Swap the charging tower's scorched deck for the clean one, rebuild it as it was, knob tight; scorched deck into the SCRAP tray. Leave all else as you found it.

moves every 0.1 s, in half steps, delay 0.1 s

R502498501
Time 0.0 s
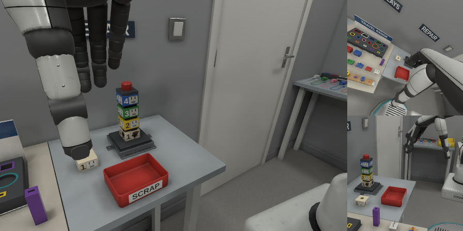C525 R469522301499600500459500591136t521485675i530648677m506649678r482650673l460647646e585462309

hold
Ri501500500m501500500r500485502l500497502
Ri503500500m502500500r501441491l502469509
Rm503500500r502417458l509424494
Ri502501500r503433425l510416453
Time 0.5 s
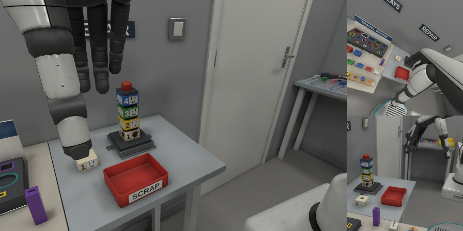C525 R469522301499600500459500591136t521485675i532648677m507649678r483603669l462623654e585462309

Rr502472437l506450436
Rl501488454
Rl500502481
Rr500500497
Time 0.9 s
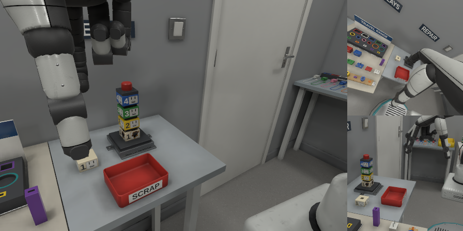C525 R469522301499600500459499591136t521484675i533648677m509649678r485557596l469554590e585462309

Rl501501496 B499504502
B497515508
B493530515
B490543521
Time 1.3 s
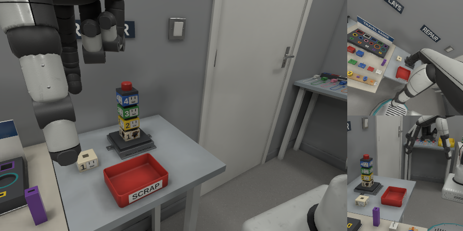C525 R466522297499600500457500590136t521484675i533648677m509649678r485557593l470555585e583462307

B488551525
B487554528
B487555529
B488551526
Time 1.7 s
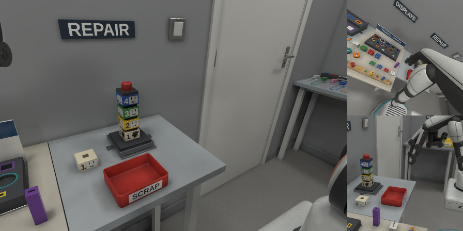C525 R448522271499600500450500587136t521484675i533648677m509649678r486557593l470555585e565462292

B490543522
B492531516
B496518509
hold
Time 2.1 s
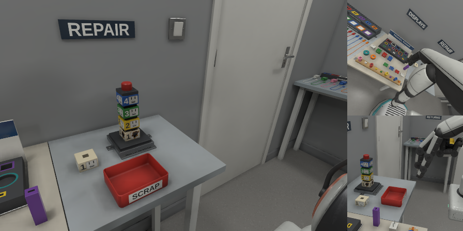C525 R436522251499600500445499584136t521484675i533648677m509649678r486557593l470555585e551462278

hold
hold
hold
hold
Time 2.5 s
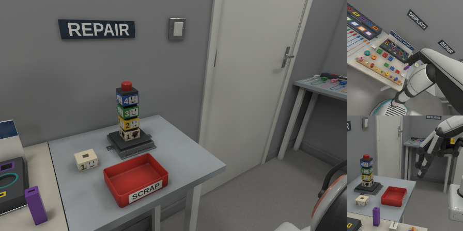C525 R436522251499600500445499584136t521484675i533648677m509649678r486557593l470555585e550462277

hold
hold
R506502528500508500500t500502501i500497501m500498500
R511504557500518500500t500507502i500492501m500492500
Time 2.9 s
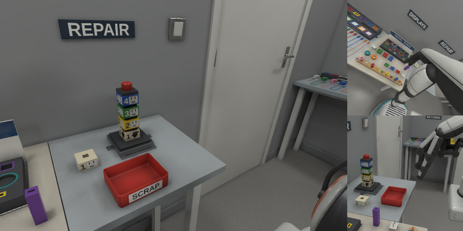C525 R436522253499600500447499585136t521484675i533647678m509649678r486557593l470555585e550462277

R513506580500524500500t500513501i501488500m500488500
R514506588500526500500t500513501m500488500
R516508596500530500500i500497498m500488500
R518508605501534498500i500495499m500488500
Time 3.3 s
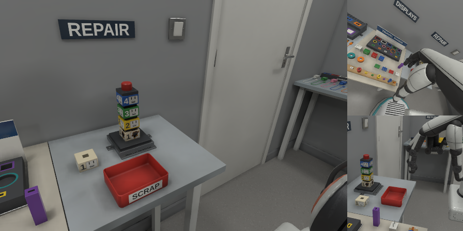C525 R438524269499600499462500592114t521499679i534634678m509635678r486557593l470555585e552462279

R517508606503534499500t500503498i500489500m500488500
R516508608503534499500t500508499i500488500m500488500
R517510609503534499500t500510500i500488500m500488500
R517510606503534499500t500512500i500488500m500488500
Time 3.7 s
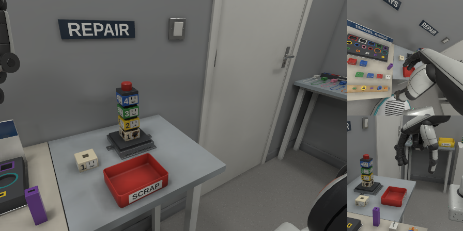C525 R441526292499600499487501599093t521506677i534622678m509619678r486557593l470555585e553462280

R518510605503534499500t500511500i500488500m500495500
R517510609503534499500t500510500i500495500m500495500
R517510606503534499500t500510500i500495500m500496500
R517508609503534499500t500506500i500496500m500494499r500501499l500500499
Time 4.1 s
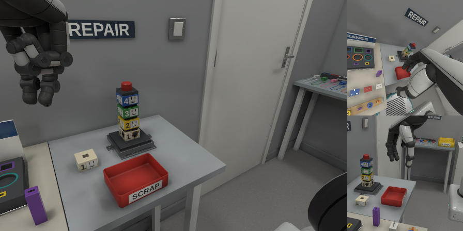C525 R444529315499600499512502599069t521520677i534610678m509609678r486557593l470555585e550462281

R517508606504534498500t500499500i500498500m500499500r500501500
R517508606504534498500t500500499i500499500m501500500r500500501l501500500
R517510606503534499500t501512498i500494499m500496499r500500499l501500498
R517510606503534499500t500502500i500500499m500501500r500500501l501500500
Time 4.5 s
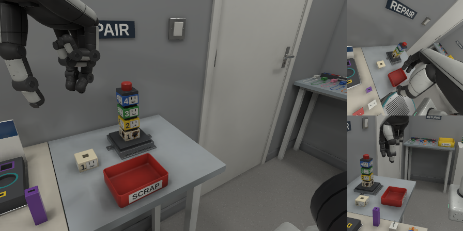C525 R447531339500600499537501593062t522524676i534607678m509606678r486557593l470555584e541463284

R519510607503534499500t500499501i500502500
R517510609503534499500t499496501r500500501l500500501
R519510607503534499500
R516510604503532499500
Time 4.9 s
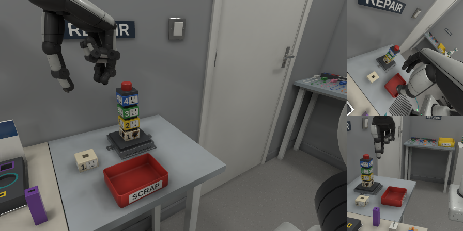C525 R450533365500600499563501578060t521526677i534607678m509607678r486557594l470555585e528468294

R518510605503532499500
R520510606500532500500
R518508605502532501500
R518508605503534499500
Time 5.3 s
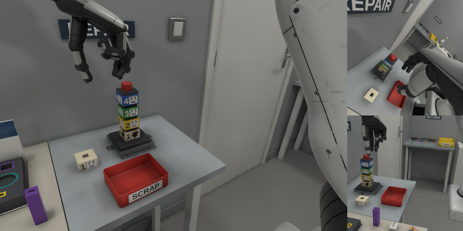C525 R453535386500600499578501562060t521526677i534607678m509607678r486557594l469555585e519474304

R514508588503528499500
R513508573503522499500
R511502560503518499500
R510502551500516500500
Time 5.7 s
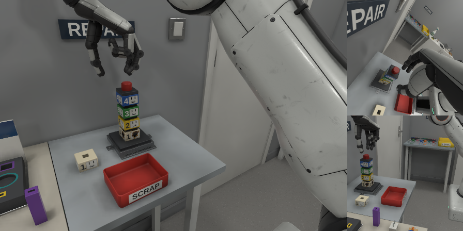C525 R455537404500600500589500545060t521526677i534607678m509607678r486557594l469555585e508487319

R506502530500510500500
hold
hold
hold
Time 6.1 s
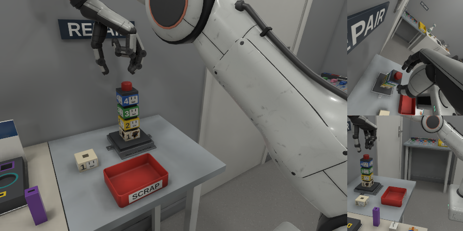C525 R456538410500600499592500539060t521526677i534607678m509607678r486557594l469555585e504496326

hold
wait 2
R504496498
hold
hold
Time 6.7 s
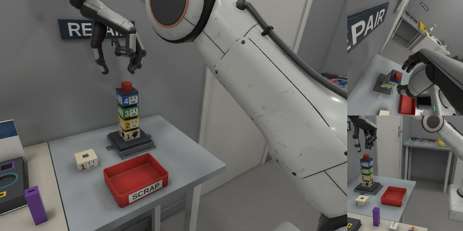C525 R456538410500600500592500539060t521526677i534607678m509607678r486557594l469555585e504496326

hold
R513514506t500506500i500496500m500495500
R521528511
R525538516501498503500t500505500i500496500m500495500
R526542515t500504500i500496500m500495500
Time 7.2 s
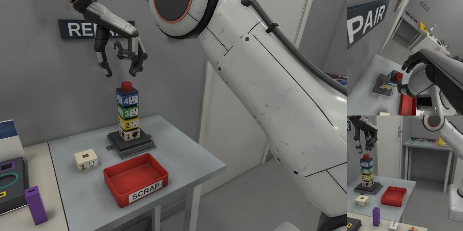C525 R458541411501600499592500539052t521530677i534604678m509603678r486557594l469555585e505494326

R518542509t500504500i500496500m500495500
R508532503t500504500i500496500m500495500
R503516499t500504500i500496500m500495500
Rt500504500i500496500m500495500
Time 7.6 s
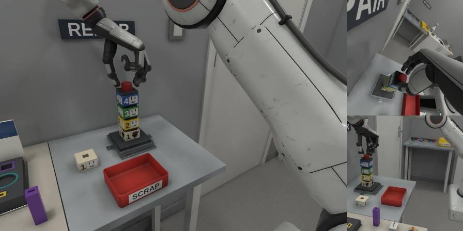C525 R461550414500600500592501540042t521535677i534599678m509597678r486557594l469555585e508491326

Rt500504500i500496500m500495500
R503498499t500504500i500496500m500495500
Rt500499500i500496500m500495500
Ri500496500m501500500
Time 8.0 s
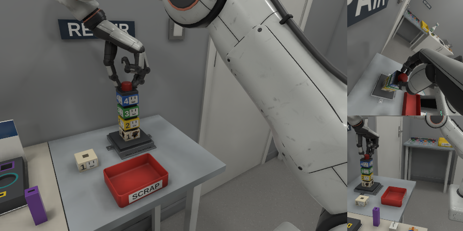C525 R461551414499600500592501540033t522538677i534594678m509591678r486557594l469555585e508491325

Ri500496500m500501500
Ri500496500
Ri500496500
Ri500499500
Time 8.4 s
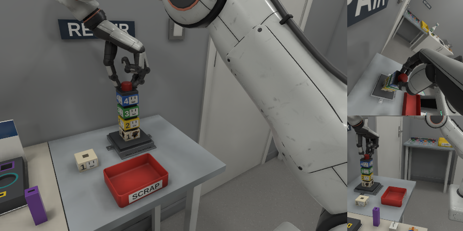C525 R461551414499600500592501540032t521537677i534589678m509591678r486557594l469555585e509491325

R503498499500498500500t501511498i499497499m500495498r500500498l501500498
R503500499500486500500t501517496i499494498m500492497r500500496l501501496
R503502499500470500500t501517496i499493498r500500496
R503500499500452500500t501520495i499491497m499492497r500500496l501501496
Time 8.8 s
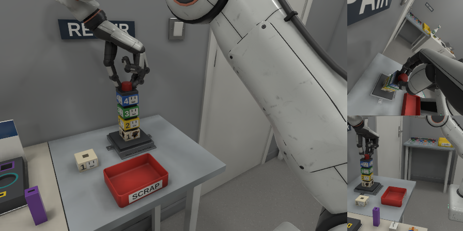C525 R461551414500600500588500547028t522539676i533587678m509589677r486557591l470556582e509489324

R503500499502440501500t500525493i498489496m499490496r500500496l501501497
R504500498502442501500t501528492i498488496m500489496r500501496l501501497
R504500498501454503500t501532490i498487496m500487495r500501496l500501497
R506500499502472501500t501534488i498484495m500486494r500501496l500501497
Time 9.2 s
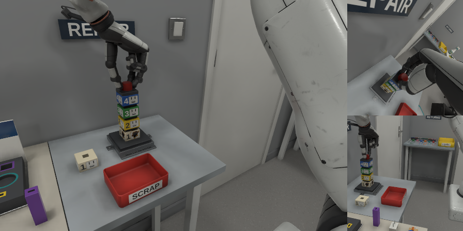C525 R460551414500600499563500578026t523540676i533587677m509588677r486558586l470557577e518479316

R506500499502490501500r500501496l500501497
Rt500534488m499486494r500501497l500501497
Rr499501497
R504500500500498500500t500532489i497486495m499487495r499502498l500501498
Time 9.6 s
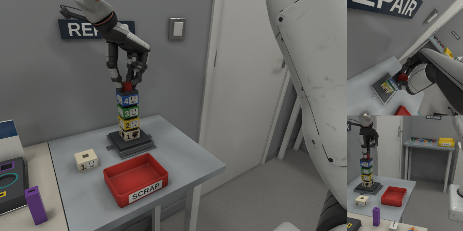C525 R460551414500600500556500583026t523541676i534587678m509588677r486559581l469559573e522476313

R504498500500484500500t499527491i497488495m500489495
R504498500500464500500t498524492i498489496m500490496r500502499
R506498499499442502500t498522493i498490497m500491497
R507498500501422503500t498520494i498491497m500492497
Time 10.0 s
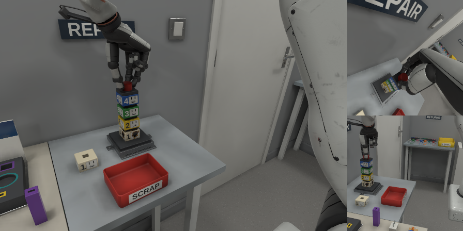C525 R460551414501600499540500592026t522540676i534587677m509589677r486561579l469560572e524474311

R507498500501418503500i498492498
R507498500501424503500t498519495m499493498
R506498499501432503500t498518495
R507498500501442503500
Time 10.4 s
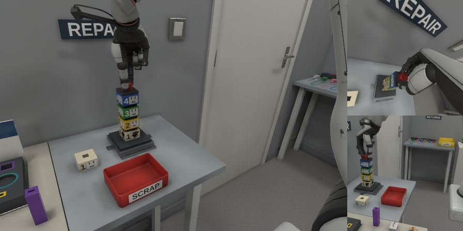C525 R460551414501600499482501598027t523540676i533587678m509589677r486561579l469560572e535468305

R507498500501450503500
R506498502500454504500
R506498502500456504500t497517495
R508498503501458503500
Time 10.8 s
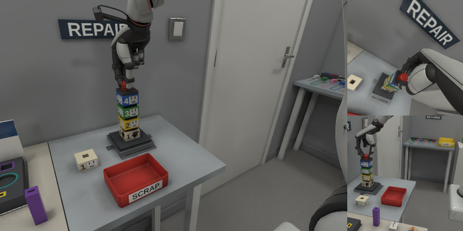C525 R460551413501600500446501584027t523540676i533587678m508589677r486561579l469560572e540467305

R506498502501458503500
R503498502499456502500
R505498503499454502500
R505498503499450502500
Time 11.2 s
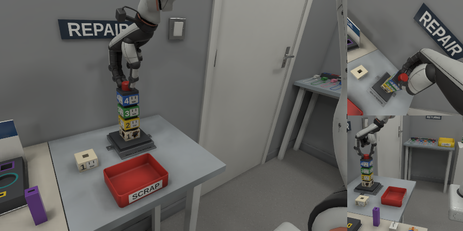C525 R460551413501600500422500563027t522540676i533587678m508589677r486561579l469560572e540468308

R505498503499444502500
R505498503499440502500
R505498503499436502500i499492497
R504496505499430502500
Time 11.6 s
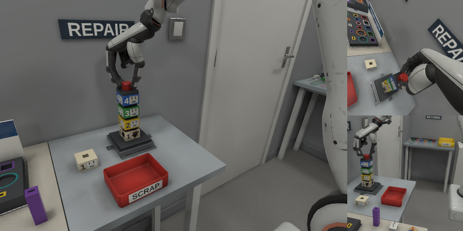C525 R461551413501600501402500517027t522540676i533587678m508589677r486561579l469560572e538473320

R502498504499426502500t497517495
R504498505497422501500t497517496i499492498
R504498505497426501500
R503498502497430501500t497515496
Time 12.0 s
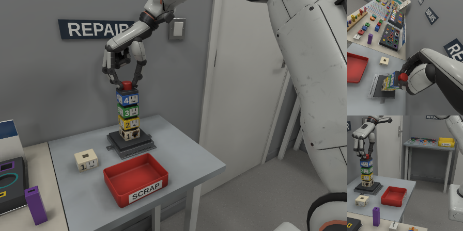C525 R461551414500600501405500468027t522541676i534588678m508590678r486561579l469560572e534482332

R503498502497442501500t498507498i499496498m500496498
R502498501498456499500t500499500i500499500m500499500
R502498501498476499500t500498500i500501500m500500499
Rt500498500m500501500
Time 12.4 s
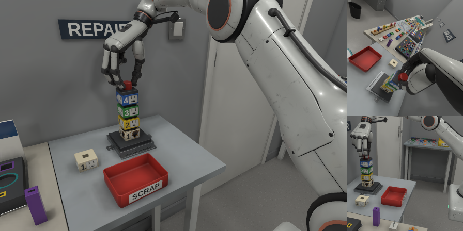C525 R461551414499600501424500435029t522540676i535590678m508591678r486561579l469560572e527497345

R503500499498498499500t500498500i499501499m500502500
Rt500496500i499501499m500503500
Rt500496500i499506499m500506500r500499502l500499502
Ri499507500r500497509l501497508
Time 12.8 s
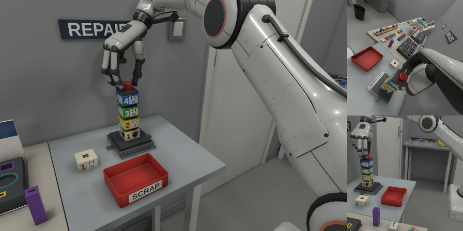C525 R461551414499600500425500433036t522536676i534593678m508594678r486561579l469560572e526500347

Rr500498506l501498505
R502496497500508500500i500501500r500499504l501498507
R503496495500520500500i500499500r500500503l501499506
R503494495500538500500
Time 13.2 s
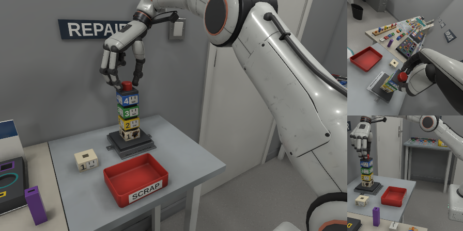C525 R461551414500600500423500437043t522535676i533599678m508598678r486558587l469556580e526499346

R502496497500556500500r500500503
R501496498500568500500r500500503l500500501
R501496498503574499500r500500503
R502496497504576500500m501500500
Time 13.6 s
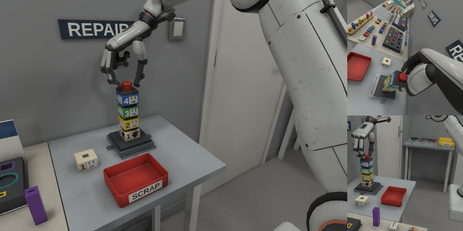C525 R461551414501600498401501483042t522535676i533598678m508598678r486558592l469556584e534481331

R500496496503574502500r500499502
R502496497503570502500
R502498497504564500500
R502498497503562499500
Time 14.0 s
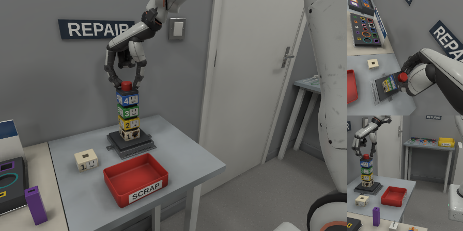C525 R461551414500600498404501530042t522535676i533598678m509598678r486557594l469556584e538473320

R499496497503556499500
R501496498503550499500
R501498498504546498500
R501498498504544498500
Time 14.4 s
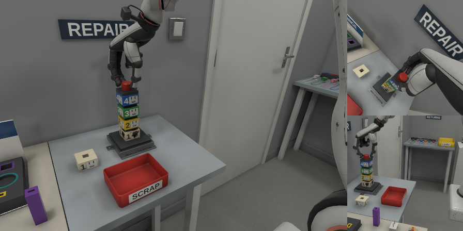C525 R461551414500600499425501566042t522535676i533598678m509598678r486557594l469556584e541468309

R499496497503542499500
R499496497501540498500
R502498497501542498500
R502500497501544498500
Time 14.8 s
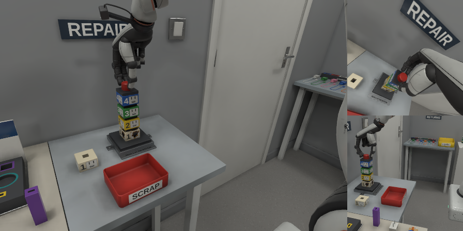C525 R461550414499600499449501586042t522535676i533598678m509598678r486557594l469556584e540467305

R502498497501548498500
R500498500502556497500
R500498500502564497500
R501498498500572496500
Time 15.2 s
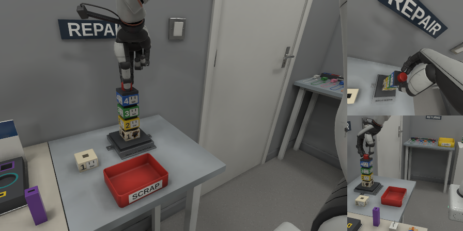C525 R461551413499600499488500599042t522535676i533598678m509598678r486557594l469556584e538467304

R501498498500580496500
R500498500500584496500
R500500500499586497500
R501500498499584497500
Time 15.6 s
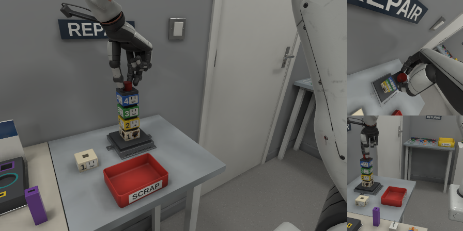C525 R461550414499600500547500588042t522535676i533598678m509598678r486557594l469556584e527472310

R501500498498578496500
R499500497498568496500t500503500i500497500m500496500
R499502497498550496500t500504500i500496500m500495500
R501500498498534499500i500496500m500495500
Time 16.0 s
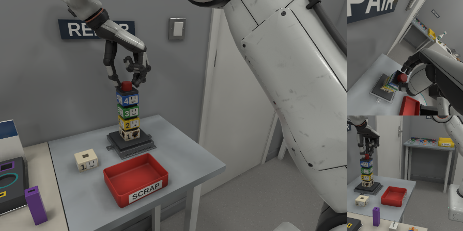C525 R461550414500600501586500551039t522536676i533596678m509596678r486557594l469556584e513485321

R503500499498518499500t499503500i500496500m500495500
Rt500499500i500496500m500495500
Rt500498500i500496500m500495500
Ri500496500m499500500
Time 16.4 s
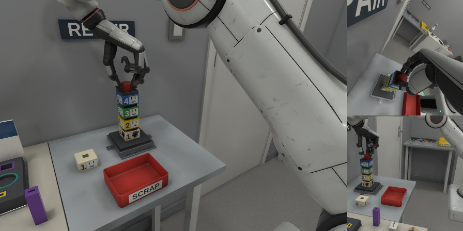C525 R461550414500600500592500540032t521537676i533590678m509589678r486557594l469556584e508491325

R501500498500494500500i500496500
R501500498500482500500t500501500i500501500m500498499
R502498497499468502500t500508499i500498499m500495498r500500498l501500499
R502498497501448503500t501514497i499494498m500492497r500500496l501501496
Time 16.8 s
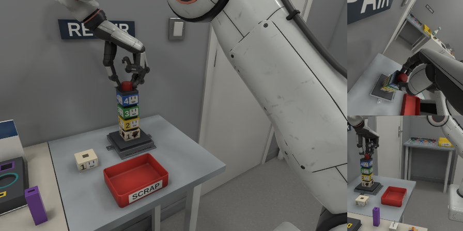C525 R461551414501600499587500549031t521537676i534590678m509589678r486557594l469556584e510489324

R501496498501432503500t501518496i499491498m500490497r500500496
R502496497501422503500i499492498r500500496l501501496
R503496499501418503500i499491498m500490497r500500496l501501497
R502496497502414504500r500500496l500501497
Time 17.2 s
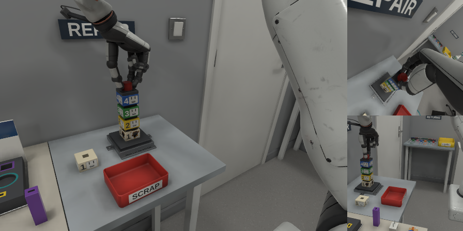C525 R461551414501600499551501586027t522540676i534588678m509587678r486557588l470557579e521476314

R502496497502416504500r500501496l500501497
R502498497502422504500r500501496l500501497
R502498497501426503500
R502498497500434504500i498491497r499501497l500501497
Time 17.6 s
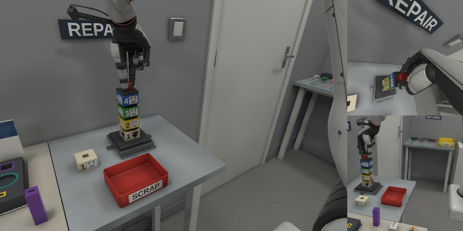C525 R461551414502600500492501600027t522540676i534588678m509587678r486558583l470559575e534468306

R504498498500444504500
R505496496500452504500m499490496r499502498
R504496498501454503500
R504498498501456503500
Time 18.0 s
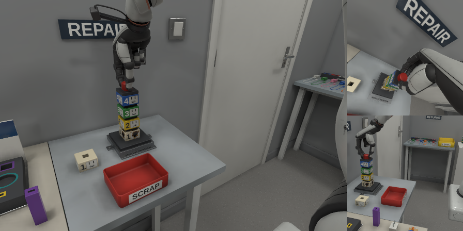C525 R461551414501600500452501588027t522540676i534588678m509587678r486559581l469559573e539467304

R504496498500458504500r500502499
R504496498498458503500
R504496498499456502500
R503498499499454502500
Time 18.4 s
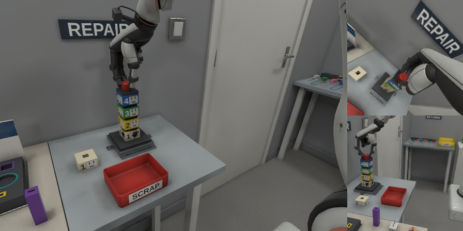C525 R461551414501600501423500564027t522540676i534588678m509587678r486561580l469559573e541468308

R504496498498450503500
R504496498498444503500
R503496499499440502500
R503496499499434502500
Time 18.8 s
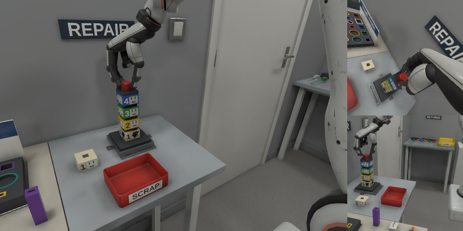C525 R461551413500600501406500533027t522540676i534588678m509587678r486561580l469559573e540470314

R503496499497428501500
R504496500496426502500
R504496500496424502500
R506496499497426501500t499516496
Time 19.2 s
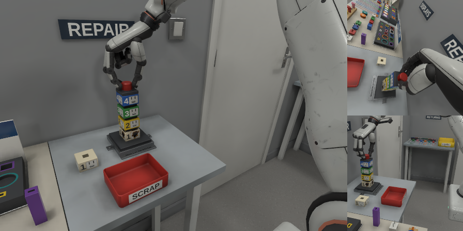C525 R461551414500600501402500480027t522540676i534589678m509587678r486561580l469559573e535479329

R503496499497430501500t499514497i499492498m500492497
R503496499497446501500t500506499i499497499m500497499
R503496499497464498500t500499500i500501500m500501500
R504496500497490498500
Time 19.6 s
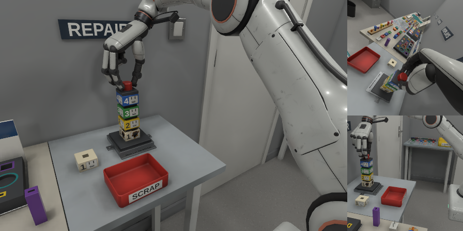C525 R461551413499600501421500438028t522540676i534590678m509588678r486561580l469559573e528494343

R503496499498514499500t500498500i500501500m500501500
R506496499498540499500t500498500m500502500
R504496498500558500500t500495500i500504499m500504499r500500501l500500501
R504496498500568500500t499495500i500508499m500509499r500500504l500500504
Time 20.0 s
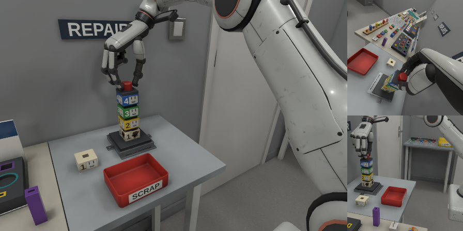C525 R461551414501600499412500453033t522537676i534592679m509592679r486561580l469559573e529492342

R504496498502574501500t499498500i499507499m500508499r500499506l501497507
R503498499503578499500i500503500m500504500r500496509l500498504
R502496497504574500500r500497507l501497505
R500498496504568500500m500499500r500498505l501498504
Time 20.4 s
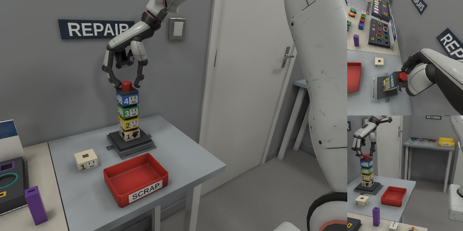C525 R461551414501600498400501507044t521534676i534599678m509599678r486558589l469557579e536477326

R502498497504566500500i500499500r500500503l501498504
R501498498503560499500r500500503l500500503
R501496498503554499500
R501496498503550499500
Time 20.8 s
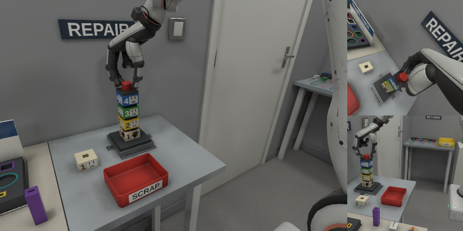C525 R461551414500600498415501552043t521534676i534598678m509599678r486557594l469555584e540470313

R501498498503546499500
R501498498503544499500
R501498498503542499500
R500496496501542498500
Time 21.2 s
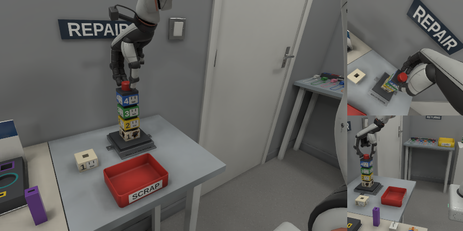C525 R461551414499600499438500578043t521534676i534598678m509599678r486557594l469555584e541467307

R502498497501542498500
R501500498502546497500
R501498498502548497500
R501496498501556498500
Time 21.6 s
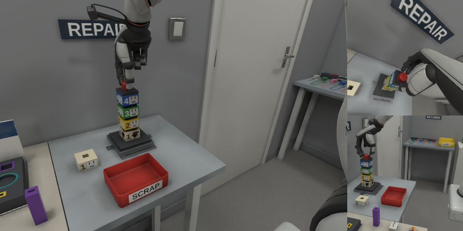C525 R461551413499600499468500595043t521534676i534598678m509599678r486557594l469555584e539467304

R503498499499566497500
R501500498500576496500
R500500500500582496500
R500498500500584496500
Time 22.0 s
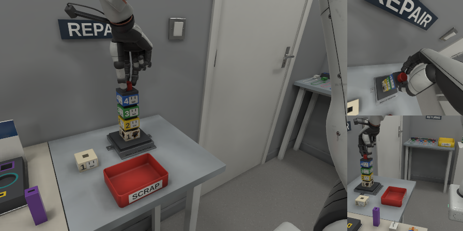C525 R461550413499600500520501598043t521534676i534598678m509599678r486557594l469555584e533469306

R501498498500584496500
R501500498499580497500
R501500498498576496500
R501502498498564496500t500504500i500496500m500496500
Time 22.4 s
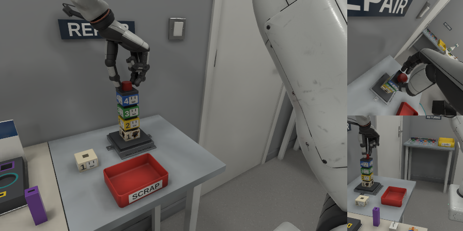C525 R461550414499600501573500568043t521534676i534598678m509599678r486557594l469555584e519478316

R501502498498550499500
R503502499498532499500t500504500i500496500m500496500
R503500499t500504500i500496500m500496500
Rt500499500i500496500m500496500
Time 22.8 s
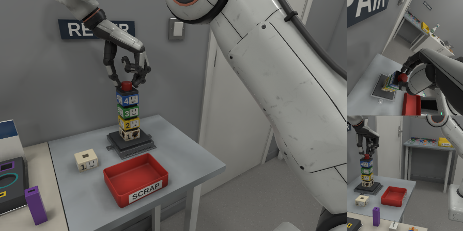C525 R461550414500600501591500541035t521538677i534594678m509594678r486557594l469555584e509489324

Ri500496500m500496500
Ri500496500m500496500
Ri500496500m500496500
Ri500496500m500501500
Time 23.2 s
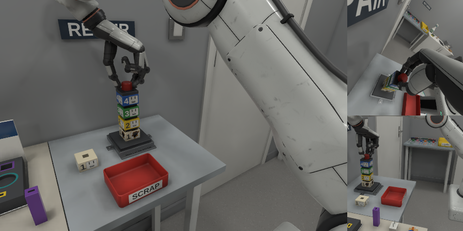C525 R461550414500600500591500541031t521537677i534589678m509589678r486557594l469555584e509490325

R501498498500488500500t501507499i499498499m500498499r500500499
R501498498500472500500t501514497i499496498m500495498r500500496l501501497
R502498497499454502500t501517496i498494498m500492497l501501496
R504498498501436503500t500517496i499492498m500492497r500500496
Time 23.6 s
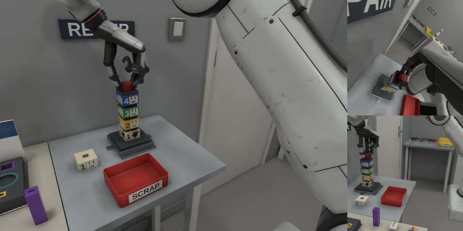C525 R461551414501600500585500553028t522539676i534588677m509589677r486557591l470556582e511487323

R504496498501424503500r500500496l501501496
R504496498501418503500r500500496
R504498498501416503500r500501496l501501497
R505498496502414504500r500501496l500501497
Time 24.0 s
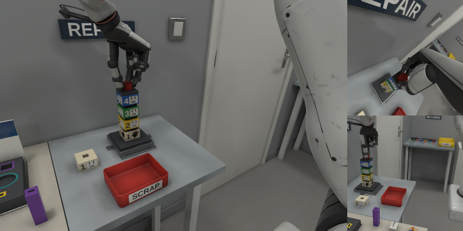C525 R461551414501600499541501591027t523540676i534587678m509588677r486557586l470557578e523474312

R505498496502418504500
R505498496501426503500t499516496r499501496l500501497
R506498499501434503500
R506498499500442504500r500501497l500501498
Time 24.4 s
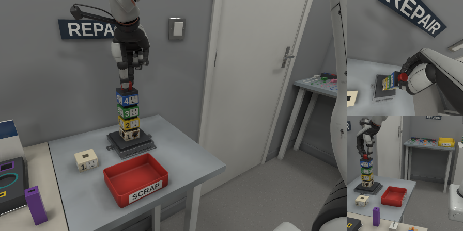C525 R460551413502600499482501598027t523540676i534588678m509589677r486558582l470559574e536468305

R506498499500448504500r500502498
R506498499501454503500
R506496499501458503500
R506498499501458503500
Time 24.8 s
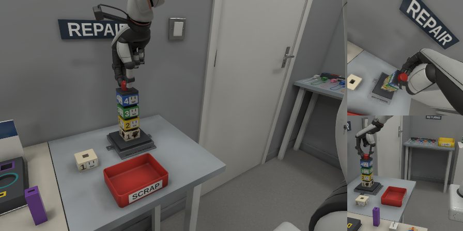C525 R461550413501600500447501585027t523540676i534588678m509589678r486560580l469559573e540467305

R506498499501458503500
R504496500499456502500
R504498500499454502500
R504496500498450503500t498515496i498491497r499501499
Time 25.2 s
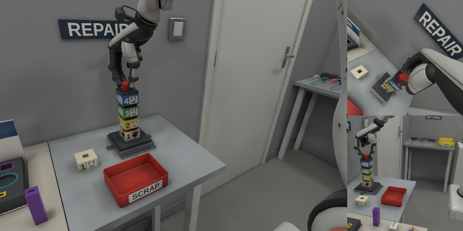C525 R461551413501600500422501563027t522540676i534588678m509589678r486560580l469559573e540468308

R504496500498446503500
R504496500499442502500
R504496500499436502500
R506496502499432502500
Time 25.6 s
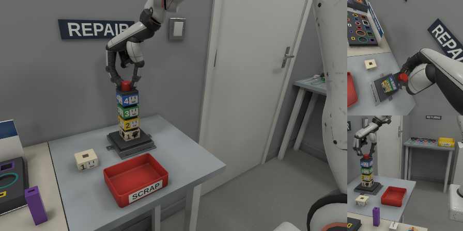C525 R461551413501600501403501525027t522540676i534588678m509589678r485561579l469559573e539471316

R505496503499428502500
R503496502499424502500
R503496502497424501500
R503496502497428501500
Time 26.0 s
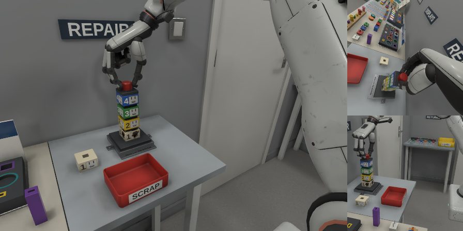C525 R461551413500600501405500470027t522540676i534588678m509589678r485561579l469559573e534481331

R503496502497440501500t499508498i499496499m500495498
R502496501497456501500t500499500i500499500m500499500
Ri500501500m500501500
R503496499497508498500t499498500m500501500
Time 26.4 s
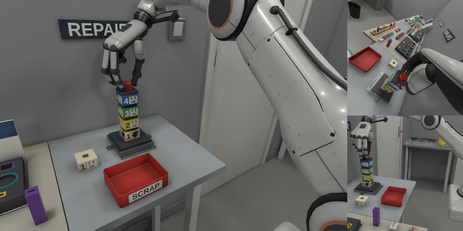C525 R461551413499600501424500435030t523539676i534590678m509590678r485561579l469559573e527496345

R503496499499534497500t499498500i500501500m500502500
R503496499500554500500t500497500i500502500m500502500
R503496499500566500500t500496500i499508499m500507499r500500504l501498503
R504498498502574501500t500498500r500498505l500498504
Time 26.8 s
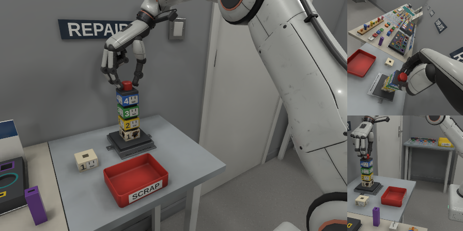C525 R461550414501600499408500461035t522536676i534592678m509593678r485561580l469559573e530489340

R502498497504576500500i500504500m500504500r500497510l501497508
R502496497504576500500l500499505
R501496498503570502500r500500505l500500504
R501496498502568501500r500500503l501500502
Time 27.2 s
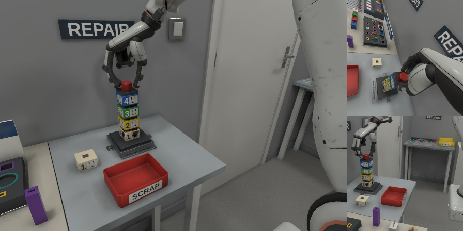C525 R461551414501600499401501516042t522535676i534598678m509599678r486557590l469556581e537475324

R504496498503560499500r500500503l501500502
R502498497504556498500l501500502
R502498497504552498500r500500502l501500502
R499496497504546500500
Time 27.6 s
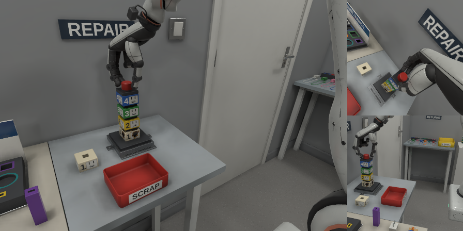C525 R461550413500600498418501557042t522535676i534598678m509599678r486558593l469556583e540469312

R501496498503544499500l501499501
R501498498501544498500
R501498498501542498500
R501498498502542497500
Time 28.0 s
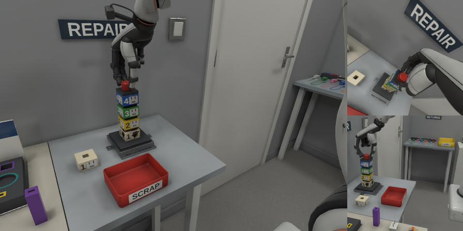C525 R461550414499600499442501582042t522535676i534598678m509599678r486557594l470555585e541467306

R502498497502544497500
R502498497502548497500
R501498498501554498500
R500498500501564498500
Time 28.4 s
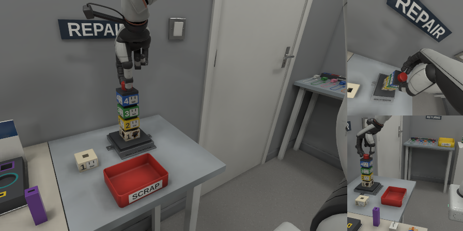C525 R461550413499600499474501597042t522535676i534598678m509599678r486557594l470555585e539467304

R501498498502572497500
R501498498500580496500
R502498501500584496500
R502500501500584496500
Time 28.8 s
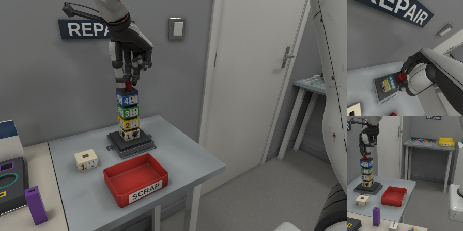C525 R461550413498600500530501595042t522535676i534598678m509599678r486557594l470555585e531470307

R501500498499584497500
R501500498498578496500
R501500498498570496500t500502500i500497500m500497500
R501500498498556496500t500504500i500495500m500495500
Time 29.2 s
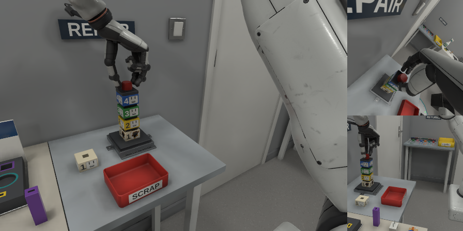C525 R461550414499600501580500561042t522535676i534598678m509598678r486557594l470555585e516480318

R501500498497536498500i500495500m500495500
R501500498498518499500t500503500i500495500m500495500
Rt500498500i500495500m500495500
R504500498i500495500m500495500
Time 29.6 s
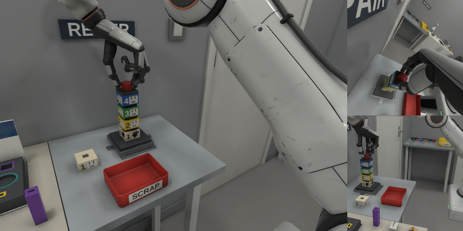C525 R461550414500600500592500540032t522538676i534591678m509592678r486557594l470555585e509490325

Ri500495500m500499500
R503500499500496500500t500505499i499498499m500498499r500500499
R501498498500484500500t501513498i499496498m500495498r500500496l500501497
R501498498499468502500t501519496i498493497m499492497l501500496
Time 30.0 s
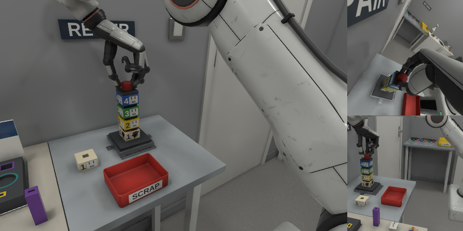C525 R461550414500600500590500543030t521538676i534588678m509589678r486557594l470555584e509490325

R504498498499450502500i498491498r500500496l501501496
R504498498502436501500t501517496i498490498m499491497r500500496l501501496
R504498498502424501500m500492497r500500496
R504498498501418503500i499490497r500501496l500501497
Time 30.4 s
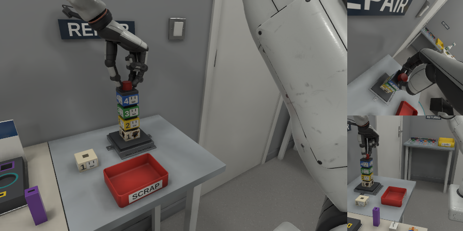C525 R461550414501600500565500576027t522539676i533588678m508588677r486557588l470557579e517480317

R504500498501416503500t500518496r500501496l500501497
R505500496501414503500
R505498496501418503500t499518495r500501496l500501497
R504500498500426504500
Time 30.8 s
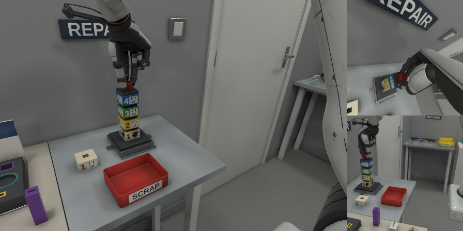C525 R461550414501600499507501600027t523540677i534588678m509588678r486558584l470558575e531470307

R505500496500434504500
R507500497501444503500r499502498l500501499
R506498499501450503500
R506498499501456503500
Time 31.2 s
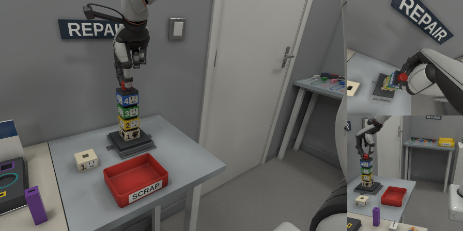C525 R460550413501600500460501592027t522540676i534588678m509589678r486560580l469559573e539467304

R506498499501458503500
R506498499499458502500
R506498499499456502500
R506498499499456502500
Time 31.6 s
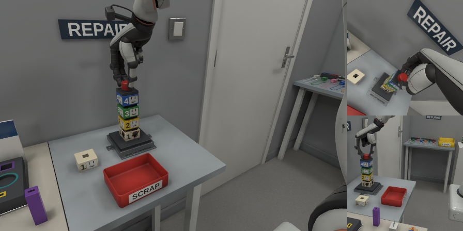C525 R460550413501600500433500574027t522540676i534588678m509589678r485560580l469560573e541467306

R506498499499454502500
R504498500498450503500
R504498500496444502500
R504498500497440501500
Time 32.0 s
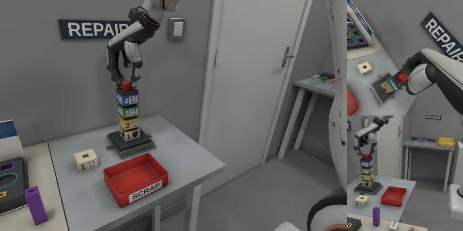C525 R461550413500600500411500545027t521540676i534588678m509589678r485560580l469560573e540469311

R504498500499434502500
R504498500499430502500
R504498500497426501500
R504498500497424501500
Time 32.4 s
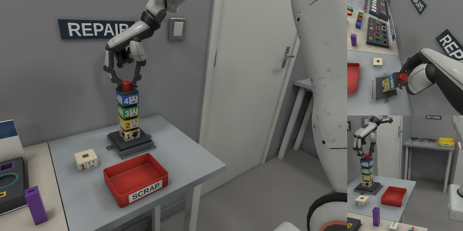C525 R461550413500600501400500495027t521540676i534588678m509589678r485560580l469560573e537475324

R503498502497426501500
R503498502497430501500t499515496i499491497m500492497r500501499
R503498502498444499500t499507499i499496499m500496499
R504498500498460499500t500499500i499500500m499500500r500499500
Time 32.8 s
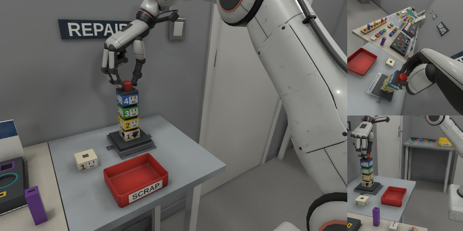C525 R461550413499600501417500445027t522540676i534589678m509589678r486561580l469560573e530490340

R503498499497486498500i500501500m500501500r500499500
R503498499497512498500t499498500i500501500m500502500
R504498500498538499500t500498500i500501500m500502500
R504496498500558500500t500496500i500503500m500504500
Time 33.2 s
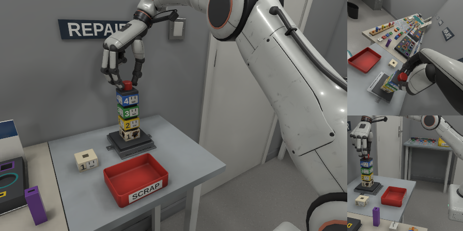C525 R461550414500600500419500442032t521538676i534591679m509591678r486560580l469560573e527496345

R504496498502568501500t500496500i499508499m500507499r500499506l501497504
R503496499502574501500t500498500r500499505l500498504
R503498499503578499500i500504500m500503500r500498510l501498507
R502496497503576499500l501499504
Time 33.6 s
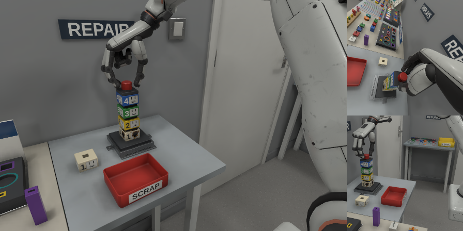C525 R461550414501600498400501490043t521534676i533599678m509598677r486558585l469557577e534481331

R500496496504570500500i500499500r500499506
R502496497504564500500r500500503l500500502
R502498497504560500500r500500502l500500502
R501498498503556499500l500500502
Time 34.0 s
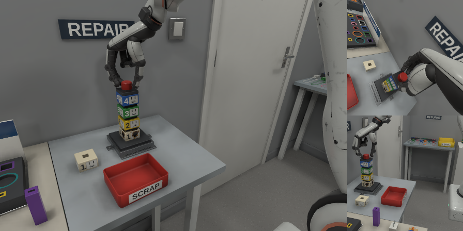C525 R461550413500600499411501547043t521534676i533598678m509598678r486557593l469556582e540470313

R501496498503550499500r500500501l501500502
R501498498503546499500
R502496497503544499500l501499502
R502496497503542499500
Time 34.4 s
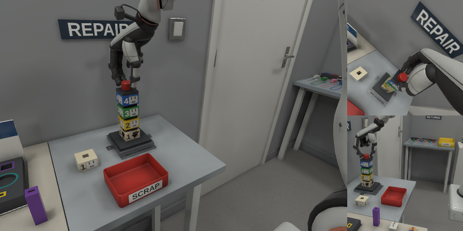C525 R461550414500600499431501572043t521534676i533598678m509598678r486557594l470556583e541467308

R501498498501542498500
R501500498502544497500
R501500498502546497500
R502496497501548498500
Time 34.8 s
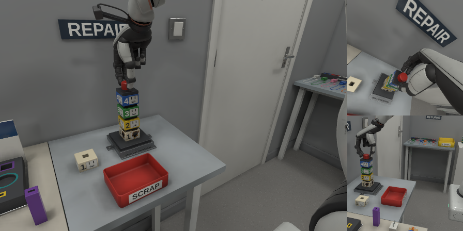C525 R461550413499600499458500591043t521534676i533598678m509598678r486557594l470555584e540467304

R503496499501556498500
R503498499499566497500
R500498500500574496500
R500498500500582496500
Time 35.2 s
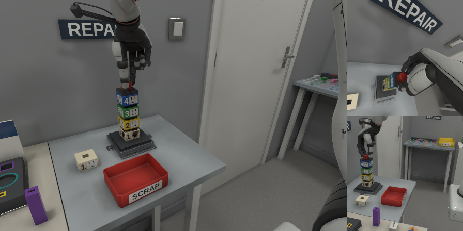C525 R461550413499600499503501600043t521534676i533598678m509598678r486557594l470555584e536468305

R501498498500586496500
R503500499500584496500
R501500498499580497500
R501500498499576497500
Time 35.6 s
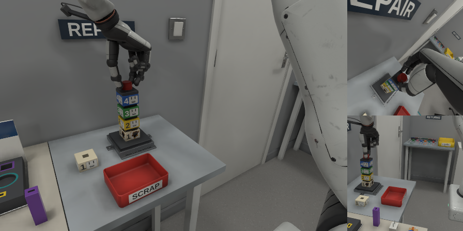C525 R461550414499600501562500579043t521534676i533598678m509598678r486557594l470555584e523475313

R501500498498566496500t500504500i500496500m500496500
R501502498497552498500m500495500
R503502499498534499500t500504500i500496500m500495500
R503500499498516499500t500504500i500496500m500495500
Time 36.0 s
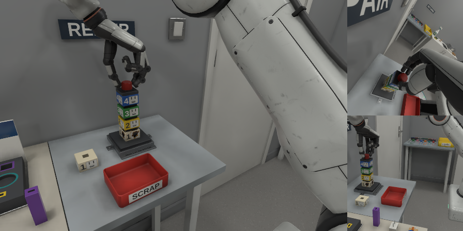C525 R461550414499600501590500544035t521538676i533595678m509594678r486557594l470555584e511487323

Rt500499500i500496500m500495500
Ri500496500m500495500
Ri500495500m501500500
R503498499500494500500i500495500
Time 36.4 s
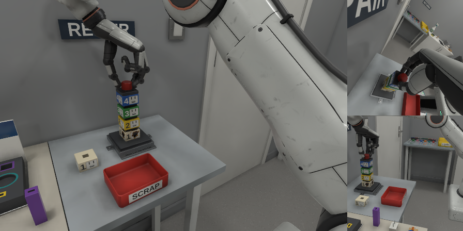C525 R461550414500600500591500541032t521537677i534590678m509590678r486557594l470555584e508490325

R501498498500482500500t500503500i500499500m500498499
R502498497500466500500t501509498i499497498m499494498r500501497l500501498
R502498497500446500500t501514497i499495498m499492497r500500496l501500496
R504496498501432503500t501517496i499492498m500491497r500500496l501501496
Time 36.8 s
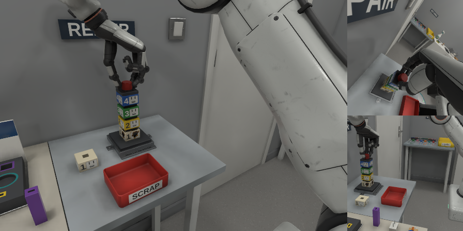C525 R461550414501600499582500557029t522539676i533588678m509589678r486557592l470556583e511486322

R504496498501422503500t500518496i499492498r500500496l501501496
R504496498501418503500r500500496l501501496
R504496498501414503500t499517495r500501496l500501497
R504498498502414504500t498517495r500501496l500501497
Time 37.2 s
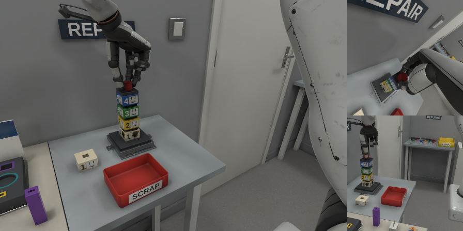C525 R461550414501600499535501594027t523540676i534588678m509588678r486557587l470557578e525474311

R504498498501420506500r500501496l500501497
R505498496501426506500
R505498496502438504500r499501497l500501497
R504496498501446503500
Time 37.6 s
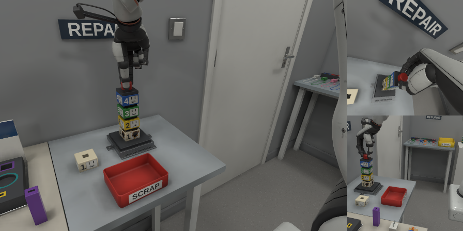C525 R461550414501600500478501597027t522540676i534588678m509589678r486558582l470558574e536467305

R506498499500450504500t499516496m499490496r499502498
R506496499500454504500
R506496499501456503500
R506496499499458502500t498516496r500502499
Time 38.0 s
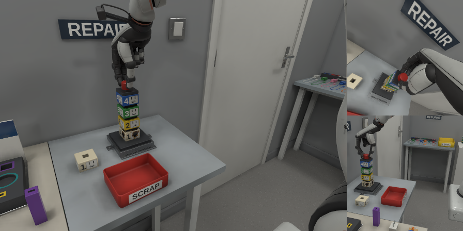C525 R461550413501600500444500583027t522540676i534588678m509589678r486560580l469559572e540467305

R506496499499458502500
R504496500499456502500
R504496500498452503500
R504496500498448503500
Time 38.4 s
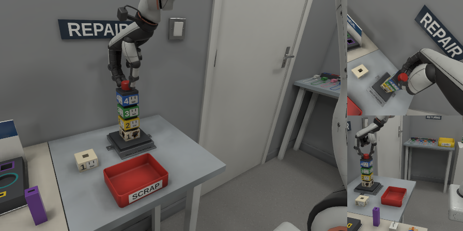C525 R461550413501600500417500555027t522540676i534588678m509589678r486561580l469559572e540468310

R504496500499446502500
R504496500499440502500
R504496500499434502500
R504496500499430502500
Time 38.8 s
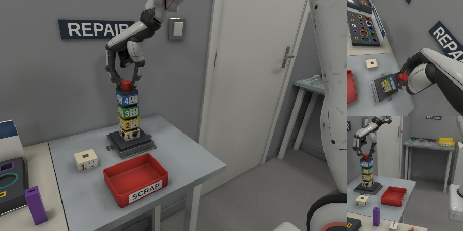C525 R461550413501600501402500520027t522540676i534588678m509589678r486561580l469559572e539472318

R504496500497426501500
R503496502497424501500
R503496502497426501500
R503496502497432501500t498513497i499493498m500493498
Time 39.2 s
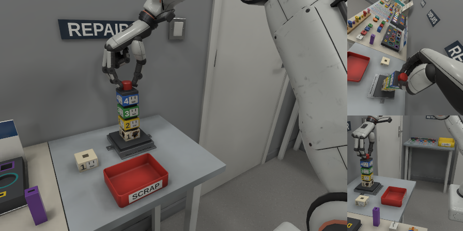C525 R461550413500600501407500464027t522540676i534588678m509589678r486561580l469559572e533482333

R503496502497446501500t499505499i500497499m500497499
R503496499496464500500t500499500i500501500m500500499
R503496499497492498500m500501500
R503496499498518499500t499498500i499501500m500501500
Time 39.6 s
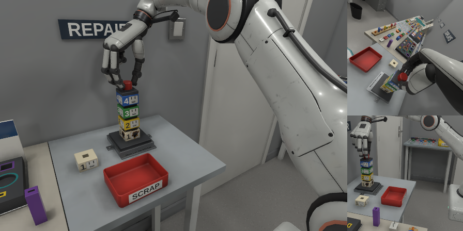C525 R461550413499600500424500435030t522539676i534591678m509590678r486561580l469559572e527497345

R504496498498542499500t499498500i499501500m500502500
R504496498500560500500t500495500i500505500m500505500r500499501l500499501
R503496499503570499500t500496500i500508499m500508499r500497504l500499504
R503496499503576499500t500498500i500506499m500505499r500495506l500498504
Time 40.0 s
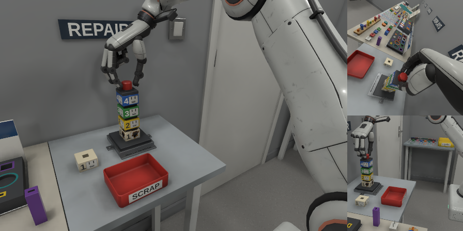C525 R461550414501600499406500465038t522535676i534595678m509595678r486560581l469558573e531488338

R502498497502578501500i500502500m500502500r500498509l501498508
R502498497503574502500l501499505
R502496497504568500500r500500503l500500504
R502496497503564499500r500500503l500500502
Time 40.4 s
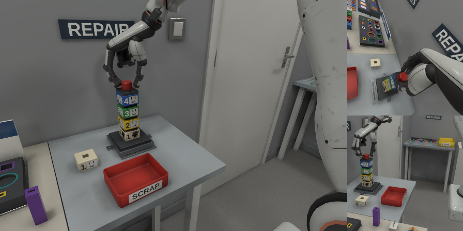C525 R461550414500600498402501521043t521534676i534598678m509599678r486557590l469556581e538474322

R501498498503558499500r500500503l500500502
R501498498504554500500r500500503l501500502
R501496498503550499500
R500496496503546499500l501499501
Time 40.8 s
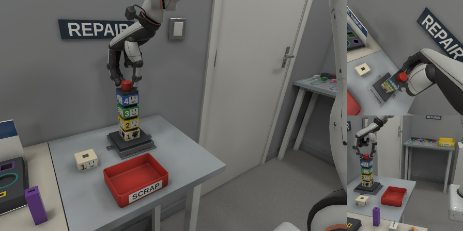C525 R461550414500600499420501560043t521534676i534598678m509599678r486557593l469556583e540469311

R501498498504544498500
R501498498503542499500
R501498498501542498500
R502498497499542497500
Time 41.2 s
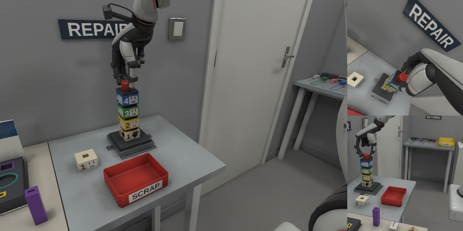C525 R461550414499600499445500584043t521535676i534598678m509599678r486557594l470555584e541467305

R502498497501546498500
R501498498502550497500
R501498498502558497500
R501498498502568497500
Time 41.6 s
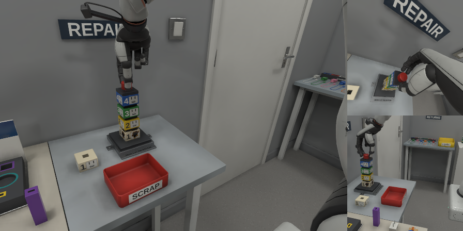C525 R461550413499600499479501598043t521535676i534598678m509599678r486557594l470555584e538467304

R501498498499574497500
R500498500499582497500
R502500501500584496500
R501500498500584496500
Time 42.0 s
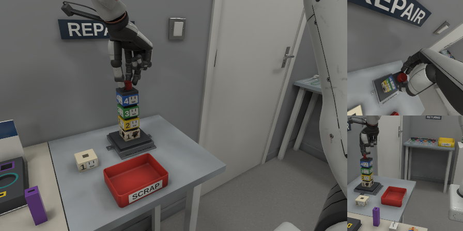C525 R461550414498600500537501593043t521535676i534598678m509599678r486557594l470555584e529470308

R501500498498582496500
R501500498498574496500
R501502498498562496500t500504500i500495500m500495500
R501500498497546498500
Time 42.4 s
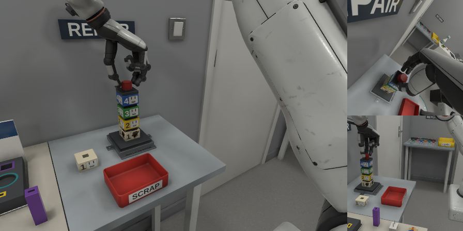C525 R461550414499600501582500557042t521535676i534598678m509598678r486557594l470555584e515482319

R501500498498530499500t500504500i500495500m500495500
Rt500504500i500495500m500495500
R504500498t500499500i500495500m500495500
Ri500495500m500495500
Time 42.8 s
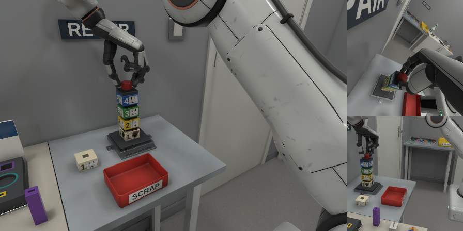C525 R461550414500600501591500540031t522539677i534591678m509591678r486557594l470555584e508490325

Rt500503499i500499499m500498499
Rt501512498i499497499m500497498r500501497l500501498
R501500498500498500500t501519496i499494498m500494497r500500496l501500496
R503500499500486500500t501520495i499492498m500492497r500500496l501501496
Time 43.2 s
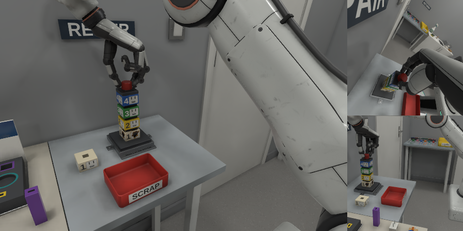C525 R461550413500600500591500541029t522539676i534589678m509590678r486557592l470556583e508490325

R503498499499470502500i499491497m499491497r500500496l501501496
R506498499499452502500r500500496l501501497
R506498499500436500500r500501496l500501497
R504498498502426501500i498492498r500501496l500501497
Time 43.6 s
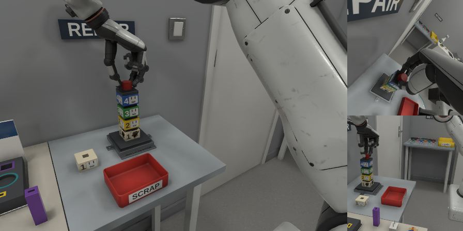C525 R461550414500600499576500565027t522540676i534588678m508588678r486557587l470557578e513484320

R504500498501420503500
R504500498501416503500m500493497r499501496l500501497
R506500499502414504500
R506500499502418504500
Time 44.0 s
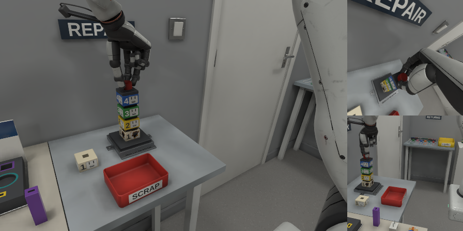C525 R461550414501600499525501597027t523540676i533589678m508589678r486558582l470558574e527472310

R506500499500424504500t499518495r500502498l500501499
R506500499500432504500
R506500499502442504500
R506498499502450504500
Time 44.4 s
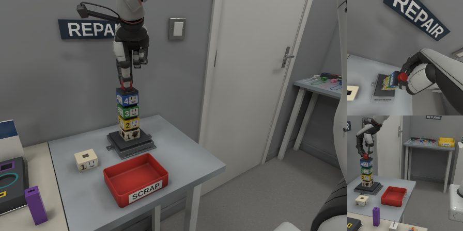C525 R461550413501600499470501596027t522541676i534589678m508589677r486560580l469560573e537467304

R506498499501454503500
R504498500501456503500
R504498500501456503500
R504498500499458502500
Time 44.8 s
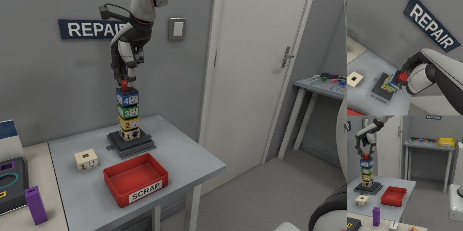C525 R461550413501600500439500579027t522541676i534589678m508589677r486560580l469560573e540467305

R504498500499458502500
R504498500499454502500
R504498500498448503500
R504498500498446503500
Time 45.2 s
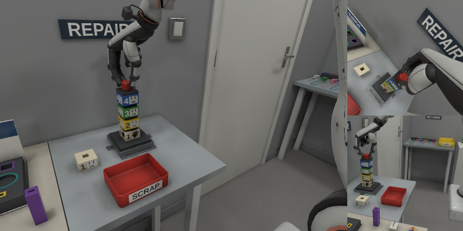C525 R461550413501600500416501554027t522541676i534589678m508589678r486560580l469560573e540468310

R504498500499442502500
R504498500499434502500
R504498500499430502500
R503498502499426502500
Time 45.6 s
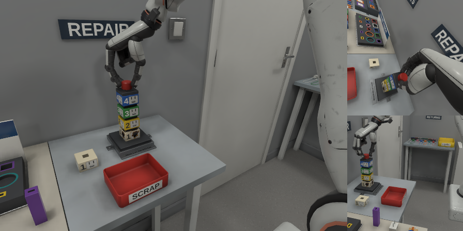C525 R461550413500600501401500510027t522541676i534589678m508589678r486560580l469560573e538473320

R502498501497424501500
R502498501497424501500
R502498501497428501500t498517495r499501499
R502498501497442501500t499508498i499495499m500496499r500501500
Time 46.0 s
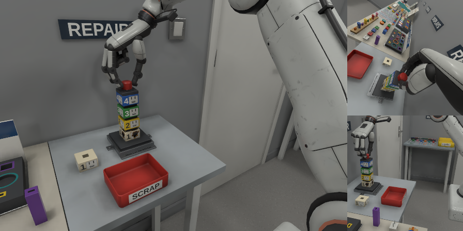C525 R461550413499600501410500455027t522541676i534590678m508589678r486560580l469560573e532486336

R502498501497460498500t500499500i500499500m500499500r500499500
R503498499497484498500i500501500m500501500r500499500
R503498499498510499500t499498500i500501500m500502500
R504498498498534499500t500498500i500502500m500502500
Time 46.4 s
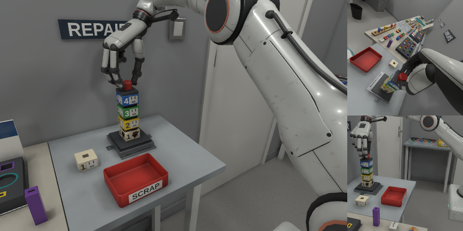C525 R461550414500600500423500437031t522539676i534592679m509591678r486560580l469560573e526498346

R504496498500554500500t500497500i500503500m500503500
R503496499500568500500t500496500i500507499m500506499r500499502l500500503
R501496498503576499500i500505499r500498509l501497507
R502498497504576500500t499499500m500503500r500500507l500498504
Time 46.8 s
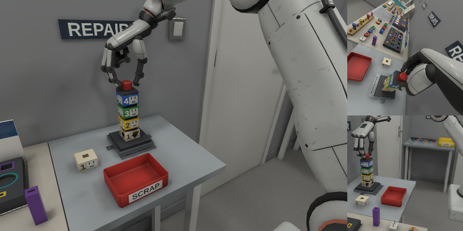C525 R461550414501600498403500474040t522536676i534597678m509596678r486559582l469559574e532485336

R502496497503576502500r500499504l501498506
R502496497503570502500r500500503l501498505
R501496498504566500500
R501496498503560499500r500500503l500500502
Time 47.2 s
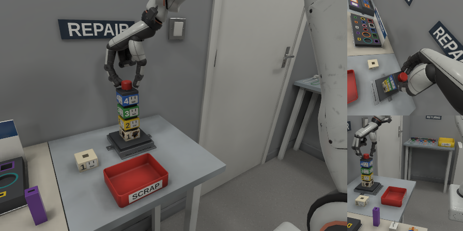C525 R461550414500600498404501529042t521535676i534598678m509598678r486558589l470556582e538473320

R502496497503554499500r500500503l500500502
R501498498503552499500r500500503
R499496497503548499500r500499502
R501496498504544498500
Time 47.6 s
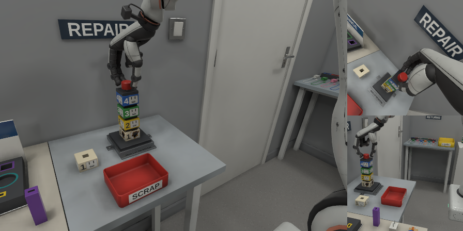C525 R461550414499600498424501565042t521535676i534598678m509598678r486558593l469555585e541468310

R501498498504542498500
R499498497503542499500
R501498498501542498500
R502498497499544497500
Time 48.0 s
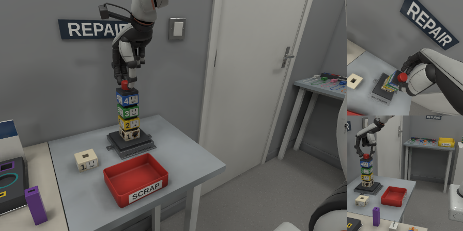C525 R461550414499600499449500586042t521535676i534598678m509598678r486557594l469555585e540467305

R502498497501550498500
R501496498502558497500
R501496498502564497500
R500498500502574497500
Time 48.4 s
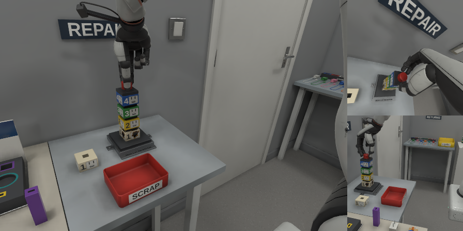C525 R461550413499600499488501599042t521535676i534598678m509598678r486557594l469555585e538467304

R500498500499580497500
R500498500499584497500
R501498498500586496500
R501500498499584494500
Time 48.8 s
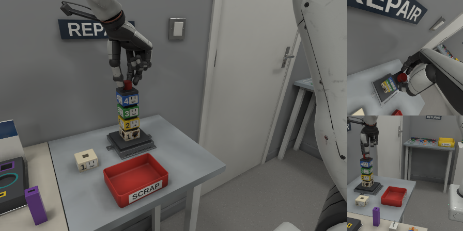C525 R461549414499600500554500584042t521535676i534598678m509598678r486557594l469555585e523475312

R500500500498576496500
R501500498499568497500t500503500i500497500m500496500
R501500498499550497500t500504500i500496500m500495500
R501500498498534499500m500495500
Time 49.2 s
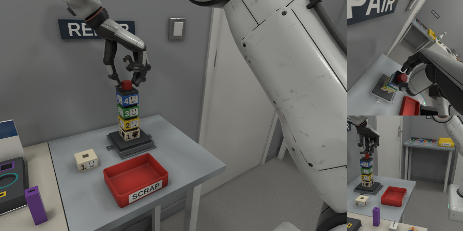C525 R461549414500600501586500551038t521537676i534597678m509596678r486557594l469555585e513484321

R503502499497518501500t500503500i500496500m500495500
Rt500498500i500496500m500495500
R504498498498500499500i500496500m500495500
Ri500496500m500501500
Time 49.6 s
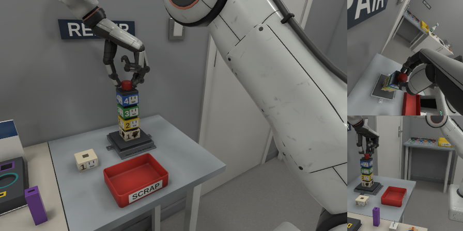C525 R461550414500600500592500540032t521537676i534591678m509589678r486557594l469555585e509490325

Ri500496500
R501498498500496500500i500499500
R503498499500482500500t501506500i499499500m500495499r500500499l501500499
R503500499500466500500t501513498i499495499m500492498r500501496l501501496
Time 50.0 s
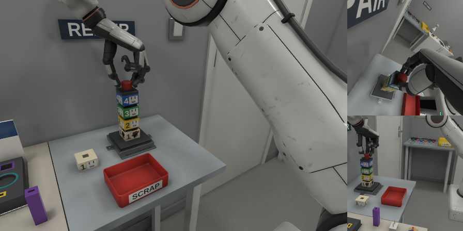C525 R461550414500600500590500543033t521536676i534589678m509591678r486557593l469555585e509490325

R502498497500448500500t502518495i498492497m500490496r500500496
R502498497501434503500r500500496l501501496
R504498498501424503500t500518495i499491497m500490496r500500496l501501497
R504496498501418503500t499517496m500490497r500500496l501501497
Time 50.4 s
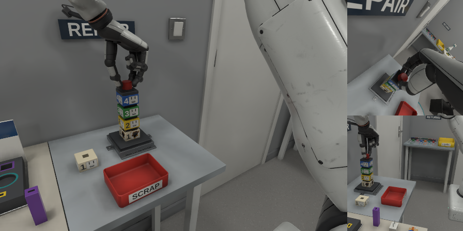C525 R461550414501600499564500577027t523540676i533589677m509588677r486557588l470557580e517480317

R504496498501416503500t498517496r500501496l500501497
R504496498502416504500r500501496l500500497
R504498498502420504500r499501496l500501497
R504498498501426506500
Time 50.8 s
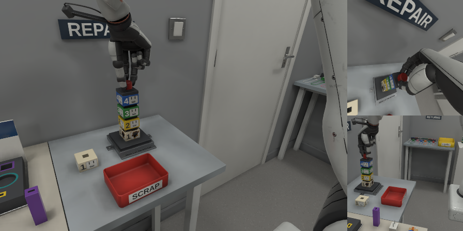C525 R461550414502600499506501600027t523540676i534588677m509588678r486558583l470558576e531470307

R504498498500436504500i498491498r499501497l500501497
R504498498501444503500
R504498498501450503500r500502499l500501498
R506498499500454504500
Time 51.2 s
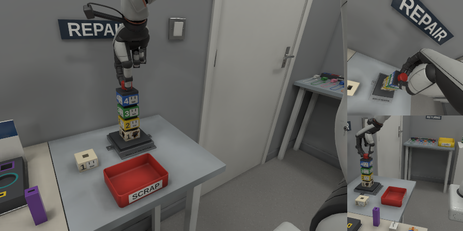C525 R461550414502600500460501591027t522540676i534588678m509588678r486559580l469559573e539467304

R506498499500456504500r500502499
R504496498501458503500
R504496498501458503500
R506498499499456502500
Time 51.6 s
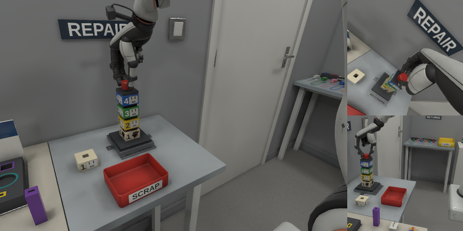C525 R461550413501600501432500573027t522540676i534588678m509588678r486561579l469560572e541467306

R506498499499452502500
R506496499498448503500
R506498499496446502500
R504498500497440501500t498517496m499489496
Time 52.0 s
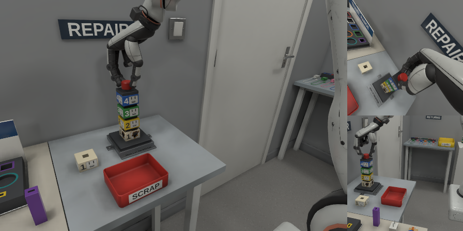C525 R461550413500600500410500543027t522540676i534589678m509588678r486561579l469560572e540469312

R504496500499434502500
R504496500499430502500
R504496500497426501500
R504498500497422501500
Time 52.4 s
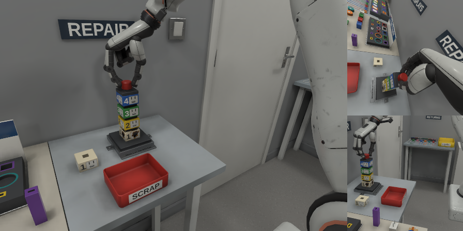C525 R461550413500600501400500494027t522540676i534589678m508588678r486561579l469560572e537476324

R504498500497426501500
R503496502497434501500
R502498501497446501500
R503498499498462499500
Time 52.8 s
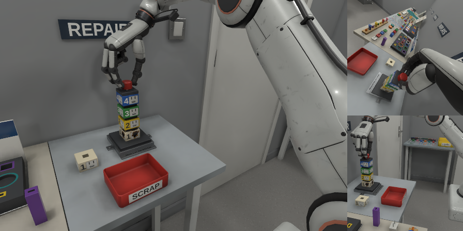C525 R461550413499600501419500441027t522540676i534589678m508588678r486561579l469560572e528494343

R503498499497478498500
hold
hold
R504496500500500500500t497516495
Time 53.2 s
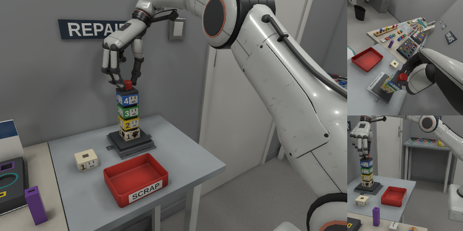C525 R461550413500600500426500433027t522540676i534589678m508588678r486561579l469560572e526500347

hold
Rt498514496i499492497m500490496
Rt499506499i500497499m500496499
Rt501500500i500501500m500501500
Rt500499500
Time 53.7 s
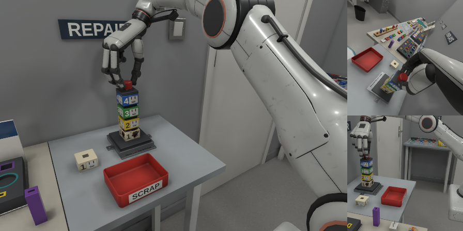C525 R461550413500600500426500433029t522540676i534590678m509590679r486561579l469560572e526500347

R503498499t500498500i499502500m500501500
Rt500498500i499502500m500501500
Rt500496500i500504500m500504499r500500501l500500501
Rt500495500i500508500m500509499r500496504l500499502
Rt500498500i500506499m500507499r500497509l501497507
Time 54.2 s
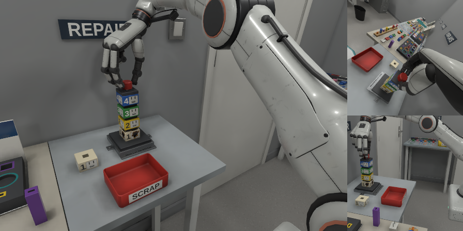C525 R461550414500600500426500433035t522537676i534593678m509592679r486561579l469560572e526500347

Ri500503500m500503500r500499506l502495507
Rr500500504l501498507
R501496498500510500500i500499500r500500503
R501496498500522500500l500501504
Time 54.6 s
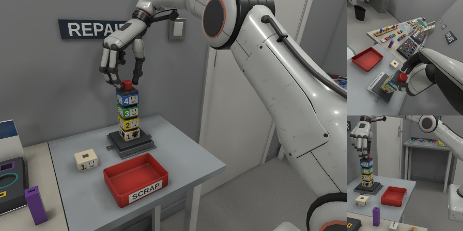C525 R461550414500600500426500433043t522535676i534599678m509599678r486558587l470555580e526500347

R504496498500538500500r500500503
R504496498502554501500r500500503l501500502
R502496497502566501500r500500503
R501496498503572499500
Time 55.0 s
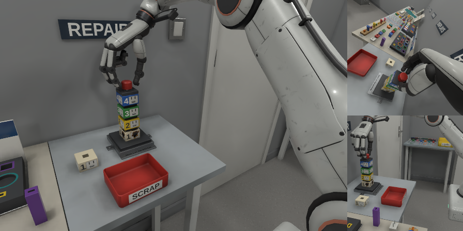C525 R461550414501600499410500456042t522535676i534598678m509599678r486557592l470556584e530489339

R501496498503574499500
R502496497503572502500
R502496497504570500500
R502496497504562500500
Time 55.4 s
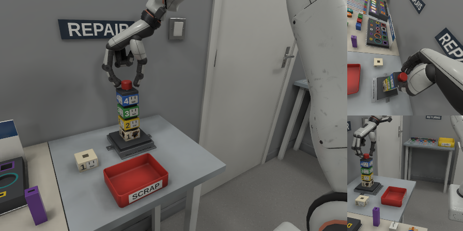C525 R461550414501600498401501510042t522535676i534598678m509599678r486557593l470556584e537475323

R501498498504558500500
R501498498504554500500
R501496498503550499500
R499496497503546499500
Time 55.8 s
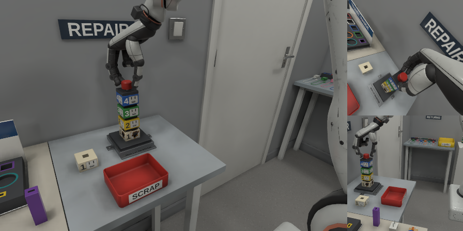C525 R461550414500600499415500552042t522535676i534598678m509599678r486557593l470556584e540469312

R501498498503544499500
R500498496501542498500
R502496497501540498500
R501498498502540497500
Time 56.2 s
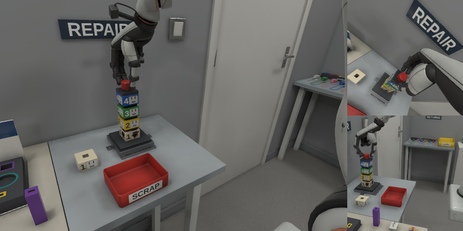C525 R461550414499600499438501578042t522535676i534598678m509599678r486557593l470556584e541467306

R501498498502542497500
R499498497501546498500
R501498498501550498500
R501498498502556497500m500499500
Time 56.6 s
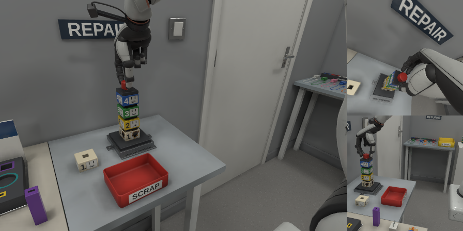C525 R461550413499600499466501594042t522535676i534598678m509599678r486557593l470556584e539467304

R501496498502556497500t500504500i500496500m500495500
R501498498501548498500
R502498501501532498500t499504500i500496500m500495500
Rt499503500i500496500m500495500
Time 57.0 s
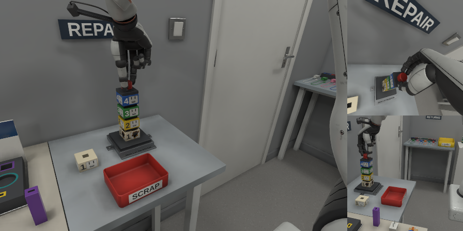C525 R461549413499600500506500600036t522538676i534595678m509595678r486557593l470556584e534468305

Rt500499500i500496500m500495500
Ri500496500m500495500
Ri500496500m500495500
R502498497500488500500i500495500m501500500
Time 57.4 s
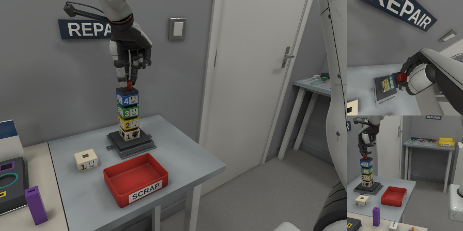C525 R461549414500600500511500599031t521537677i534590678m509589678r486557593l470556584e533469306

R502498497500470500500t501506499i500499499m500498498
R502498497499454502500t501513497i499496498m500494497r500500496l500500497
R502498497499442502500t501519495i498492497m499491496l501500496
R502498497499442502500t501517496i498491498r500500496
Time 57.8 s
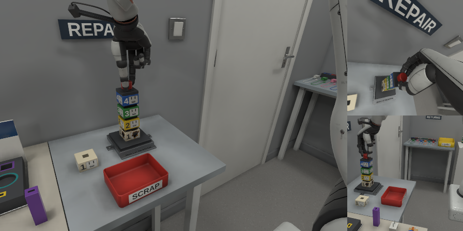C525 R461550414500600500491500600028t522539676i534590678m509588678r486557592l470556584e536468305

R501496498501448503500i499490497r500500496l501501496
R501496498501452503500t500515496i499490497m500491497r500500496
R501496498501456503500r499501496l500501497
R501496498500458504500r499501496l500501497
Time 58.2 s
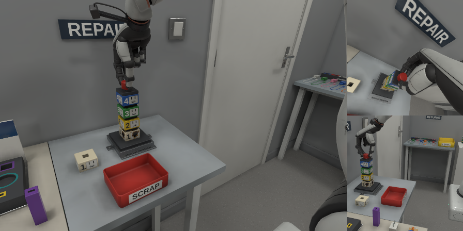C525 R461550414501600500452501588027t522541676i534590678m508588677r486557586l470557578e540467304

R502496497500458504500
R502496497499458502500r500501496l500501497
R502496497499456502500
R501496498499454502500r500502498l500501498
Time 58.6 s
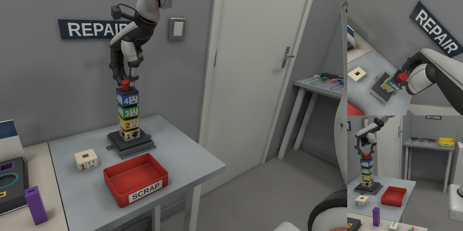C525 R461550414501600500427501568027t522541676i534590678m508588678r486558582l469558575e541467307

R502496497498450503500
R502496497498446503500r499502499l500501499
R503496499499442502500
R503496499499436502500
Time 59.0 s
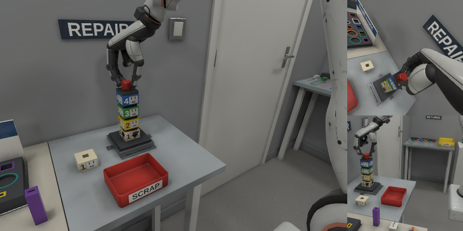C525 R461550414501600500407501537027t521541676i534589678m508588678r486560580l469559573e539470315

R501496498498432503500
R504496498496428502500
R504496498497426501500
R503496499497428501500
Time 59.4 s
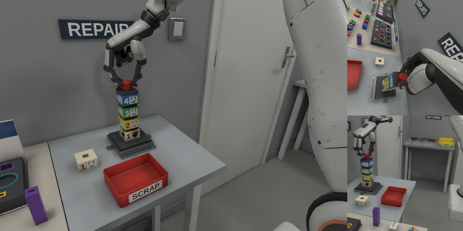C525 R461550414500600501401500486027t521541676i534590678m508588678r485560580l469560573e535479329

R503496499497432501500
R504496498497446501500
R504496498497460498500
R503494499497478498500
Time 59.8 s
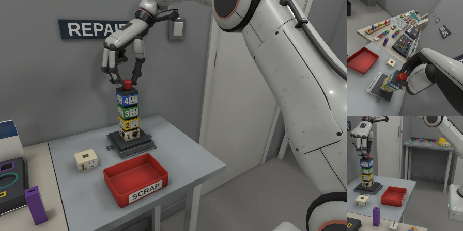C525 R461549414499600501419500441027t521541676i534590678m508588678r485560580l469560573e528494343

R503490499
R504490498
hold
hold
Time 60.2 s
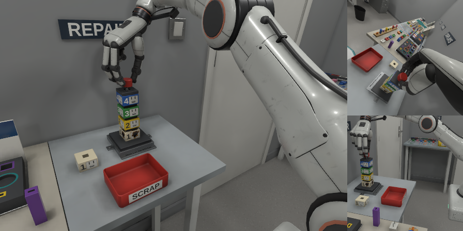C525 R461548414499600500426500433027t521541676i534589678m508587678r485560580l469560573e526501348

R510476499500504500500
R522458500500510500500
R541462503500520500500
R557484504500530500500
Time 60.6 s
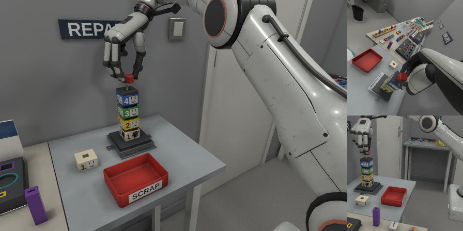C525 R464543414500600500422500437026t521540676i534589678m508587678r485560580l469560573e529496345

R571492505500538500500
R586494508500548500500
R596502510501556498500
R594522509503560499500
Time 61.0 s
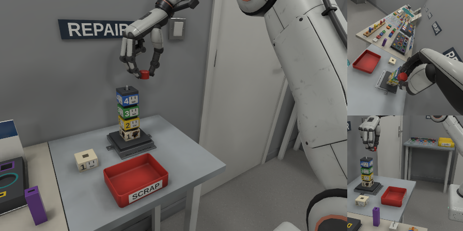C525 R478542416500600499408500460026t521540676i534589678m508587678r485560580l469560573e538484337

R579548506503560499500
R556576503503556499500
R529594500503546499500
R511606498501540498500
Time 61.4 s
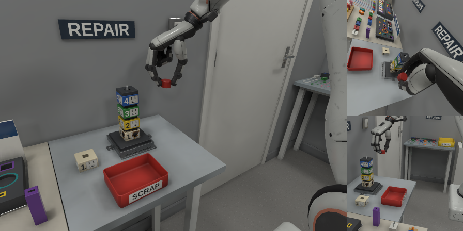C525 R494552418500600499400500504026t521540676i534589677m508587678r485560580l469560573e548473323

R504608498501538498500
R499610497503536499500
R500606496506534499500
R500606496504534498500
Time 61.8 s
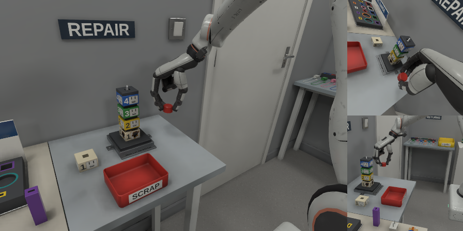C525 R496576419500600498406500534026t521540676i534589677m508587678r485560580l468560573e548472321

R499602497503532499500
R499584497503526499500
R499564497503518499500
R498542496503510499500
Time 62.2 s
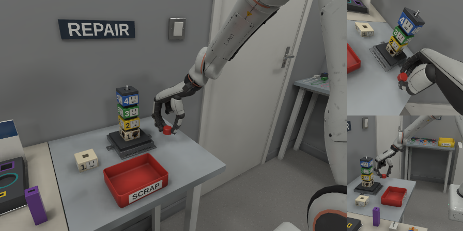C525 R496599418500600498418501557026t521540676i534589677m508587678r485560580l468560573e546474325

R498526496
R498512499
hold
hold
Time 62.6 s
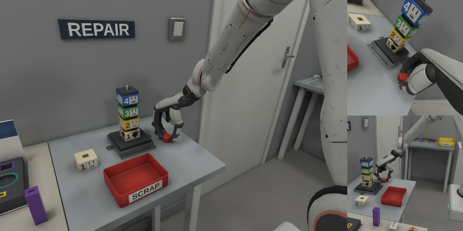C525 R496605418500600499419501559026t521540676i534589677m508587678r485560580l468560573e545475326

R501496498503500499500
hold
hold
hold
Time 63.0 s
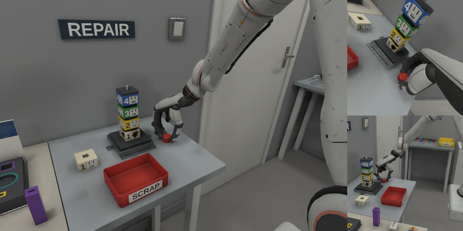C525 R496604418500600500419500559026t521540676i534589677m508587678r485560580l468560573e545475326

hold
hold
R498498499
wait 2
Ri498492498m500493497
Rt500507498i499496499m500496498
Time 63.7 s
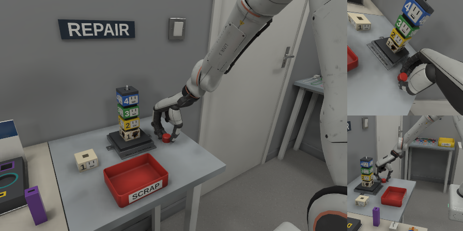C525 R495604418500600500419500559026t521540676i534589677m508587678r485560580l469560573e545475326

Rt500499500i501500500m500499500
Ri500501500m500501500
Rt500499500i500502500m500502500
Rt500499500i500502500m500503500
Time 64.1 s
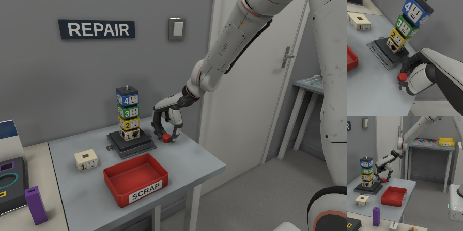C525 R495604418500600500419500559029t521538676i535590678m508587678r485560580l468560573e545475326

Rt500497500i500503500m500503500
Rt500491500i500510500m500513500r500497504l500500503
Rt500492500i499509500r500497509l501497507
Rt500496500r501497509l502495506
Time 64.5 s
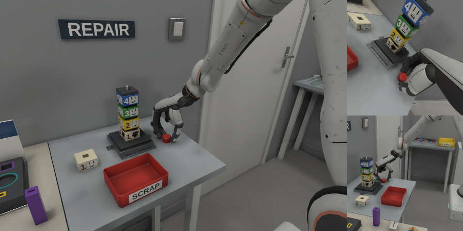C525 R496604418500600500419500559039t521534676i534595678m508594678r485559581l468560573e545475326

Ri500502500r500500503l501498506
R501482498499500502500i500501500r500500503l500500502
R500458500i500502500m501501500r500500503l500500503
R490436505491506511500t501494500i500507500m501507500
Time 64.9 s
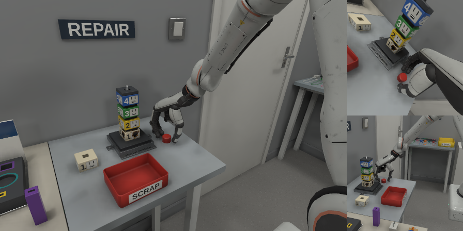C525 R495603418500600500419500559051t521530676i534602678m508602678r486557589l469556581e545474325

R472426510478516524500t501489501i500512500m500512500r500500503l501500502
R460426517469522533500t500488501i500512500m500512500l501500502
R453442517463524538500
R450454518461526542500r500500501
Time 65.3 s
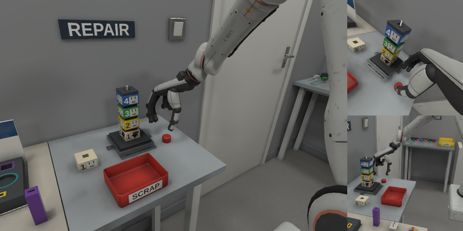C525 R489588420485598487426498567072t521520677i534613678m509614678r486557593l470556584e547474324

R453460517463526543500
R458464513469524537500
R470474509478518526500
R483484504486510517500
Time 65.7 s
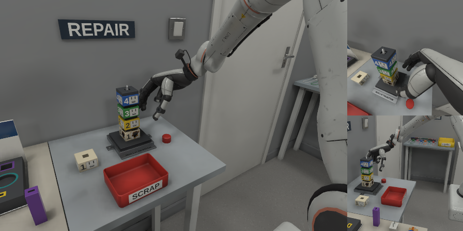C525 R477579422454582467440499580078t521517677i534616678m509616678r486557594l470556585e547478331

hold
R501500498499502502500
hold
R499498497
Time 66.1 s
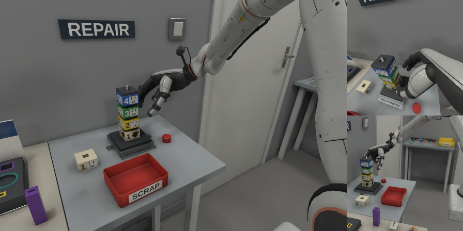C525 R475576423447576464444500583078t521517677i534616678m509616678r486557594l470556585e547479333

R489504491
R474514481t500501500i500499500
R463522476t500505500i500495500m500495500
R456526472
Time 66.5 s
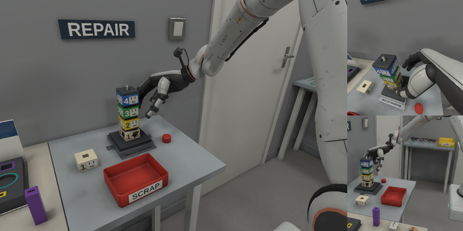C525 R472578421447576464444500583078t521517677i534616678m509616678r486557594l470556585e546479332

R459524471t500505500i500495500m500495500
R466518475t500504500i500495500m500495500
R479512484t500504500i500495500m500495500
R491504492t500504500i500495500m500495500
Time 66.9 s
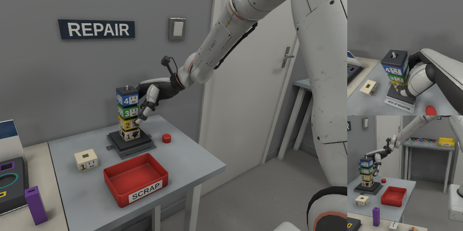C525 R463583415447576464444500583065t521523677i534609678m509610678r486557594l470556585e542479331

Rt500504500i500495500m500495500
Rt500505499i500495500m500495500
Rt500505500i499500500m500499500
Rt500505499i499498500m500498499r500500499
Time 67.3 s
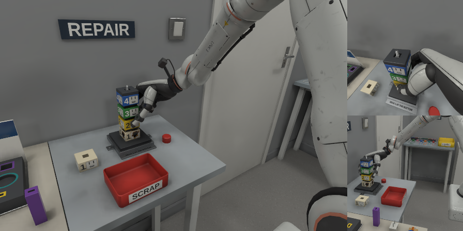C525 R462584414447576464444500583056t521528677i533604678m509604678r486557594l470556585e542479331

Rt501512498i499495499m500495498r500501496l500500497
Rt501518496i500491498m500491497r500500496l501500496
Rt501518496i500491498r500500496l501501496
Rt501519497i499490499m499490498r500500496l501501496
Rr500500496
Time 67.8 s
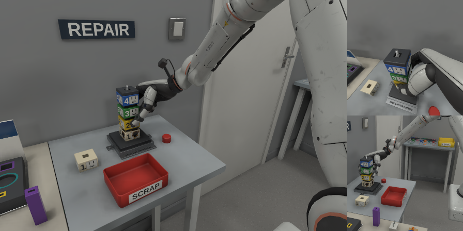C525 R462584414447576464444500583053t521529676i534603678m509604677r486557589l470556580e542479331

R503484499r500501496l500501497
R501462498i499490498r500501496l500501497
R501434498
R503416499t502519496r499501496l500501497
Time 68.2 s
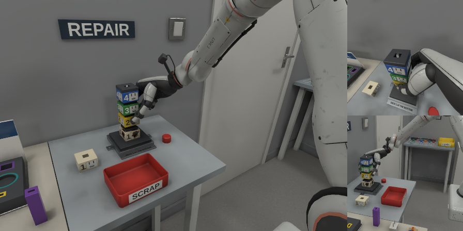C525 R462579414446576464444500583053t520529677i533603678m509603678r486558584l470558576e542478330

R503410499
R500410500
R500410500r500502499l500501498
R502410501
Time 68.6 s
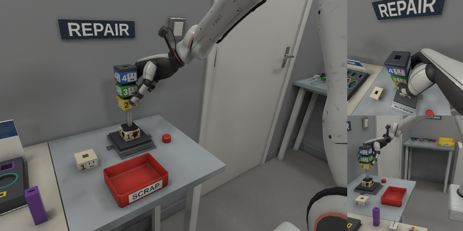C525 R462561414447577464444500583051t520530677i533601678m508604678r486559581l469559573e544473322

R505410503i500495499m500489497r500502499
R508414505
R528438523
R557470549
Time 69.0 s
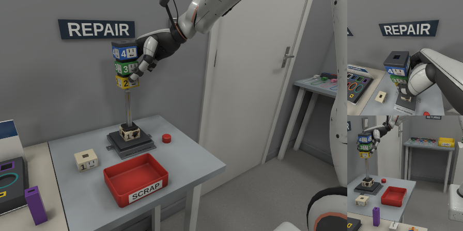C525 R463542415447577464444500583049t522531676i534599677m508604679r486561580l469559572e546470317

R576498563
R579506566
R577514565
R574528562
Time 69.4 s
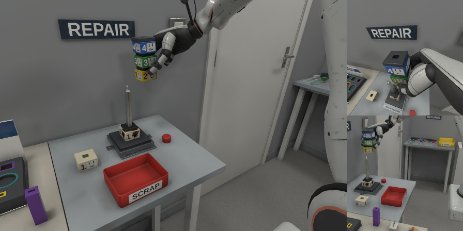C525 R479542430447577464444500583049t522531676i534599677m508604679r486561580l469559572e549474326

R562550552
R545570537
R529588521t500516497m500487496
R513594509
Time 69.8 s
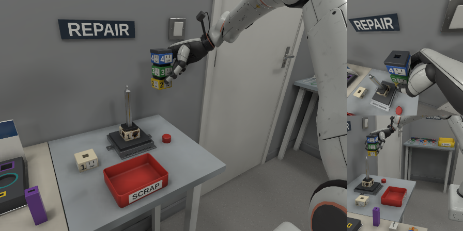C525 R491555441447576463444501583049t522531676i534599677m508604679r486561580l469560572e553483338

R504600500
R499600497
R500600496
R499598497
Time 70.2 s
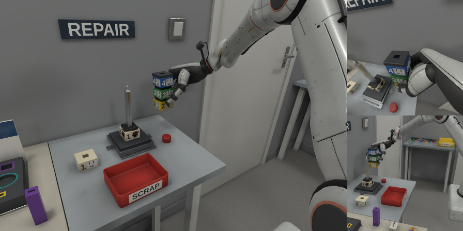C525 R492577442447576463444500583049t522531676i534598677m508604679r486561580l469560572e553489345

R501580498
R501560498
R502532497
hold
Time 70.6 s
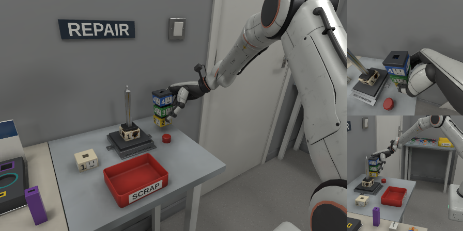C525 R492594442447576463444501583049t522531676i534598677m508604679r486561580l469560572e553496350

hold
hold
R498500499
R500510500501502503500
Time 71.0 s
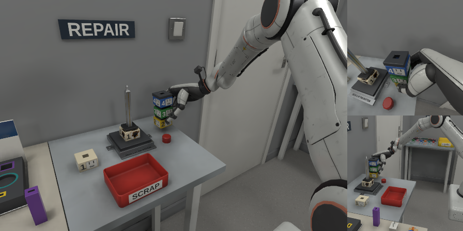C525 R492595441447577464444500583049t522531676i534598677m508604679r486561580l469560572e553496351

R502520501500506507500
R502524501500506507500
R500520500501504506500
R501516498
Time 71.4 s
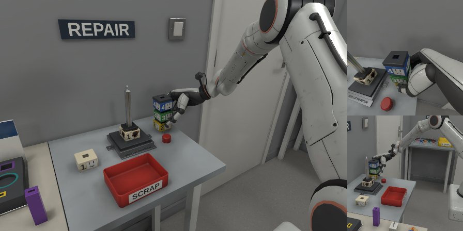C525 R491599442443574466447498585049t522531676i534598677m508604679r486561580l469560572e553498352

R501512498
R499512497
hold
hold
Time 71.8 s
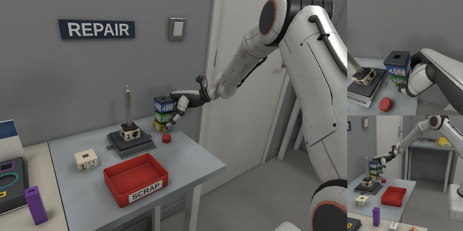C525 R491600442441573467447496585049t522530676i534598677m509604678r486561580l469560572e554499353

Rt499513498i499499500m500491497
Rt500504499m500497499
Rt500499500i500501500m500501500
Rt500499500i500502500m500501500
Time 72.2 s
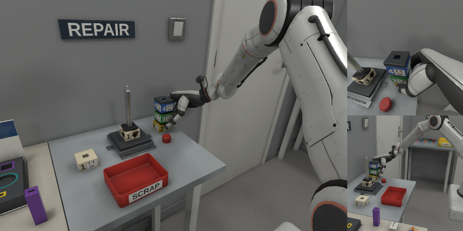C525 R491601442441573467447496585051t522528676i534597677m509604678r486561580l469560572e554499353

Rt500499500i500503500m500502500
R500508496t500499500i500504501m500503500
Rt500495500i499510501m500505500r500499502l500499502
Rt500489500i500519502m500510500r500496505
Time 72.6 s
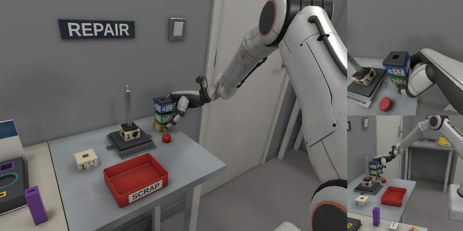C525 R491601442441573467447496585055t521527677i535598676m509607678r486561580l469559572e554499353

Ri499523501r500497509l501497507
Rt500495500i499511500r500500506l501499504
Ri499501500r500500504l501498507
Ri500496500r500499504l501499506
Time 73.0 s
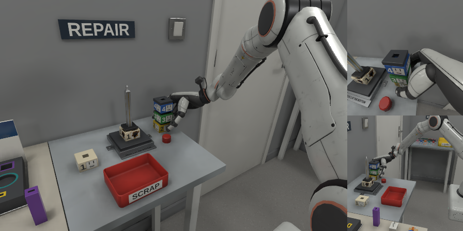C525 R491602442442574466447497585080t521517677i534620678m509616678r486558588l469557578e553500354

Rr500498504l501499505
Rr500500503
R503496499r500501502
R515482507l500500501
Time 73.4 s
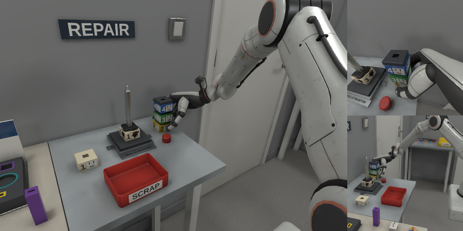C525 R491602442442574466447497585078t521517677i534616678m509616678r486557592l470556584e553499353

R532464513
R548442517499504494500
R556430510495510485500
R544428491494518472500
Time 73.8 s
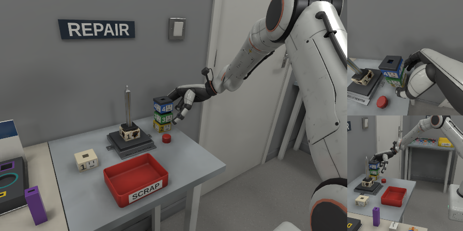C525 R500593446443575467449500586078t521517677i534616678m509616678r486557593l470556585e556497352

R530438469492524461500
R514448459491524459500
R507458459492522461500
R505466463492520464500
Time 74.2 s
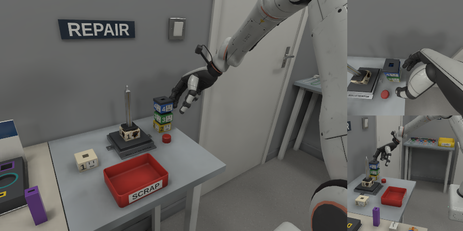C525 R507581440459587471468516593078t521517677i534616678m509616678r486557593l470556585e554482337

R504468464493518467500
R501470462495518468500
R496474462495520468500
R492478461495524471500
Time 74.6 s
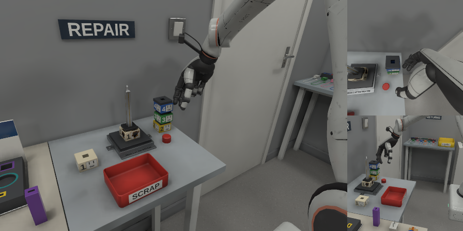C525 R508575432475593473489525596078t521517677i534616678m509616678r486557593l470556585e550473324

R489484462497526475500
R484488459500528478500
R477494459502528482500
R470500459505528489500
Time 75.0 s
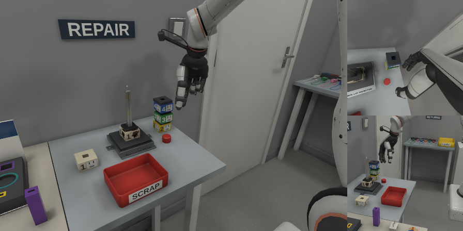C525 R506572425485596477514525596078t521517677i534616678m509616678r486557593l470556585e546469315

R464508460507530493500
R462514463509530497500
R460516467512528500500
R457520467514526504500
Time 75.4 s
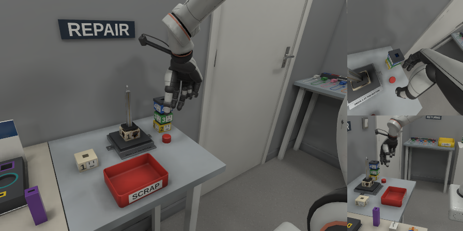C525 R499574417484598487537518591078t521517677i534616678m509616678r486557593l470556585e544467308

R457520467514526504500
R457520467514528504500
R455522466516530505500
R452524464516530505500
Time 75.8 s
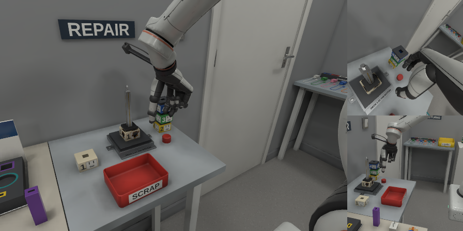C525 R489579411480598503555509583078t521517677i534616678m509616678r486557593l470556585e541466304

R448524462516532505500
R445528460517536506500
R444528461519536508500
R451524466516532505500
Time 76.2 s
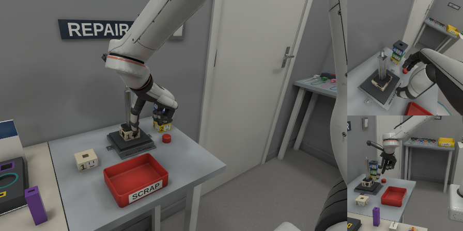C525 R477584403478595521574502567078t521517677i534616678m509616678r486557593l470556585e534468304

R464516474511522505500
R481510485505512503500
hold
R503498502499500502500
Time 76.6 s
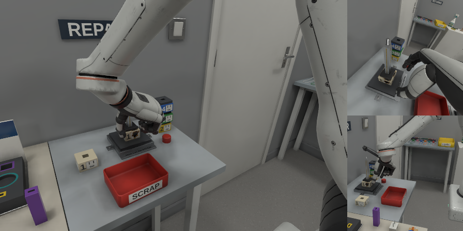C525 R470588399480593532583499555078t521517677i534616678m509616678r486557593l470556585e525471305

hold
hold
hold
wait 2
R504498500
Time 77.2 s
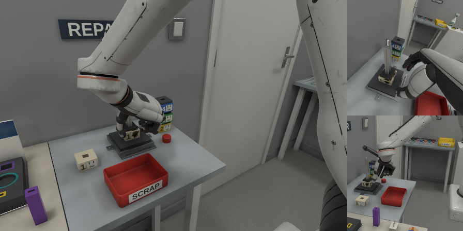C525 R470588399479593531583500556078t521517677i534616678m509616678r486557593l470556585e525471305

hold
hold
hold
R489506514
R477512532t500503500i500497500m500497500
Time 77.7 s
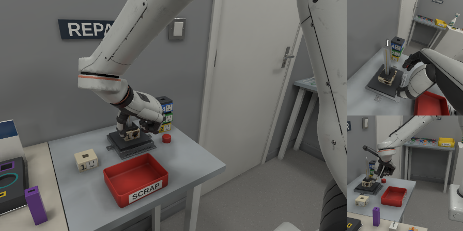C525 R470588400479593531583500556078t521517677i534616678m509616678r486557593l470556585e525471305

R471520541t500505500i500495500m500495500
R472522544t500505500i500495500m500495500
R475520539t500504500i500495500m500495500
R483516530t500504500i500495500m500495500
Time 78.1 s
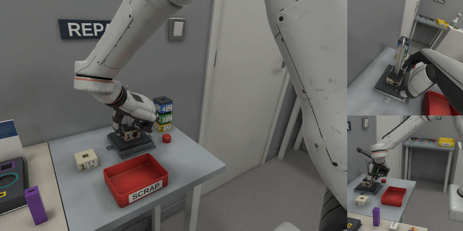C525 R464592408480593531583500556070t522521677i534612678m509612678r486557593l470556585e519476312

R492508516t500504500i500495500m500495500
Rt500504500i500495500m500495500
Rt500504500i500495500m500495500
Rt500504500i500495500m500495500
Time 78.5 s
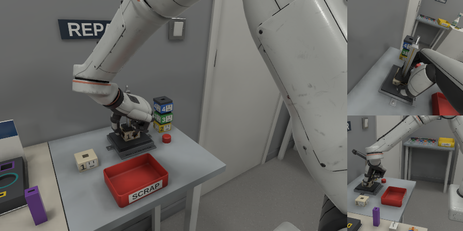C525 R461594412479593531583500556059t522526677i534605678m509606678r486557593l470556585e516479315

Rt500504500i500501500m500500499
Ri499498500m500498499
Rt500510498i499495499m500494498r500500497l501500497
Rt501516497i499490499m500490498r500500496l501501496
Rt501517496i499490498m500489497r500500496
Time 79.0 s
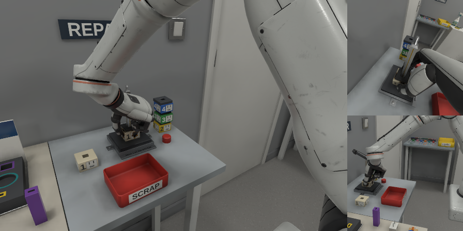C525 R461594412479593531583500556054t522529677i534604678m509604678r486557593l470556584e516479315

Rt501518496i499489498m499489497r500500496l501501496
R501494498t501518497r500500496
R500472500r500501496l500501497
R500446500r499501496l500501497
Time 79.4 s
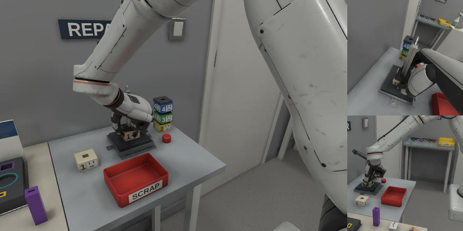C525 R461594412479593531583500556053t521529676i534603678m509603678r486557587l470557579e516479315

R501420498
R501406498r500501496l500501497
R500398500
R500398500l500501497
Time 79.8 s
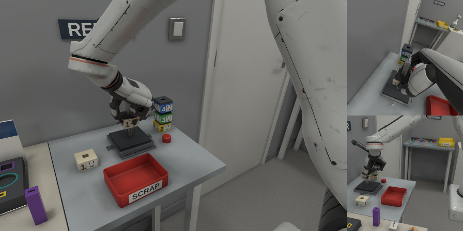C525 R461576412479593531583500556053t521529676i534603678m509603678r486558582l469559575e522474309

R498396499r499502498
R498398499
R500396500
R502400494
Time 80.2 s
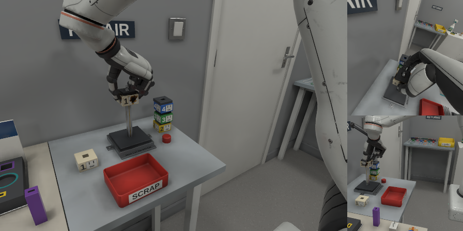C525 R461557412479593531583500556053t521529676i533603678m508603678r486560580l469559572e526471306

R510418470
R520444444
R529472419
R534492403
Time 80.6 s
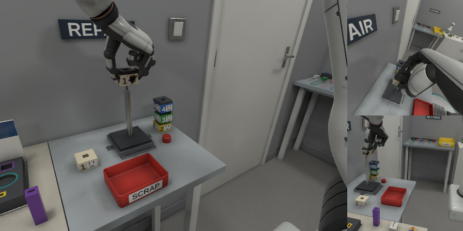C525 R463540406479593531583500556053t521529677i533603678m508603678r486560580l469559572e532467300

R537508395
R536518397
R534534403
R532552414497502498500
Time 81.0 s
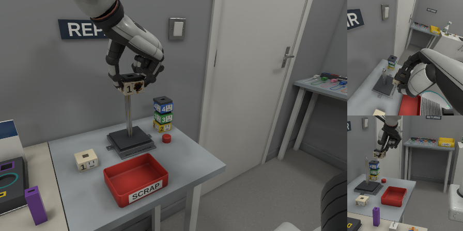C525 R471541385478592532583500556053t521529677i533603678m508603678r486560580l469559572e545463288

R529574426497504498500
R522588440
R518598454498504499500
R514600464
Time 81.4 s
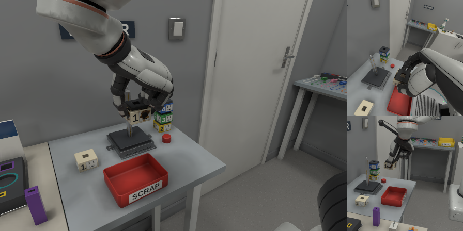C525 R477556369479592533584499554053t521529677i533603678m508603678r486560580l469559572e551462284

R513600468497504501500
R512594470497504501500
R511576476
R508548484
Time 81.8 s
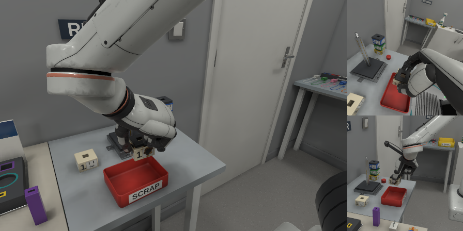C525 R479579361481592533586499552053t521529677i533603678m508603678r486560580l469559572e544463286

R505524492
R504506498
hold
R502496501498502499500
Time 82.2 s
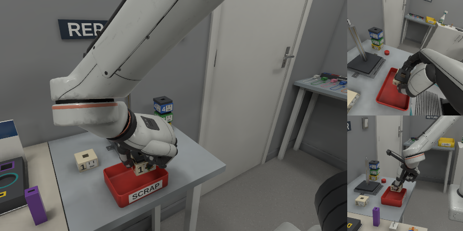C525 R480586359481592533586500552053t521529677i533603678m508603678r486560580l469559572e541463287

hold
hold
R493510493
R483526486502500501500
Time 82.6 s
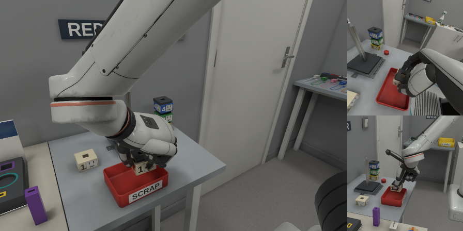C525 R480586359481593532586499551053t521529677i533603678m508603678r486560580l469559572e540464287

R483542486
R488552490
R496548495
R501536498
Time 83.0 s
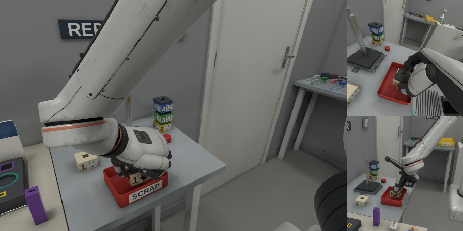C525 R476595356481592533586499551053t521529677i533603678m508603678r486560580l469559572e532466290

R503524499
R503518499
R503508499
hold
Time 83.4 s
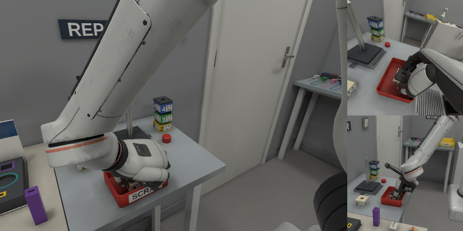C525 R476601356481592533586499551053t522529677i534603678m509603678r486560580l469559572e527467291

hold
Rt500510498i500495499m500495499
Rt500501500i500500501m500499500
Rt500499500i500501500m500501500
Rt500499500i500501500m500502500
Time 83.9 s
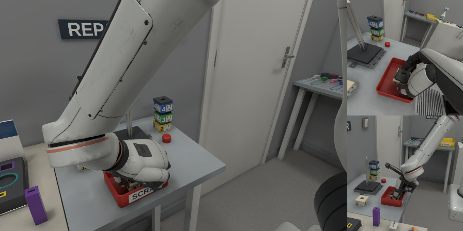C525 R476601356481592533586500551055t522528677i534604679m509604678r486560580l469559572e527467291

Rt500498500i500502500m500502500
Rt500498500i500503500m500503500
Rt500496500i500505500m500504500r500500504l501498503
Rr500498505l501496505
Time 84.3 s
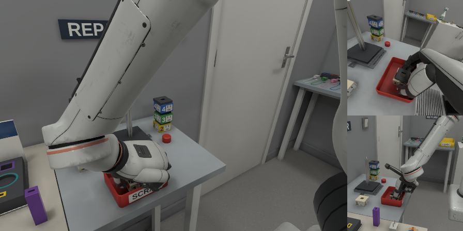C525 R476602356481592533586499551060t522525677i534607678m509607678r486560580l469559572e527468291

Rt499498500i500502500m500502500r500496506l501498507
Rr500498507l500499505
Rr500499506
Rr500501505l501500502
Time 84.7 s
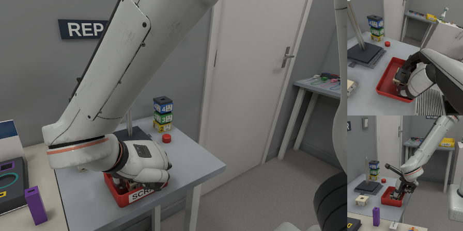C525 R476602356481592533586499551066t521523677i534610678m509610678r486557589l469556580e527468291

R502498501497500498500t500501500r500500503l501500502
R500494504492500495500r500500503l501500502
R498488506484500492500l500500503
R495482508475500486500
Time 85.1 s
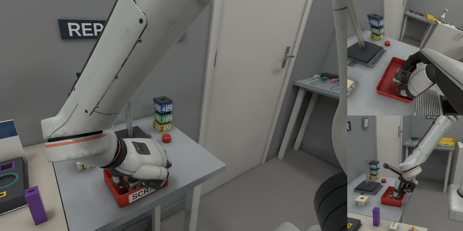C525 R476600357485595527586499551065t521523677i534610678m509610678r486557594l470556583e527468292

R493480510469500485500
R493482510469500485500
R496486509474500485500
R497490505480500490500
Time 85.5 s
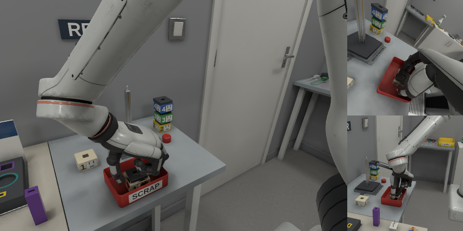C525 R475597357496600508586500551065t521523677i534610678m509610678r486557594l469556585e525469296

R498492503487500494500
hold
hold
hold
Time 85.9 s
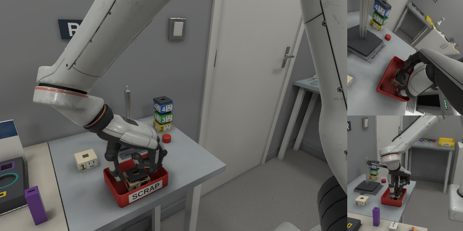C525 R475596358500600499586500551065t521523677i534610678m509610678r486557594l469556585e522471298

hold
R503498502t500505500i500494500m500495500
R504500505500502500500
Rt500505500i500494500m500495500
Rt500504500i500494500m500495500
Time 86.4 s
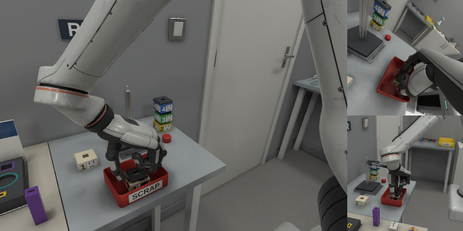C525 R475596358500600500586500550057t521527677i534605678m509606678r486557594l469556585e522471299

Rt500504500i500494500m500495500
Rt500504500i500493500m500495500
Rt500504500i500499500m500495500
R501498498t500499500m500499500
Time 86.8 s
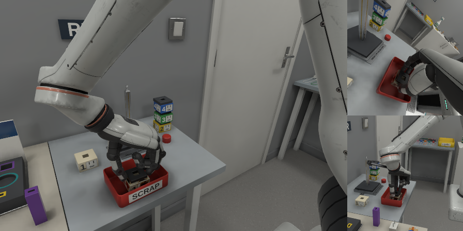C525 R475596358500600500587500550047t521531677i534599679m509600678r486557594l469556585e522471299

Rt500504499i499496499m500499499r500500499
Rt500507499i499494499m500497499r500501496l501500497
Rt500508499m500497499r500500496l501501496
Rt501509499i500494499m500496499r500500496
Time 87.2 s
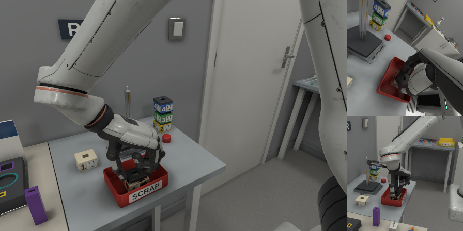C525 R475596358500600500587500550045t521532677i534597678m509599678r486557592l469556584e522471299

Rt501510498i499493499m500495499r500500496l501501496
Rt501511498r500500496
Rr500501496l501501497
Rr500501496l500501497
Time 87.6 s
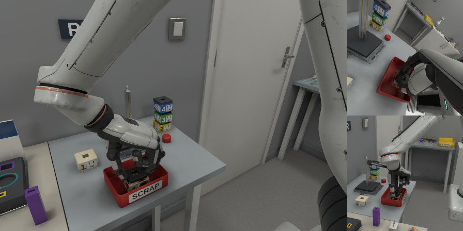C525 R475596358500600500587500550044t521532677i534597679m509598678r486557587l470557578e522471299

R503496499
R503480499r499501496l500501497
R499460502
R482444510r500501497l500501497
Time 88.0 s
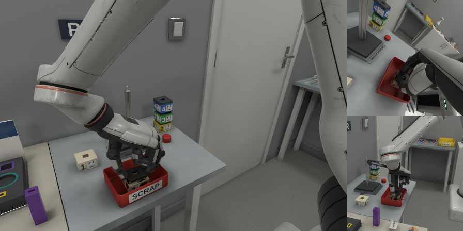C525 R475595358500600500586500550044t521532677i534597679m509598678r486558583l469559575e523470298

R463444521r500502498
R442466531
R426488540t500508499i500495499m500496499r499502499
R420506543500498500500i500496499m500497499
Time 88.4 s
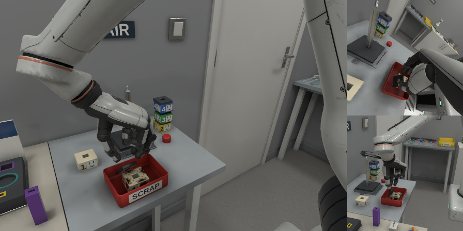C525 R467584362500600500587500550030t522542675i533591677m509594677r486560579l469560572e521471299

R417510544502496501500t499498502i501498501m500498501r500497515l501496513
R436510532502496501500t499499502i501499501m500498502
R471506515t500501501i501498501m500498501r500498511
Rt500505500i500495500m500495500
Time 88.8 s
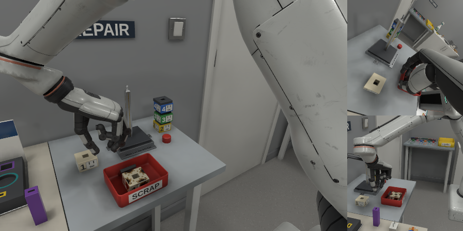C525 R450585370501600500586499551026t521542677i534588678m509591678r486557591l470556583e508481306

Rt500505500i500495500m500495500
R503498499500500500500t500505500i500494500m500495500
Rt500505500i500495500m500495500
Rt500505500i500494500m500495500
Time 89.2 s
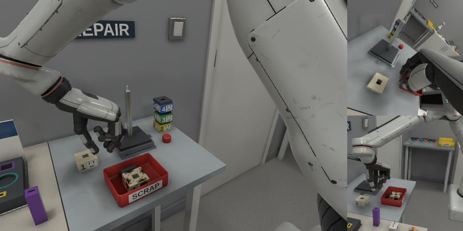C525 R449586371501600500586499552015t521548677i534582678m509585678r486557594l470556585e507481306

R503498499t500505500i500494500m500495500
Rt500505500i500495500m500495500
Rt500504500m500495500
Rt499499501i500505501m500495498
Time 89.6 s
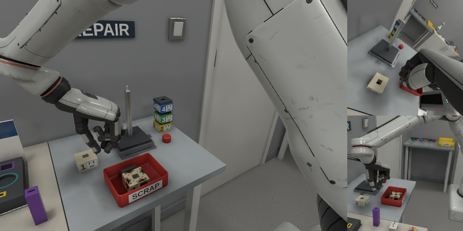C525 R449586371501600500586499552002t522554677i534575679m509579678r486557594l470556585e507481306

Rt499480504i502526505m499486485
Rt500461504i497549504m498479459
Rt501450500i493556498m499487442
Rt502459497i490541494m501501450
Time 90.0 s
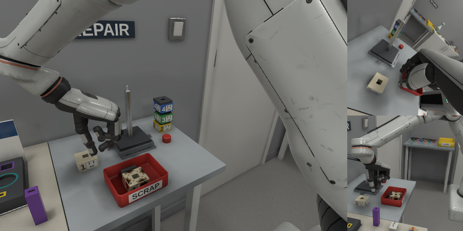C525 R449586371501600500586499552026t521535681i535603684m507560657r486557594l470556585e507481306

Rt500470495i492525494m502506474
Rt499481496i493511497
Rm501502498
Rt500501500i498499500
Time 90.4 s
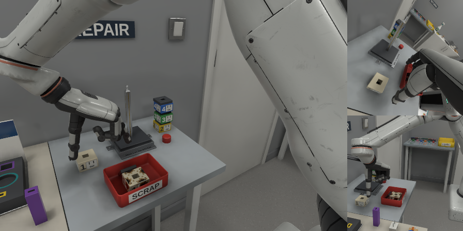C525 R449586371501600500586499552095t522488676i523648677m509561607r486557594l470556585e507481306

R519500496t500510501i500495501m500501499
R541504491t500514501i500490501
R563506488501498503500t500511500i500490500
R575508487t500509500i500492499
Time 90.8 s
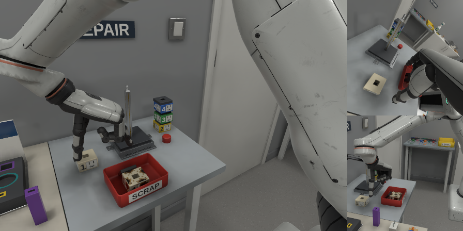C525 R453586370501600500586499552084t521495677i521639679m509562606r486557594l470556585e510479305

R571508486t500510500i500491499
R557506489500498500500t500512500i500489500
R535502494t500511500i500488500
Rt500510500i500488500
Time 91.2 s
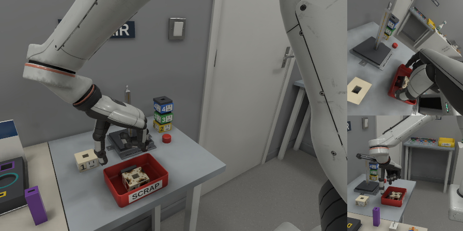C525 R467589368499600500585500553064t521509677i521625678m509562605r486557594l470556585e520473302

Rt500510500i500489500
R501500498t500501500i500497500r500500499l500500499
Ri500499500r500501500
Rt500502500i500498500r500501500l501500500
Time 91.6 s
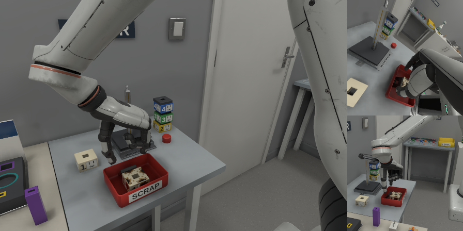C525 R469589367500600500584500553047t521519677i521613678m509562605r486557594l469556584e520472301

Rr500500501
Rt500501500i500499500
R502498501498500499500t500504500i500495500m500500498r500500498l500500499
R498502503492500495500t500505500i500496500m500499500r500500499l500499500
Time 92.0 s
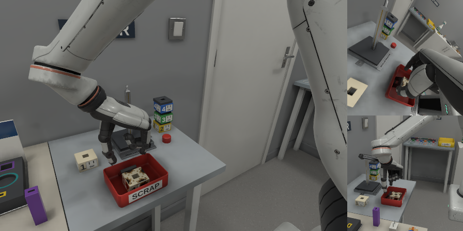C525 R469589367500600500585500553044t521521677i521611678m509562605r486557594l470556585e520472301

R494510506482498491500m500499500l500500499
R490518508474496485500t500502500m500500501r500500501l500500501
R489522510470496483500
R491524506475498484500
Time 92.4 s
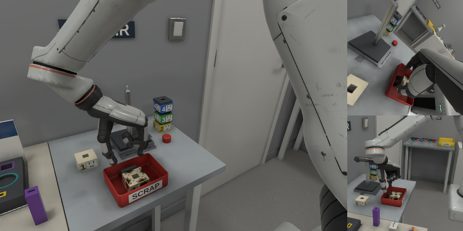C525 R467591368508599488584500555038t521525677i522607678m509561605r486557593l470555584e514477306

R496524502482498488500
R502524497489498495500
R506522494494498498500
R507522493
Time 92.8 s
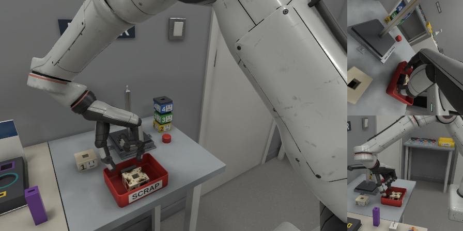C525 R466596368518595474583500556038t521526677i522607678m509562605r486557594l470555585e507485313

R506518494
R505510496
hold
hold
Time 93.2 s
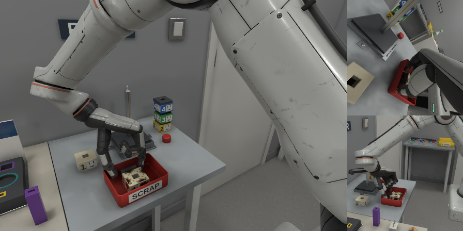C525 R467601367518594473582500557038t521526677i522607678m509562605r486557594l470555585e506486313

Rt500501500
Rt500506500i500495500
hold
Rt500505500i500495500
Rt500505500i500495500
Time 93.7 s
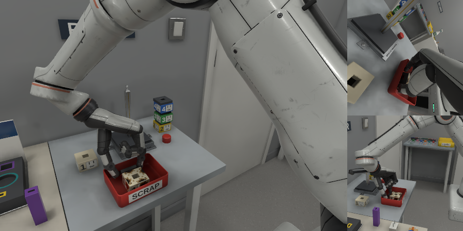C525 R467601367518594473582500557031t522530677i522604678m509562605r486557594l470555585e506485313

Rt500505500i500495500
Rt500505500i500495500
Rt500502499i500497499l501500499
Rt500507498i500492498m500500497r500500497l501501497
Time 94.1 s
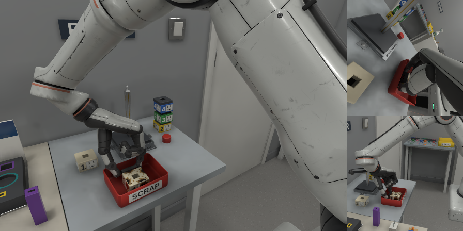C525 R467601367518594473582500557026t521534677i522600679m509562605r486557594l470555585e506485313

Rt501512497i501488497m500499495r500500496l501501496
Rm500500495r500500496l501500496
Rt501512498i501488498m500500495r500500496l501501496
Rm500500496r500500496
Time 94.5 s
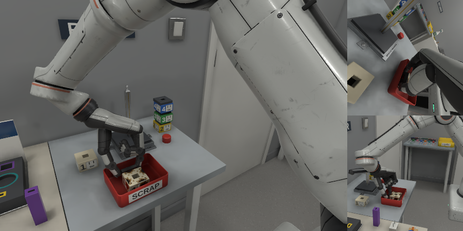C525 R467601367518594473582500557024t521535676i522599678m509561601r486557590l470556581e506485313

Rm500500496r500501496l500501497
Rm500500496r500501496l500500497
Rm500500496r500501496l500501497
Rm500500496r500501496l500501497
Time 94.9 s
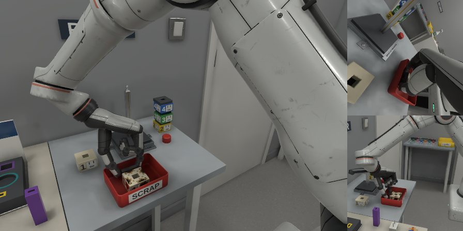C525 R467601367518594473582500557024t521535676i521599678m509562595r486558585l470557577e506485313

R503496499
R504482498m500501497r499501497l500501498
R505466496
R505450496m500502498r499502499l500501499
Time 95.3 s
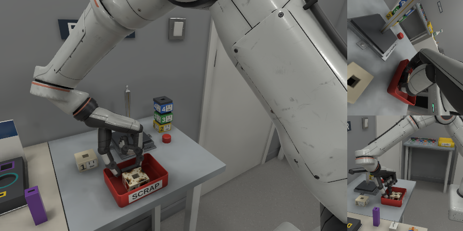C525 R467599366518594473583500556025t521535676i521599678m509562591r486559581l469559573e506485313

R505442496
R501446498
R501456498
R503474499
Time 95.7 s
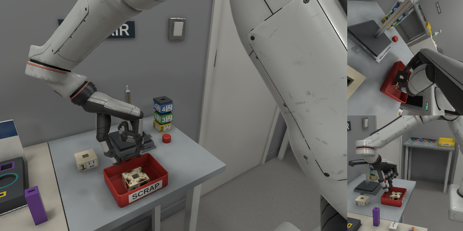C525 R468587366518595473583500556026t521535676i521599678m509564589r485560580l469560572e511480310

R503490499
hold
hold
R492498502510500507500
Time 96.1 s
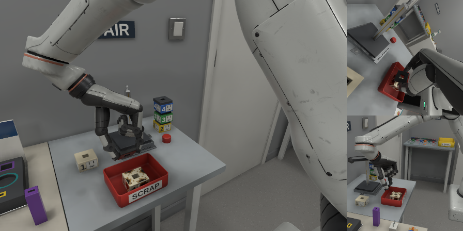C525 R468585366518595473583500557026t521535676i521599678m509564589r485560580l469560572e511480310

R478496505522500514500
R465494503531500518500
R457496508540500523500t500512497i502488497r500501499
R453500510543500526500
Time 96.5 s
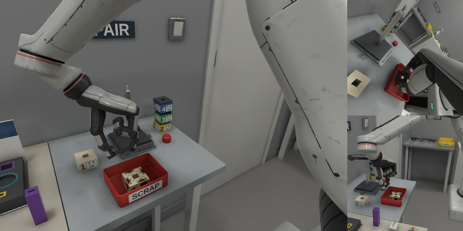C525 R462585367510599487583500556026t521535676i521599678m509564589r485560580l469560572e513478306

R453504510542498527500
R452508507542498527500
R455510507540500526500
R460510507537498524500
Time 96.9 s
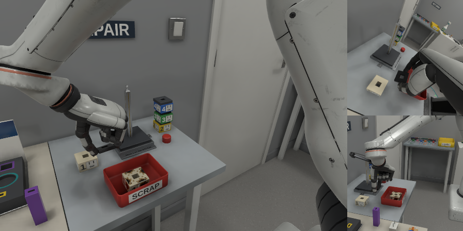C525 R450586371490598518582498557026t521534676i522598678m509564589r486561579l469560572e514475300

R464512508534498522500
R472510506527500517500
R481508504518500512500
R492504502
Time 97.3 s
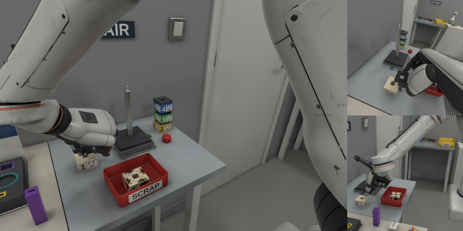C525 R440588374475588540582498557026t521534676i522598678m509564589r486561579l469560572e512476297

hold
hold
hold
R490512508501502503500
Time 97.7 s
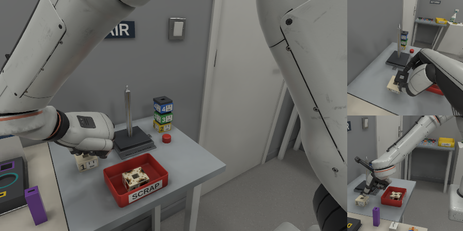C525 R439589374472586543582498557026t521534676i522598678m509564589r486561579l469560572e511476297

R477528516
R475536517501504503500
R482530512
R493524507
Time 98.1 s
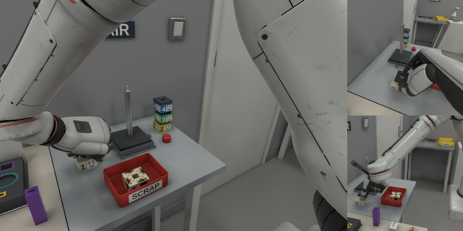C525 R434595377472585544584499555026t521535676i522598678m509564589r486561579l469560572e504482299

R499520502
R501510498
R503508499
hold
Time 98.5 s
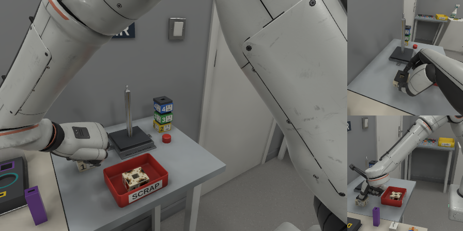C525 R433598377471585544584500555025t522536676i521600678m509564589r486561579l469560572e503483300

hold
Rt499505499i501493499
Rt500499500i500499500
Ri500501500
Rt500498500i500501500
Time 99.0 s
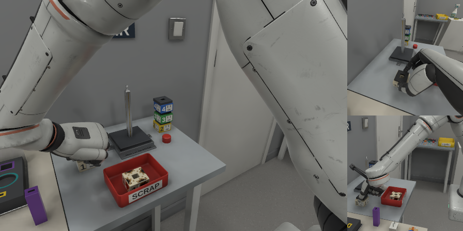C525 R433598377471585544584500555026t523536676i522601678m509564589r486561579l469560572e503483300

Rt499497500i500501500
Rt499496501i500502500
Rt498487501i500509500m500499506r500498505l501497503
Rt498481502i500512500m500499508l500498504
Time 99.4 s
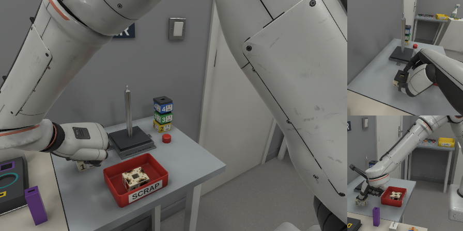C525 R433598377471585544584500555028t524535675i521604678m509564589r486561580l469559572e503483300

Rt497480501i500507500m500499508r500496506l501497508
Rt497487500m500500508r500498507l500499505
Rt498494500m500499508r500499506l501500503
Rt498498500r500501505l501500502
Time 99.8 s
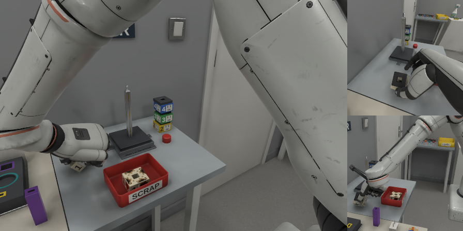C525 R433599377471585544584500555053t521514677i521613678m509562599r486557588l469556580e502483300

Rt499502500m500500503r500500503l501500502
Rt499504500r500500503l500500502
Rt500505500l500500502
Rt500506500
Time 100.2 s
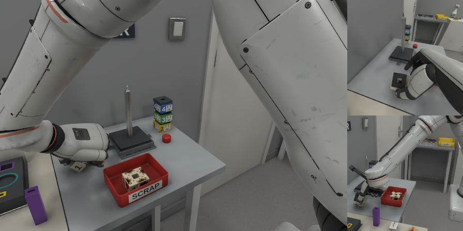C525 R433599377472585544584499555054t521513677i521613678m509562605r486557593l469556582e502483300

R503490499498500499500t500506500l501499501
R502478501497500498500t499506500l501499501
R501468503492500495500t499504500
R500466504484500492500t501501500
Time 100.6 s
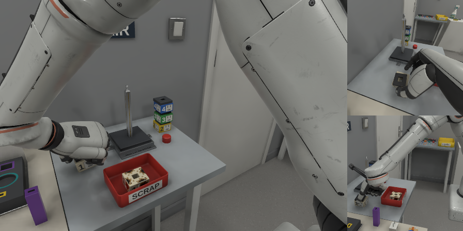C525 R433597377472586543584500555047t521519677i521613678m509562605r486557594l470555584e503482300

R498472506482500491500
R498482506484500492500
R499490502492500495500
R502494501497500498500
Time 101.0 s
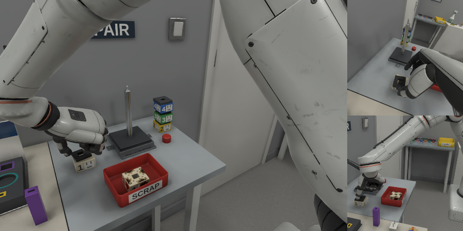C525 R433591378479592532584500555046t521520677i521613678m509562605r486557594l470555584e504482302

hold
hold
hold
Rt500498500i500502500m500500501
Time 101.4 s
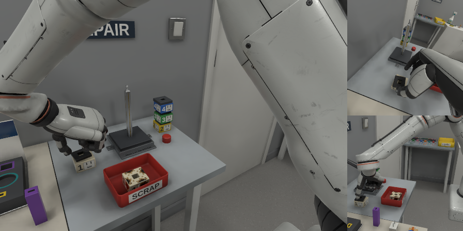C525 R433591378479593531584500555046t521520677i521613678m509562605r486557594l470555584e504482302

Rt500491502i502511502m499501517
Rt500479502i506523502m498513545
Rt501476500i509524500m498553564
Rt500475496i509520497m501581549
Rt500485497i506512497m502557523
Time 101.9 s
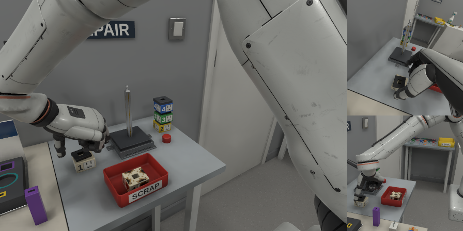C525 R433591378479593531584500555087t522500678i528636680m507580656r486557594l470555584e504482302

Rm502531502
Rm501513499
hold
hold
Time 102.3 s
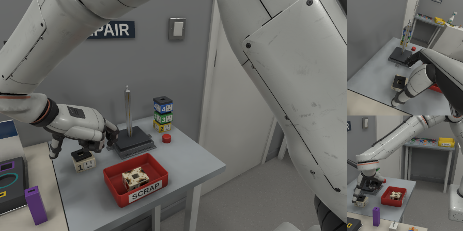C525 R433591378479593531584500555136t522485675i533648677m509645678r486557594l470555584e504482302

R498500503492496495500t500505501i500492501m500492500
R494504506484490487500t500510501i500486501m500487500
R487506508474486481500t500514501i500487500m500487500
R485508509469484478500t500513500i500489500m500488500
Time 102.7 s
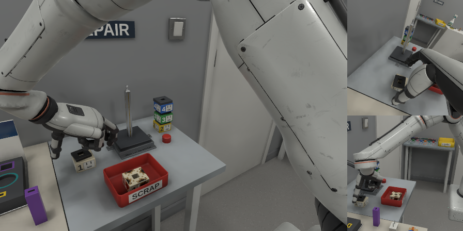C525 R432592378483595525582499558128t522490676i533639678m509640678r486557594l470555584e503484304

R483512511471486479500t500512500i500488500m500488500
R488514507477488485500t500512500i500488500m500488500
R492516505485492490500t500512500i500489500m500488500
R499516502493496496500t500511500i500488500m500488500
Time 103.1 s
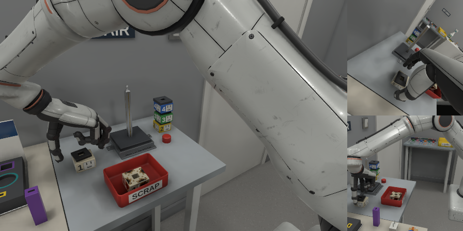C525 R429595379498600503575500566095t522507677i533622678m509624678r486557594l470555584e496493310

R502510501t500510500i500490500m500489500
Rt500509500i500495500m500495500
Rt500503500i500498500m500497500
Rt500503500
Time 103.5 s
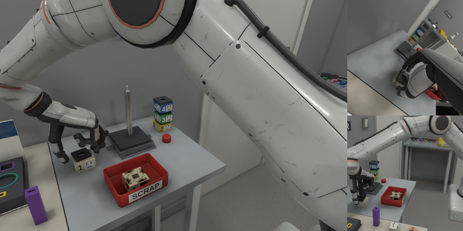C525 R429597379500600500574500567068t522521677i533610678m509611678r486557594l470555584e494495311

Rt500501500i500498500m500498500r500500499
Ri500499500m500499500r500500499
Rr500501500
Rr500500501
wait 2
Rt499505500i500495500m500495500
R501498498r500500499
Rt500505500i500495500m500495500
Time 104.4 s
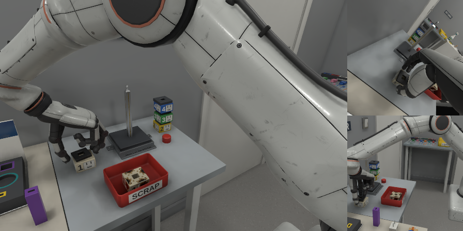C525 R429597379500600500574500567062t522524677i533608678m509607678r486557594l470555585e494495311

Rt500504500i500495500m500495500
Rt500504500i500495500
Rt500504500i500499500m500495500
Rt500499500m500495500
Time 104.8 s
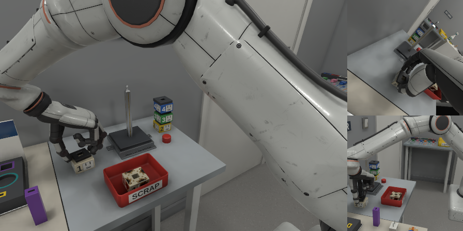C525 R429597379500600500574500567051t521529677i533602678m509601678r486557594l470555585e494495311

Rt500502500i500498500m500501500
Rt500506499i500496499m500499499r500500499l500501499
Rt501509498i500496499r500501496l500501497
Rm500498499r500500496l501500496
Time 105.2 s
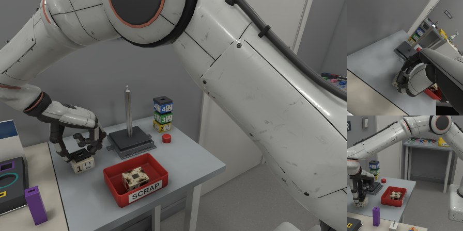C525 R429597379500600500574500567049t521530677i533601678m509599678r486557593l470555584e494495311

Ri500497500m500497499r500500496l501501496
Rm500496499r500500496l501501496
Rt500506499i500496499m500495499r500500496l500501497
Rt500507499r500501496l500501497
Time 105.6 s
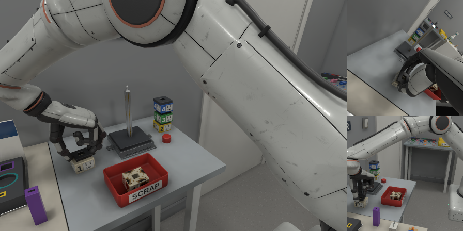C525 R429597379500600500574500567045t522533676i534599678m509599677r486557588l470557579e494495311

Rt500508499i499496499r499501496l500501497
hold
R503494499t500509499m500495499r499501497l500501497
R503488499
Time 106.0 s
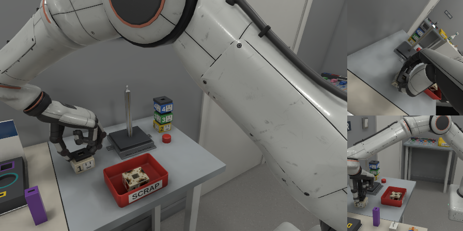C525 R429597379500600500574500567044t521533676i533598677m509599677r486558583l469558575e494495311

R505490496500502500500r500502498l500501498
R507494493500504500500
R504502493500504500500r500502498
R501504498
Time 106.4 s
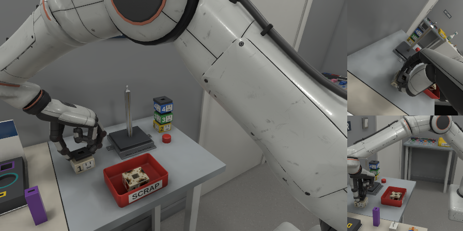C525 R429596378500600500575500566044t521533676i533598677m509599678r486560581l469559573e495494311

R503504499
hold
hold
hold
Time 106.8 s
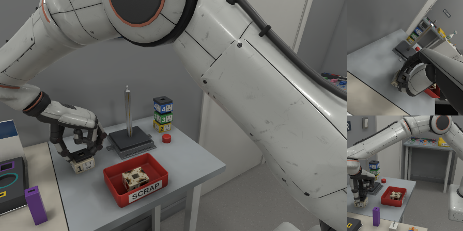C525 R429597378500600500576500566044t521533676i533598677m509599678r486561579l469559572e494495311

Rt500506499i500497500m500496499
Rt500502500i500499500m500499500
Rt500499500i500501500m500501500
Rt500499500i500502500m500501500
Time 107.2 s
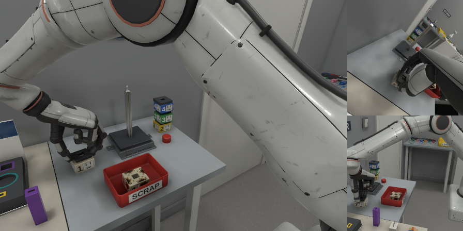C525 R429597378500600500576500566045t521532677i533598678m509599678r486561579l469559572e494495311

Rt500498500i500502500m500502500
Rt500498500i500503500m500502500
Rt500495500i500506500m500506500r500499502l500499502
Rt500490500i500511500m500511500r500496504l500500504
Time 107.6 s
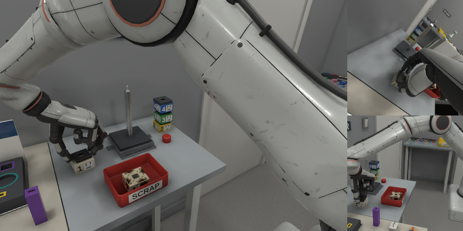C525 R429597378500600500576500566051t521530677i533602678m509602678r486560580l469559572e494495311

Rt500490500i500510500m500511500r500498508l500499505
Rt500493500i500507500r500499506l501497508
Rr500500504
Rr500500503l501498504
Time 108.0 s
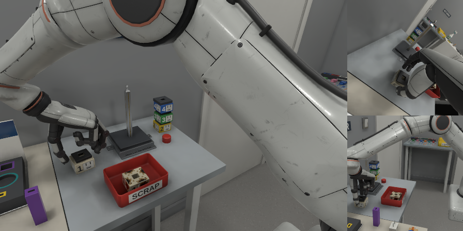C525 R429597378500600500576500566073t521520677i533613678m509614678r486558588l469556580e494495311

Rr500500503l501500502
Rr500500503l501500502
Rr500500503
Rr500500503
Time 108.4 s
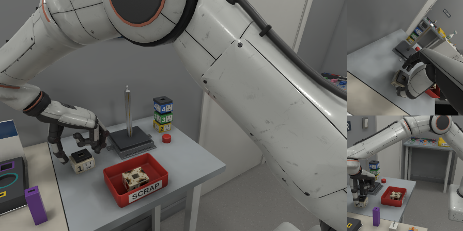C525 R429597378500600500576500566074t521519677i533614678m509614678r486557591l470555584e494495311

R503498499502500501500
R504500498507500504500
R506504494512502510500
R508510491521504516500
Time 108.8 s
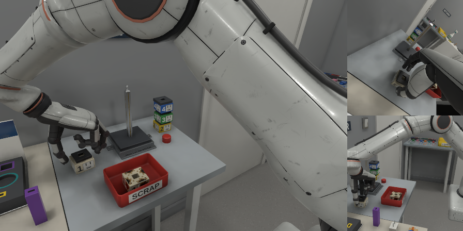C525 R429597378498600503576500565074t521519677i533614678m509614678r486557594l470555584e495494310

R510512488525504521500
R510514488526502522500
R511512490526502519500
R509510489519502515500
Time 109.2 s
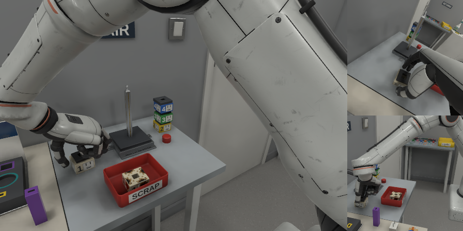C525 R430600377483596521577500564074t521519677i533614678m509614678r486557594l470555584e500487305

R505506492512502510500
hold
hold
R503498499500500500500
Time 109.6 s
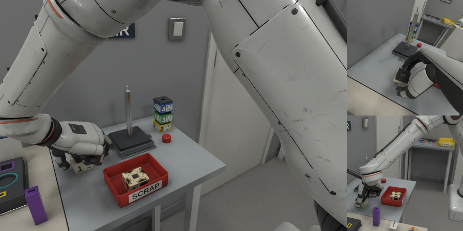C525 R430602376476593529578500563074t521519677i533614678m509614678r486557594l470555584e501485302

hold
hold
Rt500503500i500497500m500497500
R504498498500498500500t500505500i500495500m500495500
Rt500505500i500495500m500495500
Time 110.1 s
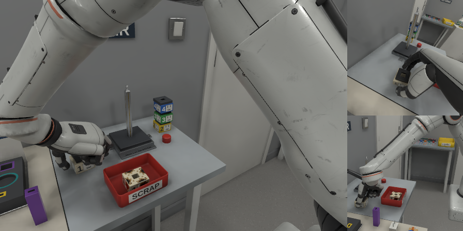C525 R430602376476593529578500563073t521519677i533613678m509613678r486557594l470555584e501485302

Rt500504500i500495500m500495500
Rt500504500i500495500m500495500
Rt500504500i500495500m500495500
Rt500504500i500496500m500495500
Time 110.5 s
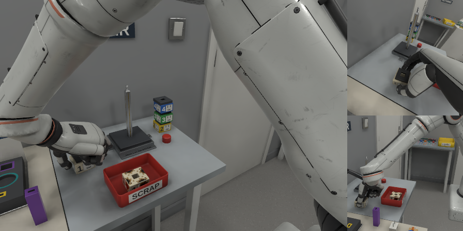C525 R431602376476593529577500564058t521526677i533605678m509605678r486557594l470555584e502484302

Rt500504500i500495500m500495500
Ri500499500m500498499
Rt501511498i500497499m499496498r500500497l500500498
Rt501518497i499494499m499493498r500500496l501500496
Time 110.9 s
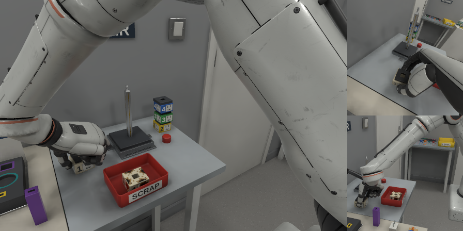C525 R431602376476593529577500564055t521526677i534603678m509603678r486557594l470555584e502484302

Rt501519496i499492498m499491497r500500496l501501496
Rt501519496i499490498m500490497r500500496l501501496
Rm500489497r500500496l501501496
R503492499r500501496
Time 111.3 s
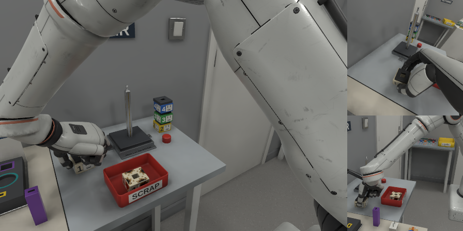C525 R431602376476593529577500564053t521529676i533603678m509603678r486557589l470556580e501484302

R503472499r500501496l500501497
R503446499
R500418500m500490498r499501496l500501497
R500400500
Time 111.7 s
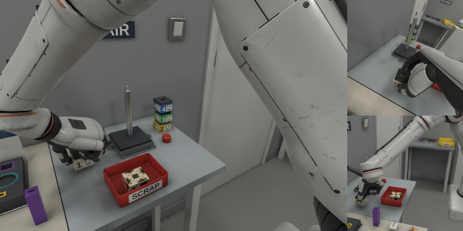C525 R431596376476593529577500564053t521529676i533603678m509602678r486558584l470558575e504482301

R503394499
R502392501r500502498l500501498
R502390501
R506394502
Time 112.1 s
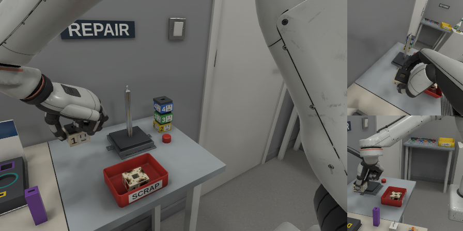C525 R431573376476593529577500564053t521529676i533603678m509603678r486559581l469559573e512476298

R516392508
R531398515
R552416527500504500500
R570434536500506500500
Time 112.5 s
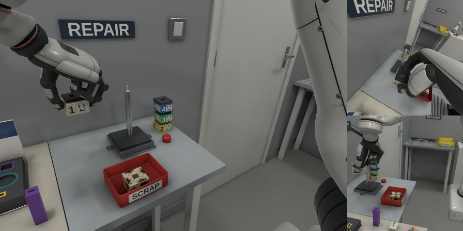C525 R434551378476593529577500564053t522529676i533603678m509603678r486560580l469559572e520471296

R584460543500506500500
R594480547503508499500
R594494547503508499500
R590498544501508498500
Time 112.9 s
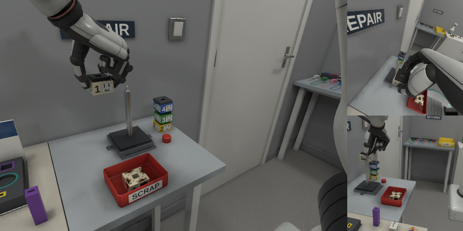C525 R451541387477593530580500560053t522529676i533603678m509603678r486560580l469559572e531467295

R574500533
R551502524501504498500
R526500512501504498500
hold
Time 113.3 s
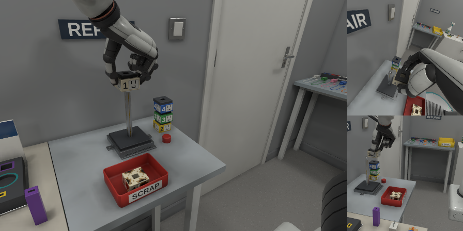C525 R467541395479593531582500557053t522529676i534603678m509603678r486560580l469559572e538465294

hold
hold
R496500521
R488502545500502500500
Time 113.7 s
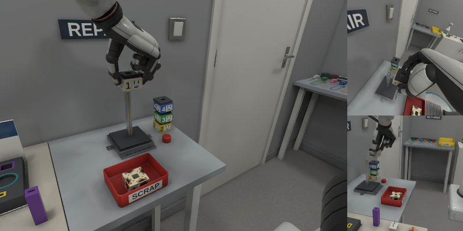C525 R467541396480593531583499556053t521529676i533603678m509603678r486560580l469559572e537465295

R481506562
R478508567500502500500
R485516552
R493524529500500500500
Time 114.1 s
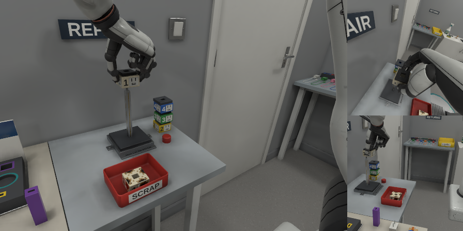C525 R463543408481593531584499555053t522529676i534603678m509603678r486560580l469559572e530469302

R499526509
R502526501
R503524499
R503522499
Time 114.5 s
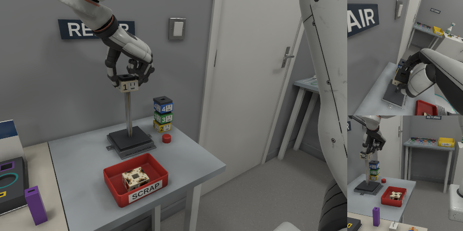C525 R462549412481593530584499555053t522529676i534603678m509603678r486560580l469559572e527471306

R504522498
R504520498
R503510499
R503502499
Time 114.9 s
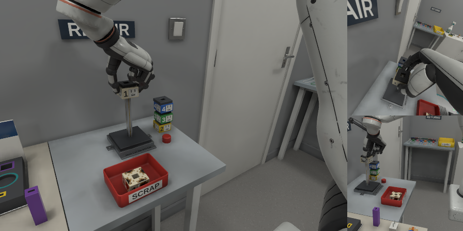C525 R462554412481593531583499555053t521529676i533603678m509602678r486560580l469559572e526471306

hold
hold
R503520499
R501544498
R501564498
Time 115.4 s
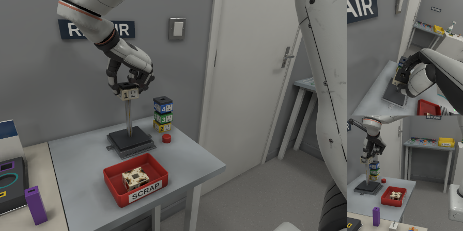C525 R462556412481593531583499555053t521529676i533603678m509602678r486560580l469559572e525471307

R503572499
R504578498
R502578497
R502578497
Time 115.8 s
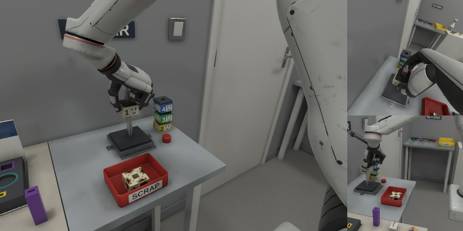C525 R462573412481593530583499555053t521529676i533603678m509602678r486560580l469559572e522474310

R503574499
R503562499
R503548499
R501532498
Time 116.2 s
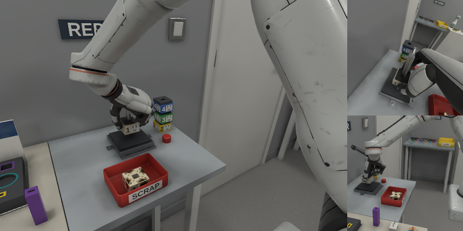C525 R461590412481593531584499555053t521529676i533603678m509602678r486560580l469559572e517478314

R504524498
R503510499
hold
hold
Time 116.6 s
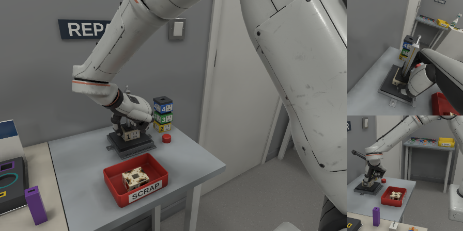C525 R461595412481593531583499555053t521528676i534603678m509602678r486560580l469559572e515480315

Rt500510499i500495500m500495499
Rt501500500i500500501m500499500
Rt500499500i500501500m500501500
Rt500499500i500502499m500502500
Rt500499500i500502499m500502500
Rt500498500i500503500m500503500
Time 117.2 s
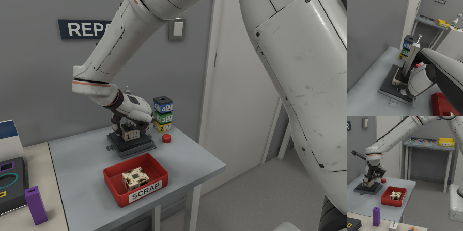C525 R461595412481593531583499555057t522526677i534604677m509604678r486560580l469559572e515480315

Rt500492500i500508501m500509500r500500504l501498505
Rt500491500i500510501m500511500r500498505l500498504
Rr500496506l501498508
Rr500498507l500499505
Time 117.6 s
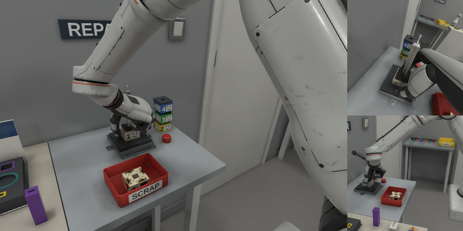C525 R461595412481593530583499555075t522518677i534614678m510615678r486559584l469557576e515480316

Rr500500506
Rr500501505l500500502
Rr500500503l501500502
Rr500500503l501500502
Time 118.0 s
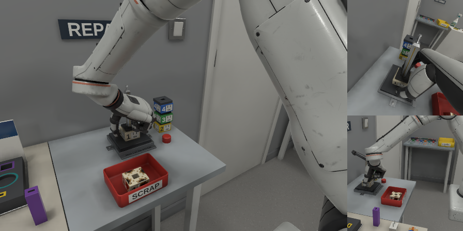C525 R461595412481593530583499555078t522517676i534615678m510616678r486557592l469556581e515480315

R507492490l501500502
R517478473
R533462460500496500500l500499502
R549448453496490500500l500499501
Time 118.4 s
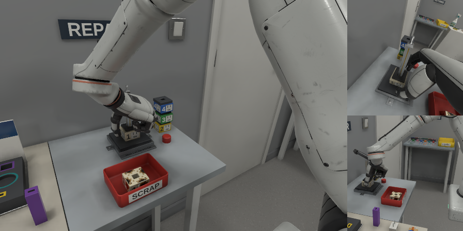C525 R464592409481593531583499555078t522516676i534615678m510616678r486557594l470556584e517478313

R565444470488482497500
R573450502482470495500
R572460528478462493500
R567468536480462494500
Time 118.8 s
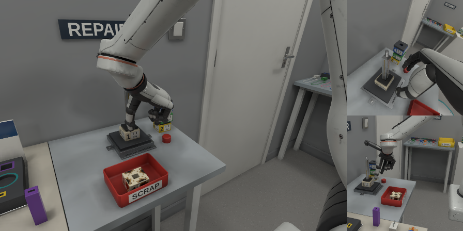C525 R478582405479596518572503570078t522516676i534615678m509616678r486557594l470555585e532469304

R557474537482466495500
R554474535484468495500
R550476533484470495500
R548478529484472495500
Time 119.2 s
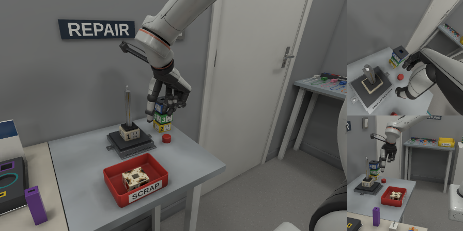C525 R490577412481598499552511585078t522516676i534615678m510616678r486557594l470555585e540466304

R545478529486470496500
R544478531488470497500
R543482533488472500500
R542488534490470501500
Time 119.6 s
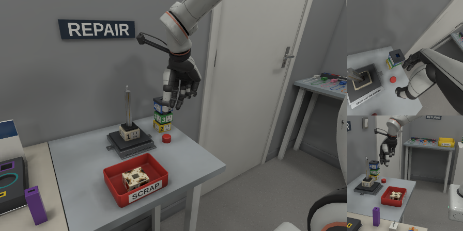C525 R500572419486598484532520593078t522516676i534615678m510616678r486557594l470555585e543467308

R539494535492468505500
R534498536495468511500
R525504538497470515500
R522510540500472519500
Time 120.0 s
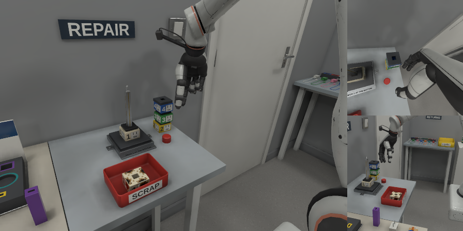C525 R508572428485595474505527596078t522516676i534615678m510616678r486557594l470555585e547470317

R517514540504474524500
R513518539506476528500
R507522538508476529500
R503528540506478530500
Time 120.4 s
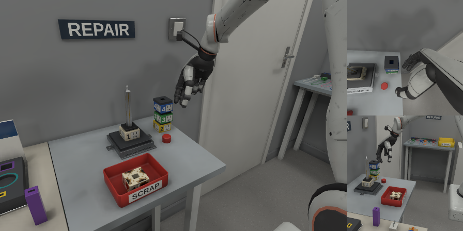C525 R509575436475593471483525595078t522516676i534615678m510616678r486557594l470555585e549474325

R501530539507480533500
R500534540508478536500
R496540543508476539500
R491548544509476541500
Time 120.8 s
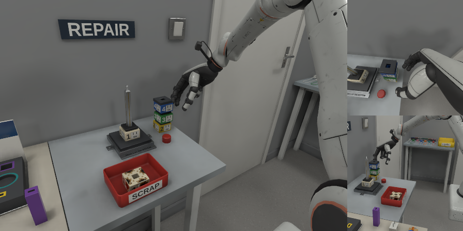C525 R508581445459586469461514591078t522516676i534615678m509616678r486557594l470555585e554483338

R485552533508480536500
R481550514505488525500
R482536498504496512500
R490514493
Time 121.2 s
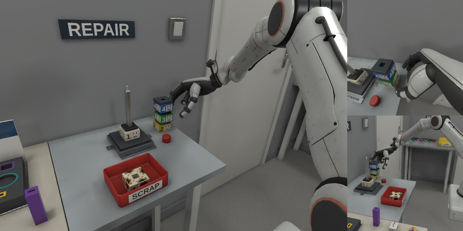C525 R504592451446577466447501585078t522516676i534616678m509617678r486557594l470555585e558499353

R496502495
hold
hold
hold
hold
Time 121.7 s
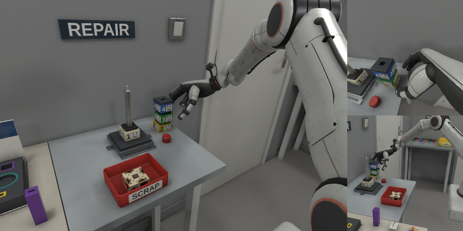C525 R504593451445577467448500585078t522516676i534615678m509617678r486557594l470555585e558500354

R496498495
hold
hold
hold
R486506489
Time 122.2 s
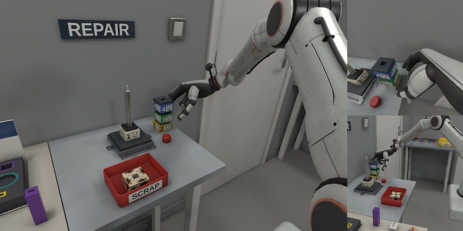C525 R503593450445577467448500585078t522516676i534615678m509617678r486557594l470555585e558500354

R470516476
R461520472
R461516472
R463512476
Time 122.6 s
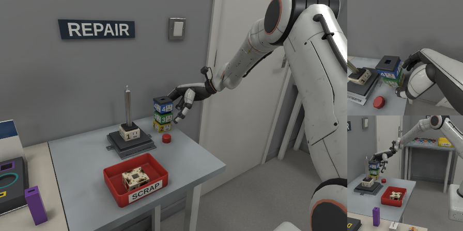C525 R498596447445577467448500585078t522516676i534616678m509617678r486557594l470555585e555498353

R469506482
R479500491
R490498501
R496498507
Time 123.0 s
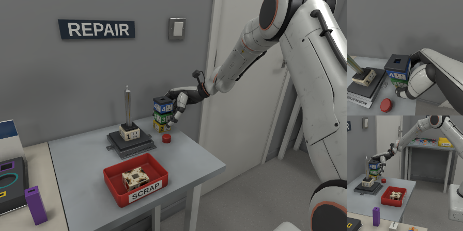C525 R491598443445577467448500585078t522516676i534615678m509617678r486557594l470555585e552497351

R496498507
R496498507
R496498507
hold
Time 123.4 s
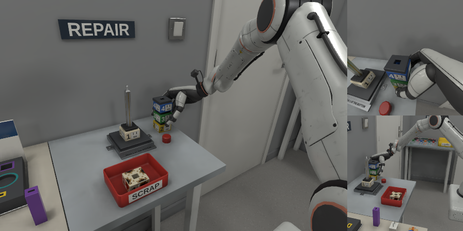C525 R490598445445577466447500585079t522516676i534615678m509617678r486557594l470555585e552498352

hold
hold
R505504489
R510510480t500503500i500497499m499497499
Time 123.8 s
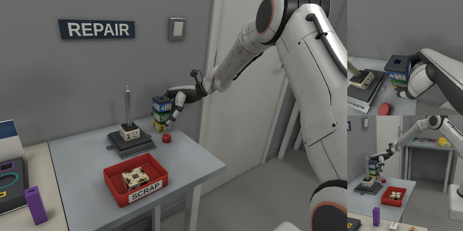C525 R490598445445577467448500585079t522516676i534615678m509617678r486557594l470555585e552498353

R508518481t500505500i500495499m499494499
R502522489t500505500i500495500m500495500
R500516496t500505500i500496500m500496500
Rt499504500i500495500m500496500
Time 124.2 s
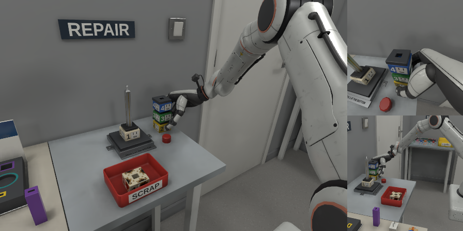C525 R491602442445577467448500585070t522520677i534611678m509611678r486557594l470555585e552498352

Rt499504500i500495500m500495500
Rt500504500i500496500m500495500
Rt500504500i500496500m500495500
Rt500504500i500496500m500495500
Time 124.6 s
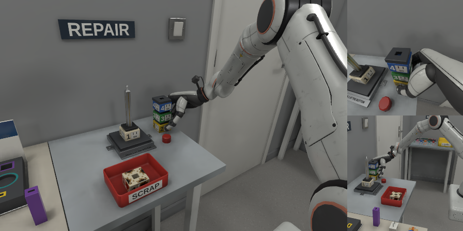C525 R491603442445577467448500585059t521525677i534605678m509606678r486557594l470555585e552498353

Rt500499500i500501500m501500500
Rt501508499i499497500m500497499r500500498l501500499
Rt501518497i499492499m500493498r500500496l501501496
Rt502525495i499488498m499489497r500500496
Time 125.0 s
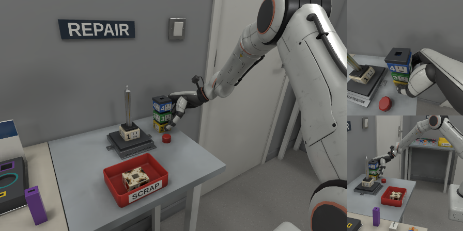C525 R491603442445577467448500585054t521528676i533603678m509603678r486557592l470556583e552498353

Rr500500496l501501496
Rt502525495i499487498m499487497r500500496l501501497
Rr500500496l501501497
Rr499501496l500501497
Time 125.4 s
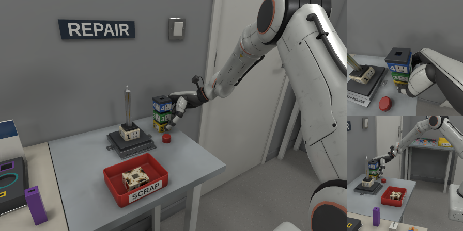C525 R491603442445577467448500585052t521529676i534602678m509603678r486557587l470557578e552498353

Ri499488497r499501496l500500497
Rr500501496l500501497
R499494497
R499488497r500501497l500501498
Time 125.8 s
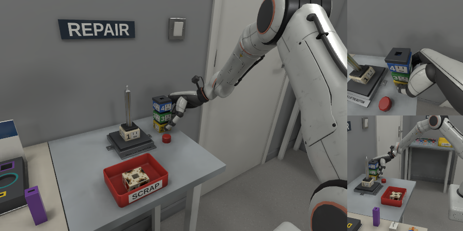C525 R491603442445577467448500585052t521529676i534602678m509602678r486558583l470558575e552498353

R501480498
R501478498m500488496r499502498l500501498
R501482498
hold
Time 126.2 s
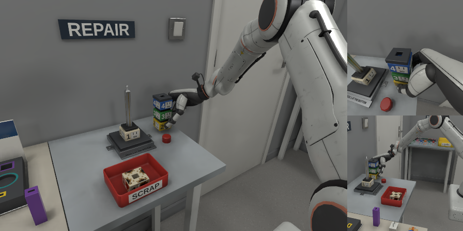C525 R491600442445577467448500585052t521529676i534602678m509602678r486560580l469559572e552497352

R501494498499500502500
hold
hold
R500472500
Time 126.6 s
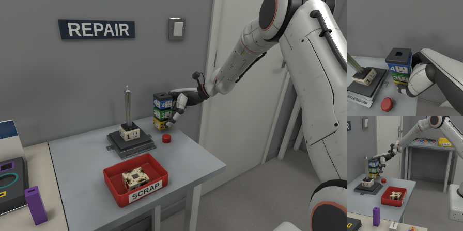C525 R491599442445576466448500585052t521529676i534602678m509602678r486560580l469560572e552497351

R500446500
R501422498
R499410497
R501402498
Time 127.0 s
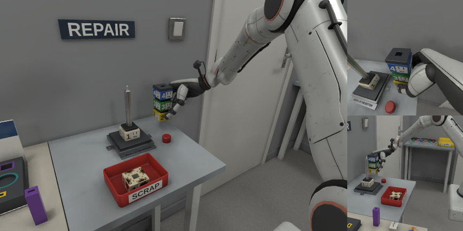C525 R491587442445576467448500585052t521529676i534602678m509602678r486560580l469560572e553493348

R500402500
R500402500
R498402496
R494402491
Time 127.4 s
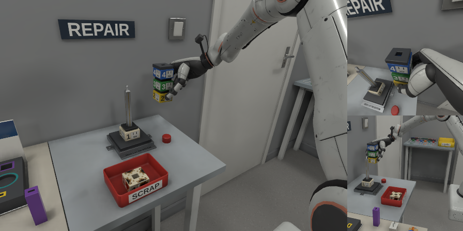C525 R491566442445576467448500585052t521529676i534602678m509602678r486560580l469560572e553486341

R488404485
R476418470498498499500
R463432457498496499500
R453452448
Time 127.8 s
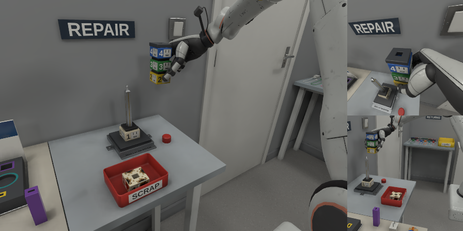C525 R486546436446577466447501585052t521529676i534602678m509602678r486560580l469560572e552478331

R450470444498496499500
R457484448
R468492460t504526495r500501499
R485496479500498500500
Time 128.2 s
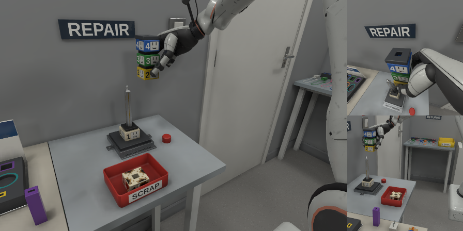C525 R477542426447577465446501584052t521529676i534602678m509602678r486560580l469560572e550474324

hold
R501498498
hold
R498498496
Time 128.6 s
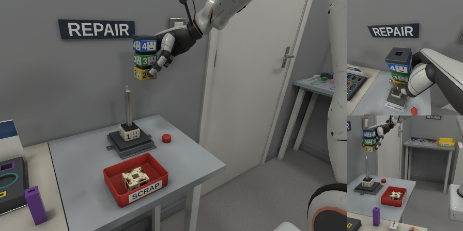C525 R476542425447577464445501584052t522529677i534602678m509602678r486561579l469560572e549473323

R483500486
R465502473
R451502461
R446502458
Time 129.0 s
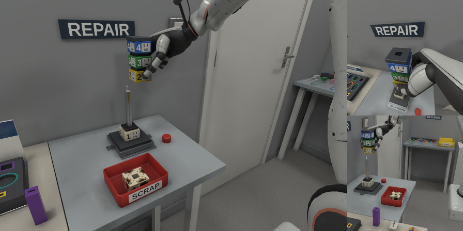C525 R471543421447577464445502584052t522529677i534602678m509602678r486561579l469560572e548472321

R455512466
R472520477502502501500
R489526488t501526494
R498526496
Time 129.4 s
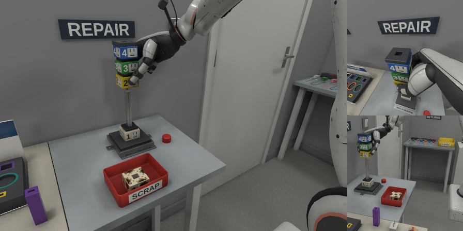C525 R462547414447577465446501584052t522529677i534602678m509602678r486561579l469560572e546470317

R503524499
R503524499
R501522498
R502524497
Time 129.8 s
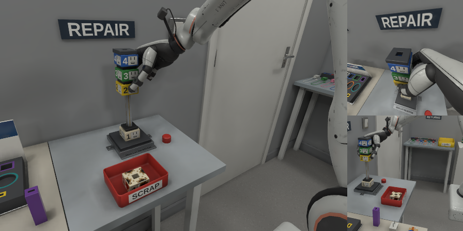C525 R462553414447577465446501584052t521529677i534602678m509603678r486561579l469560572e546471318

R504520498
R503520499
R503512499
hold
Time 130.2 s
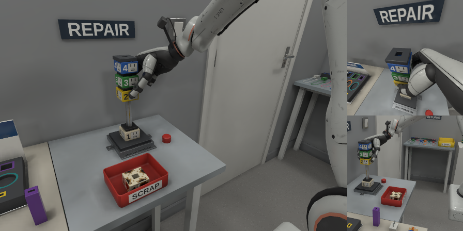C525 R462558414447577465446501584052t521529676i534602678m509603678r486561579l469560572e545472320

Rt504525495m499487496
hold
R504498498
R502506497
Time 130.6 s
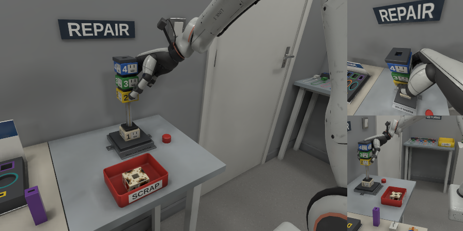C525 R462558414447577465446501584052t522529677i534603678m509603678r486561579l469560572e545472320

R501518498
R501526498
R501526498
R501524498
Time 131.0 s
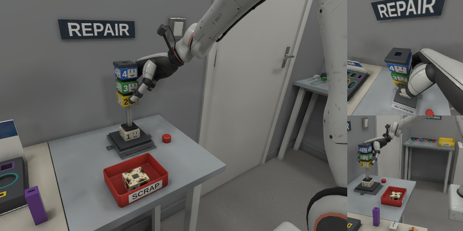C525 R462563414447577465446501584052t522529677i534603678m509603678r486561579l469560572e544472321

R501524498
R501524498
R501520498
R501510498
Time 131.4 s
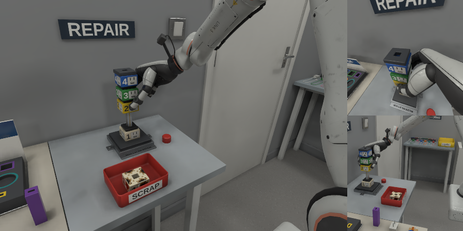C525 R462569414447577465446501584052t522529677i534603678m509603678r486561579l469560572e544474324

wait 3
Rt502525494
R503496499
hold
hold
R503496499
hold
hold
R503512499
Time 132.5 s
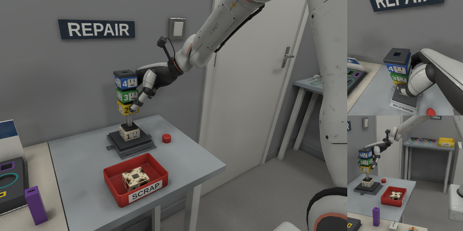C525 R462570414447577465446501584052t522529677i534603678m509603678r486561579l469560572e544474324

R503528499
R503538499
R503536499
R503534499
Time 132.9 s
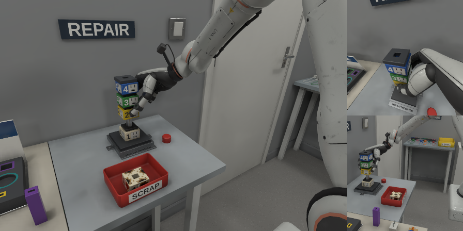C525 R462575414447577465446501584052t522529676i534603678m509603678r486561579l469560572e543476327

R503532499
R503528499
R503522499
R503512499
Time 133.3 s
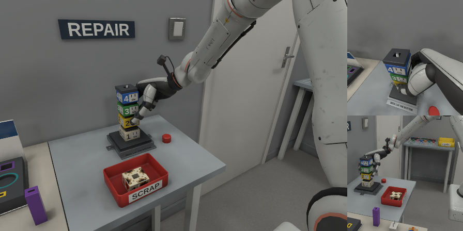C525 R462583414447577465446501584052t522529676i534602678m509602678r486561579l469560572e542478330

Rt501525495
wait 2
R503502499t500513498i499494499m500494499
Rt500501500i500501500m500500501
Rt500499500m500501500
Rt500499500i500502500m500502500
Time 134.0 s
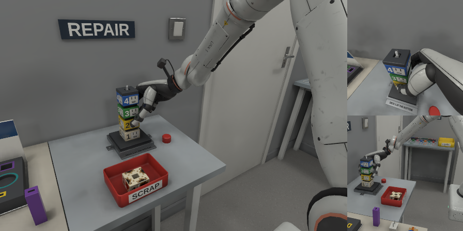C525 R462584415446577465446500584055t523527677i534603678m509603678r486561579l469560572e542479331

Rt499499500i500502500m500502499
Rt499498500i500503500m500503500
Rt499492500i500508500m500508500r500498505l501498505
Rt499494499l500498504
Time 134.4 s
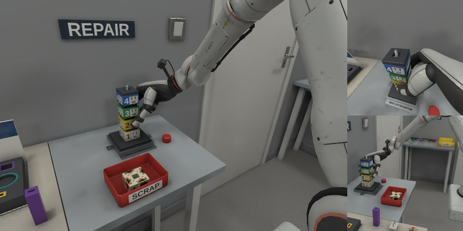C525 R462585415447577465446501584059t522525677i534606678m509606678r486561579l469560572e542479331

Rt500496500r500498510l501497508
Rl500499505
Rm500501500r500499506l500500504
Rt500501500r500500503l500500502
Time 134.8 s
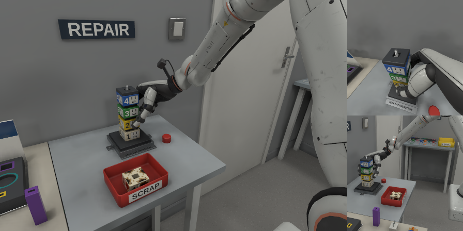C525 R462585415447577465446501584072t522519677i534612678m509613678r486558589l469556580e542479331

R509494504r500500503l501500502
R523488512r500500502l501500502
R545484519505498496500t500505500i500495500m500495500l501499503
R564486523510492488500
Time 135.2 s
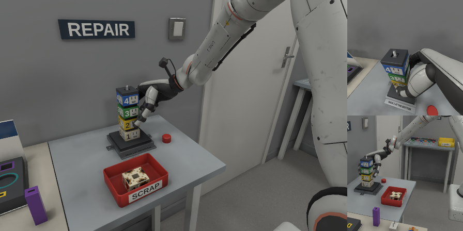C525 R465584417447577465446500584072t522520677i534612678m509613678r486558593l470556583e544479331

R568494516519486479500t500505500m500495500
R563506505526480471500t500505499i499498500r500500499l500500499
R558518495532476466500t500512499i499494500m500495499r500500496l500500496
R553524489533474464500t500516497i499492499m499493498r500500496l501501496
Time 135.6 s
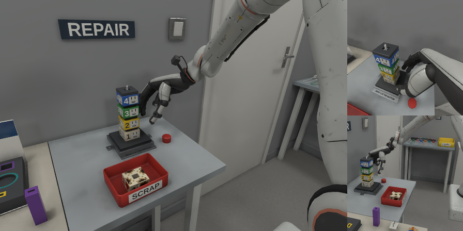C525 R478584420461588472438498578060t522526677i534608678m509607678r486557593l470555585e546477329

R549526484531474463500t499496500i500501500m500501500r500500502l500500502
R544526483530476465500r500500503l500500503
R538522486526480471500t500490502r500500503
R528516490519484479500
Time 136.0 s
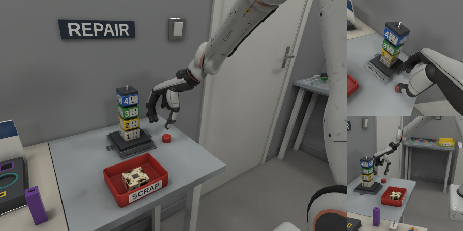C525 R491590419489599490424498565056t521529676i533605678m509606677r486557593l470556584e547473323

R517510492511490486500
hold
hold
hold
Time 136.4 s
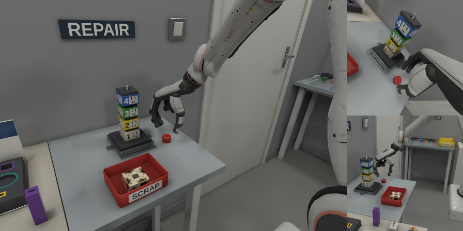C525 R496593418500600500419500559060t521526677i533607678m509607677r486557594l470556584e547471320

R499512497t500507499i500496500m500496500
R500526496
R499538494t500505500i500496500m500496500
R498538496t500503500i500496500m500496500
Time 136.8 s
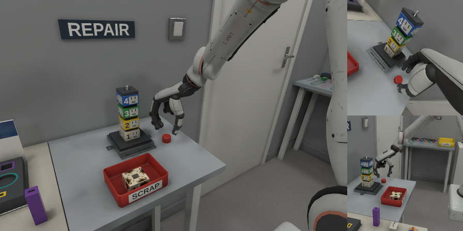C525 R495596418500600500419500559051t522531676i533603678m509604677r486557594l470556584e546472321

R500536496i500496500m500496500
R502524497t500503500i500496500m500496500
R501512498t500503500i500496500m500496500
Rt500503500i500496500m500496500
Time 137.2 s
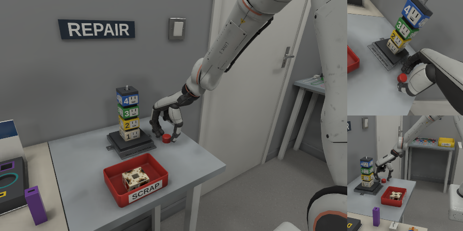C525 R495604418500600500419500559043t522534676i533599678m509599677r486557594l470556584e545474325

Rt500503500i500496500m500496500
Rt499503500i500496500m500496500
Rt499503500i500496500m500496500
Rt500504500i500496500m500496500
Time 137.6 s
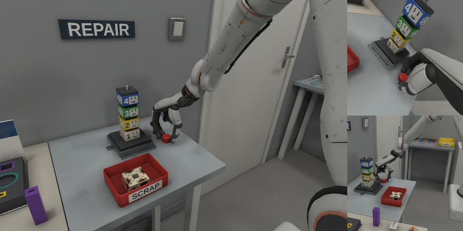C525 R495604418500600500419500559033t521538676i533593678m509593677r486557594l470556584e545475326

Rt500499500i500496500m500496500
Ri500499500m500501500
Rt501507498i500498499m500498499r500500499l501500499
Rt501516497i499496499m500495498r500500496l501500496
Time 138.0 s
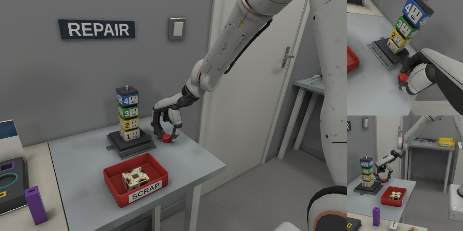C525 R495604418500600500419500559032t521537677i533590678m509591678r486557594l470556584e545475325

R501494498
R501476498500494500500t501512498i499494499r500500496l501501496
R501452498500486500500i499493498m499493498r500500496l501501496
R501426498500478500500t501512497r500500496
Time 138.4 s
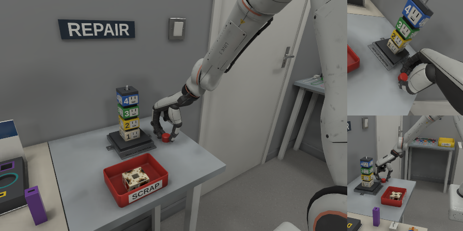C525 R495602418500600500418500557028t521541676i533591678m509591678r486557589l470556580e545474325

R500410500500472500500t501514496i499493497m500492497r499501496l500501497
R500398500499470502500t501516496i499492498m500492497r499501496l500501497
R500396500497470501500t501517496r500501496l500501497
R503398499497470501500t501517495r500501496l500501497
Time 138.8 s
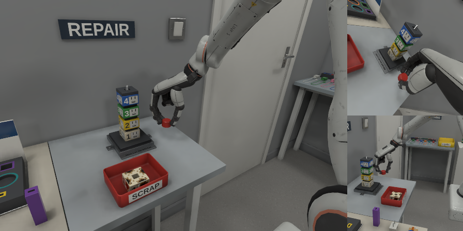C525 R495584418500600501409499541028t521541676i533590678m509591678r486558584l470558576e548471320

R503398499498468499500i499491497
R500396500498468499500r499502498l500501499
R497398501497468501500
R489402498497464501500
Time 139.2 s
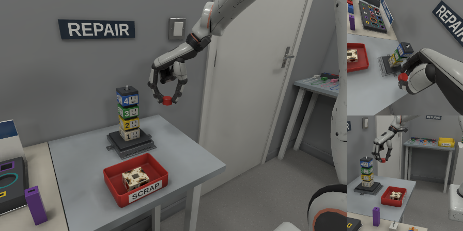C525 R495562418500600501402500518027t521541676i534589678m509591678r486559580l469559573e549471319

R476408496497456501500r500502499
R451428495497448501500
R429452492497444501500
R412478488498442499500
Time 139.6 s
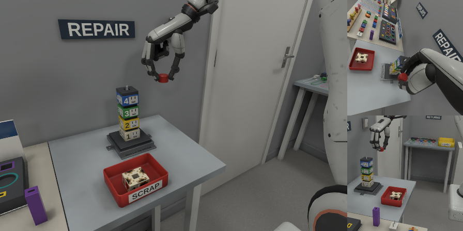C525 R487542417500600501402500480027t521541676i534589678m509591678r486561579l469559572e543478330

R408496488498442499500
R412504488497448501500
R426506490497458501500
R445512488497468501500
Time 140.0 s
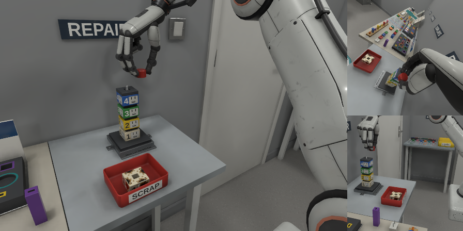C525 R471540415500600501415501447027t521541676i534589678m509591678r486561579l469559572e533490341

R467522493497480501500
R486520496
R497508498500498500500
hold
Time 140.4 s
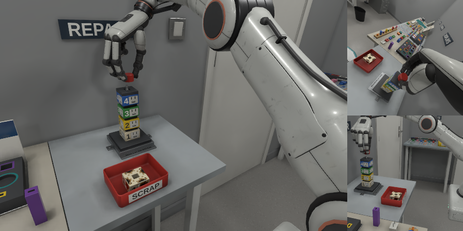C525 R462544414500600500425500434027t521541676i534589678m509591678r486561579l469559572e526501348

Rt501513497i499494498m500493497
Rt501511498i499495499m500494498
R502498497
R499500497t501512497
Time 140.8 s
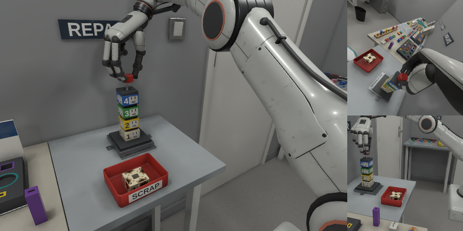C525 R462544414500600500425500433028t521541676i534590678m509590678r486561579l469559572e526501348

R497506498
R497512498
R497512498t501513497i499493498m500493497
R498508499
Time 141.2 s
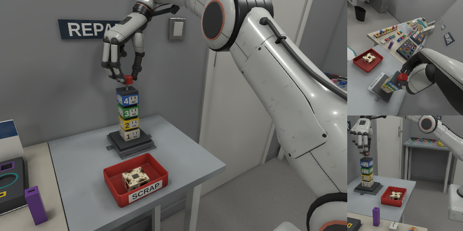C525 R462546413500600500425500433028t521541676i534590678m509591678r486561579l469559572e525501348

R498508499t502514496
R498506496501500503500
R499504497
Rt501515496
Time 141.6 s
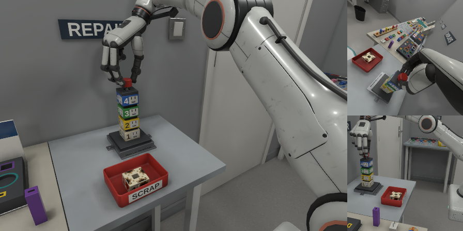C525 R461548413500600500425500433028t522541676i534590678m509590677r486561579l469559572e525500347

Rt501516496i498493498m499493497
hold
R501500498t501517496i498492498m500492497
R504508498m500492497
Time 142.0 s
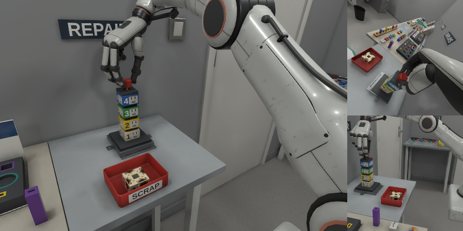C525 R461548413500600500425500433028t522541676i533590678m509590677r486561579l469559572e526500347

R504512498
Ri499491497
R501502498
hold
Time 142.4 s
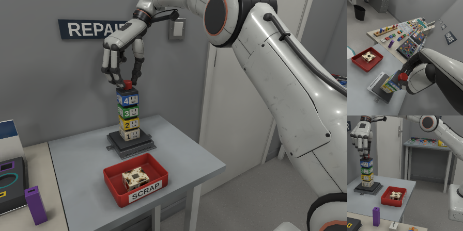C525 R461550413499600500425500433028t522541676i533590678m509590677r486561579l469559572e526499347

hold
R501500498500512500500
R500496500500528500500
R500496500500546500500
R501498498500560500500
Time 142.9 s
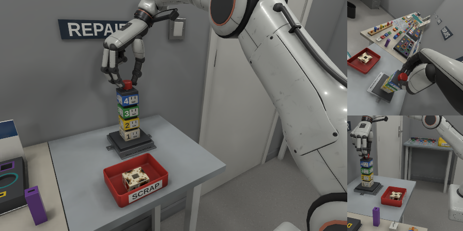C525 R461550413500600500417500445028t522541676i534590678m509590677r486561579l469559572e528495344

R501498498502570501500t500517495
R501496498503576502500
R501498498503574502500
R501498498503574502500
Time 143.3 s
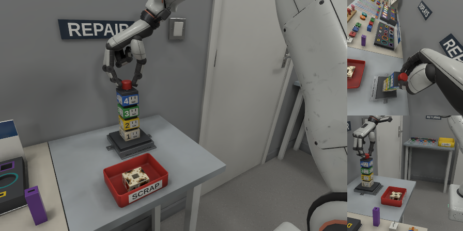C525 R461550413500600499400500495028t521541676i534589678m509590677r486561579l469559572e535479329

R501498498504568500500
R501498498503562499500
R503498499503558499500
R503498499503552499500
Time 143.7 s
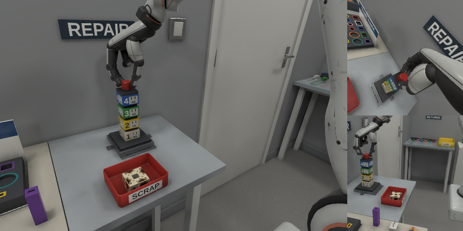C525 R461550413500600498411500545027t521541676i533589677m509590677r486561579l469559572e540470315

R503498499503548499500
R503498499503546499500
R501498498504542498500
R503498499502542497500
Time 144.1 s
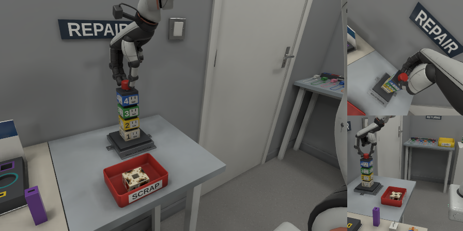C525 R461550413499600500433500574027t521541676i534589677m509590677r486561579l469559572e541467307

R503498499501542498500
R503498499501544498500
R504498498501548498500
R503498499501550498500
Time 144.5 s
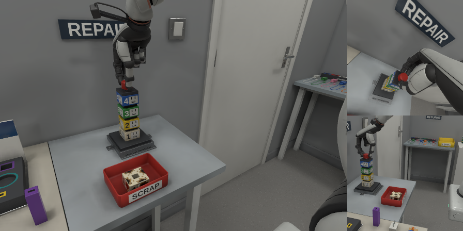C525 R461550413499600500460500592027t521541676i534589677m509590677r486561579l469559572e540466304

R503498499499558497500
R503498499499568497500
R503500499502576497500
R503498499502584497500
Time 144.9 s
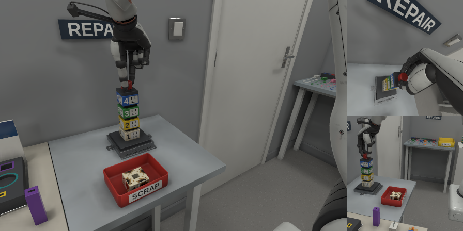C525 R461550413499600500507500600027t521541676i534589677m509590677r486561579l469559572e535468305

R503498499499584497500
R503498499499584497500
R503498499499580497500
R503498499498574499500i499492498m500493498
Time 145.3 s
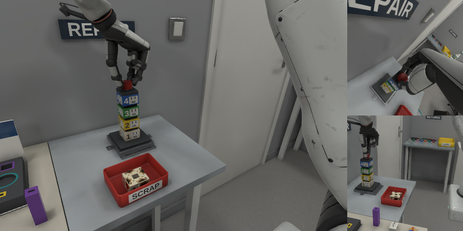C525 R460549413500600502566499576028t521541676i534589677m509590677r486561579l469559572e521476313

R504498500496562500500t501508498i499496499m500496499
R504498500496546500500t500499500i499500500m500499500
R504498498496518500500t500499500i500501500m500501500
R504498498498486499500t500499500i500502500m500502500
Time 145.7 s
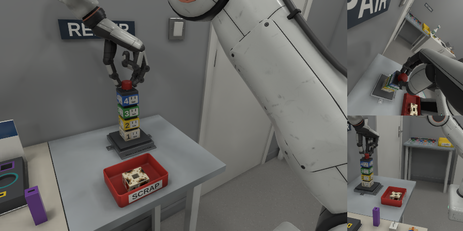C525 R461550414500600501590500543030t521539676i533590678m509591678r486561579l469559572e510488324

R504498498498460499500t500499500i500502500m500502500
R502498497499440502500t500498500i500503500m500503500
R503498499499428502500t500496500i500505500m500505500r500499502l500500503
R503498499501420503500i500505500r500497509l501497507
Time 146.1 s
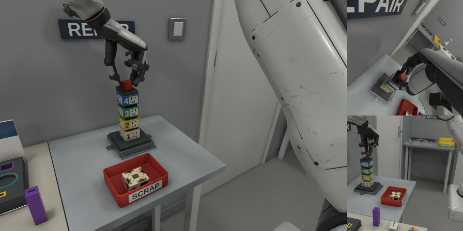C525 R461549413501600499566500575037t521536676i533594678m509595678r486561580l469559573e519478316

R501498498501416503500t500498500m500503500r500498506l500498505
R502496497501414503500r500496506l501498507
R502496497501416506500r500497505l501499506
R504496498501420506500l501498504
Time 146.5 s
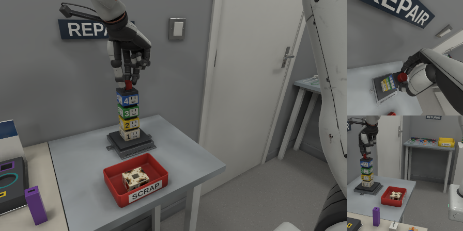C525 R461550413502600499515501599042t521534676i533598678m509598678r486556588l469556581e529471308

R503496499501426506500r500500503l501500502
R503496499501438506500r500501502
R503496499502448504500l500500501
R502496501502452504500r500501502
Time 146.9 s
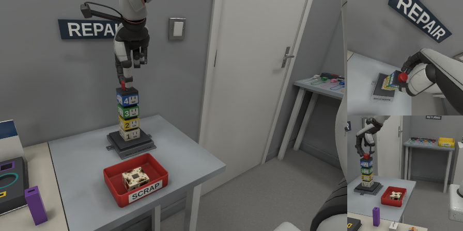C525 R461550413501600499464501593042t521534676i533598678m509598678r486556592l470556584e538467304

R502496501501454506500
R503496502500456504500
R503496499501458503500
R502496501501458503500
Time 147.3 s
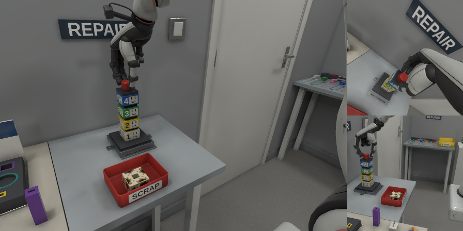C525 R461550413501600500435501576042t521534676i533598678m509598678r486557594l469555585e541467306

R503498499499456502500
R503498499498452503500
R502496501500446504500
R502496501501442503500
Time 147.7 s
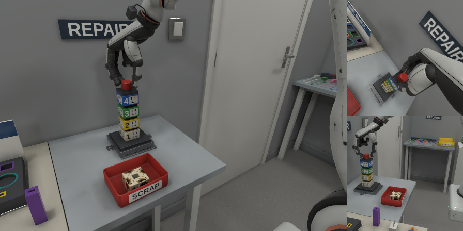C525 R461549413501600500412501548042t521534676i533598678m509598678r486557594l469555585e540469311

R502498501499438502500
R502498501498434503500
R502498501498428503500
R503498502499424502500
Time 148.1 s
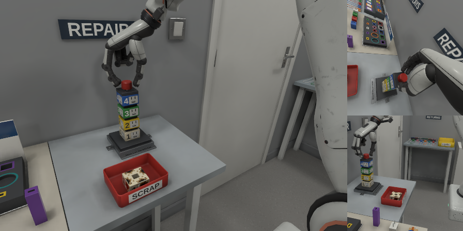C525 R461549413500600501400500494042t521534676i533598678m509598678r486557594l469555585e536477326

R502500501497426501500
R501500498497430501500
R501500498497438501500t501504500i500496500m500496500
R501500498498452499500m500495500
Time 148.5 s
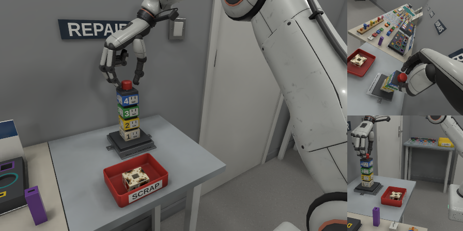C525 R461549413499600501414500449042t521534676i533597678m509598678r486557594l469555585e531488338

R500500500497470498500t500504500i500496500m500495500
Rt500503500i500496500m500495500
Rt500503500i500496500m500495500
R502500497500500500500t500498500i500496500m500495500
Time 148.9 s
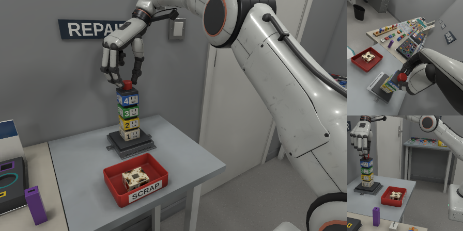C525 R461549413500600500425500434031t521539676i534592678m509591678r486557594l469555585e526500347

Rt500502500i500499500m500499500
Rt501510498i499497499m500497498r500501497l501501497
R503500499500504500500t502518496i499495498m499494497r500500496l501501496
R503500499500516500500t502519495i499493498m499492497r500500496
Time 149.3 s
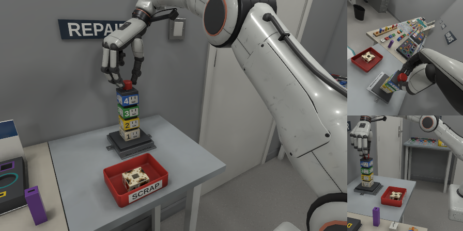C525 R461549413500600500425500434029t521540676i533590678m509590678r486557592l470556583e526499347

R501500498500532500500t502519495i499492498m499491497r500500496l501501496
R501500498500550500500m500491497r500500496
R501500498500564500500r500500496l501501497
R502500497502572501500r499501496l500501497
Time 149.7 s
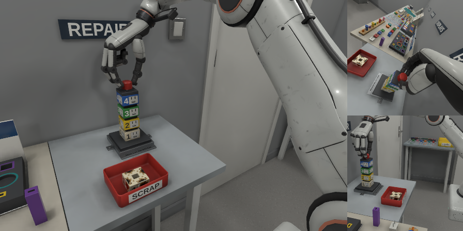C525 R461550413501600499409500458028t521541676i533590678m509589678r486557587l470557578e530490340

R502500497502576501500
R502500497503576499500r500501496l500501497
R502500497504572500500
R502500497504568500500r500501497l500501497
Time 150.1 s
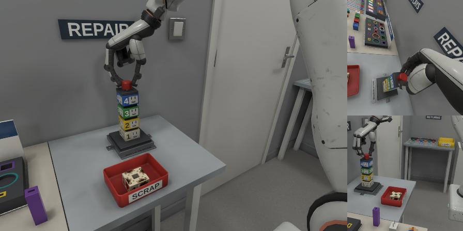C525 R461549414501600498401501513028t521541676i533590678m509589678r486558582l470559575e537476324

R502500497503564499500
R502502497503556499500r499502499
R502502497503552499500
R500502496503548499500r499502499
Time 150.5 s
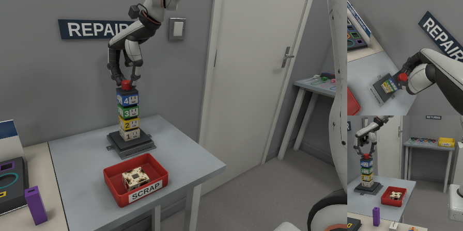C525 R461549414499600499417500556027t521541676i533590678m509589678r486559580l469560573e540469312

R502502497501546498500
R501502498501542498500
R501502498502542497500
R502502497500544496500
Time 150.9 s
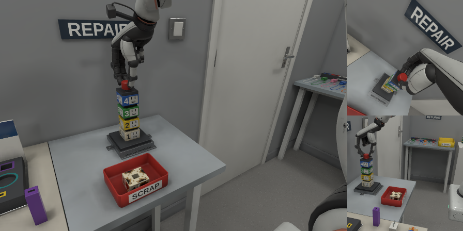C525 R461549414499600499441500581027t521541676i533590678m509589678r485560580l469560572e541467306

R500502496499544497500
R500502496501548498500
R502502497501554498500
R501502498499562497500
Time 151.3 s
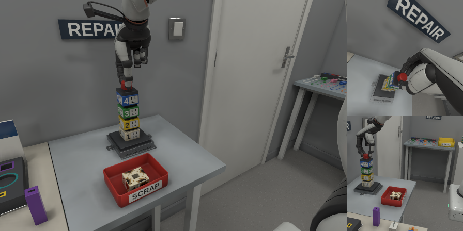C525 R461549413499600500473500596027t521541676i534590678m509589678r485560580l469560572e539466303

R501502498499568497500
R501502498500578496500
R501502498499584494500
R501502498498586496500
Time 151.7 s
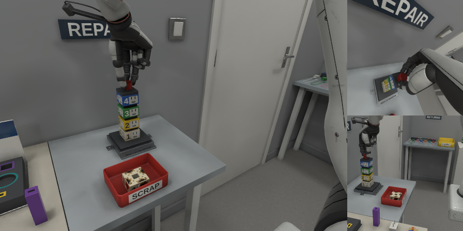C525 R461549413499600500528500596027t521541676i534590678m509589678r485560580l469560572e532469306

R501502498499584497500
R500502500499580497500
R500502500497572498500t501515496i499493498m500493497
R503500499497556498500t501506499i500498499m500497499
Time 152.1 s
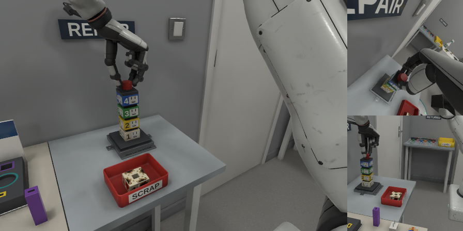C525 R461549413499600501578500562028t521541676i533590678m509589678r485560580l469560572e517480317

R503500499498538499500t501500500i500501500m500501500
R503500499498508499500t501499500i500502500
R503500499498480499500t501499500i500502500m500501500
R501498498498454499500t501498500i500503500m500502500
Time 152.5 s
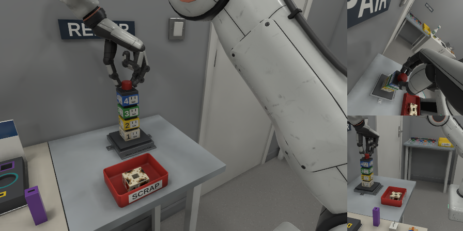C525 R461549413500600500588500547031t521538676i534591678m509591678r485561580l469560572e510488324

R501498498500436500500t500495500i500505500m500506500r500499501l500499501
R502498497501426503500i500505500m500507500r500500505l501497504
R504496498501420503500t500498500r500498505l502496506
R504496498501414503500m500502500r500498509l501498507
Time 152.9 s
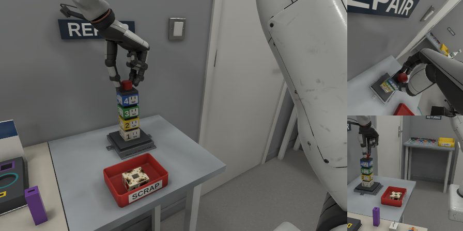C525 R461550413501600499549500587042t521534677i534597678m509598678r486559584l469556576e523475312

R502496497502412504500t500501500r500498507
R502496497502416504500i500501500r500499507l500500503
R503496499501422506500r500500503l501500502
R503496499501432506500r500500502l501500503
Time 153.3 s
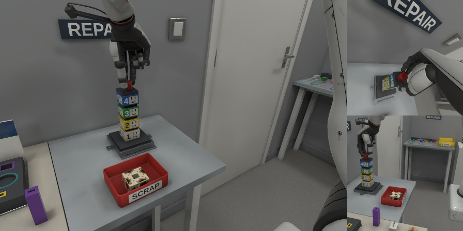C525 R461550413502600499495501600042t521535677i534598678m509598678r486557592l469556581e534468306

R504496500502442504500r500500501
R504494500502450504500
R503494499500454504500l500500501
R503496499500458504500
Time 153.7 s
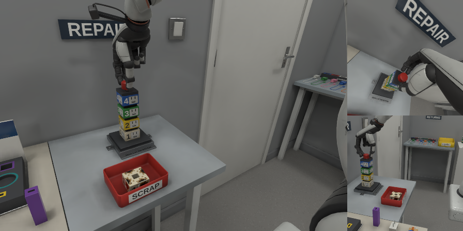C525 R461550413501600500453501588042t521535677i534598678m509598678r486557594l470556584e540467304

R502496501501458503500
R502496501501458503500
R503496499501456503500
R503498499499454502500
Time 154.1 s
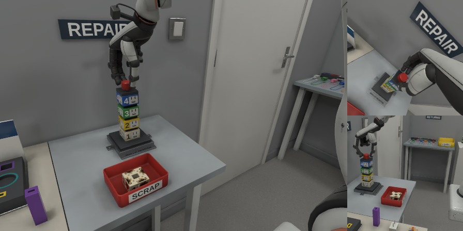C525 R461550413501600501427500569042t521535677i534598678m509598678r486557594l469556584e541467307

R501498498499450502500
R500498500498444503500
R503498499498440503500
R503498499499436502500
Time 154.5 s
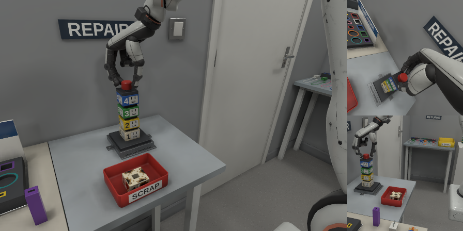C525 R461550413500600501406500535042t521535677i534598678m509598678r486557594l469556584e540470314

R503496499499432502500
R500498500497428501500
R502498501497424501500
R501500498497426501500
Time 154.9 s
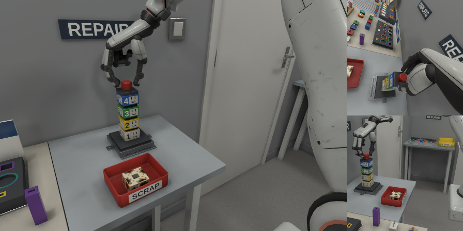C525 R461549414500600502402500482042t521535677i534598678m509598678r486557594l469556584e536478327

R501498498496430500500i500501500m500499500
R501500498496442500500t500505500i500496500m500495500
R501500498496460500500
R500498496497476498500t500504500m500495500
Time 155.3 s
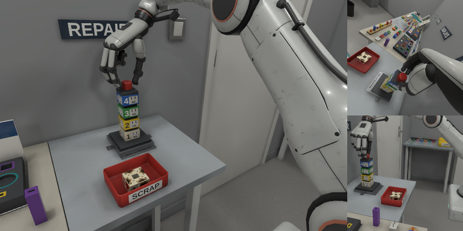C525 R461550414499600501421500439037t521537677i534596678m509595678r486557594l469556584e528494343

R500500496498490499500t500504500i500496500m500495500
Rt499500500i500496500m500495500
Rt500499500i500496500m500495500
Ri500496501m500500499
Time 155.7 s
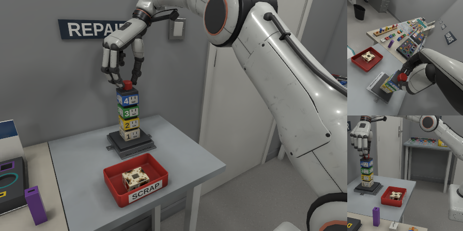C525 R461549413499600500425500433031t521539677i534591678m509590678r486557594l469556584e526499346

Ri500496500
R503498499500504500500t500503500i499500500m500498500
R503500499500514500500t501509498i499498499m500494499r500500498l501500498
R503500499500528500500t501512497i499496498m500493498r500500496l501501496
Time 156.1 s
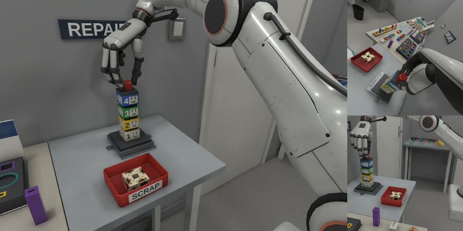C525 R461550413500600500424500435030t521539677i534590678m509590678r486557594l469556584e526499346

R503500499500546500500t501513497i499494498m500493497r500500496
R503500499500562500500t501515497i499493498m499492497r500500496l501501496
R502498497502572501500t502516496i499492498m499491497r500500496l501501497
R502498497503578499500t502518495i499491497m499490496r500501496l501501497
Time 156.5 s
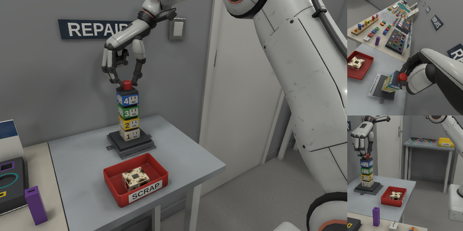C525 R461550413501600499405500468028t521540676i534590678m509589678r486557588l470557579e531487338

R502498497503576499500r500501496l500501497
R502498497504572500500r500501496l500501497
R502498497504568500500i498492498r500501496l500501497
R502498497502564501500
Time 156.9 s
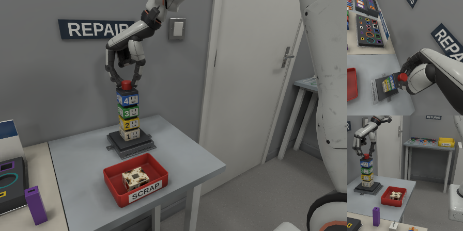C525 R461550413500600499403501523027t521541676i534589677m508589677r486558583l470558575e538474321

R502498497503558499500r499501497l500501498
R502500497503552499500
R502500497503548499500r499502498
R502498497503546499500
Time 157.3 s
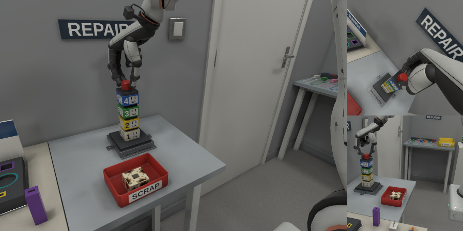C525 R461550413499600499421500562027t521541676i534590678m508589678r486559580l469560573e540468310

R502500497501544498500
R502500497501544498500
R502500497501542498500
R502500497499544497500
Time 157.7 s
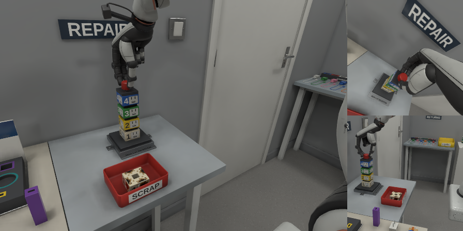C525 R461550413499600500450500586027t521541676i534590678m508589678r485560580l469560573e541466304

R502500497499548497500
R502500497500552496500
R502500497500560496500
R501500498499568497500
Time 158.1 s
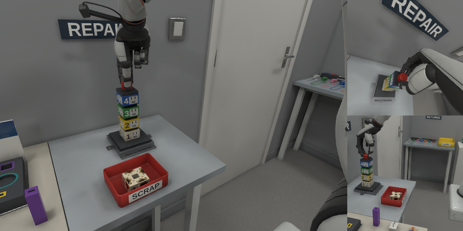C525 R461550413499600500481500598027t521541676i534590678m508589678r485560580l469560573e538467304

R501500498499578497500
R501500498500584496500
R501500498500586496500
R501500498499584497500
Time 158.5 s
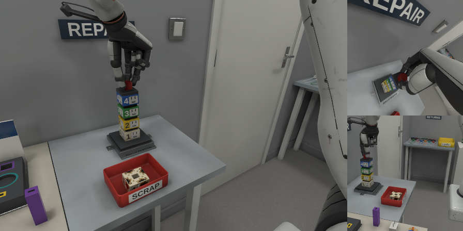C525 R461550413499600500540500592027t521541676i533589678m508589677r485560580l469560573e529471308

R501500498498582496500
R501498498497576498500t501516496i499492498m500491497
R501498498498560499500t500507499i500497499m500496499
R501500498498544499500t501500500i500501500m500500499
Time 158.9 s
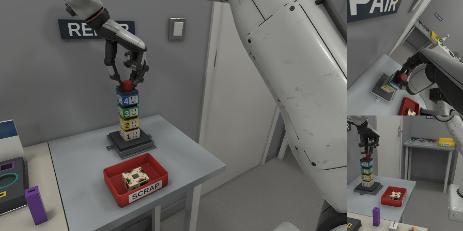C525 R461550413499600501584500555027t520540676i534589678m508589678r485560580l469560573e514483319

R501498498498516499500t501499500m500501500
R501498498498486499500t501499500i499502500m500501500
R502498497498458499500t501498500i500502500m500502500
R503498499500440500500t500496500i500504500m500504500
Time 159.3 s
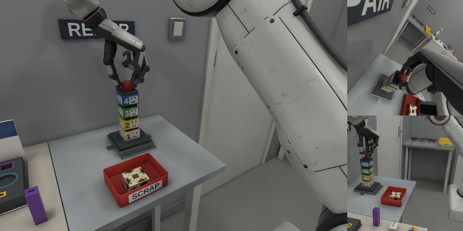C525 R461550413500600500585500552032t521538677i533592678m508591678r485560580l469560573e511487323

R504496498501428503500t500495500i500506500m500507500r500500504l501497504
R502496497501420503500t500498500r500498505l500498504
R502496497501418503500r500500507l501498507
R503498499501414503500m501501500r500499506l501499504
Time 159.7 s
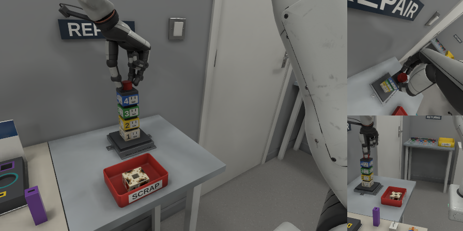C525 R461550413501600499544500590042t521534677i533597678m508598678r486559584l469557576e523475313

R503496499502416504500r500500505
R504496498501422506500l500500502
R504496498501430506500r500500503l500500502
R503496499502438504500l500500502
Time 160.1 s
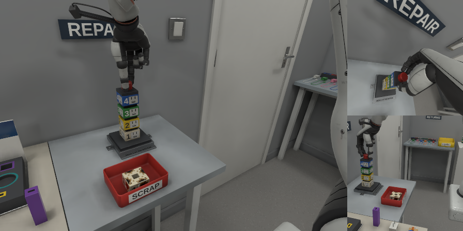C525 R461550413501600499484501599042t521534677i533598678m509598678r486559590l469556581e535468305

R503494499502448504500r500499502l501500502
R503496499500454504500r500499502l501500502
R504496500500458504500
R503496502501458503500r500499501l501499501
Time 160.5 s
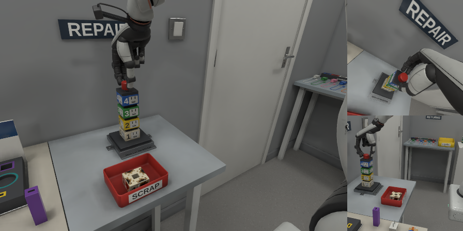C525 R461550413501600500447501585042t521534677i533598678m509598678r486558593l469556584e540467304

R503496499501458503500
R501498498499456502500
R503498499499454502500
R503498499498452503500
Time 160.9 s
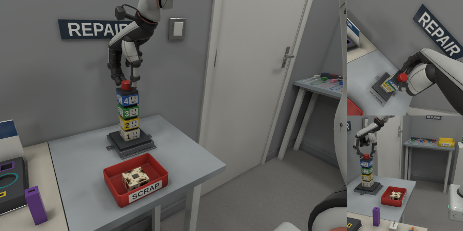C525 R461550413501600501422500563042t521534677i533598678m509598678r486557594l470555584e541467308

R503496499498446503500
R500498500498442503500
R500498500499438502500
R503498499499432502500
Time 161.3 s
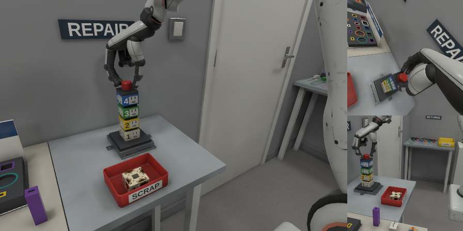C525 R461550413500600501404500526042t521534677i533598678m509598678r486557594l470555584e539471316

R501496498497426501500
R503498499497424501500
R501500498496426502500
R501500498494430501500
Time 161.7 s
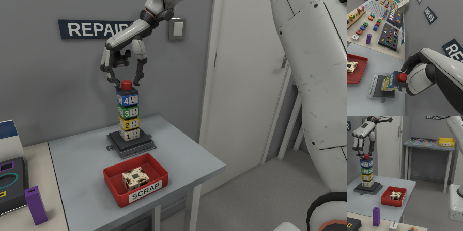C525 R461550413500600502404500471042t521534677i533598678m509598678r486557594l470555584e534481331

R501500498496440500500t500505500i500496500m500495500
R499500497497456498500
R499498497498472499500t500505500i500495500m500495500
Rt500504500i500495500m500495500
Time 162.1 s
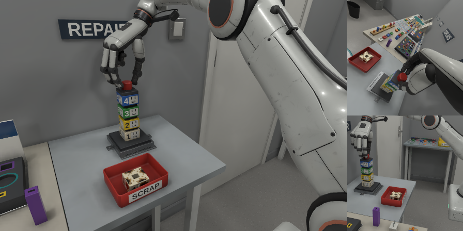C525 R461550414499600501424500436034t521539677i533594678m509594678r486557594l470555584e527496344

Rt500499500i500495500m500495500
Ri501500500m500495500
R502500497498500499500t500505499i500499499m500499499
Rt501513497i499496499m500497498r500501497l500501498
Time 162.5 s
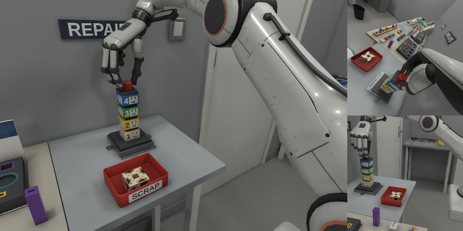C525 R460550413499600500425500434031t521538677i534591678m509589678r486557594l470555584e526499346

Rt501514497i499495499r500500496l501500496
R501498498500506500500t501511498r500500496l501501496
R501500498500518500500t502512497i499495498m499495498r500500496l501501496
R502500497500532500500t502513497i499494498r500500496l501501496
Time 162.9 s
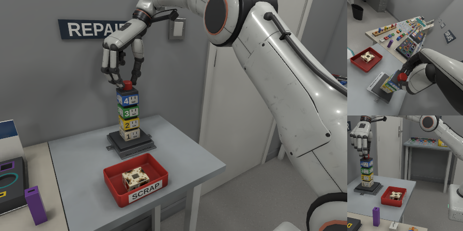C525 R461550413500600500423500436028t521541676i534590678m509590678r486557589l470556580e526499346

R502500497500552500500t502514496m499494498r500501496
R502500497502564501500t503517496i499493499m500493498r500501496l500501497
R502498497502574501500t503519495i499492498m500492497r500501496l500501497
R502500497502578501500r500501496l500501497
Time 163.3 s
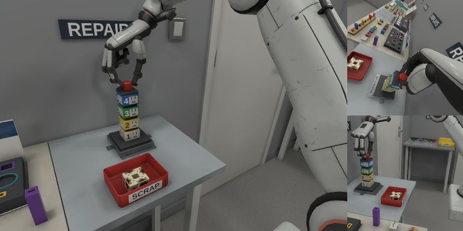C525 R461550413500600499404500472027t520541676i534590678m509589677r486558584l470558576e532486336

R502500497503576499500l500501497
R502500497503570499500r499502498
R500500496504566500500
R500500496504562500500
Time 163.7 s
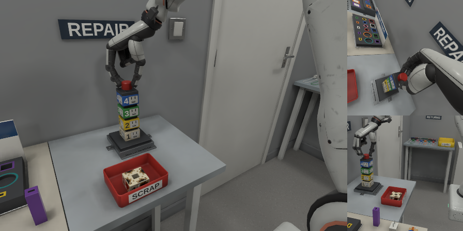C525 R461550414500600499406500533027t520541676i534590678m509589677r486560580l469559572e539471317

R500500496503556499500r500502499
R501500498501552498500
R499500497501548498500
R500500496503544499500
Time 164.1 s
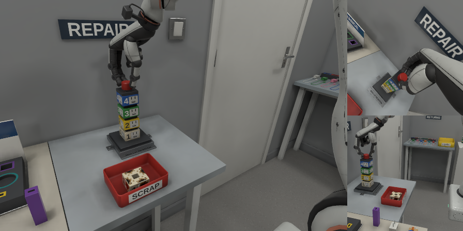C525 R461550414499600499424500564027t520541676i534590678m509589677r486561580l469559572e541468310

R502500497504542498500
R501500498502542497500
R499500497499542497500
R499502497499544497500
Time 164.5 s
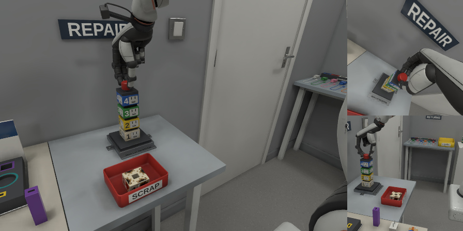C525 R461550413499600500448500586027t520541676i534590678m509589677r486561580l469559572e541467305

R501502498501548498500
R501500498501554498500
R501502498500562496500
R501502498500570496500
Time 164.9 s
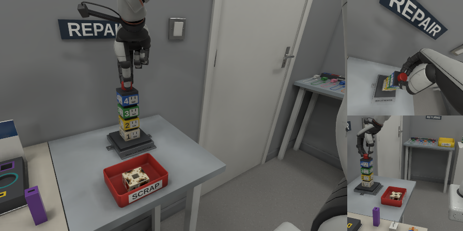C525 R461550413499600500485500599027t520542676i534590678m509589677r486561580l469559572e538467304

R501500498499580497500
R501500498499586497500
R500500500499586494500
R500500500499582494500
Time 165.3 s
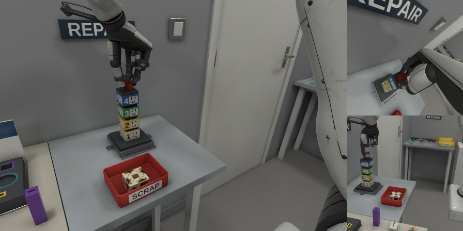C525 R461550413498600500544500590027t521541676i534590678m509589677r486561580l469559572e528471309

R500500500499578497500
R503500499498570499500t503514496i499493498m500495498
R502500501497556498500t501505499i500498499m500498499
R502500501497538498500t500499500i500501500m500501500
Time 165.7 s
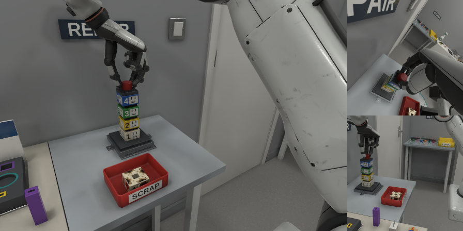C525 R461550413499600501585501552028t520541676i534590678m509589677r486561580l469559572e514483320

R503500499498508499500i500502500m500501500
R503498499498478499500t501498500i500502500m500501500
R504498498500452500500t501498500i500503500m500502500
R503498499500434500500t500495500i500505500m500506500r500499502l500499502
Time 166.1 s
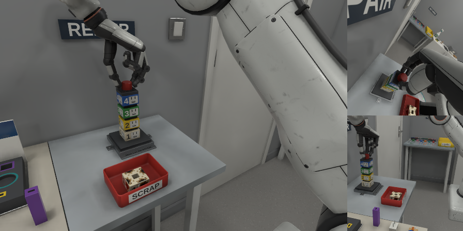C525 R461550413500600500584500554032t520538676i534592677m509591677r486561580l469559572e511487323

R502496497501424503500m500506500r500500505l501496504
R502496497501418503500t501498500i500503500r500499506l501498507
R502496497502416504500r500499506l501499505
R503496499502414504500r499500505l500500503
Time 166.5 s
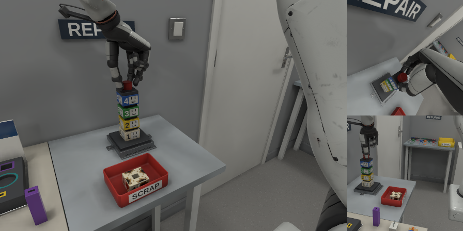C525 R461550413501600499540501592042t521534676i534597677m509597677r486560586l470556578e524474312

R503496499502416504500r500497505l500500502
R503496499502422504500r500497505l500500502
R504496498500432504500r500498504l501500502
R506494499500444504500l501500502
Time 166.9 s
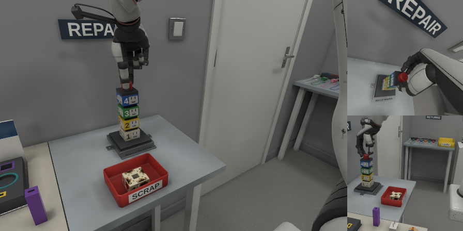C525 R461550413501600499480501598042t521534676i534597677m509598677r486557592l469556581e536468305

R504494500502450504500l501500503
R502496501502454504500
R502496501501458503500
R503496499501460503500
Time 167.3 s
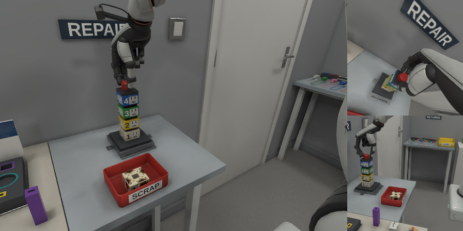C525 R461550413501600500445500584042t521534676i534597677m509598677r486557594l470556584e540467304

R503496499500458504500
R503498499498456503500
R502498501499452502500
R503498499499450502500
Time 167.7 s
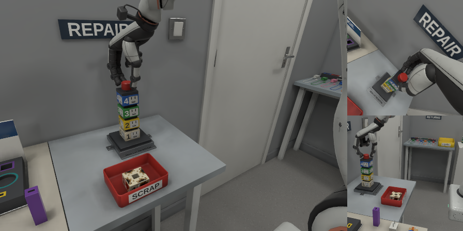C525 R461550413501600500421500561042t521534676i534597677m509598677r486557594l470556584e541468308

R503496499499446502500
R503496499499442502500
R500498500498434503500
R500498500498430503500
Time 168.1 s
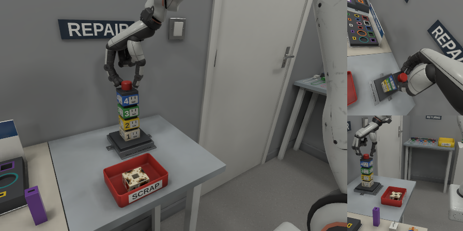C525 R461550413501600501403500523042t521534676i534597677m509598677r486557594l470556584e539471316

R503498499497426501500
R503498499497424501500
R500500500497426501500
R501500498497430501500t500501500
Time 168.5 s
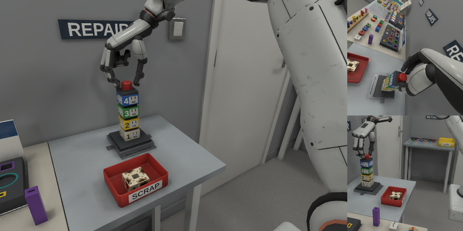C525 R461550414500600501406500467042t521534676i534597677m509598677r486557594l470556584e534482332

R501498498496444500500t500505500i500497500m500496500
R501500498497460498500
R500500496497476498500t500504500i500497500m500496500
R500500496t500504500i500497500m500496500
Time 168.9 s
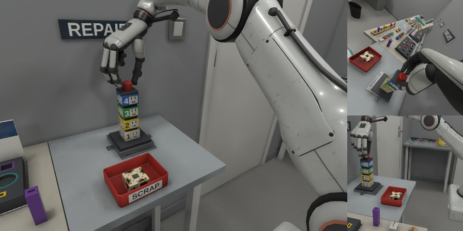C525 R461550414499600501424500435034t521539676i534595677m509594677r486557594l470556584e527497345

Rt500499500i500497500m500496500
Ri500497500m500496500
Ri500497500m500501500
Ri500497500
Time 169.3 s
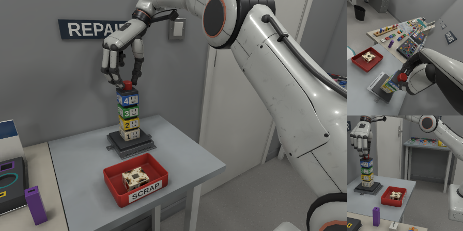C525 R461550413500600500425500433032t521538677i534591678m509590678r486557594l470556584e526500347

Ri500496500
Rt501505499i499500500m500498500
R504500500t501509498i499498499m500495499r500500496l500500497
Rl501500496
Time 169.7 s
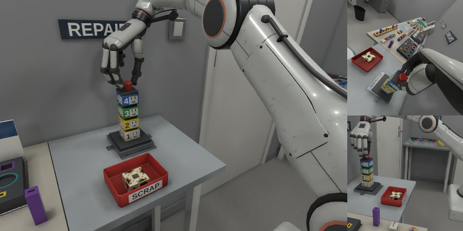C525 R461550413500600500425500433030t521539676i534590678m509591678r486557594l470556584e526500347

Rt501508499i499496499m500496499r500500496l501501496
R502498497t501509498i499494498m500495498r500500496l501501496
R502498497502504501500t501510498m500494498r500500496
R501500498500516500500t501511498i499493499m500493498r500501496l500501497
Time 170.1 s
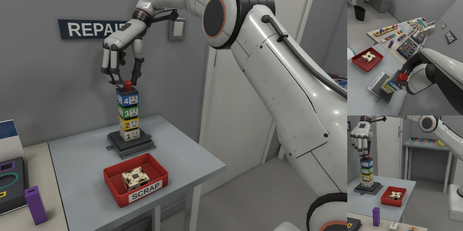C525 R461550413500600500425500434028t521541676i534590677m509590677r486557588l470557578e526500347

R503500499500530500500t501512497i499494499r500501496l500501497
R503500499500548500500t502513497i499493499r500501496l500501497
R504500498502564501500t502515496i499492498m499492497r500501496l500501497
R504500498503572499500t502517496m499491497
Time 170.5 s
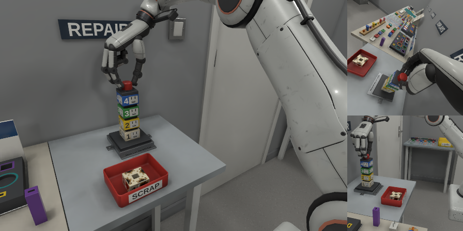C525 R461550413500600499409500458028t521541676i534590678m509590678r486558583l469558575e530491341

R504502498503574499500r499502498l500501498
R502500497503576499500i498491497
R502500497504574500500r499502499
R504502498504568500500
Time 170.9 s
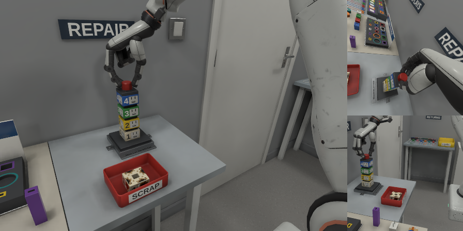C525 R461550413501600498401501512027t520541676i534589678m508589678r486560580l469559572e537476325

R504502498503564499500
R504502498503558499500
R504502498503552499500
R502502497503548499500
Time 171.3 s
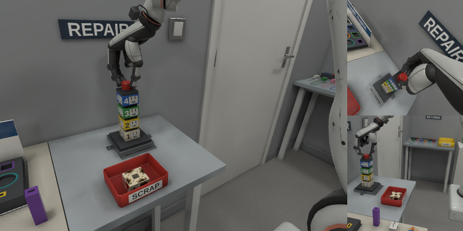C525 R461550413499600499419500559027t521541676i533590678m508589678r485560580l469559572e541468310

R502502497501546498500
R501502498501542498500
R503502499502542497500
R504502498502544497500
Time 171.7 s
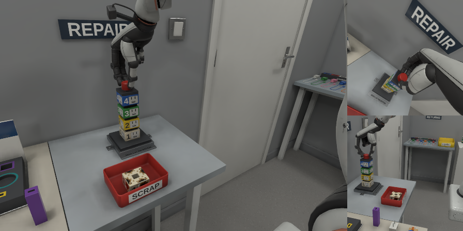C525 R461550413499600499440500580027t521541676i533590678m508589678r485560580l469559572e541467306

R502502497499544497500
R502502497499546497500
R504502498499552497500
R504502498499560497500
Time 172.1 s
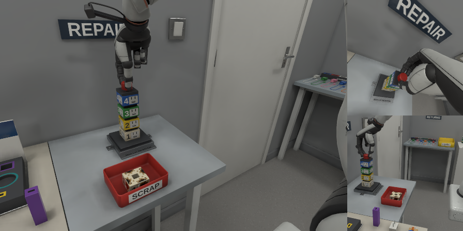C525 R461550413499600500471500596027t521541676i533590678m508589678r485560580l469559572e539467304

R502502497500570496500
R502502497500578496500
R503502499499584497500t500517496i499491498r500501499
R503502499499588497500
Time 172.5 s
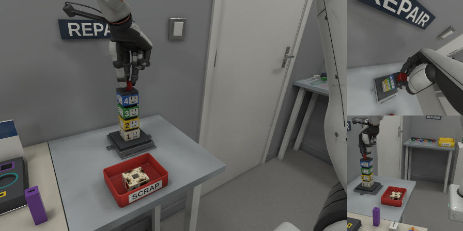C525 R461550413498600500525500597027t522541676i533590678m508589678r485560580l469559572e532469306

R503502499499586494500
R501502498498578496500
R503502499498574496500t501515496i499494498m500494497
R504502498498560496500t501506499i500498499m500497499
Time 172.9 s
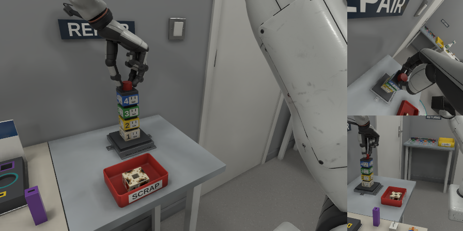C525 R461550414499600501581500558027t520540677i534589678m508589678r486561579l469559572e514483320

R503502499498540499500t501500500i500501500m500501500
R503502499498512499500t501499500i500501500m500501500
R504500498498484499500t501498500i500502500m500501500
R502498497498456499500t500498500i500503500m500502500
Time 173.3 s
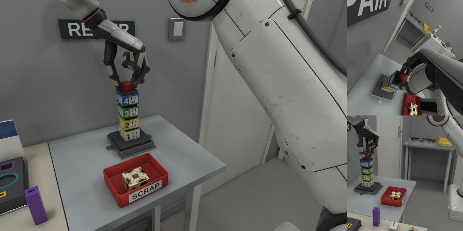C525 R461550414500600500587500549032t521538677i534590678m508590678r486561579l469559572e511487323

R502498497500438500500t500496500i500505500m500505500r500500501l500500501
R502498497501426503500t500496500i500506500m500507500r500499502l500499502
R503496499501420503500t500498500r500497509l501497507
R503496499501414503500i500503500r500498506l501498505
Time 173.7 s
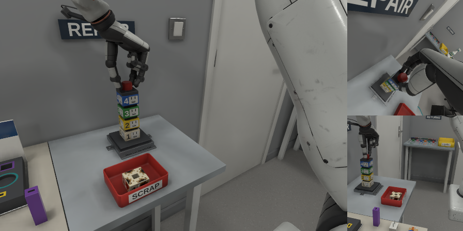C525 R461551413501600499557500582041t521534677i534596678m508596678r486560581l468559574e519478315

R502496497502414504500r500496506l501498507
R502496497502416504500t501501500r500498505l501499506
R504494498502424504500l501499505
R503496499501432506500r500500503
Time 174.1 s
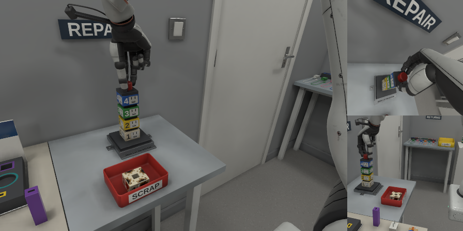C525 R461551413502600499496501600043t521534677i534598678m508598678r486556591l469556583e533469306

R503496499501442506500r500501502
R503494499502448504500r500501502
R503496499501454503500
R503496499501456503500
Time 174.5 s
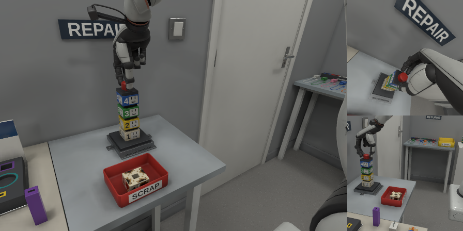C525 R461550413501600500455500589042t521535677i534598678m508598678r486557593l470555584e539467304

R502496501500458504500
R503496499500458504500
R503498499499456502500
R503498499499454502500
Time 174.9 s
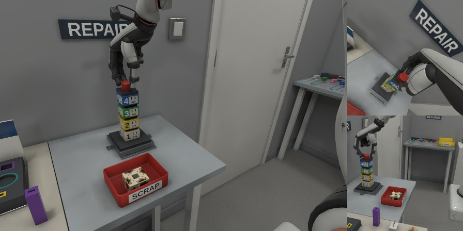C525 R461550413501600500429500570042t521535677i534598678m508598678r486557594l470555584e541467306

R500496500499450502500
R502496501498448503500
R503498499498442503500
R503498499499436502500
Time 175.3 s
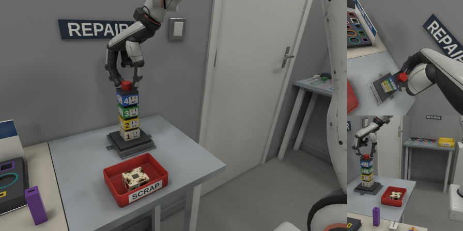C525 R461550413501600500407501538042t521535677i534598678m508598678r486557594l470555584e540470313

R501496498499432502500
R501498498498428503500
R503498499497424501500
R500498500497424501500
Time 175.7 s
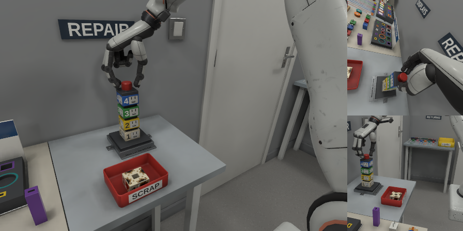C525 R461550413500600501402500478042t521535677i534598678m508598678r486557594l470555584e534480331

R500500500497428501500
R501500498496438500500t500506500i500496500m501495500
R499500497496454500500
R499500497497472498500t500506500i500496500m500495500
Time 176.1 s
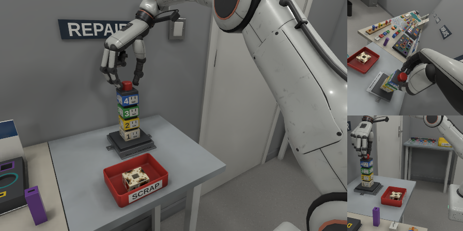C525 R461550414499600501420500440036t522538677i534596678m509595678r486557594l470555584e529493342

R500498496498488499500t500505500i500496500m500495500
Rt500500499i500496500m500495500
R502498497498500499500t500500499i500496500m500501500
Ri499496500m500501499
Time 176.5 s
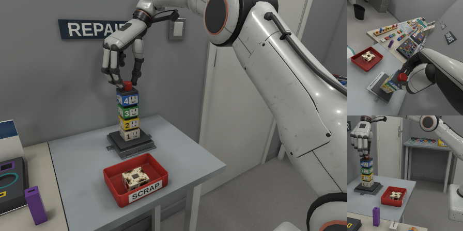C525 R461550413499600500425500433031t521539677i534591678m509591678r486557594l470555584e526499346

Rt500505499i499500500m500497499
R503498499500506500500t501511498i499497499m500494499r500501497l501501498
R503500499500518500500t501513497i499496498m500493498r500500496l501501496
R502500497500534500500t501514497i499494498m499493498r500500496
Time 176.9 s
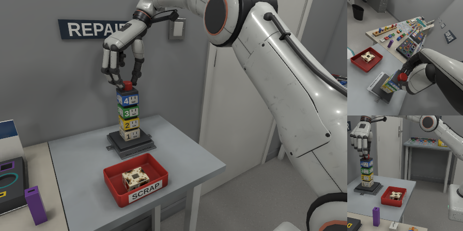C525 R461550413500600500423500436029t521541676i534591678m509591678r486557592l470556583e526499346

R502500497500552500500m499492497r500500496l501501496
R501500498502566501500t502517496i499493498m499491497r500500496l501501497
R501500498503574499500t502518495i499492498m500490497r500501496l500501497
R502500497503576499500m500491497r500501496l500501497
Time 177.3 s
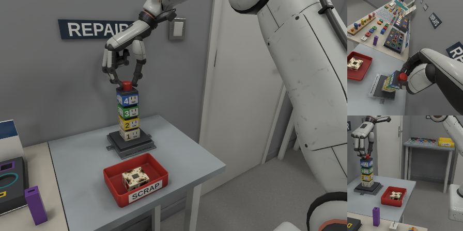C525 R461550413501600499402500479027t521541676i534590677m508590678r486557586l470557577e534482332

R502500497502576501500t502518495r500501496l500501497
R502500497503572502500r499501496l500501497
R502500497504568500500
R502500497503562499500r499502498l500501498
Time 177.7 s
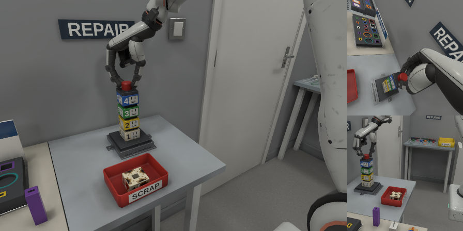C525 R461550413500600499404500527027t521542676i534590677m509590678r486558582l469559574e538473320

R501500498503556499500
R501502498503550499500
R502500497502548497500r500502499
R501500498502544497500
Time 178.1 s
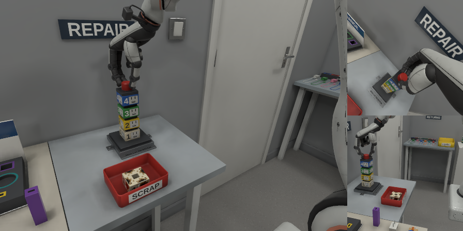C525 R461550413499600499423500564027t521542676i534590678m509590678r485560580l469560573e541468309

R501502498501542498500
R503500499501542498500
R502502497501542498500
R502502497501544498500
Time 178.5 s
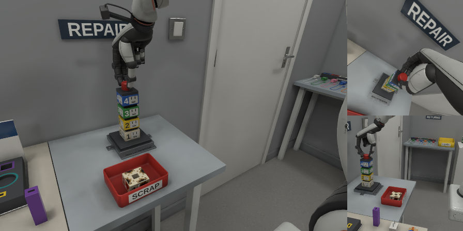C525 R461550413499600500449500586027t522541676i534590678m509590678r486561580l469560572e541467305

R501502498499548497500
R503502499499554497500
R503502499499562497500
R501502498499570497500
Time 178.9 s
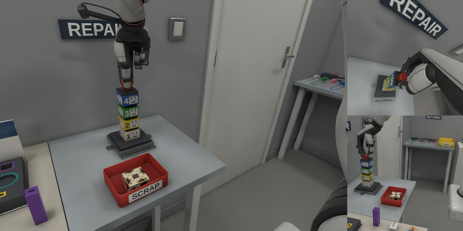C525 R461550413498600500485500599027t522542676i534590678m509590678r486561580l469560572e538467304

R503502499499578494500
R503502499499584494500
R503502499499586497500
R503500499499584497500
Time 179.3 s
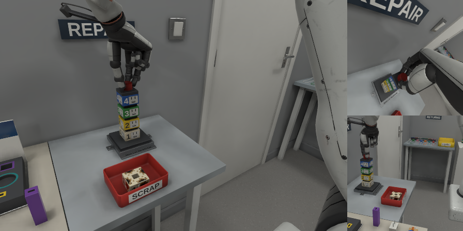C525 R461550413498600501551500586027t522541676i534590677m509589678r486561580l469560572e524474311

R503500499498578496500
R503502499497570498500t500514497i499495499m500493498
R503500499497556498500t500505499i500498500m500498499
R503500499497536498500t501500500i500501500m500501500
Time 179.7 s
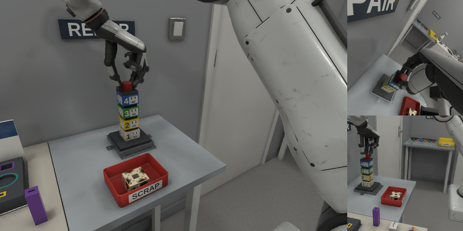C525 R461550413499600502585500552028t521540677i534590678m509589678r486561580l469560572e513483320

R503502499496506500500t501499500i500502500m500501500
R504500498497476501500t501499500i500503500m500502500
R504498498498452499500t501498500i500503500m500502500
R502498497500434500500t500496500i500505500m500507500r500499502l500499502
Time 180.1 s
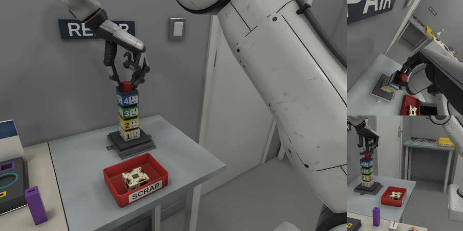C525 R461550414500600500584500554033t522538677i534592678m509592678r486561580l469560572e511486322

R502498497499424502500t500496500i500505500r500500505l500500504
R502496497501420503500t500498500r500497508l500498505
R502498497501414503500r500499504l501497508
R504498498500412504500r500496506
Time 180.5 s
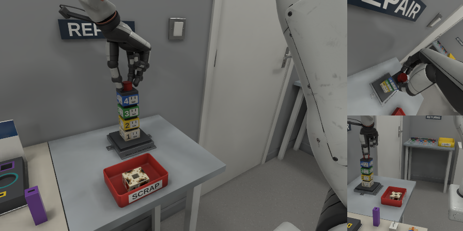C525 R461551414501600499540500591043t522534677i534598678m509598678r486559587l469558577e524474312

R504496498501418506500t500501500r500497505l501498504
R504494498502426504500r500498504l501500502
R502496497502434504500r500500503l501500502
R503496499500442504500r500501502
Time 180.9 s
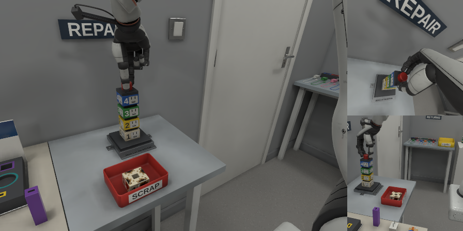C525 R461551413501600500481501598042t522535677i534598678m509598678r486556592l470556583e536468305

R504496500500450504500
R504496500502454504500
R503496499501456503500
R503496499501458503500
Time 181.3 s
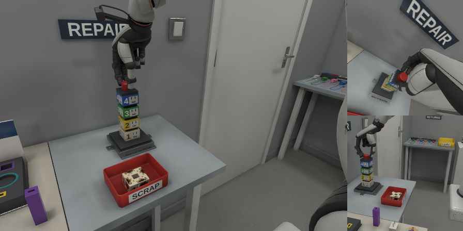C525 R461550413501600500443500582042t522535677i534598678m509598678r486557593l470556585e540467305

R500496500500458504500
R501498498498456503500
R503498499499452502500
R503496499499450502500
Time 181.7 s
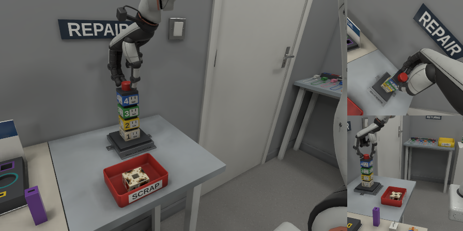C525 R461551413501600500422500562042t522535677i534598678m509598678r486557593l470556585e541467308

R500496500499446502500
R500498500498442503500
R501498498498434503500
R503496499499430502500
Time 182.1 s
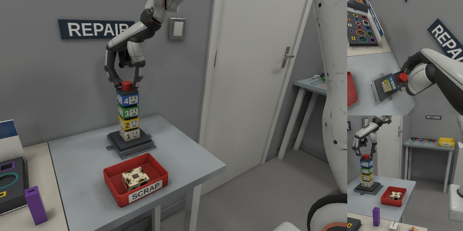C525 R461551413501600501403501524042t522535677i534598678m509598678r486557594l470556585e539471316

R500496500499426502500
R500498500496422502500
R500500500496426502500
R501500498497430501500t500501500m500499500
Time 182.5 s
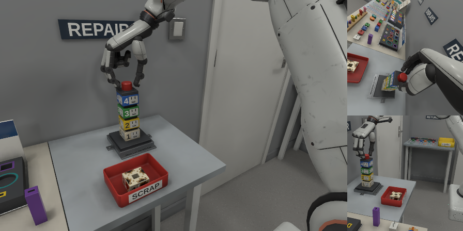C525 R461550413500600501405500469042t522535677i534598678m509598678r486557594l470556585e534481332

R501498498497442501500t500506500i500496500m500495500
R499498497496458500500m500495500
R499498497496476500500t500505500i500496500m500495500
R499498497498490499500t500505500i500496500m500495500
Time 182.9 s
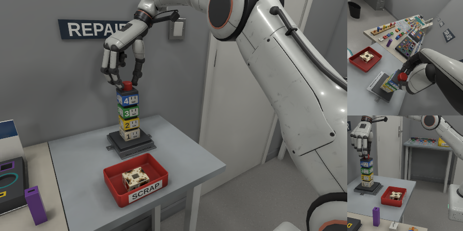C525 R461550414499600501424500435033t522540677i534594678m509593678r486557594l470556585e527496345

Rt499500500i500496500m500495500
Rt499501499i499500500m500499499
Rt500509497i499498499m500497498r500501498l500500499
R504500498500508500500t501517495i499495498m500494497r500500496l501500496
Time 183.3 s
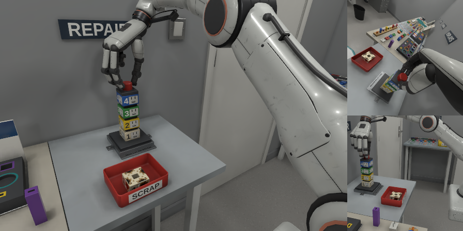C525 R461550413500600500425500434031t522540677i533592678m509591678r486557593l470556584e526499347

R502500497500520500500t502520495i499492498m500491497r500500496
R502500497500536500500r500500496l501501496
R501500498500554500500r500500496l501501496
R502500497502568501500r500501496
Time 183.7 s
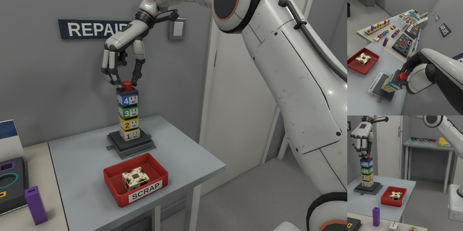C525 R461551414501600499413500450027t521542676i533591678m509591678r486557588l470556580e529493342

R502500497502576501500r500501496l500501497
R502500497502576501500r500501496l500501497
R500500496502574501500
R500500496504572500500r499501497l500501497
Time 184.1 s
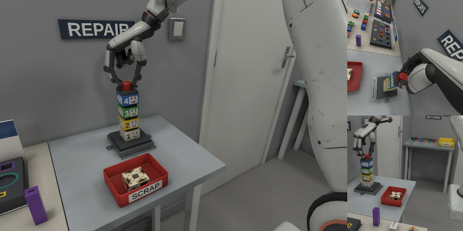C525 R461550414500600498400500503027t521543676i533591678m509591678r486558583l470558575e536478327

R499500497504566500500
R501500498503560499500r499502498l500501498
R501500498503556499500
R501500498503550499500
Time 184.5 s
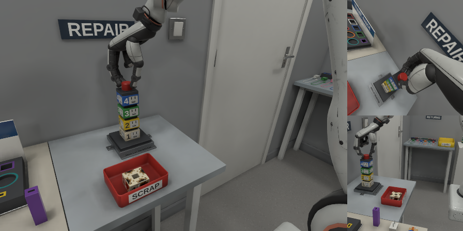C525 R461550413500600499413500550027t521542676i533591678m509590678r486559580l469559573e540470313

R499500497503548499500m499492497r500502499
R501500498501544498500
R501500498501542498500
R501502498502540497500
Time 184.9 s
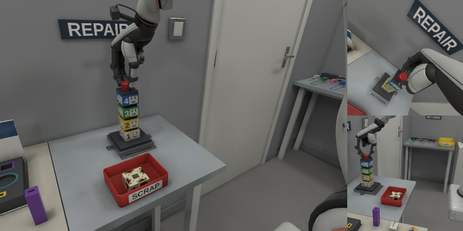C525 R461550413499600499437500577027t522542676i533591678m508590678r486561579l469559572e541467306

R501502498502542497500
R501502498501546498500
R501502498499548497500
R503502499499554497500
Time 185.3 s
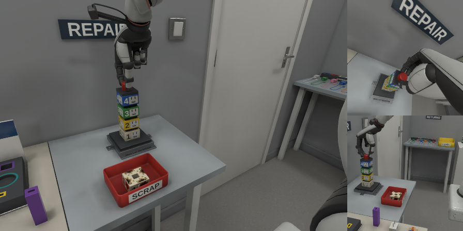C525 R461550413499600500466500594027t522542676i533591678m508590677r486561579l469559572e540466303

R503502499499564497500
R503502499500572496500
R502502501500582496500
R502502501499586497500
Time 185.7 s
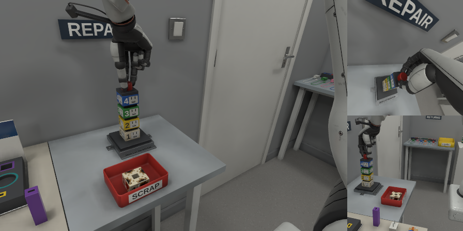C525 R461550413499600500516500599027t522542676i533591678m508590677r486561579l469559572e534468305

R502500501498586496500
R502500501498582496500
R503502502498578496500
R504500500498568496500t502512497i499496499m500495499
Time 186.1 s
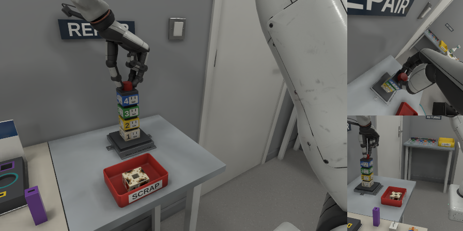C525 R461550413499600501572500570027t521542677i533591678m508590677r486561579l469559572e519478315

R504500500497552498500t501503500i500499500m500499500
R504500500497530498500t500499500i500501500m500501500
R504500500498500499500t501499500i500502500
R504500498498472499500t501499500i500503500m500502500
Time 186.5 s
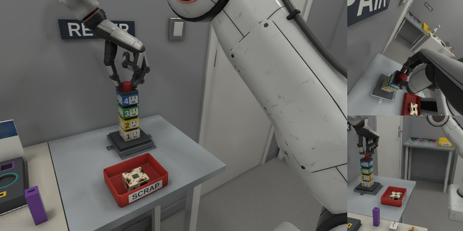C525 R461550414500600501590500544031t520539677i533591678m508591678r486561579l469559572e510489324

R504498498498448499500t501499500i500503500m500503500
R504498498499432502500t500496499i500505500m500506500r500499502l500499502
R502498497501422503500t500496499r500495505l501496504
R502498497501418503500m500504500r500499507l501498507
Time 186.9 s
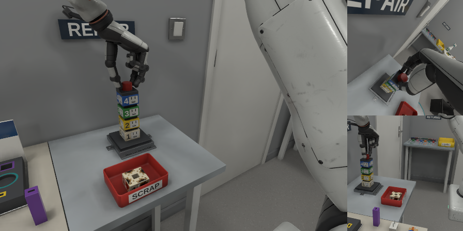C525 R461551414501600500558500581041t522535676i533597678m508597678r486559582l469557574e521476314

R502498497501414503500t500499500r500499505l501499504
R504496498501414503500t500501500l501500503
R504496498501420503500r500500503l500500502
R504496498501428506500r500500503l500500502
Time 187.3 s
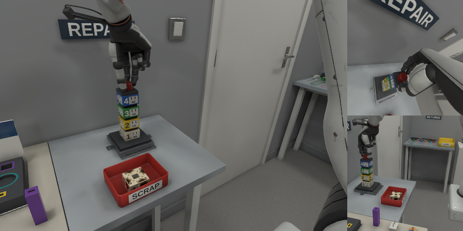C525 R461551413502600499505501600043t522534676i533598678m508598678r486558587l470556579e532469307

R504496498501436506500r500500503l500500502
R504494498502444504500r500500503l501500502
R503496499501450503500r500500503l501500502
R504496500501456503500l501500502
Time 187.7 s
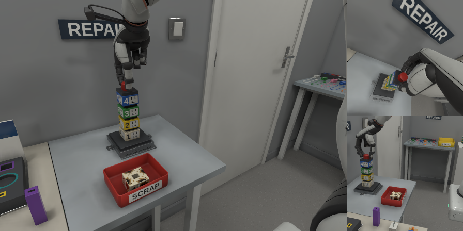C525 R461551413501600500455501589042t522535676i533598678m508598678r486558592l470556582e540467304

R502496501501458503500r500499502l500500502
R503496499500456504500
R503498499498456503500
R503498499499456502500
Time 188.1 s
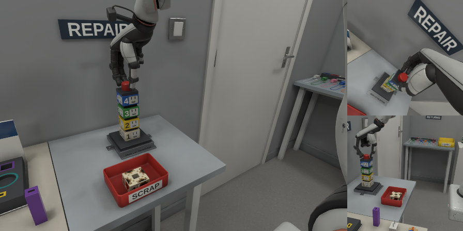C525 R461551413501600500432500573042t522535676i533598678m508598678r486557594l469556584e541467306

R501498498499452502500
R503496499500450504500
R503496499500446504500
R502496501499440502500
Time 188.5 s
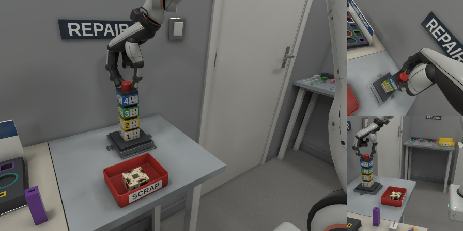C525 R461551413500600501410500544042t522535676i533598678m508598678r486557594l469556584e540469312

R500498500499434502500
R501498498499430502500
R501498498497428501500
R502498501497424501500
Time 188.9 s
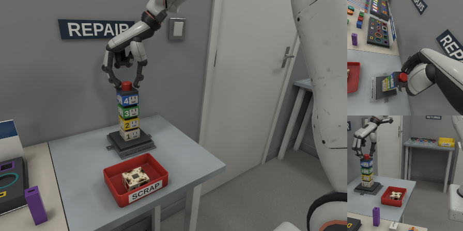C525 R461550413500600502400500494042t522535676i533598678m508598678r486557594l469556584e537475324

R500498500496426502500
R501498498497430501500m501499500
R501498498497444501500t500504500i500496500m501495500
R499500497496460500500m500495500
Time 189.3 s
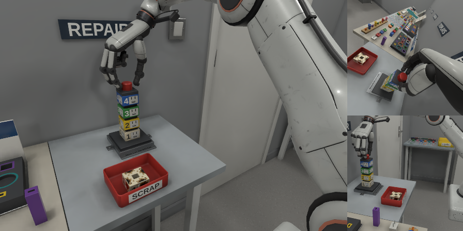C525 R461550414499600502417500444042t522535676i533598678m509598678r486557594l469556584e530490340

R499500497497478498500t500504500i500496500m500495500
Rt499503500i500496500m500495500
R502498497t499503500i500496500m500495500
Rt500498500i500496500m500499500
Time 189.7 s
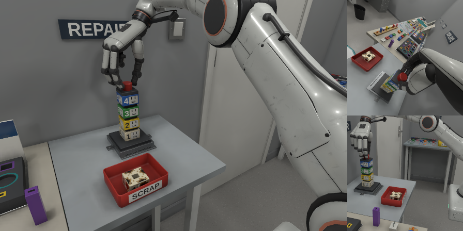C525 R461550414500600500425500433031t521539676i533592678m509591678r486557594l469556584e526499347

Rt501503500i500499500m500498499
R503500499500510500500t502515496i499495498m499493497r500500497l501500498
R504502498500524500500t502527492i498488496m499487495r500500496l501501496
R504502498500544500500t503532489i498485495m499484493r500500496
R502500497500560500500t504533489i498484495m500483493r500500496l501501496
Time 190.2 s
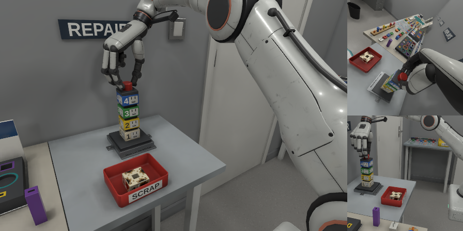C525 R461551413500600500420500440027t521542676i533591677m508590678r486557591l470556582e527496344

R502500497502570501500t504532489r500500496l501501497
R502500497502576501500r500500496l500501497
R502500497502576501500r500501496l500501497
R502500497504574500500
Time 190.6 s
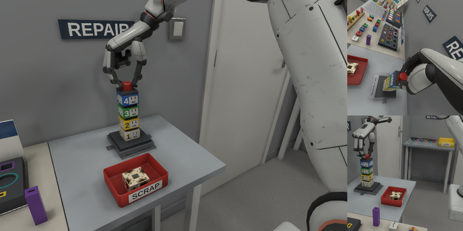C525 R461551414501600499401500487026t521542676i534590677m509589677r486557586l470558578e535480330

R502502497504570500500r499501496l500501497
R502502497503566499500
R502502497503560499500r499501497l500501497
R502502497503554499500
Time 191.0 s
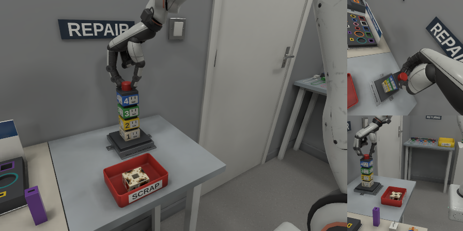C525 R461551414500600499408500539026t521542676i534590677m509589677r486558582l469559574e539470315

R502502497503550499500r500502499
R501502498501546498500
R501502498501544498500r500502499
R501502498501542498500
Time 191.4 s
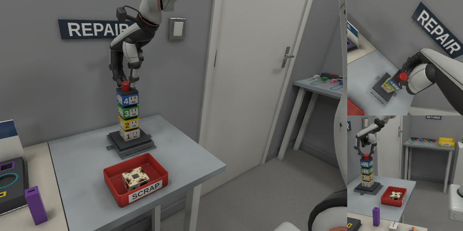C525 R461551413499600499430500571026t521542676i534590677m509589677r486560580l469560572e541467307

R502502497502542497500
R502502497502544497500
R501502498501548498500
R501502498499552497500
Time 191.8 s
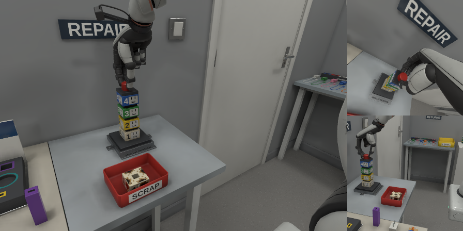C525 R461551413499600500456500590026t521542676i534590677m509589677r486561579l469560572e540466304

R501502498499560497500
R501502498499570497500
R503502499499580497500t506532488
R503502499500584496500
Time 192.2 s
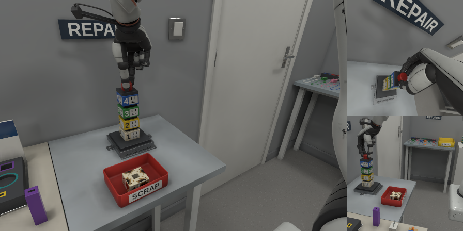C525 R461551413499600499500501600026t520542676i534590677m510589677r486561579l469560572e535468305

R503502499500576496500
R503502499499560497500
R503502499499540497500
hold
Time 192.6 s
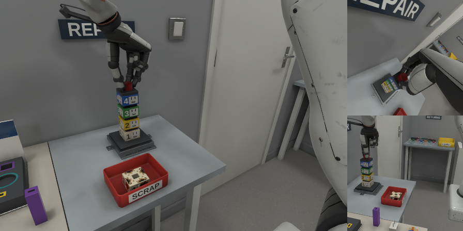C525 R461551413499600501552500585026t519542676i534589677m510590677r486561579l469560572e524474312

Rt509533489
hold
R506502499497502501500
Rt510534489m498483493
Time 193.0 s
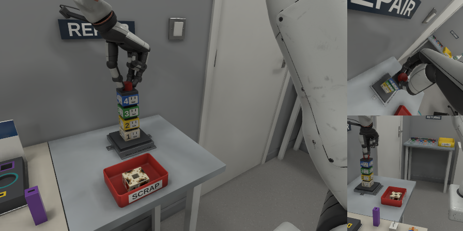C525 R461551413500600501558500582026t518542676i534588677m510590677r486561579l469560572e521476313

hold
Rt505517496i498493498m499491497
Rt499500500i500499500m501500500
Rt500499500i500501500m501501500
Rt500499500i500502500m501502500
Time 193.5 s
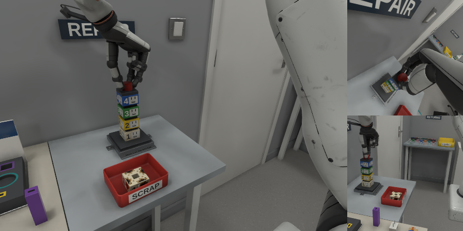C525 R461551414499600500558500582029t518540676i534589677m509590678r486561579l469560572e521476313

Rt501499500i500502500m500502500
Rt500498500i500502500m500503500
Rt502492500i500509500m500509500r500500504l501498504
Rt503490500i500511500m500510500r500498505l500498504
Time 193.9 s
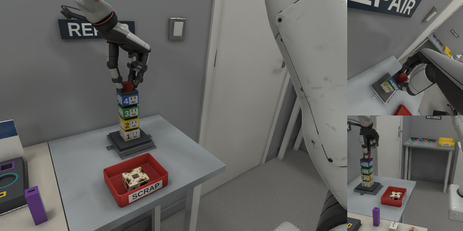C525 R461551413500600500558500581035t518537676i534592677m509594678r486561580l469559572e521476314

Rt502494500r500497510l501497508
Rt501498500l500499505
Rr500500505l500500504
Rr500500503l500500502
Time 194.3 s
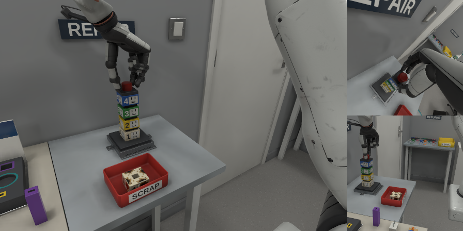C525 R461551413500600500558500581052t521529676i534602677m509603678r486558590l469556580e521476314

Rr500500503l501500502
Rl501500502
R501486498l501500502
R501466498r500499501l500499502
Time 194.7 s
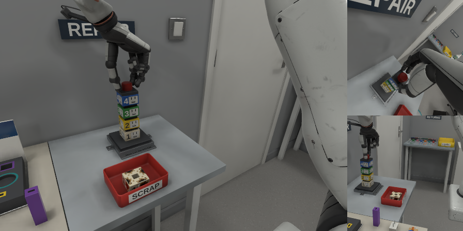C525 R461550413500600500558500581052t521529676i534602677m509603678r486558593l470556583e521476314

R507444493500498500500t501494500i499507500m500507500
R515428481500496500500t501489500i499513500m500513500
R527426463500492500500t500484500i500516500m500516500l501500500
R540440442500486500500t500487500i500512500m499512500
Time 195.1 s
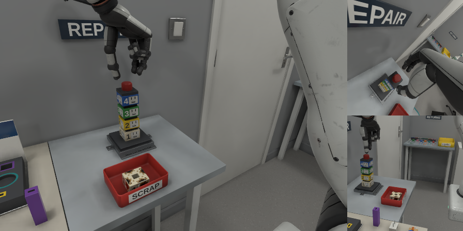C525 R464536409500600500556500583076t521518676i534615678m509615678r486557594l470555585e526472309

R547458428500482500500
R550466423500480500500
R551470421498482499500m500501500
R553470422498482499500
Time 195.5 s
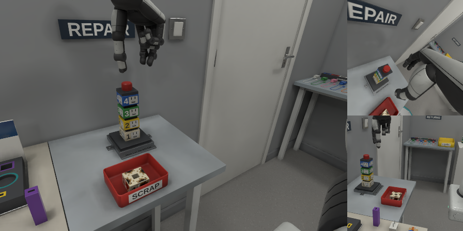C525 R473529395499600501545500590089t521511676i534621677m509622678r486557594l470556584e539465297

R551472426498482499500
R548472426498482499500
R542474435498484499500
R533480452498490499500
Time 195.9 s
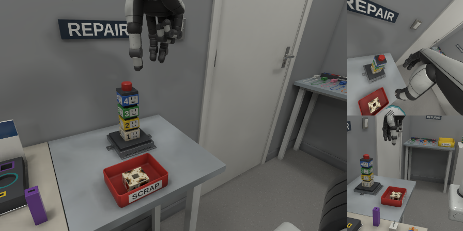C525 R484523379499600501532499595090t521511676i534621677m509622678r486557594l470556584e556462281

R520490473497494498500
R507496490
hold
hold
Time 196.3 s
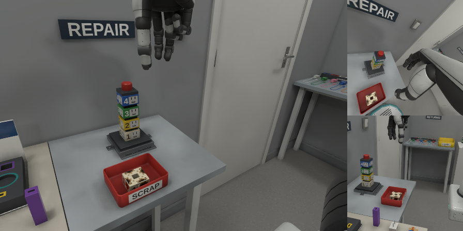C525 R488521374500600500528500596090t521511676i534621677m509622678r486557594l470556584e564462275

hold
hold
hold
R502500501
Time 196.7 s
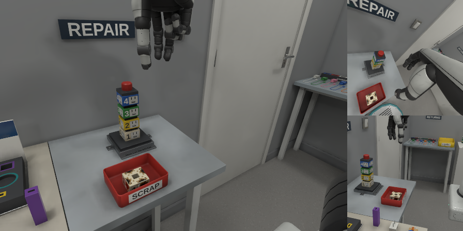C525 R487521374500600500528500596090t521511676i534621677m509622678r486557594l470556584e563462276

hold
hold
hold
hold
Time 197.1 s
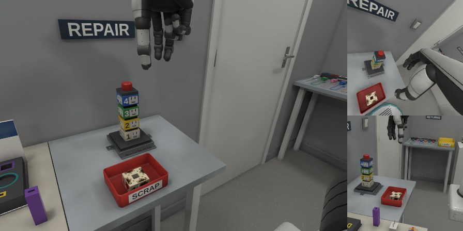C525 R487522374500600500528500596090t521511676i534621677m509622678r486557594l470556584e563462276

hold
hold
hold
hold
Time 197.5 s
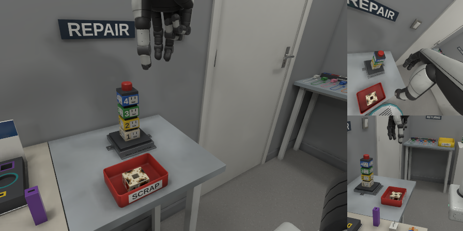C525 R487522374500600500528500596090t521511676i534621677m509622678r486557594l470556584e563462276

done
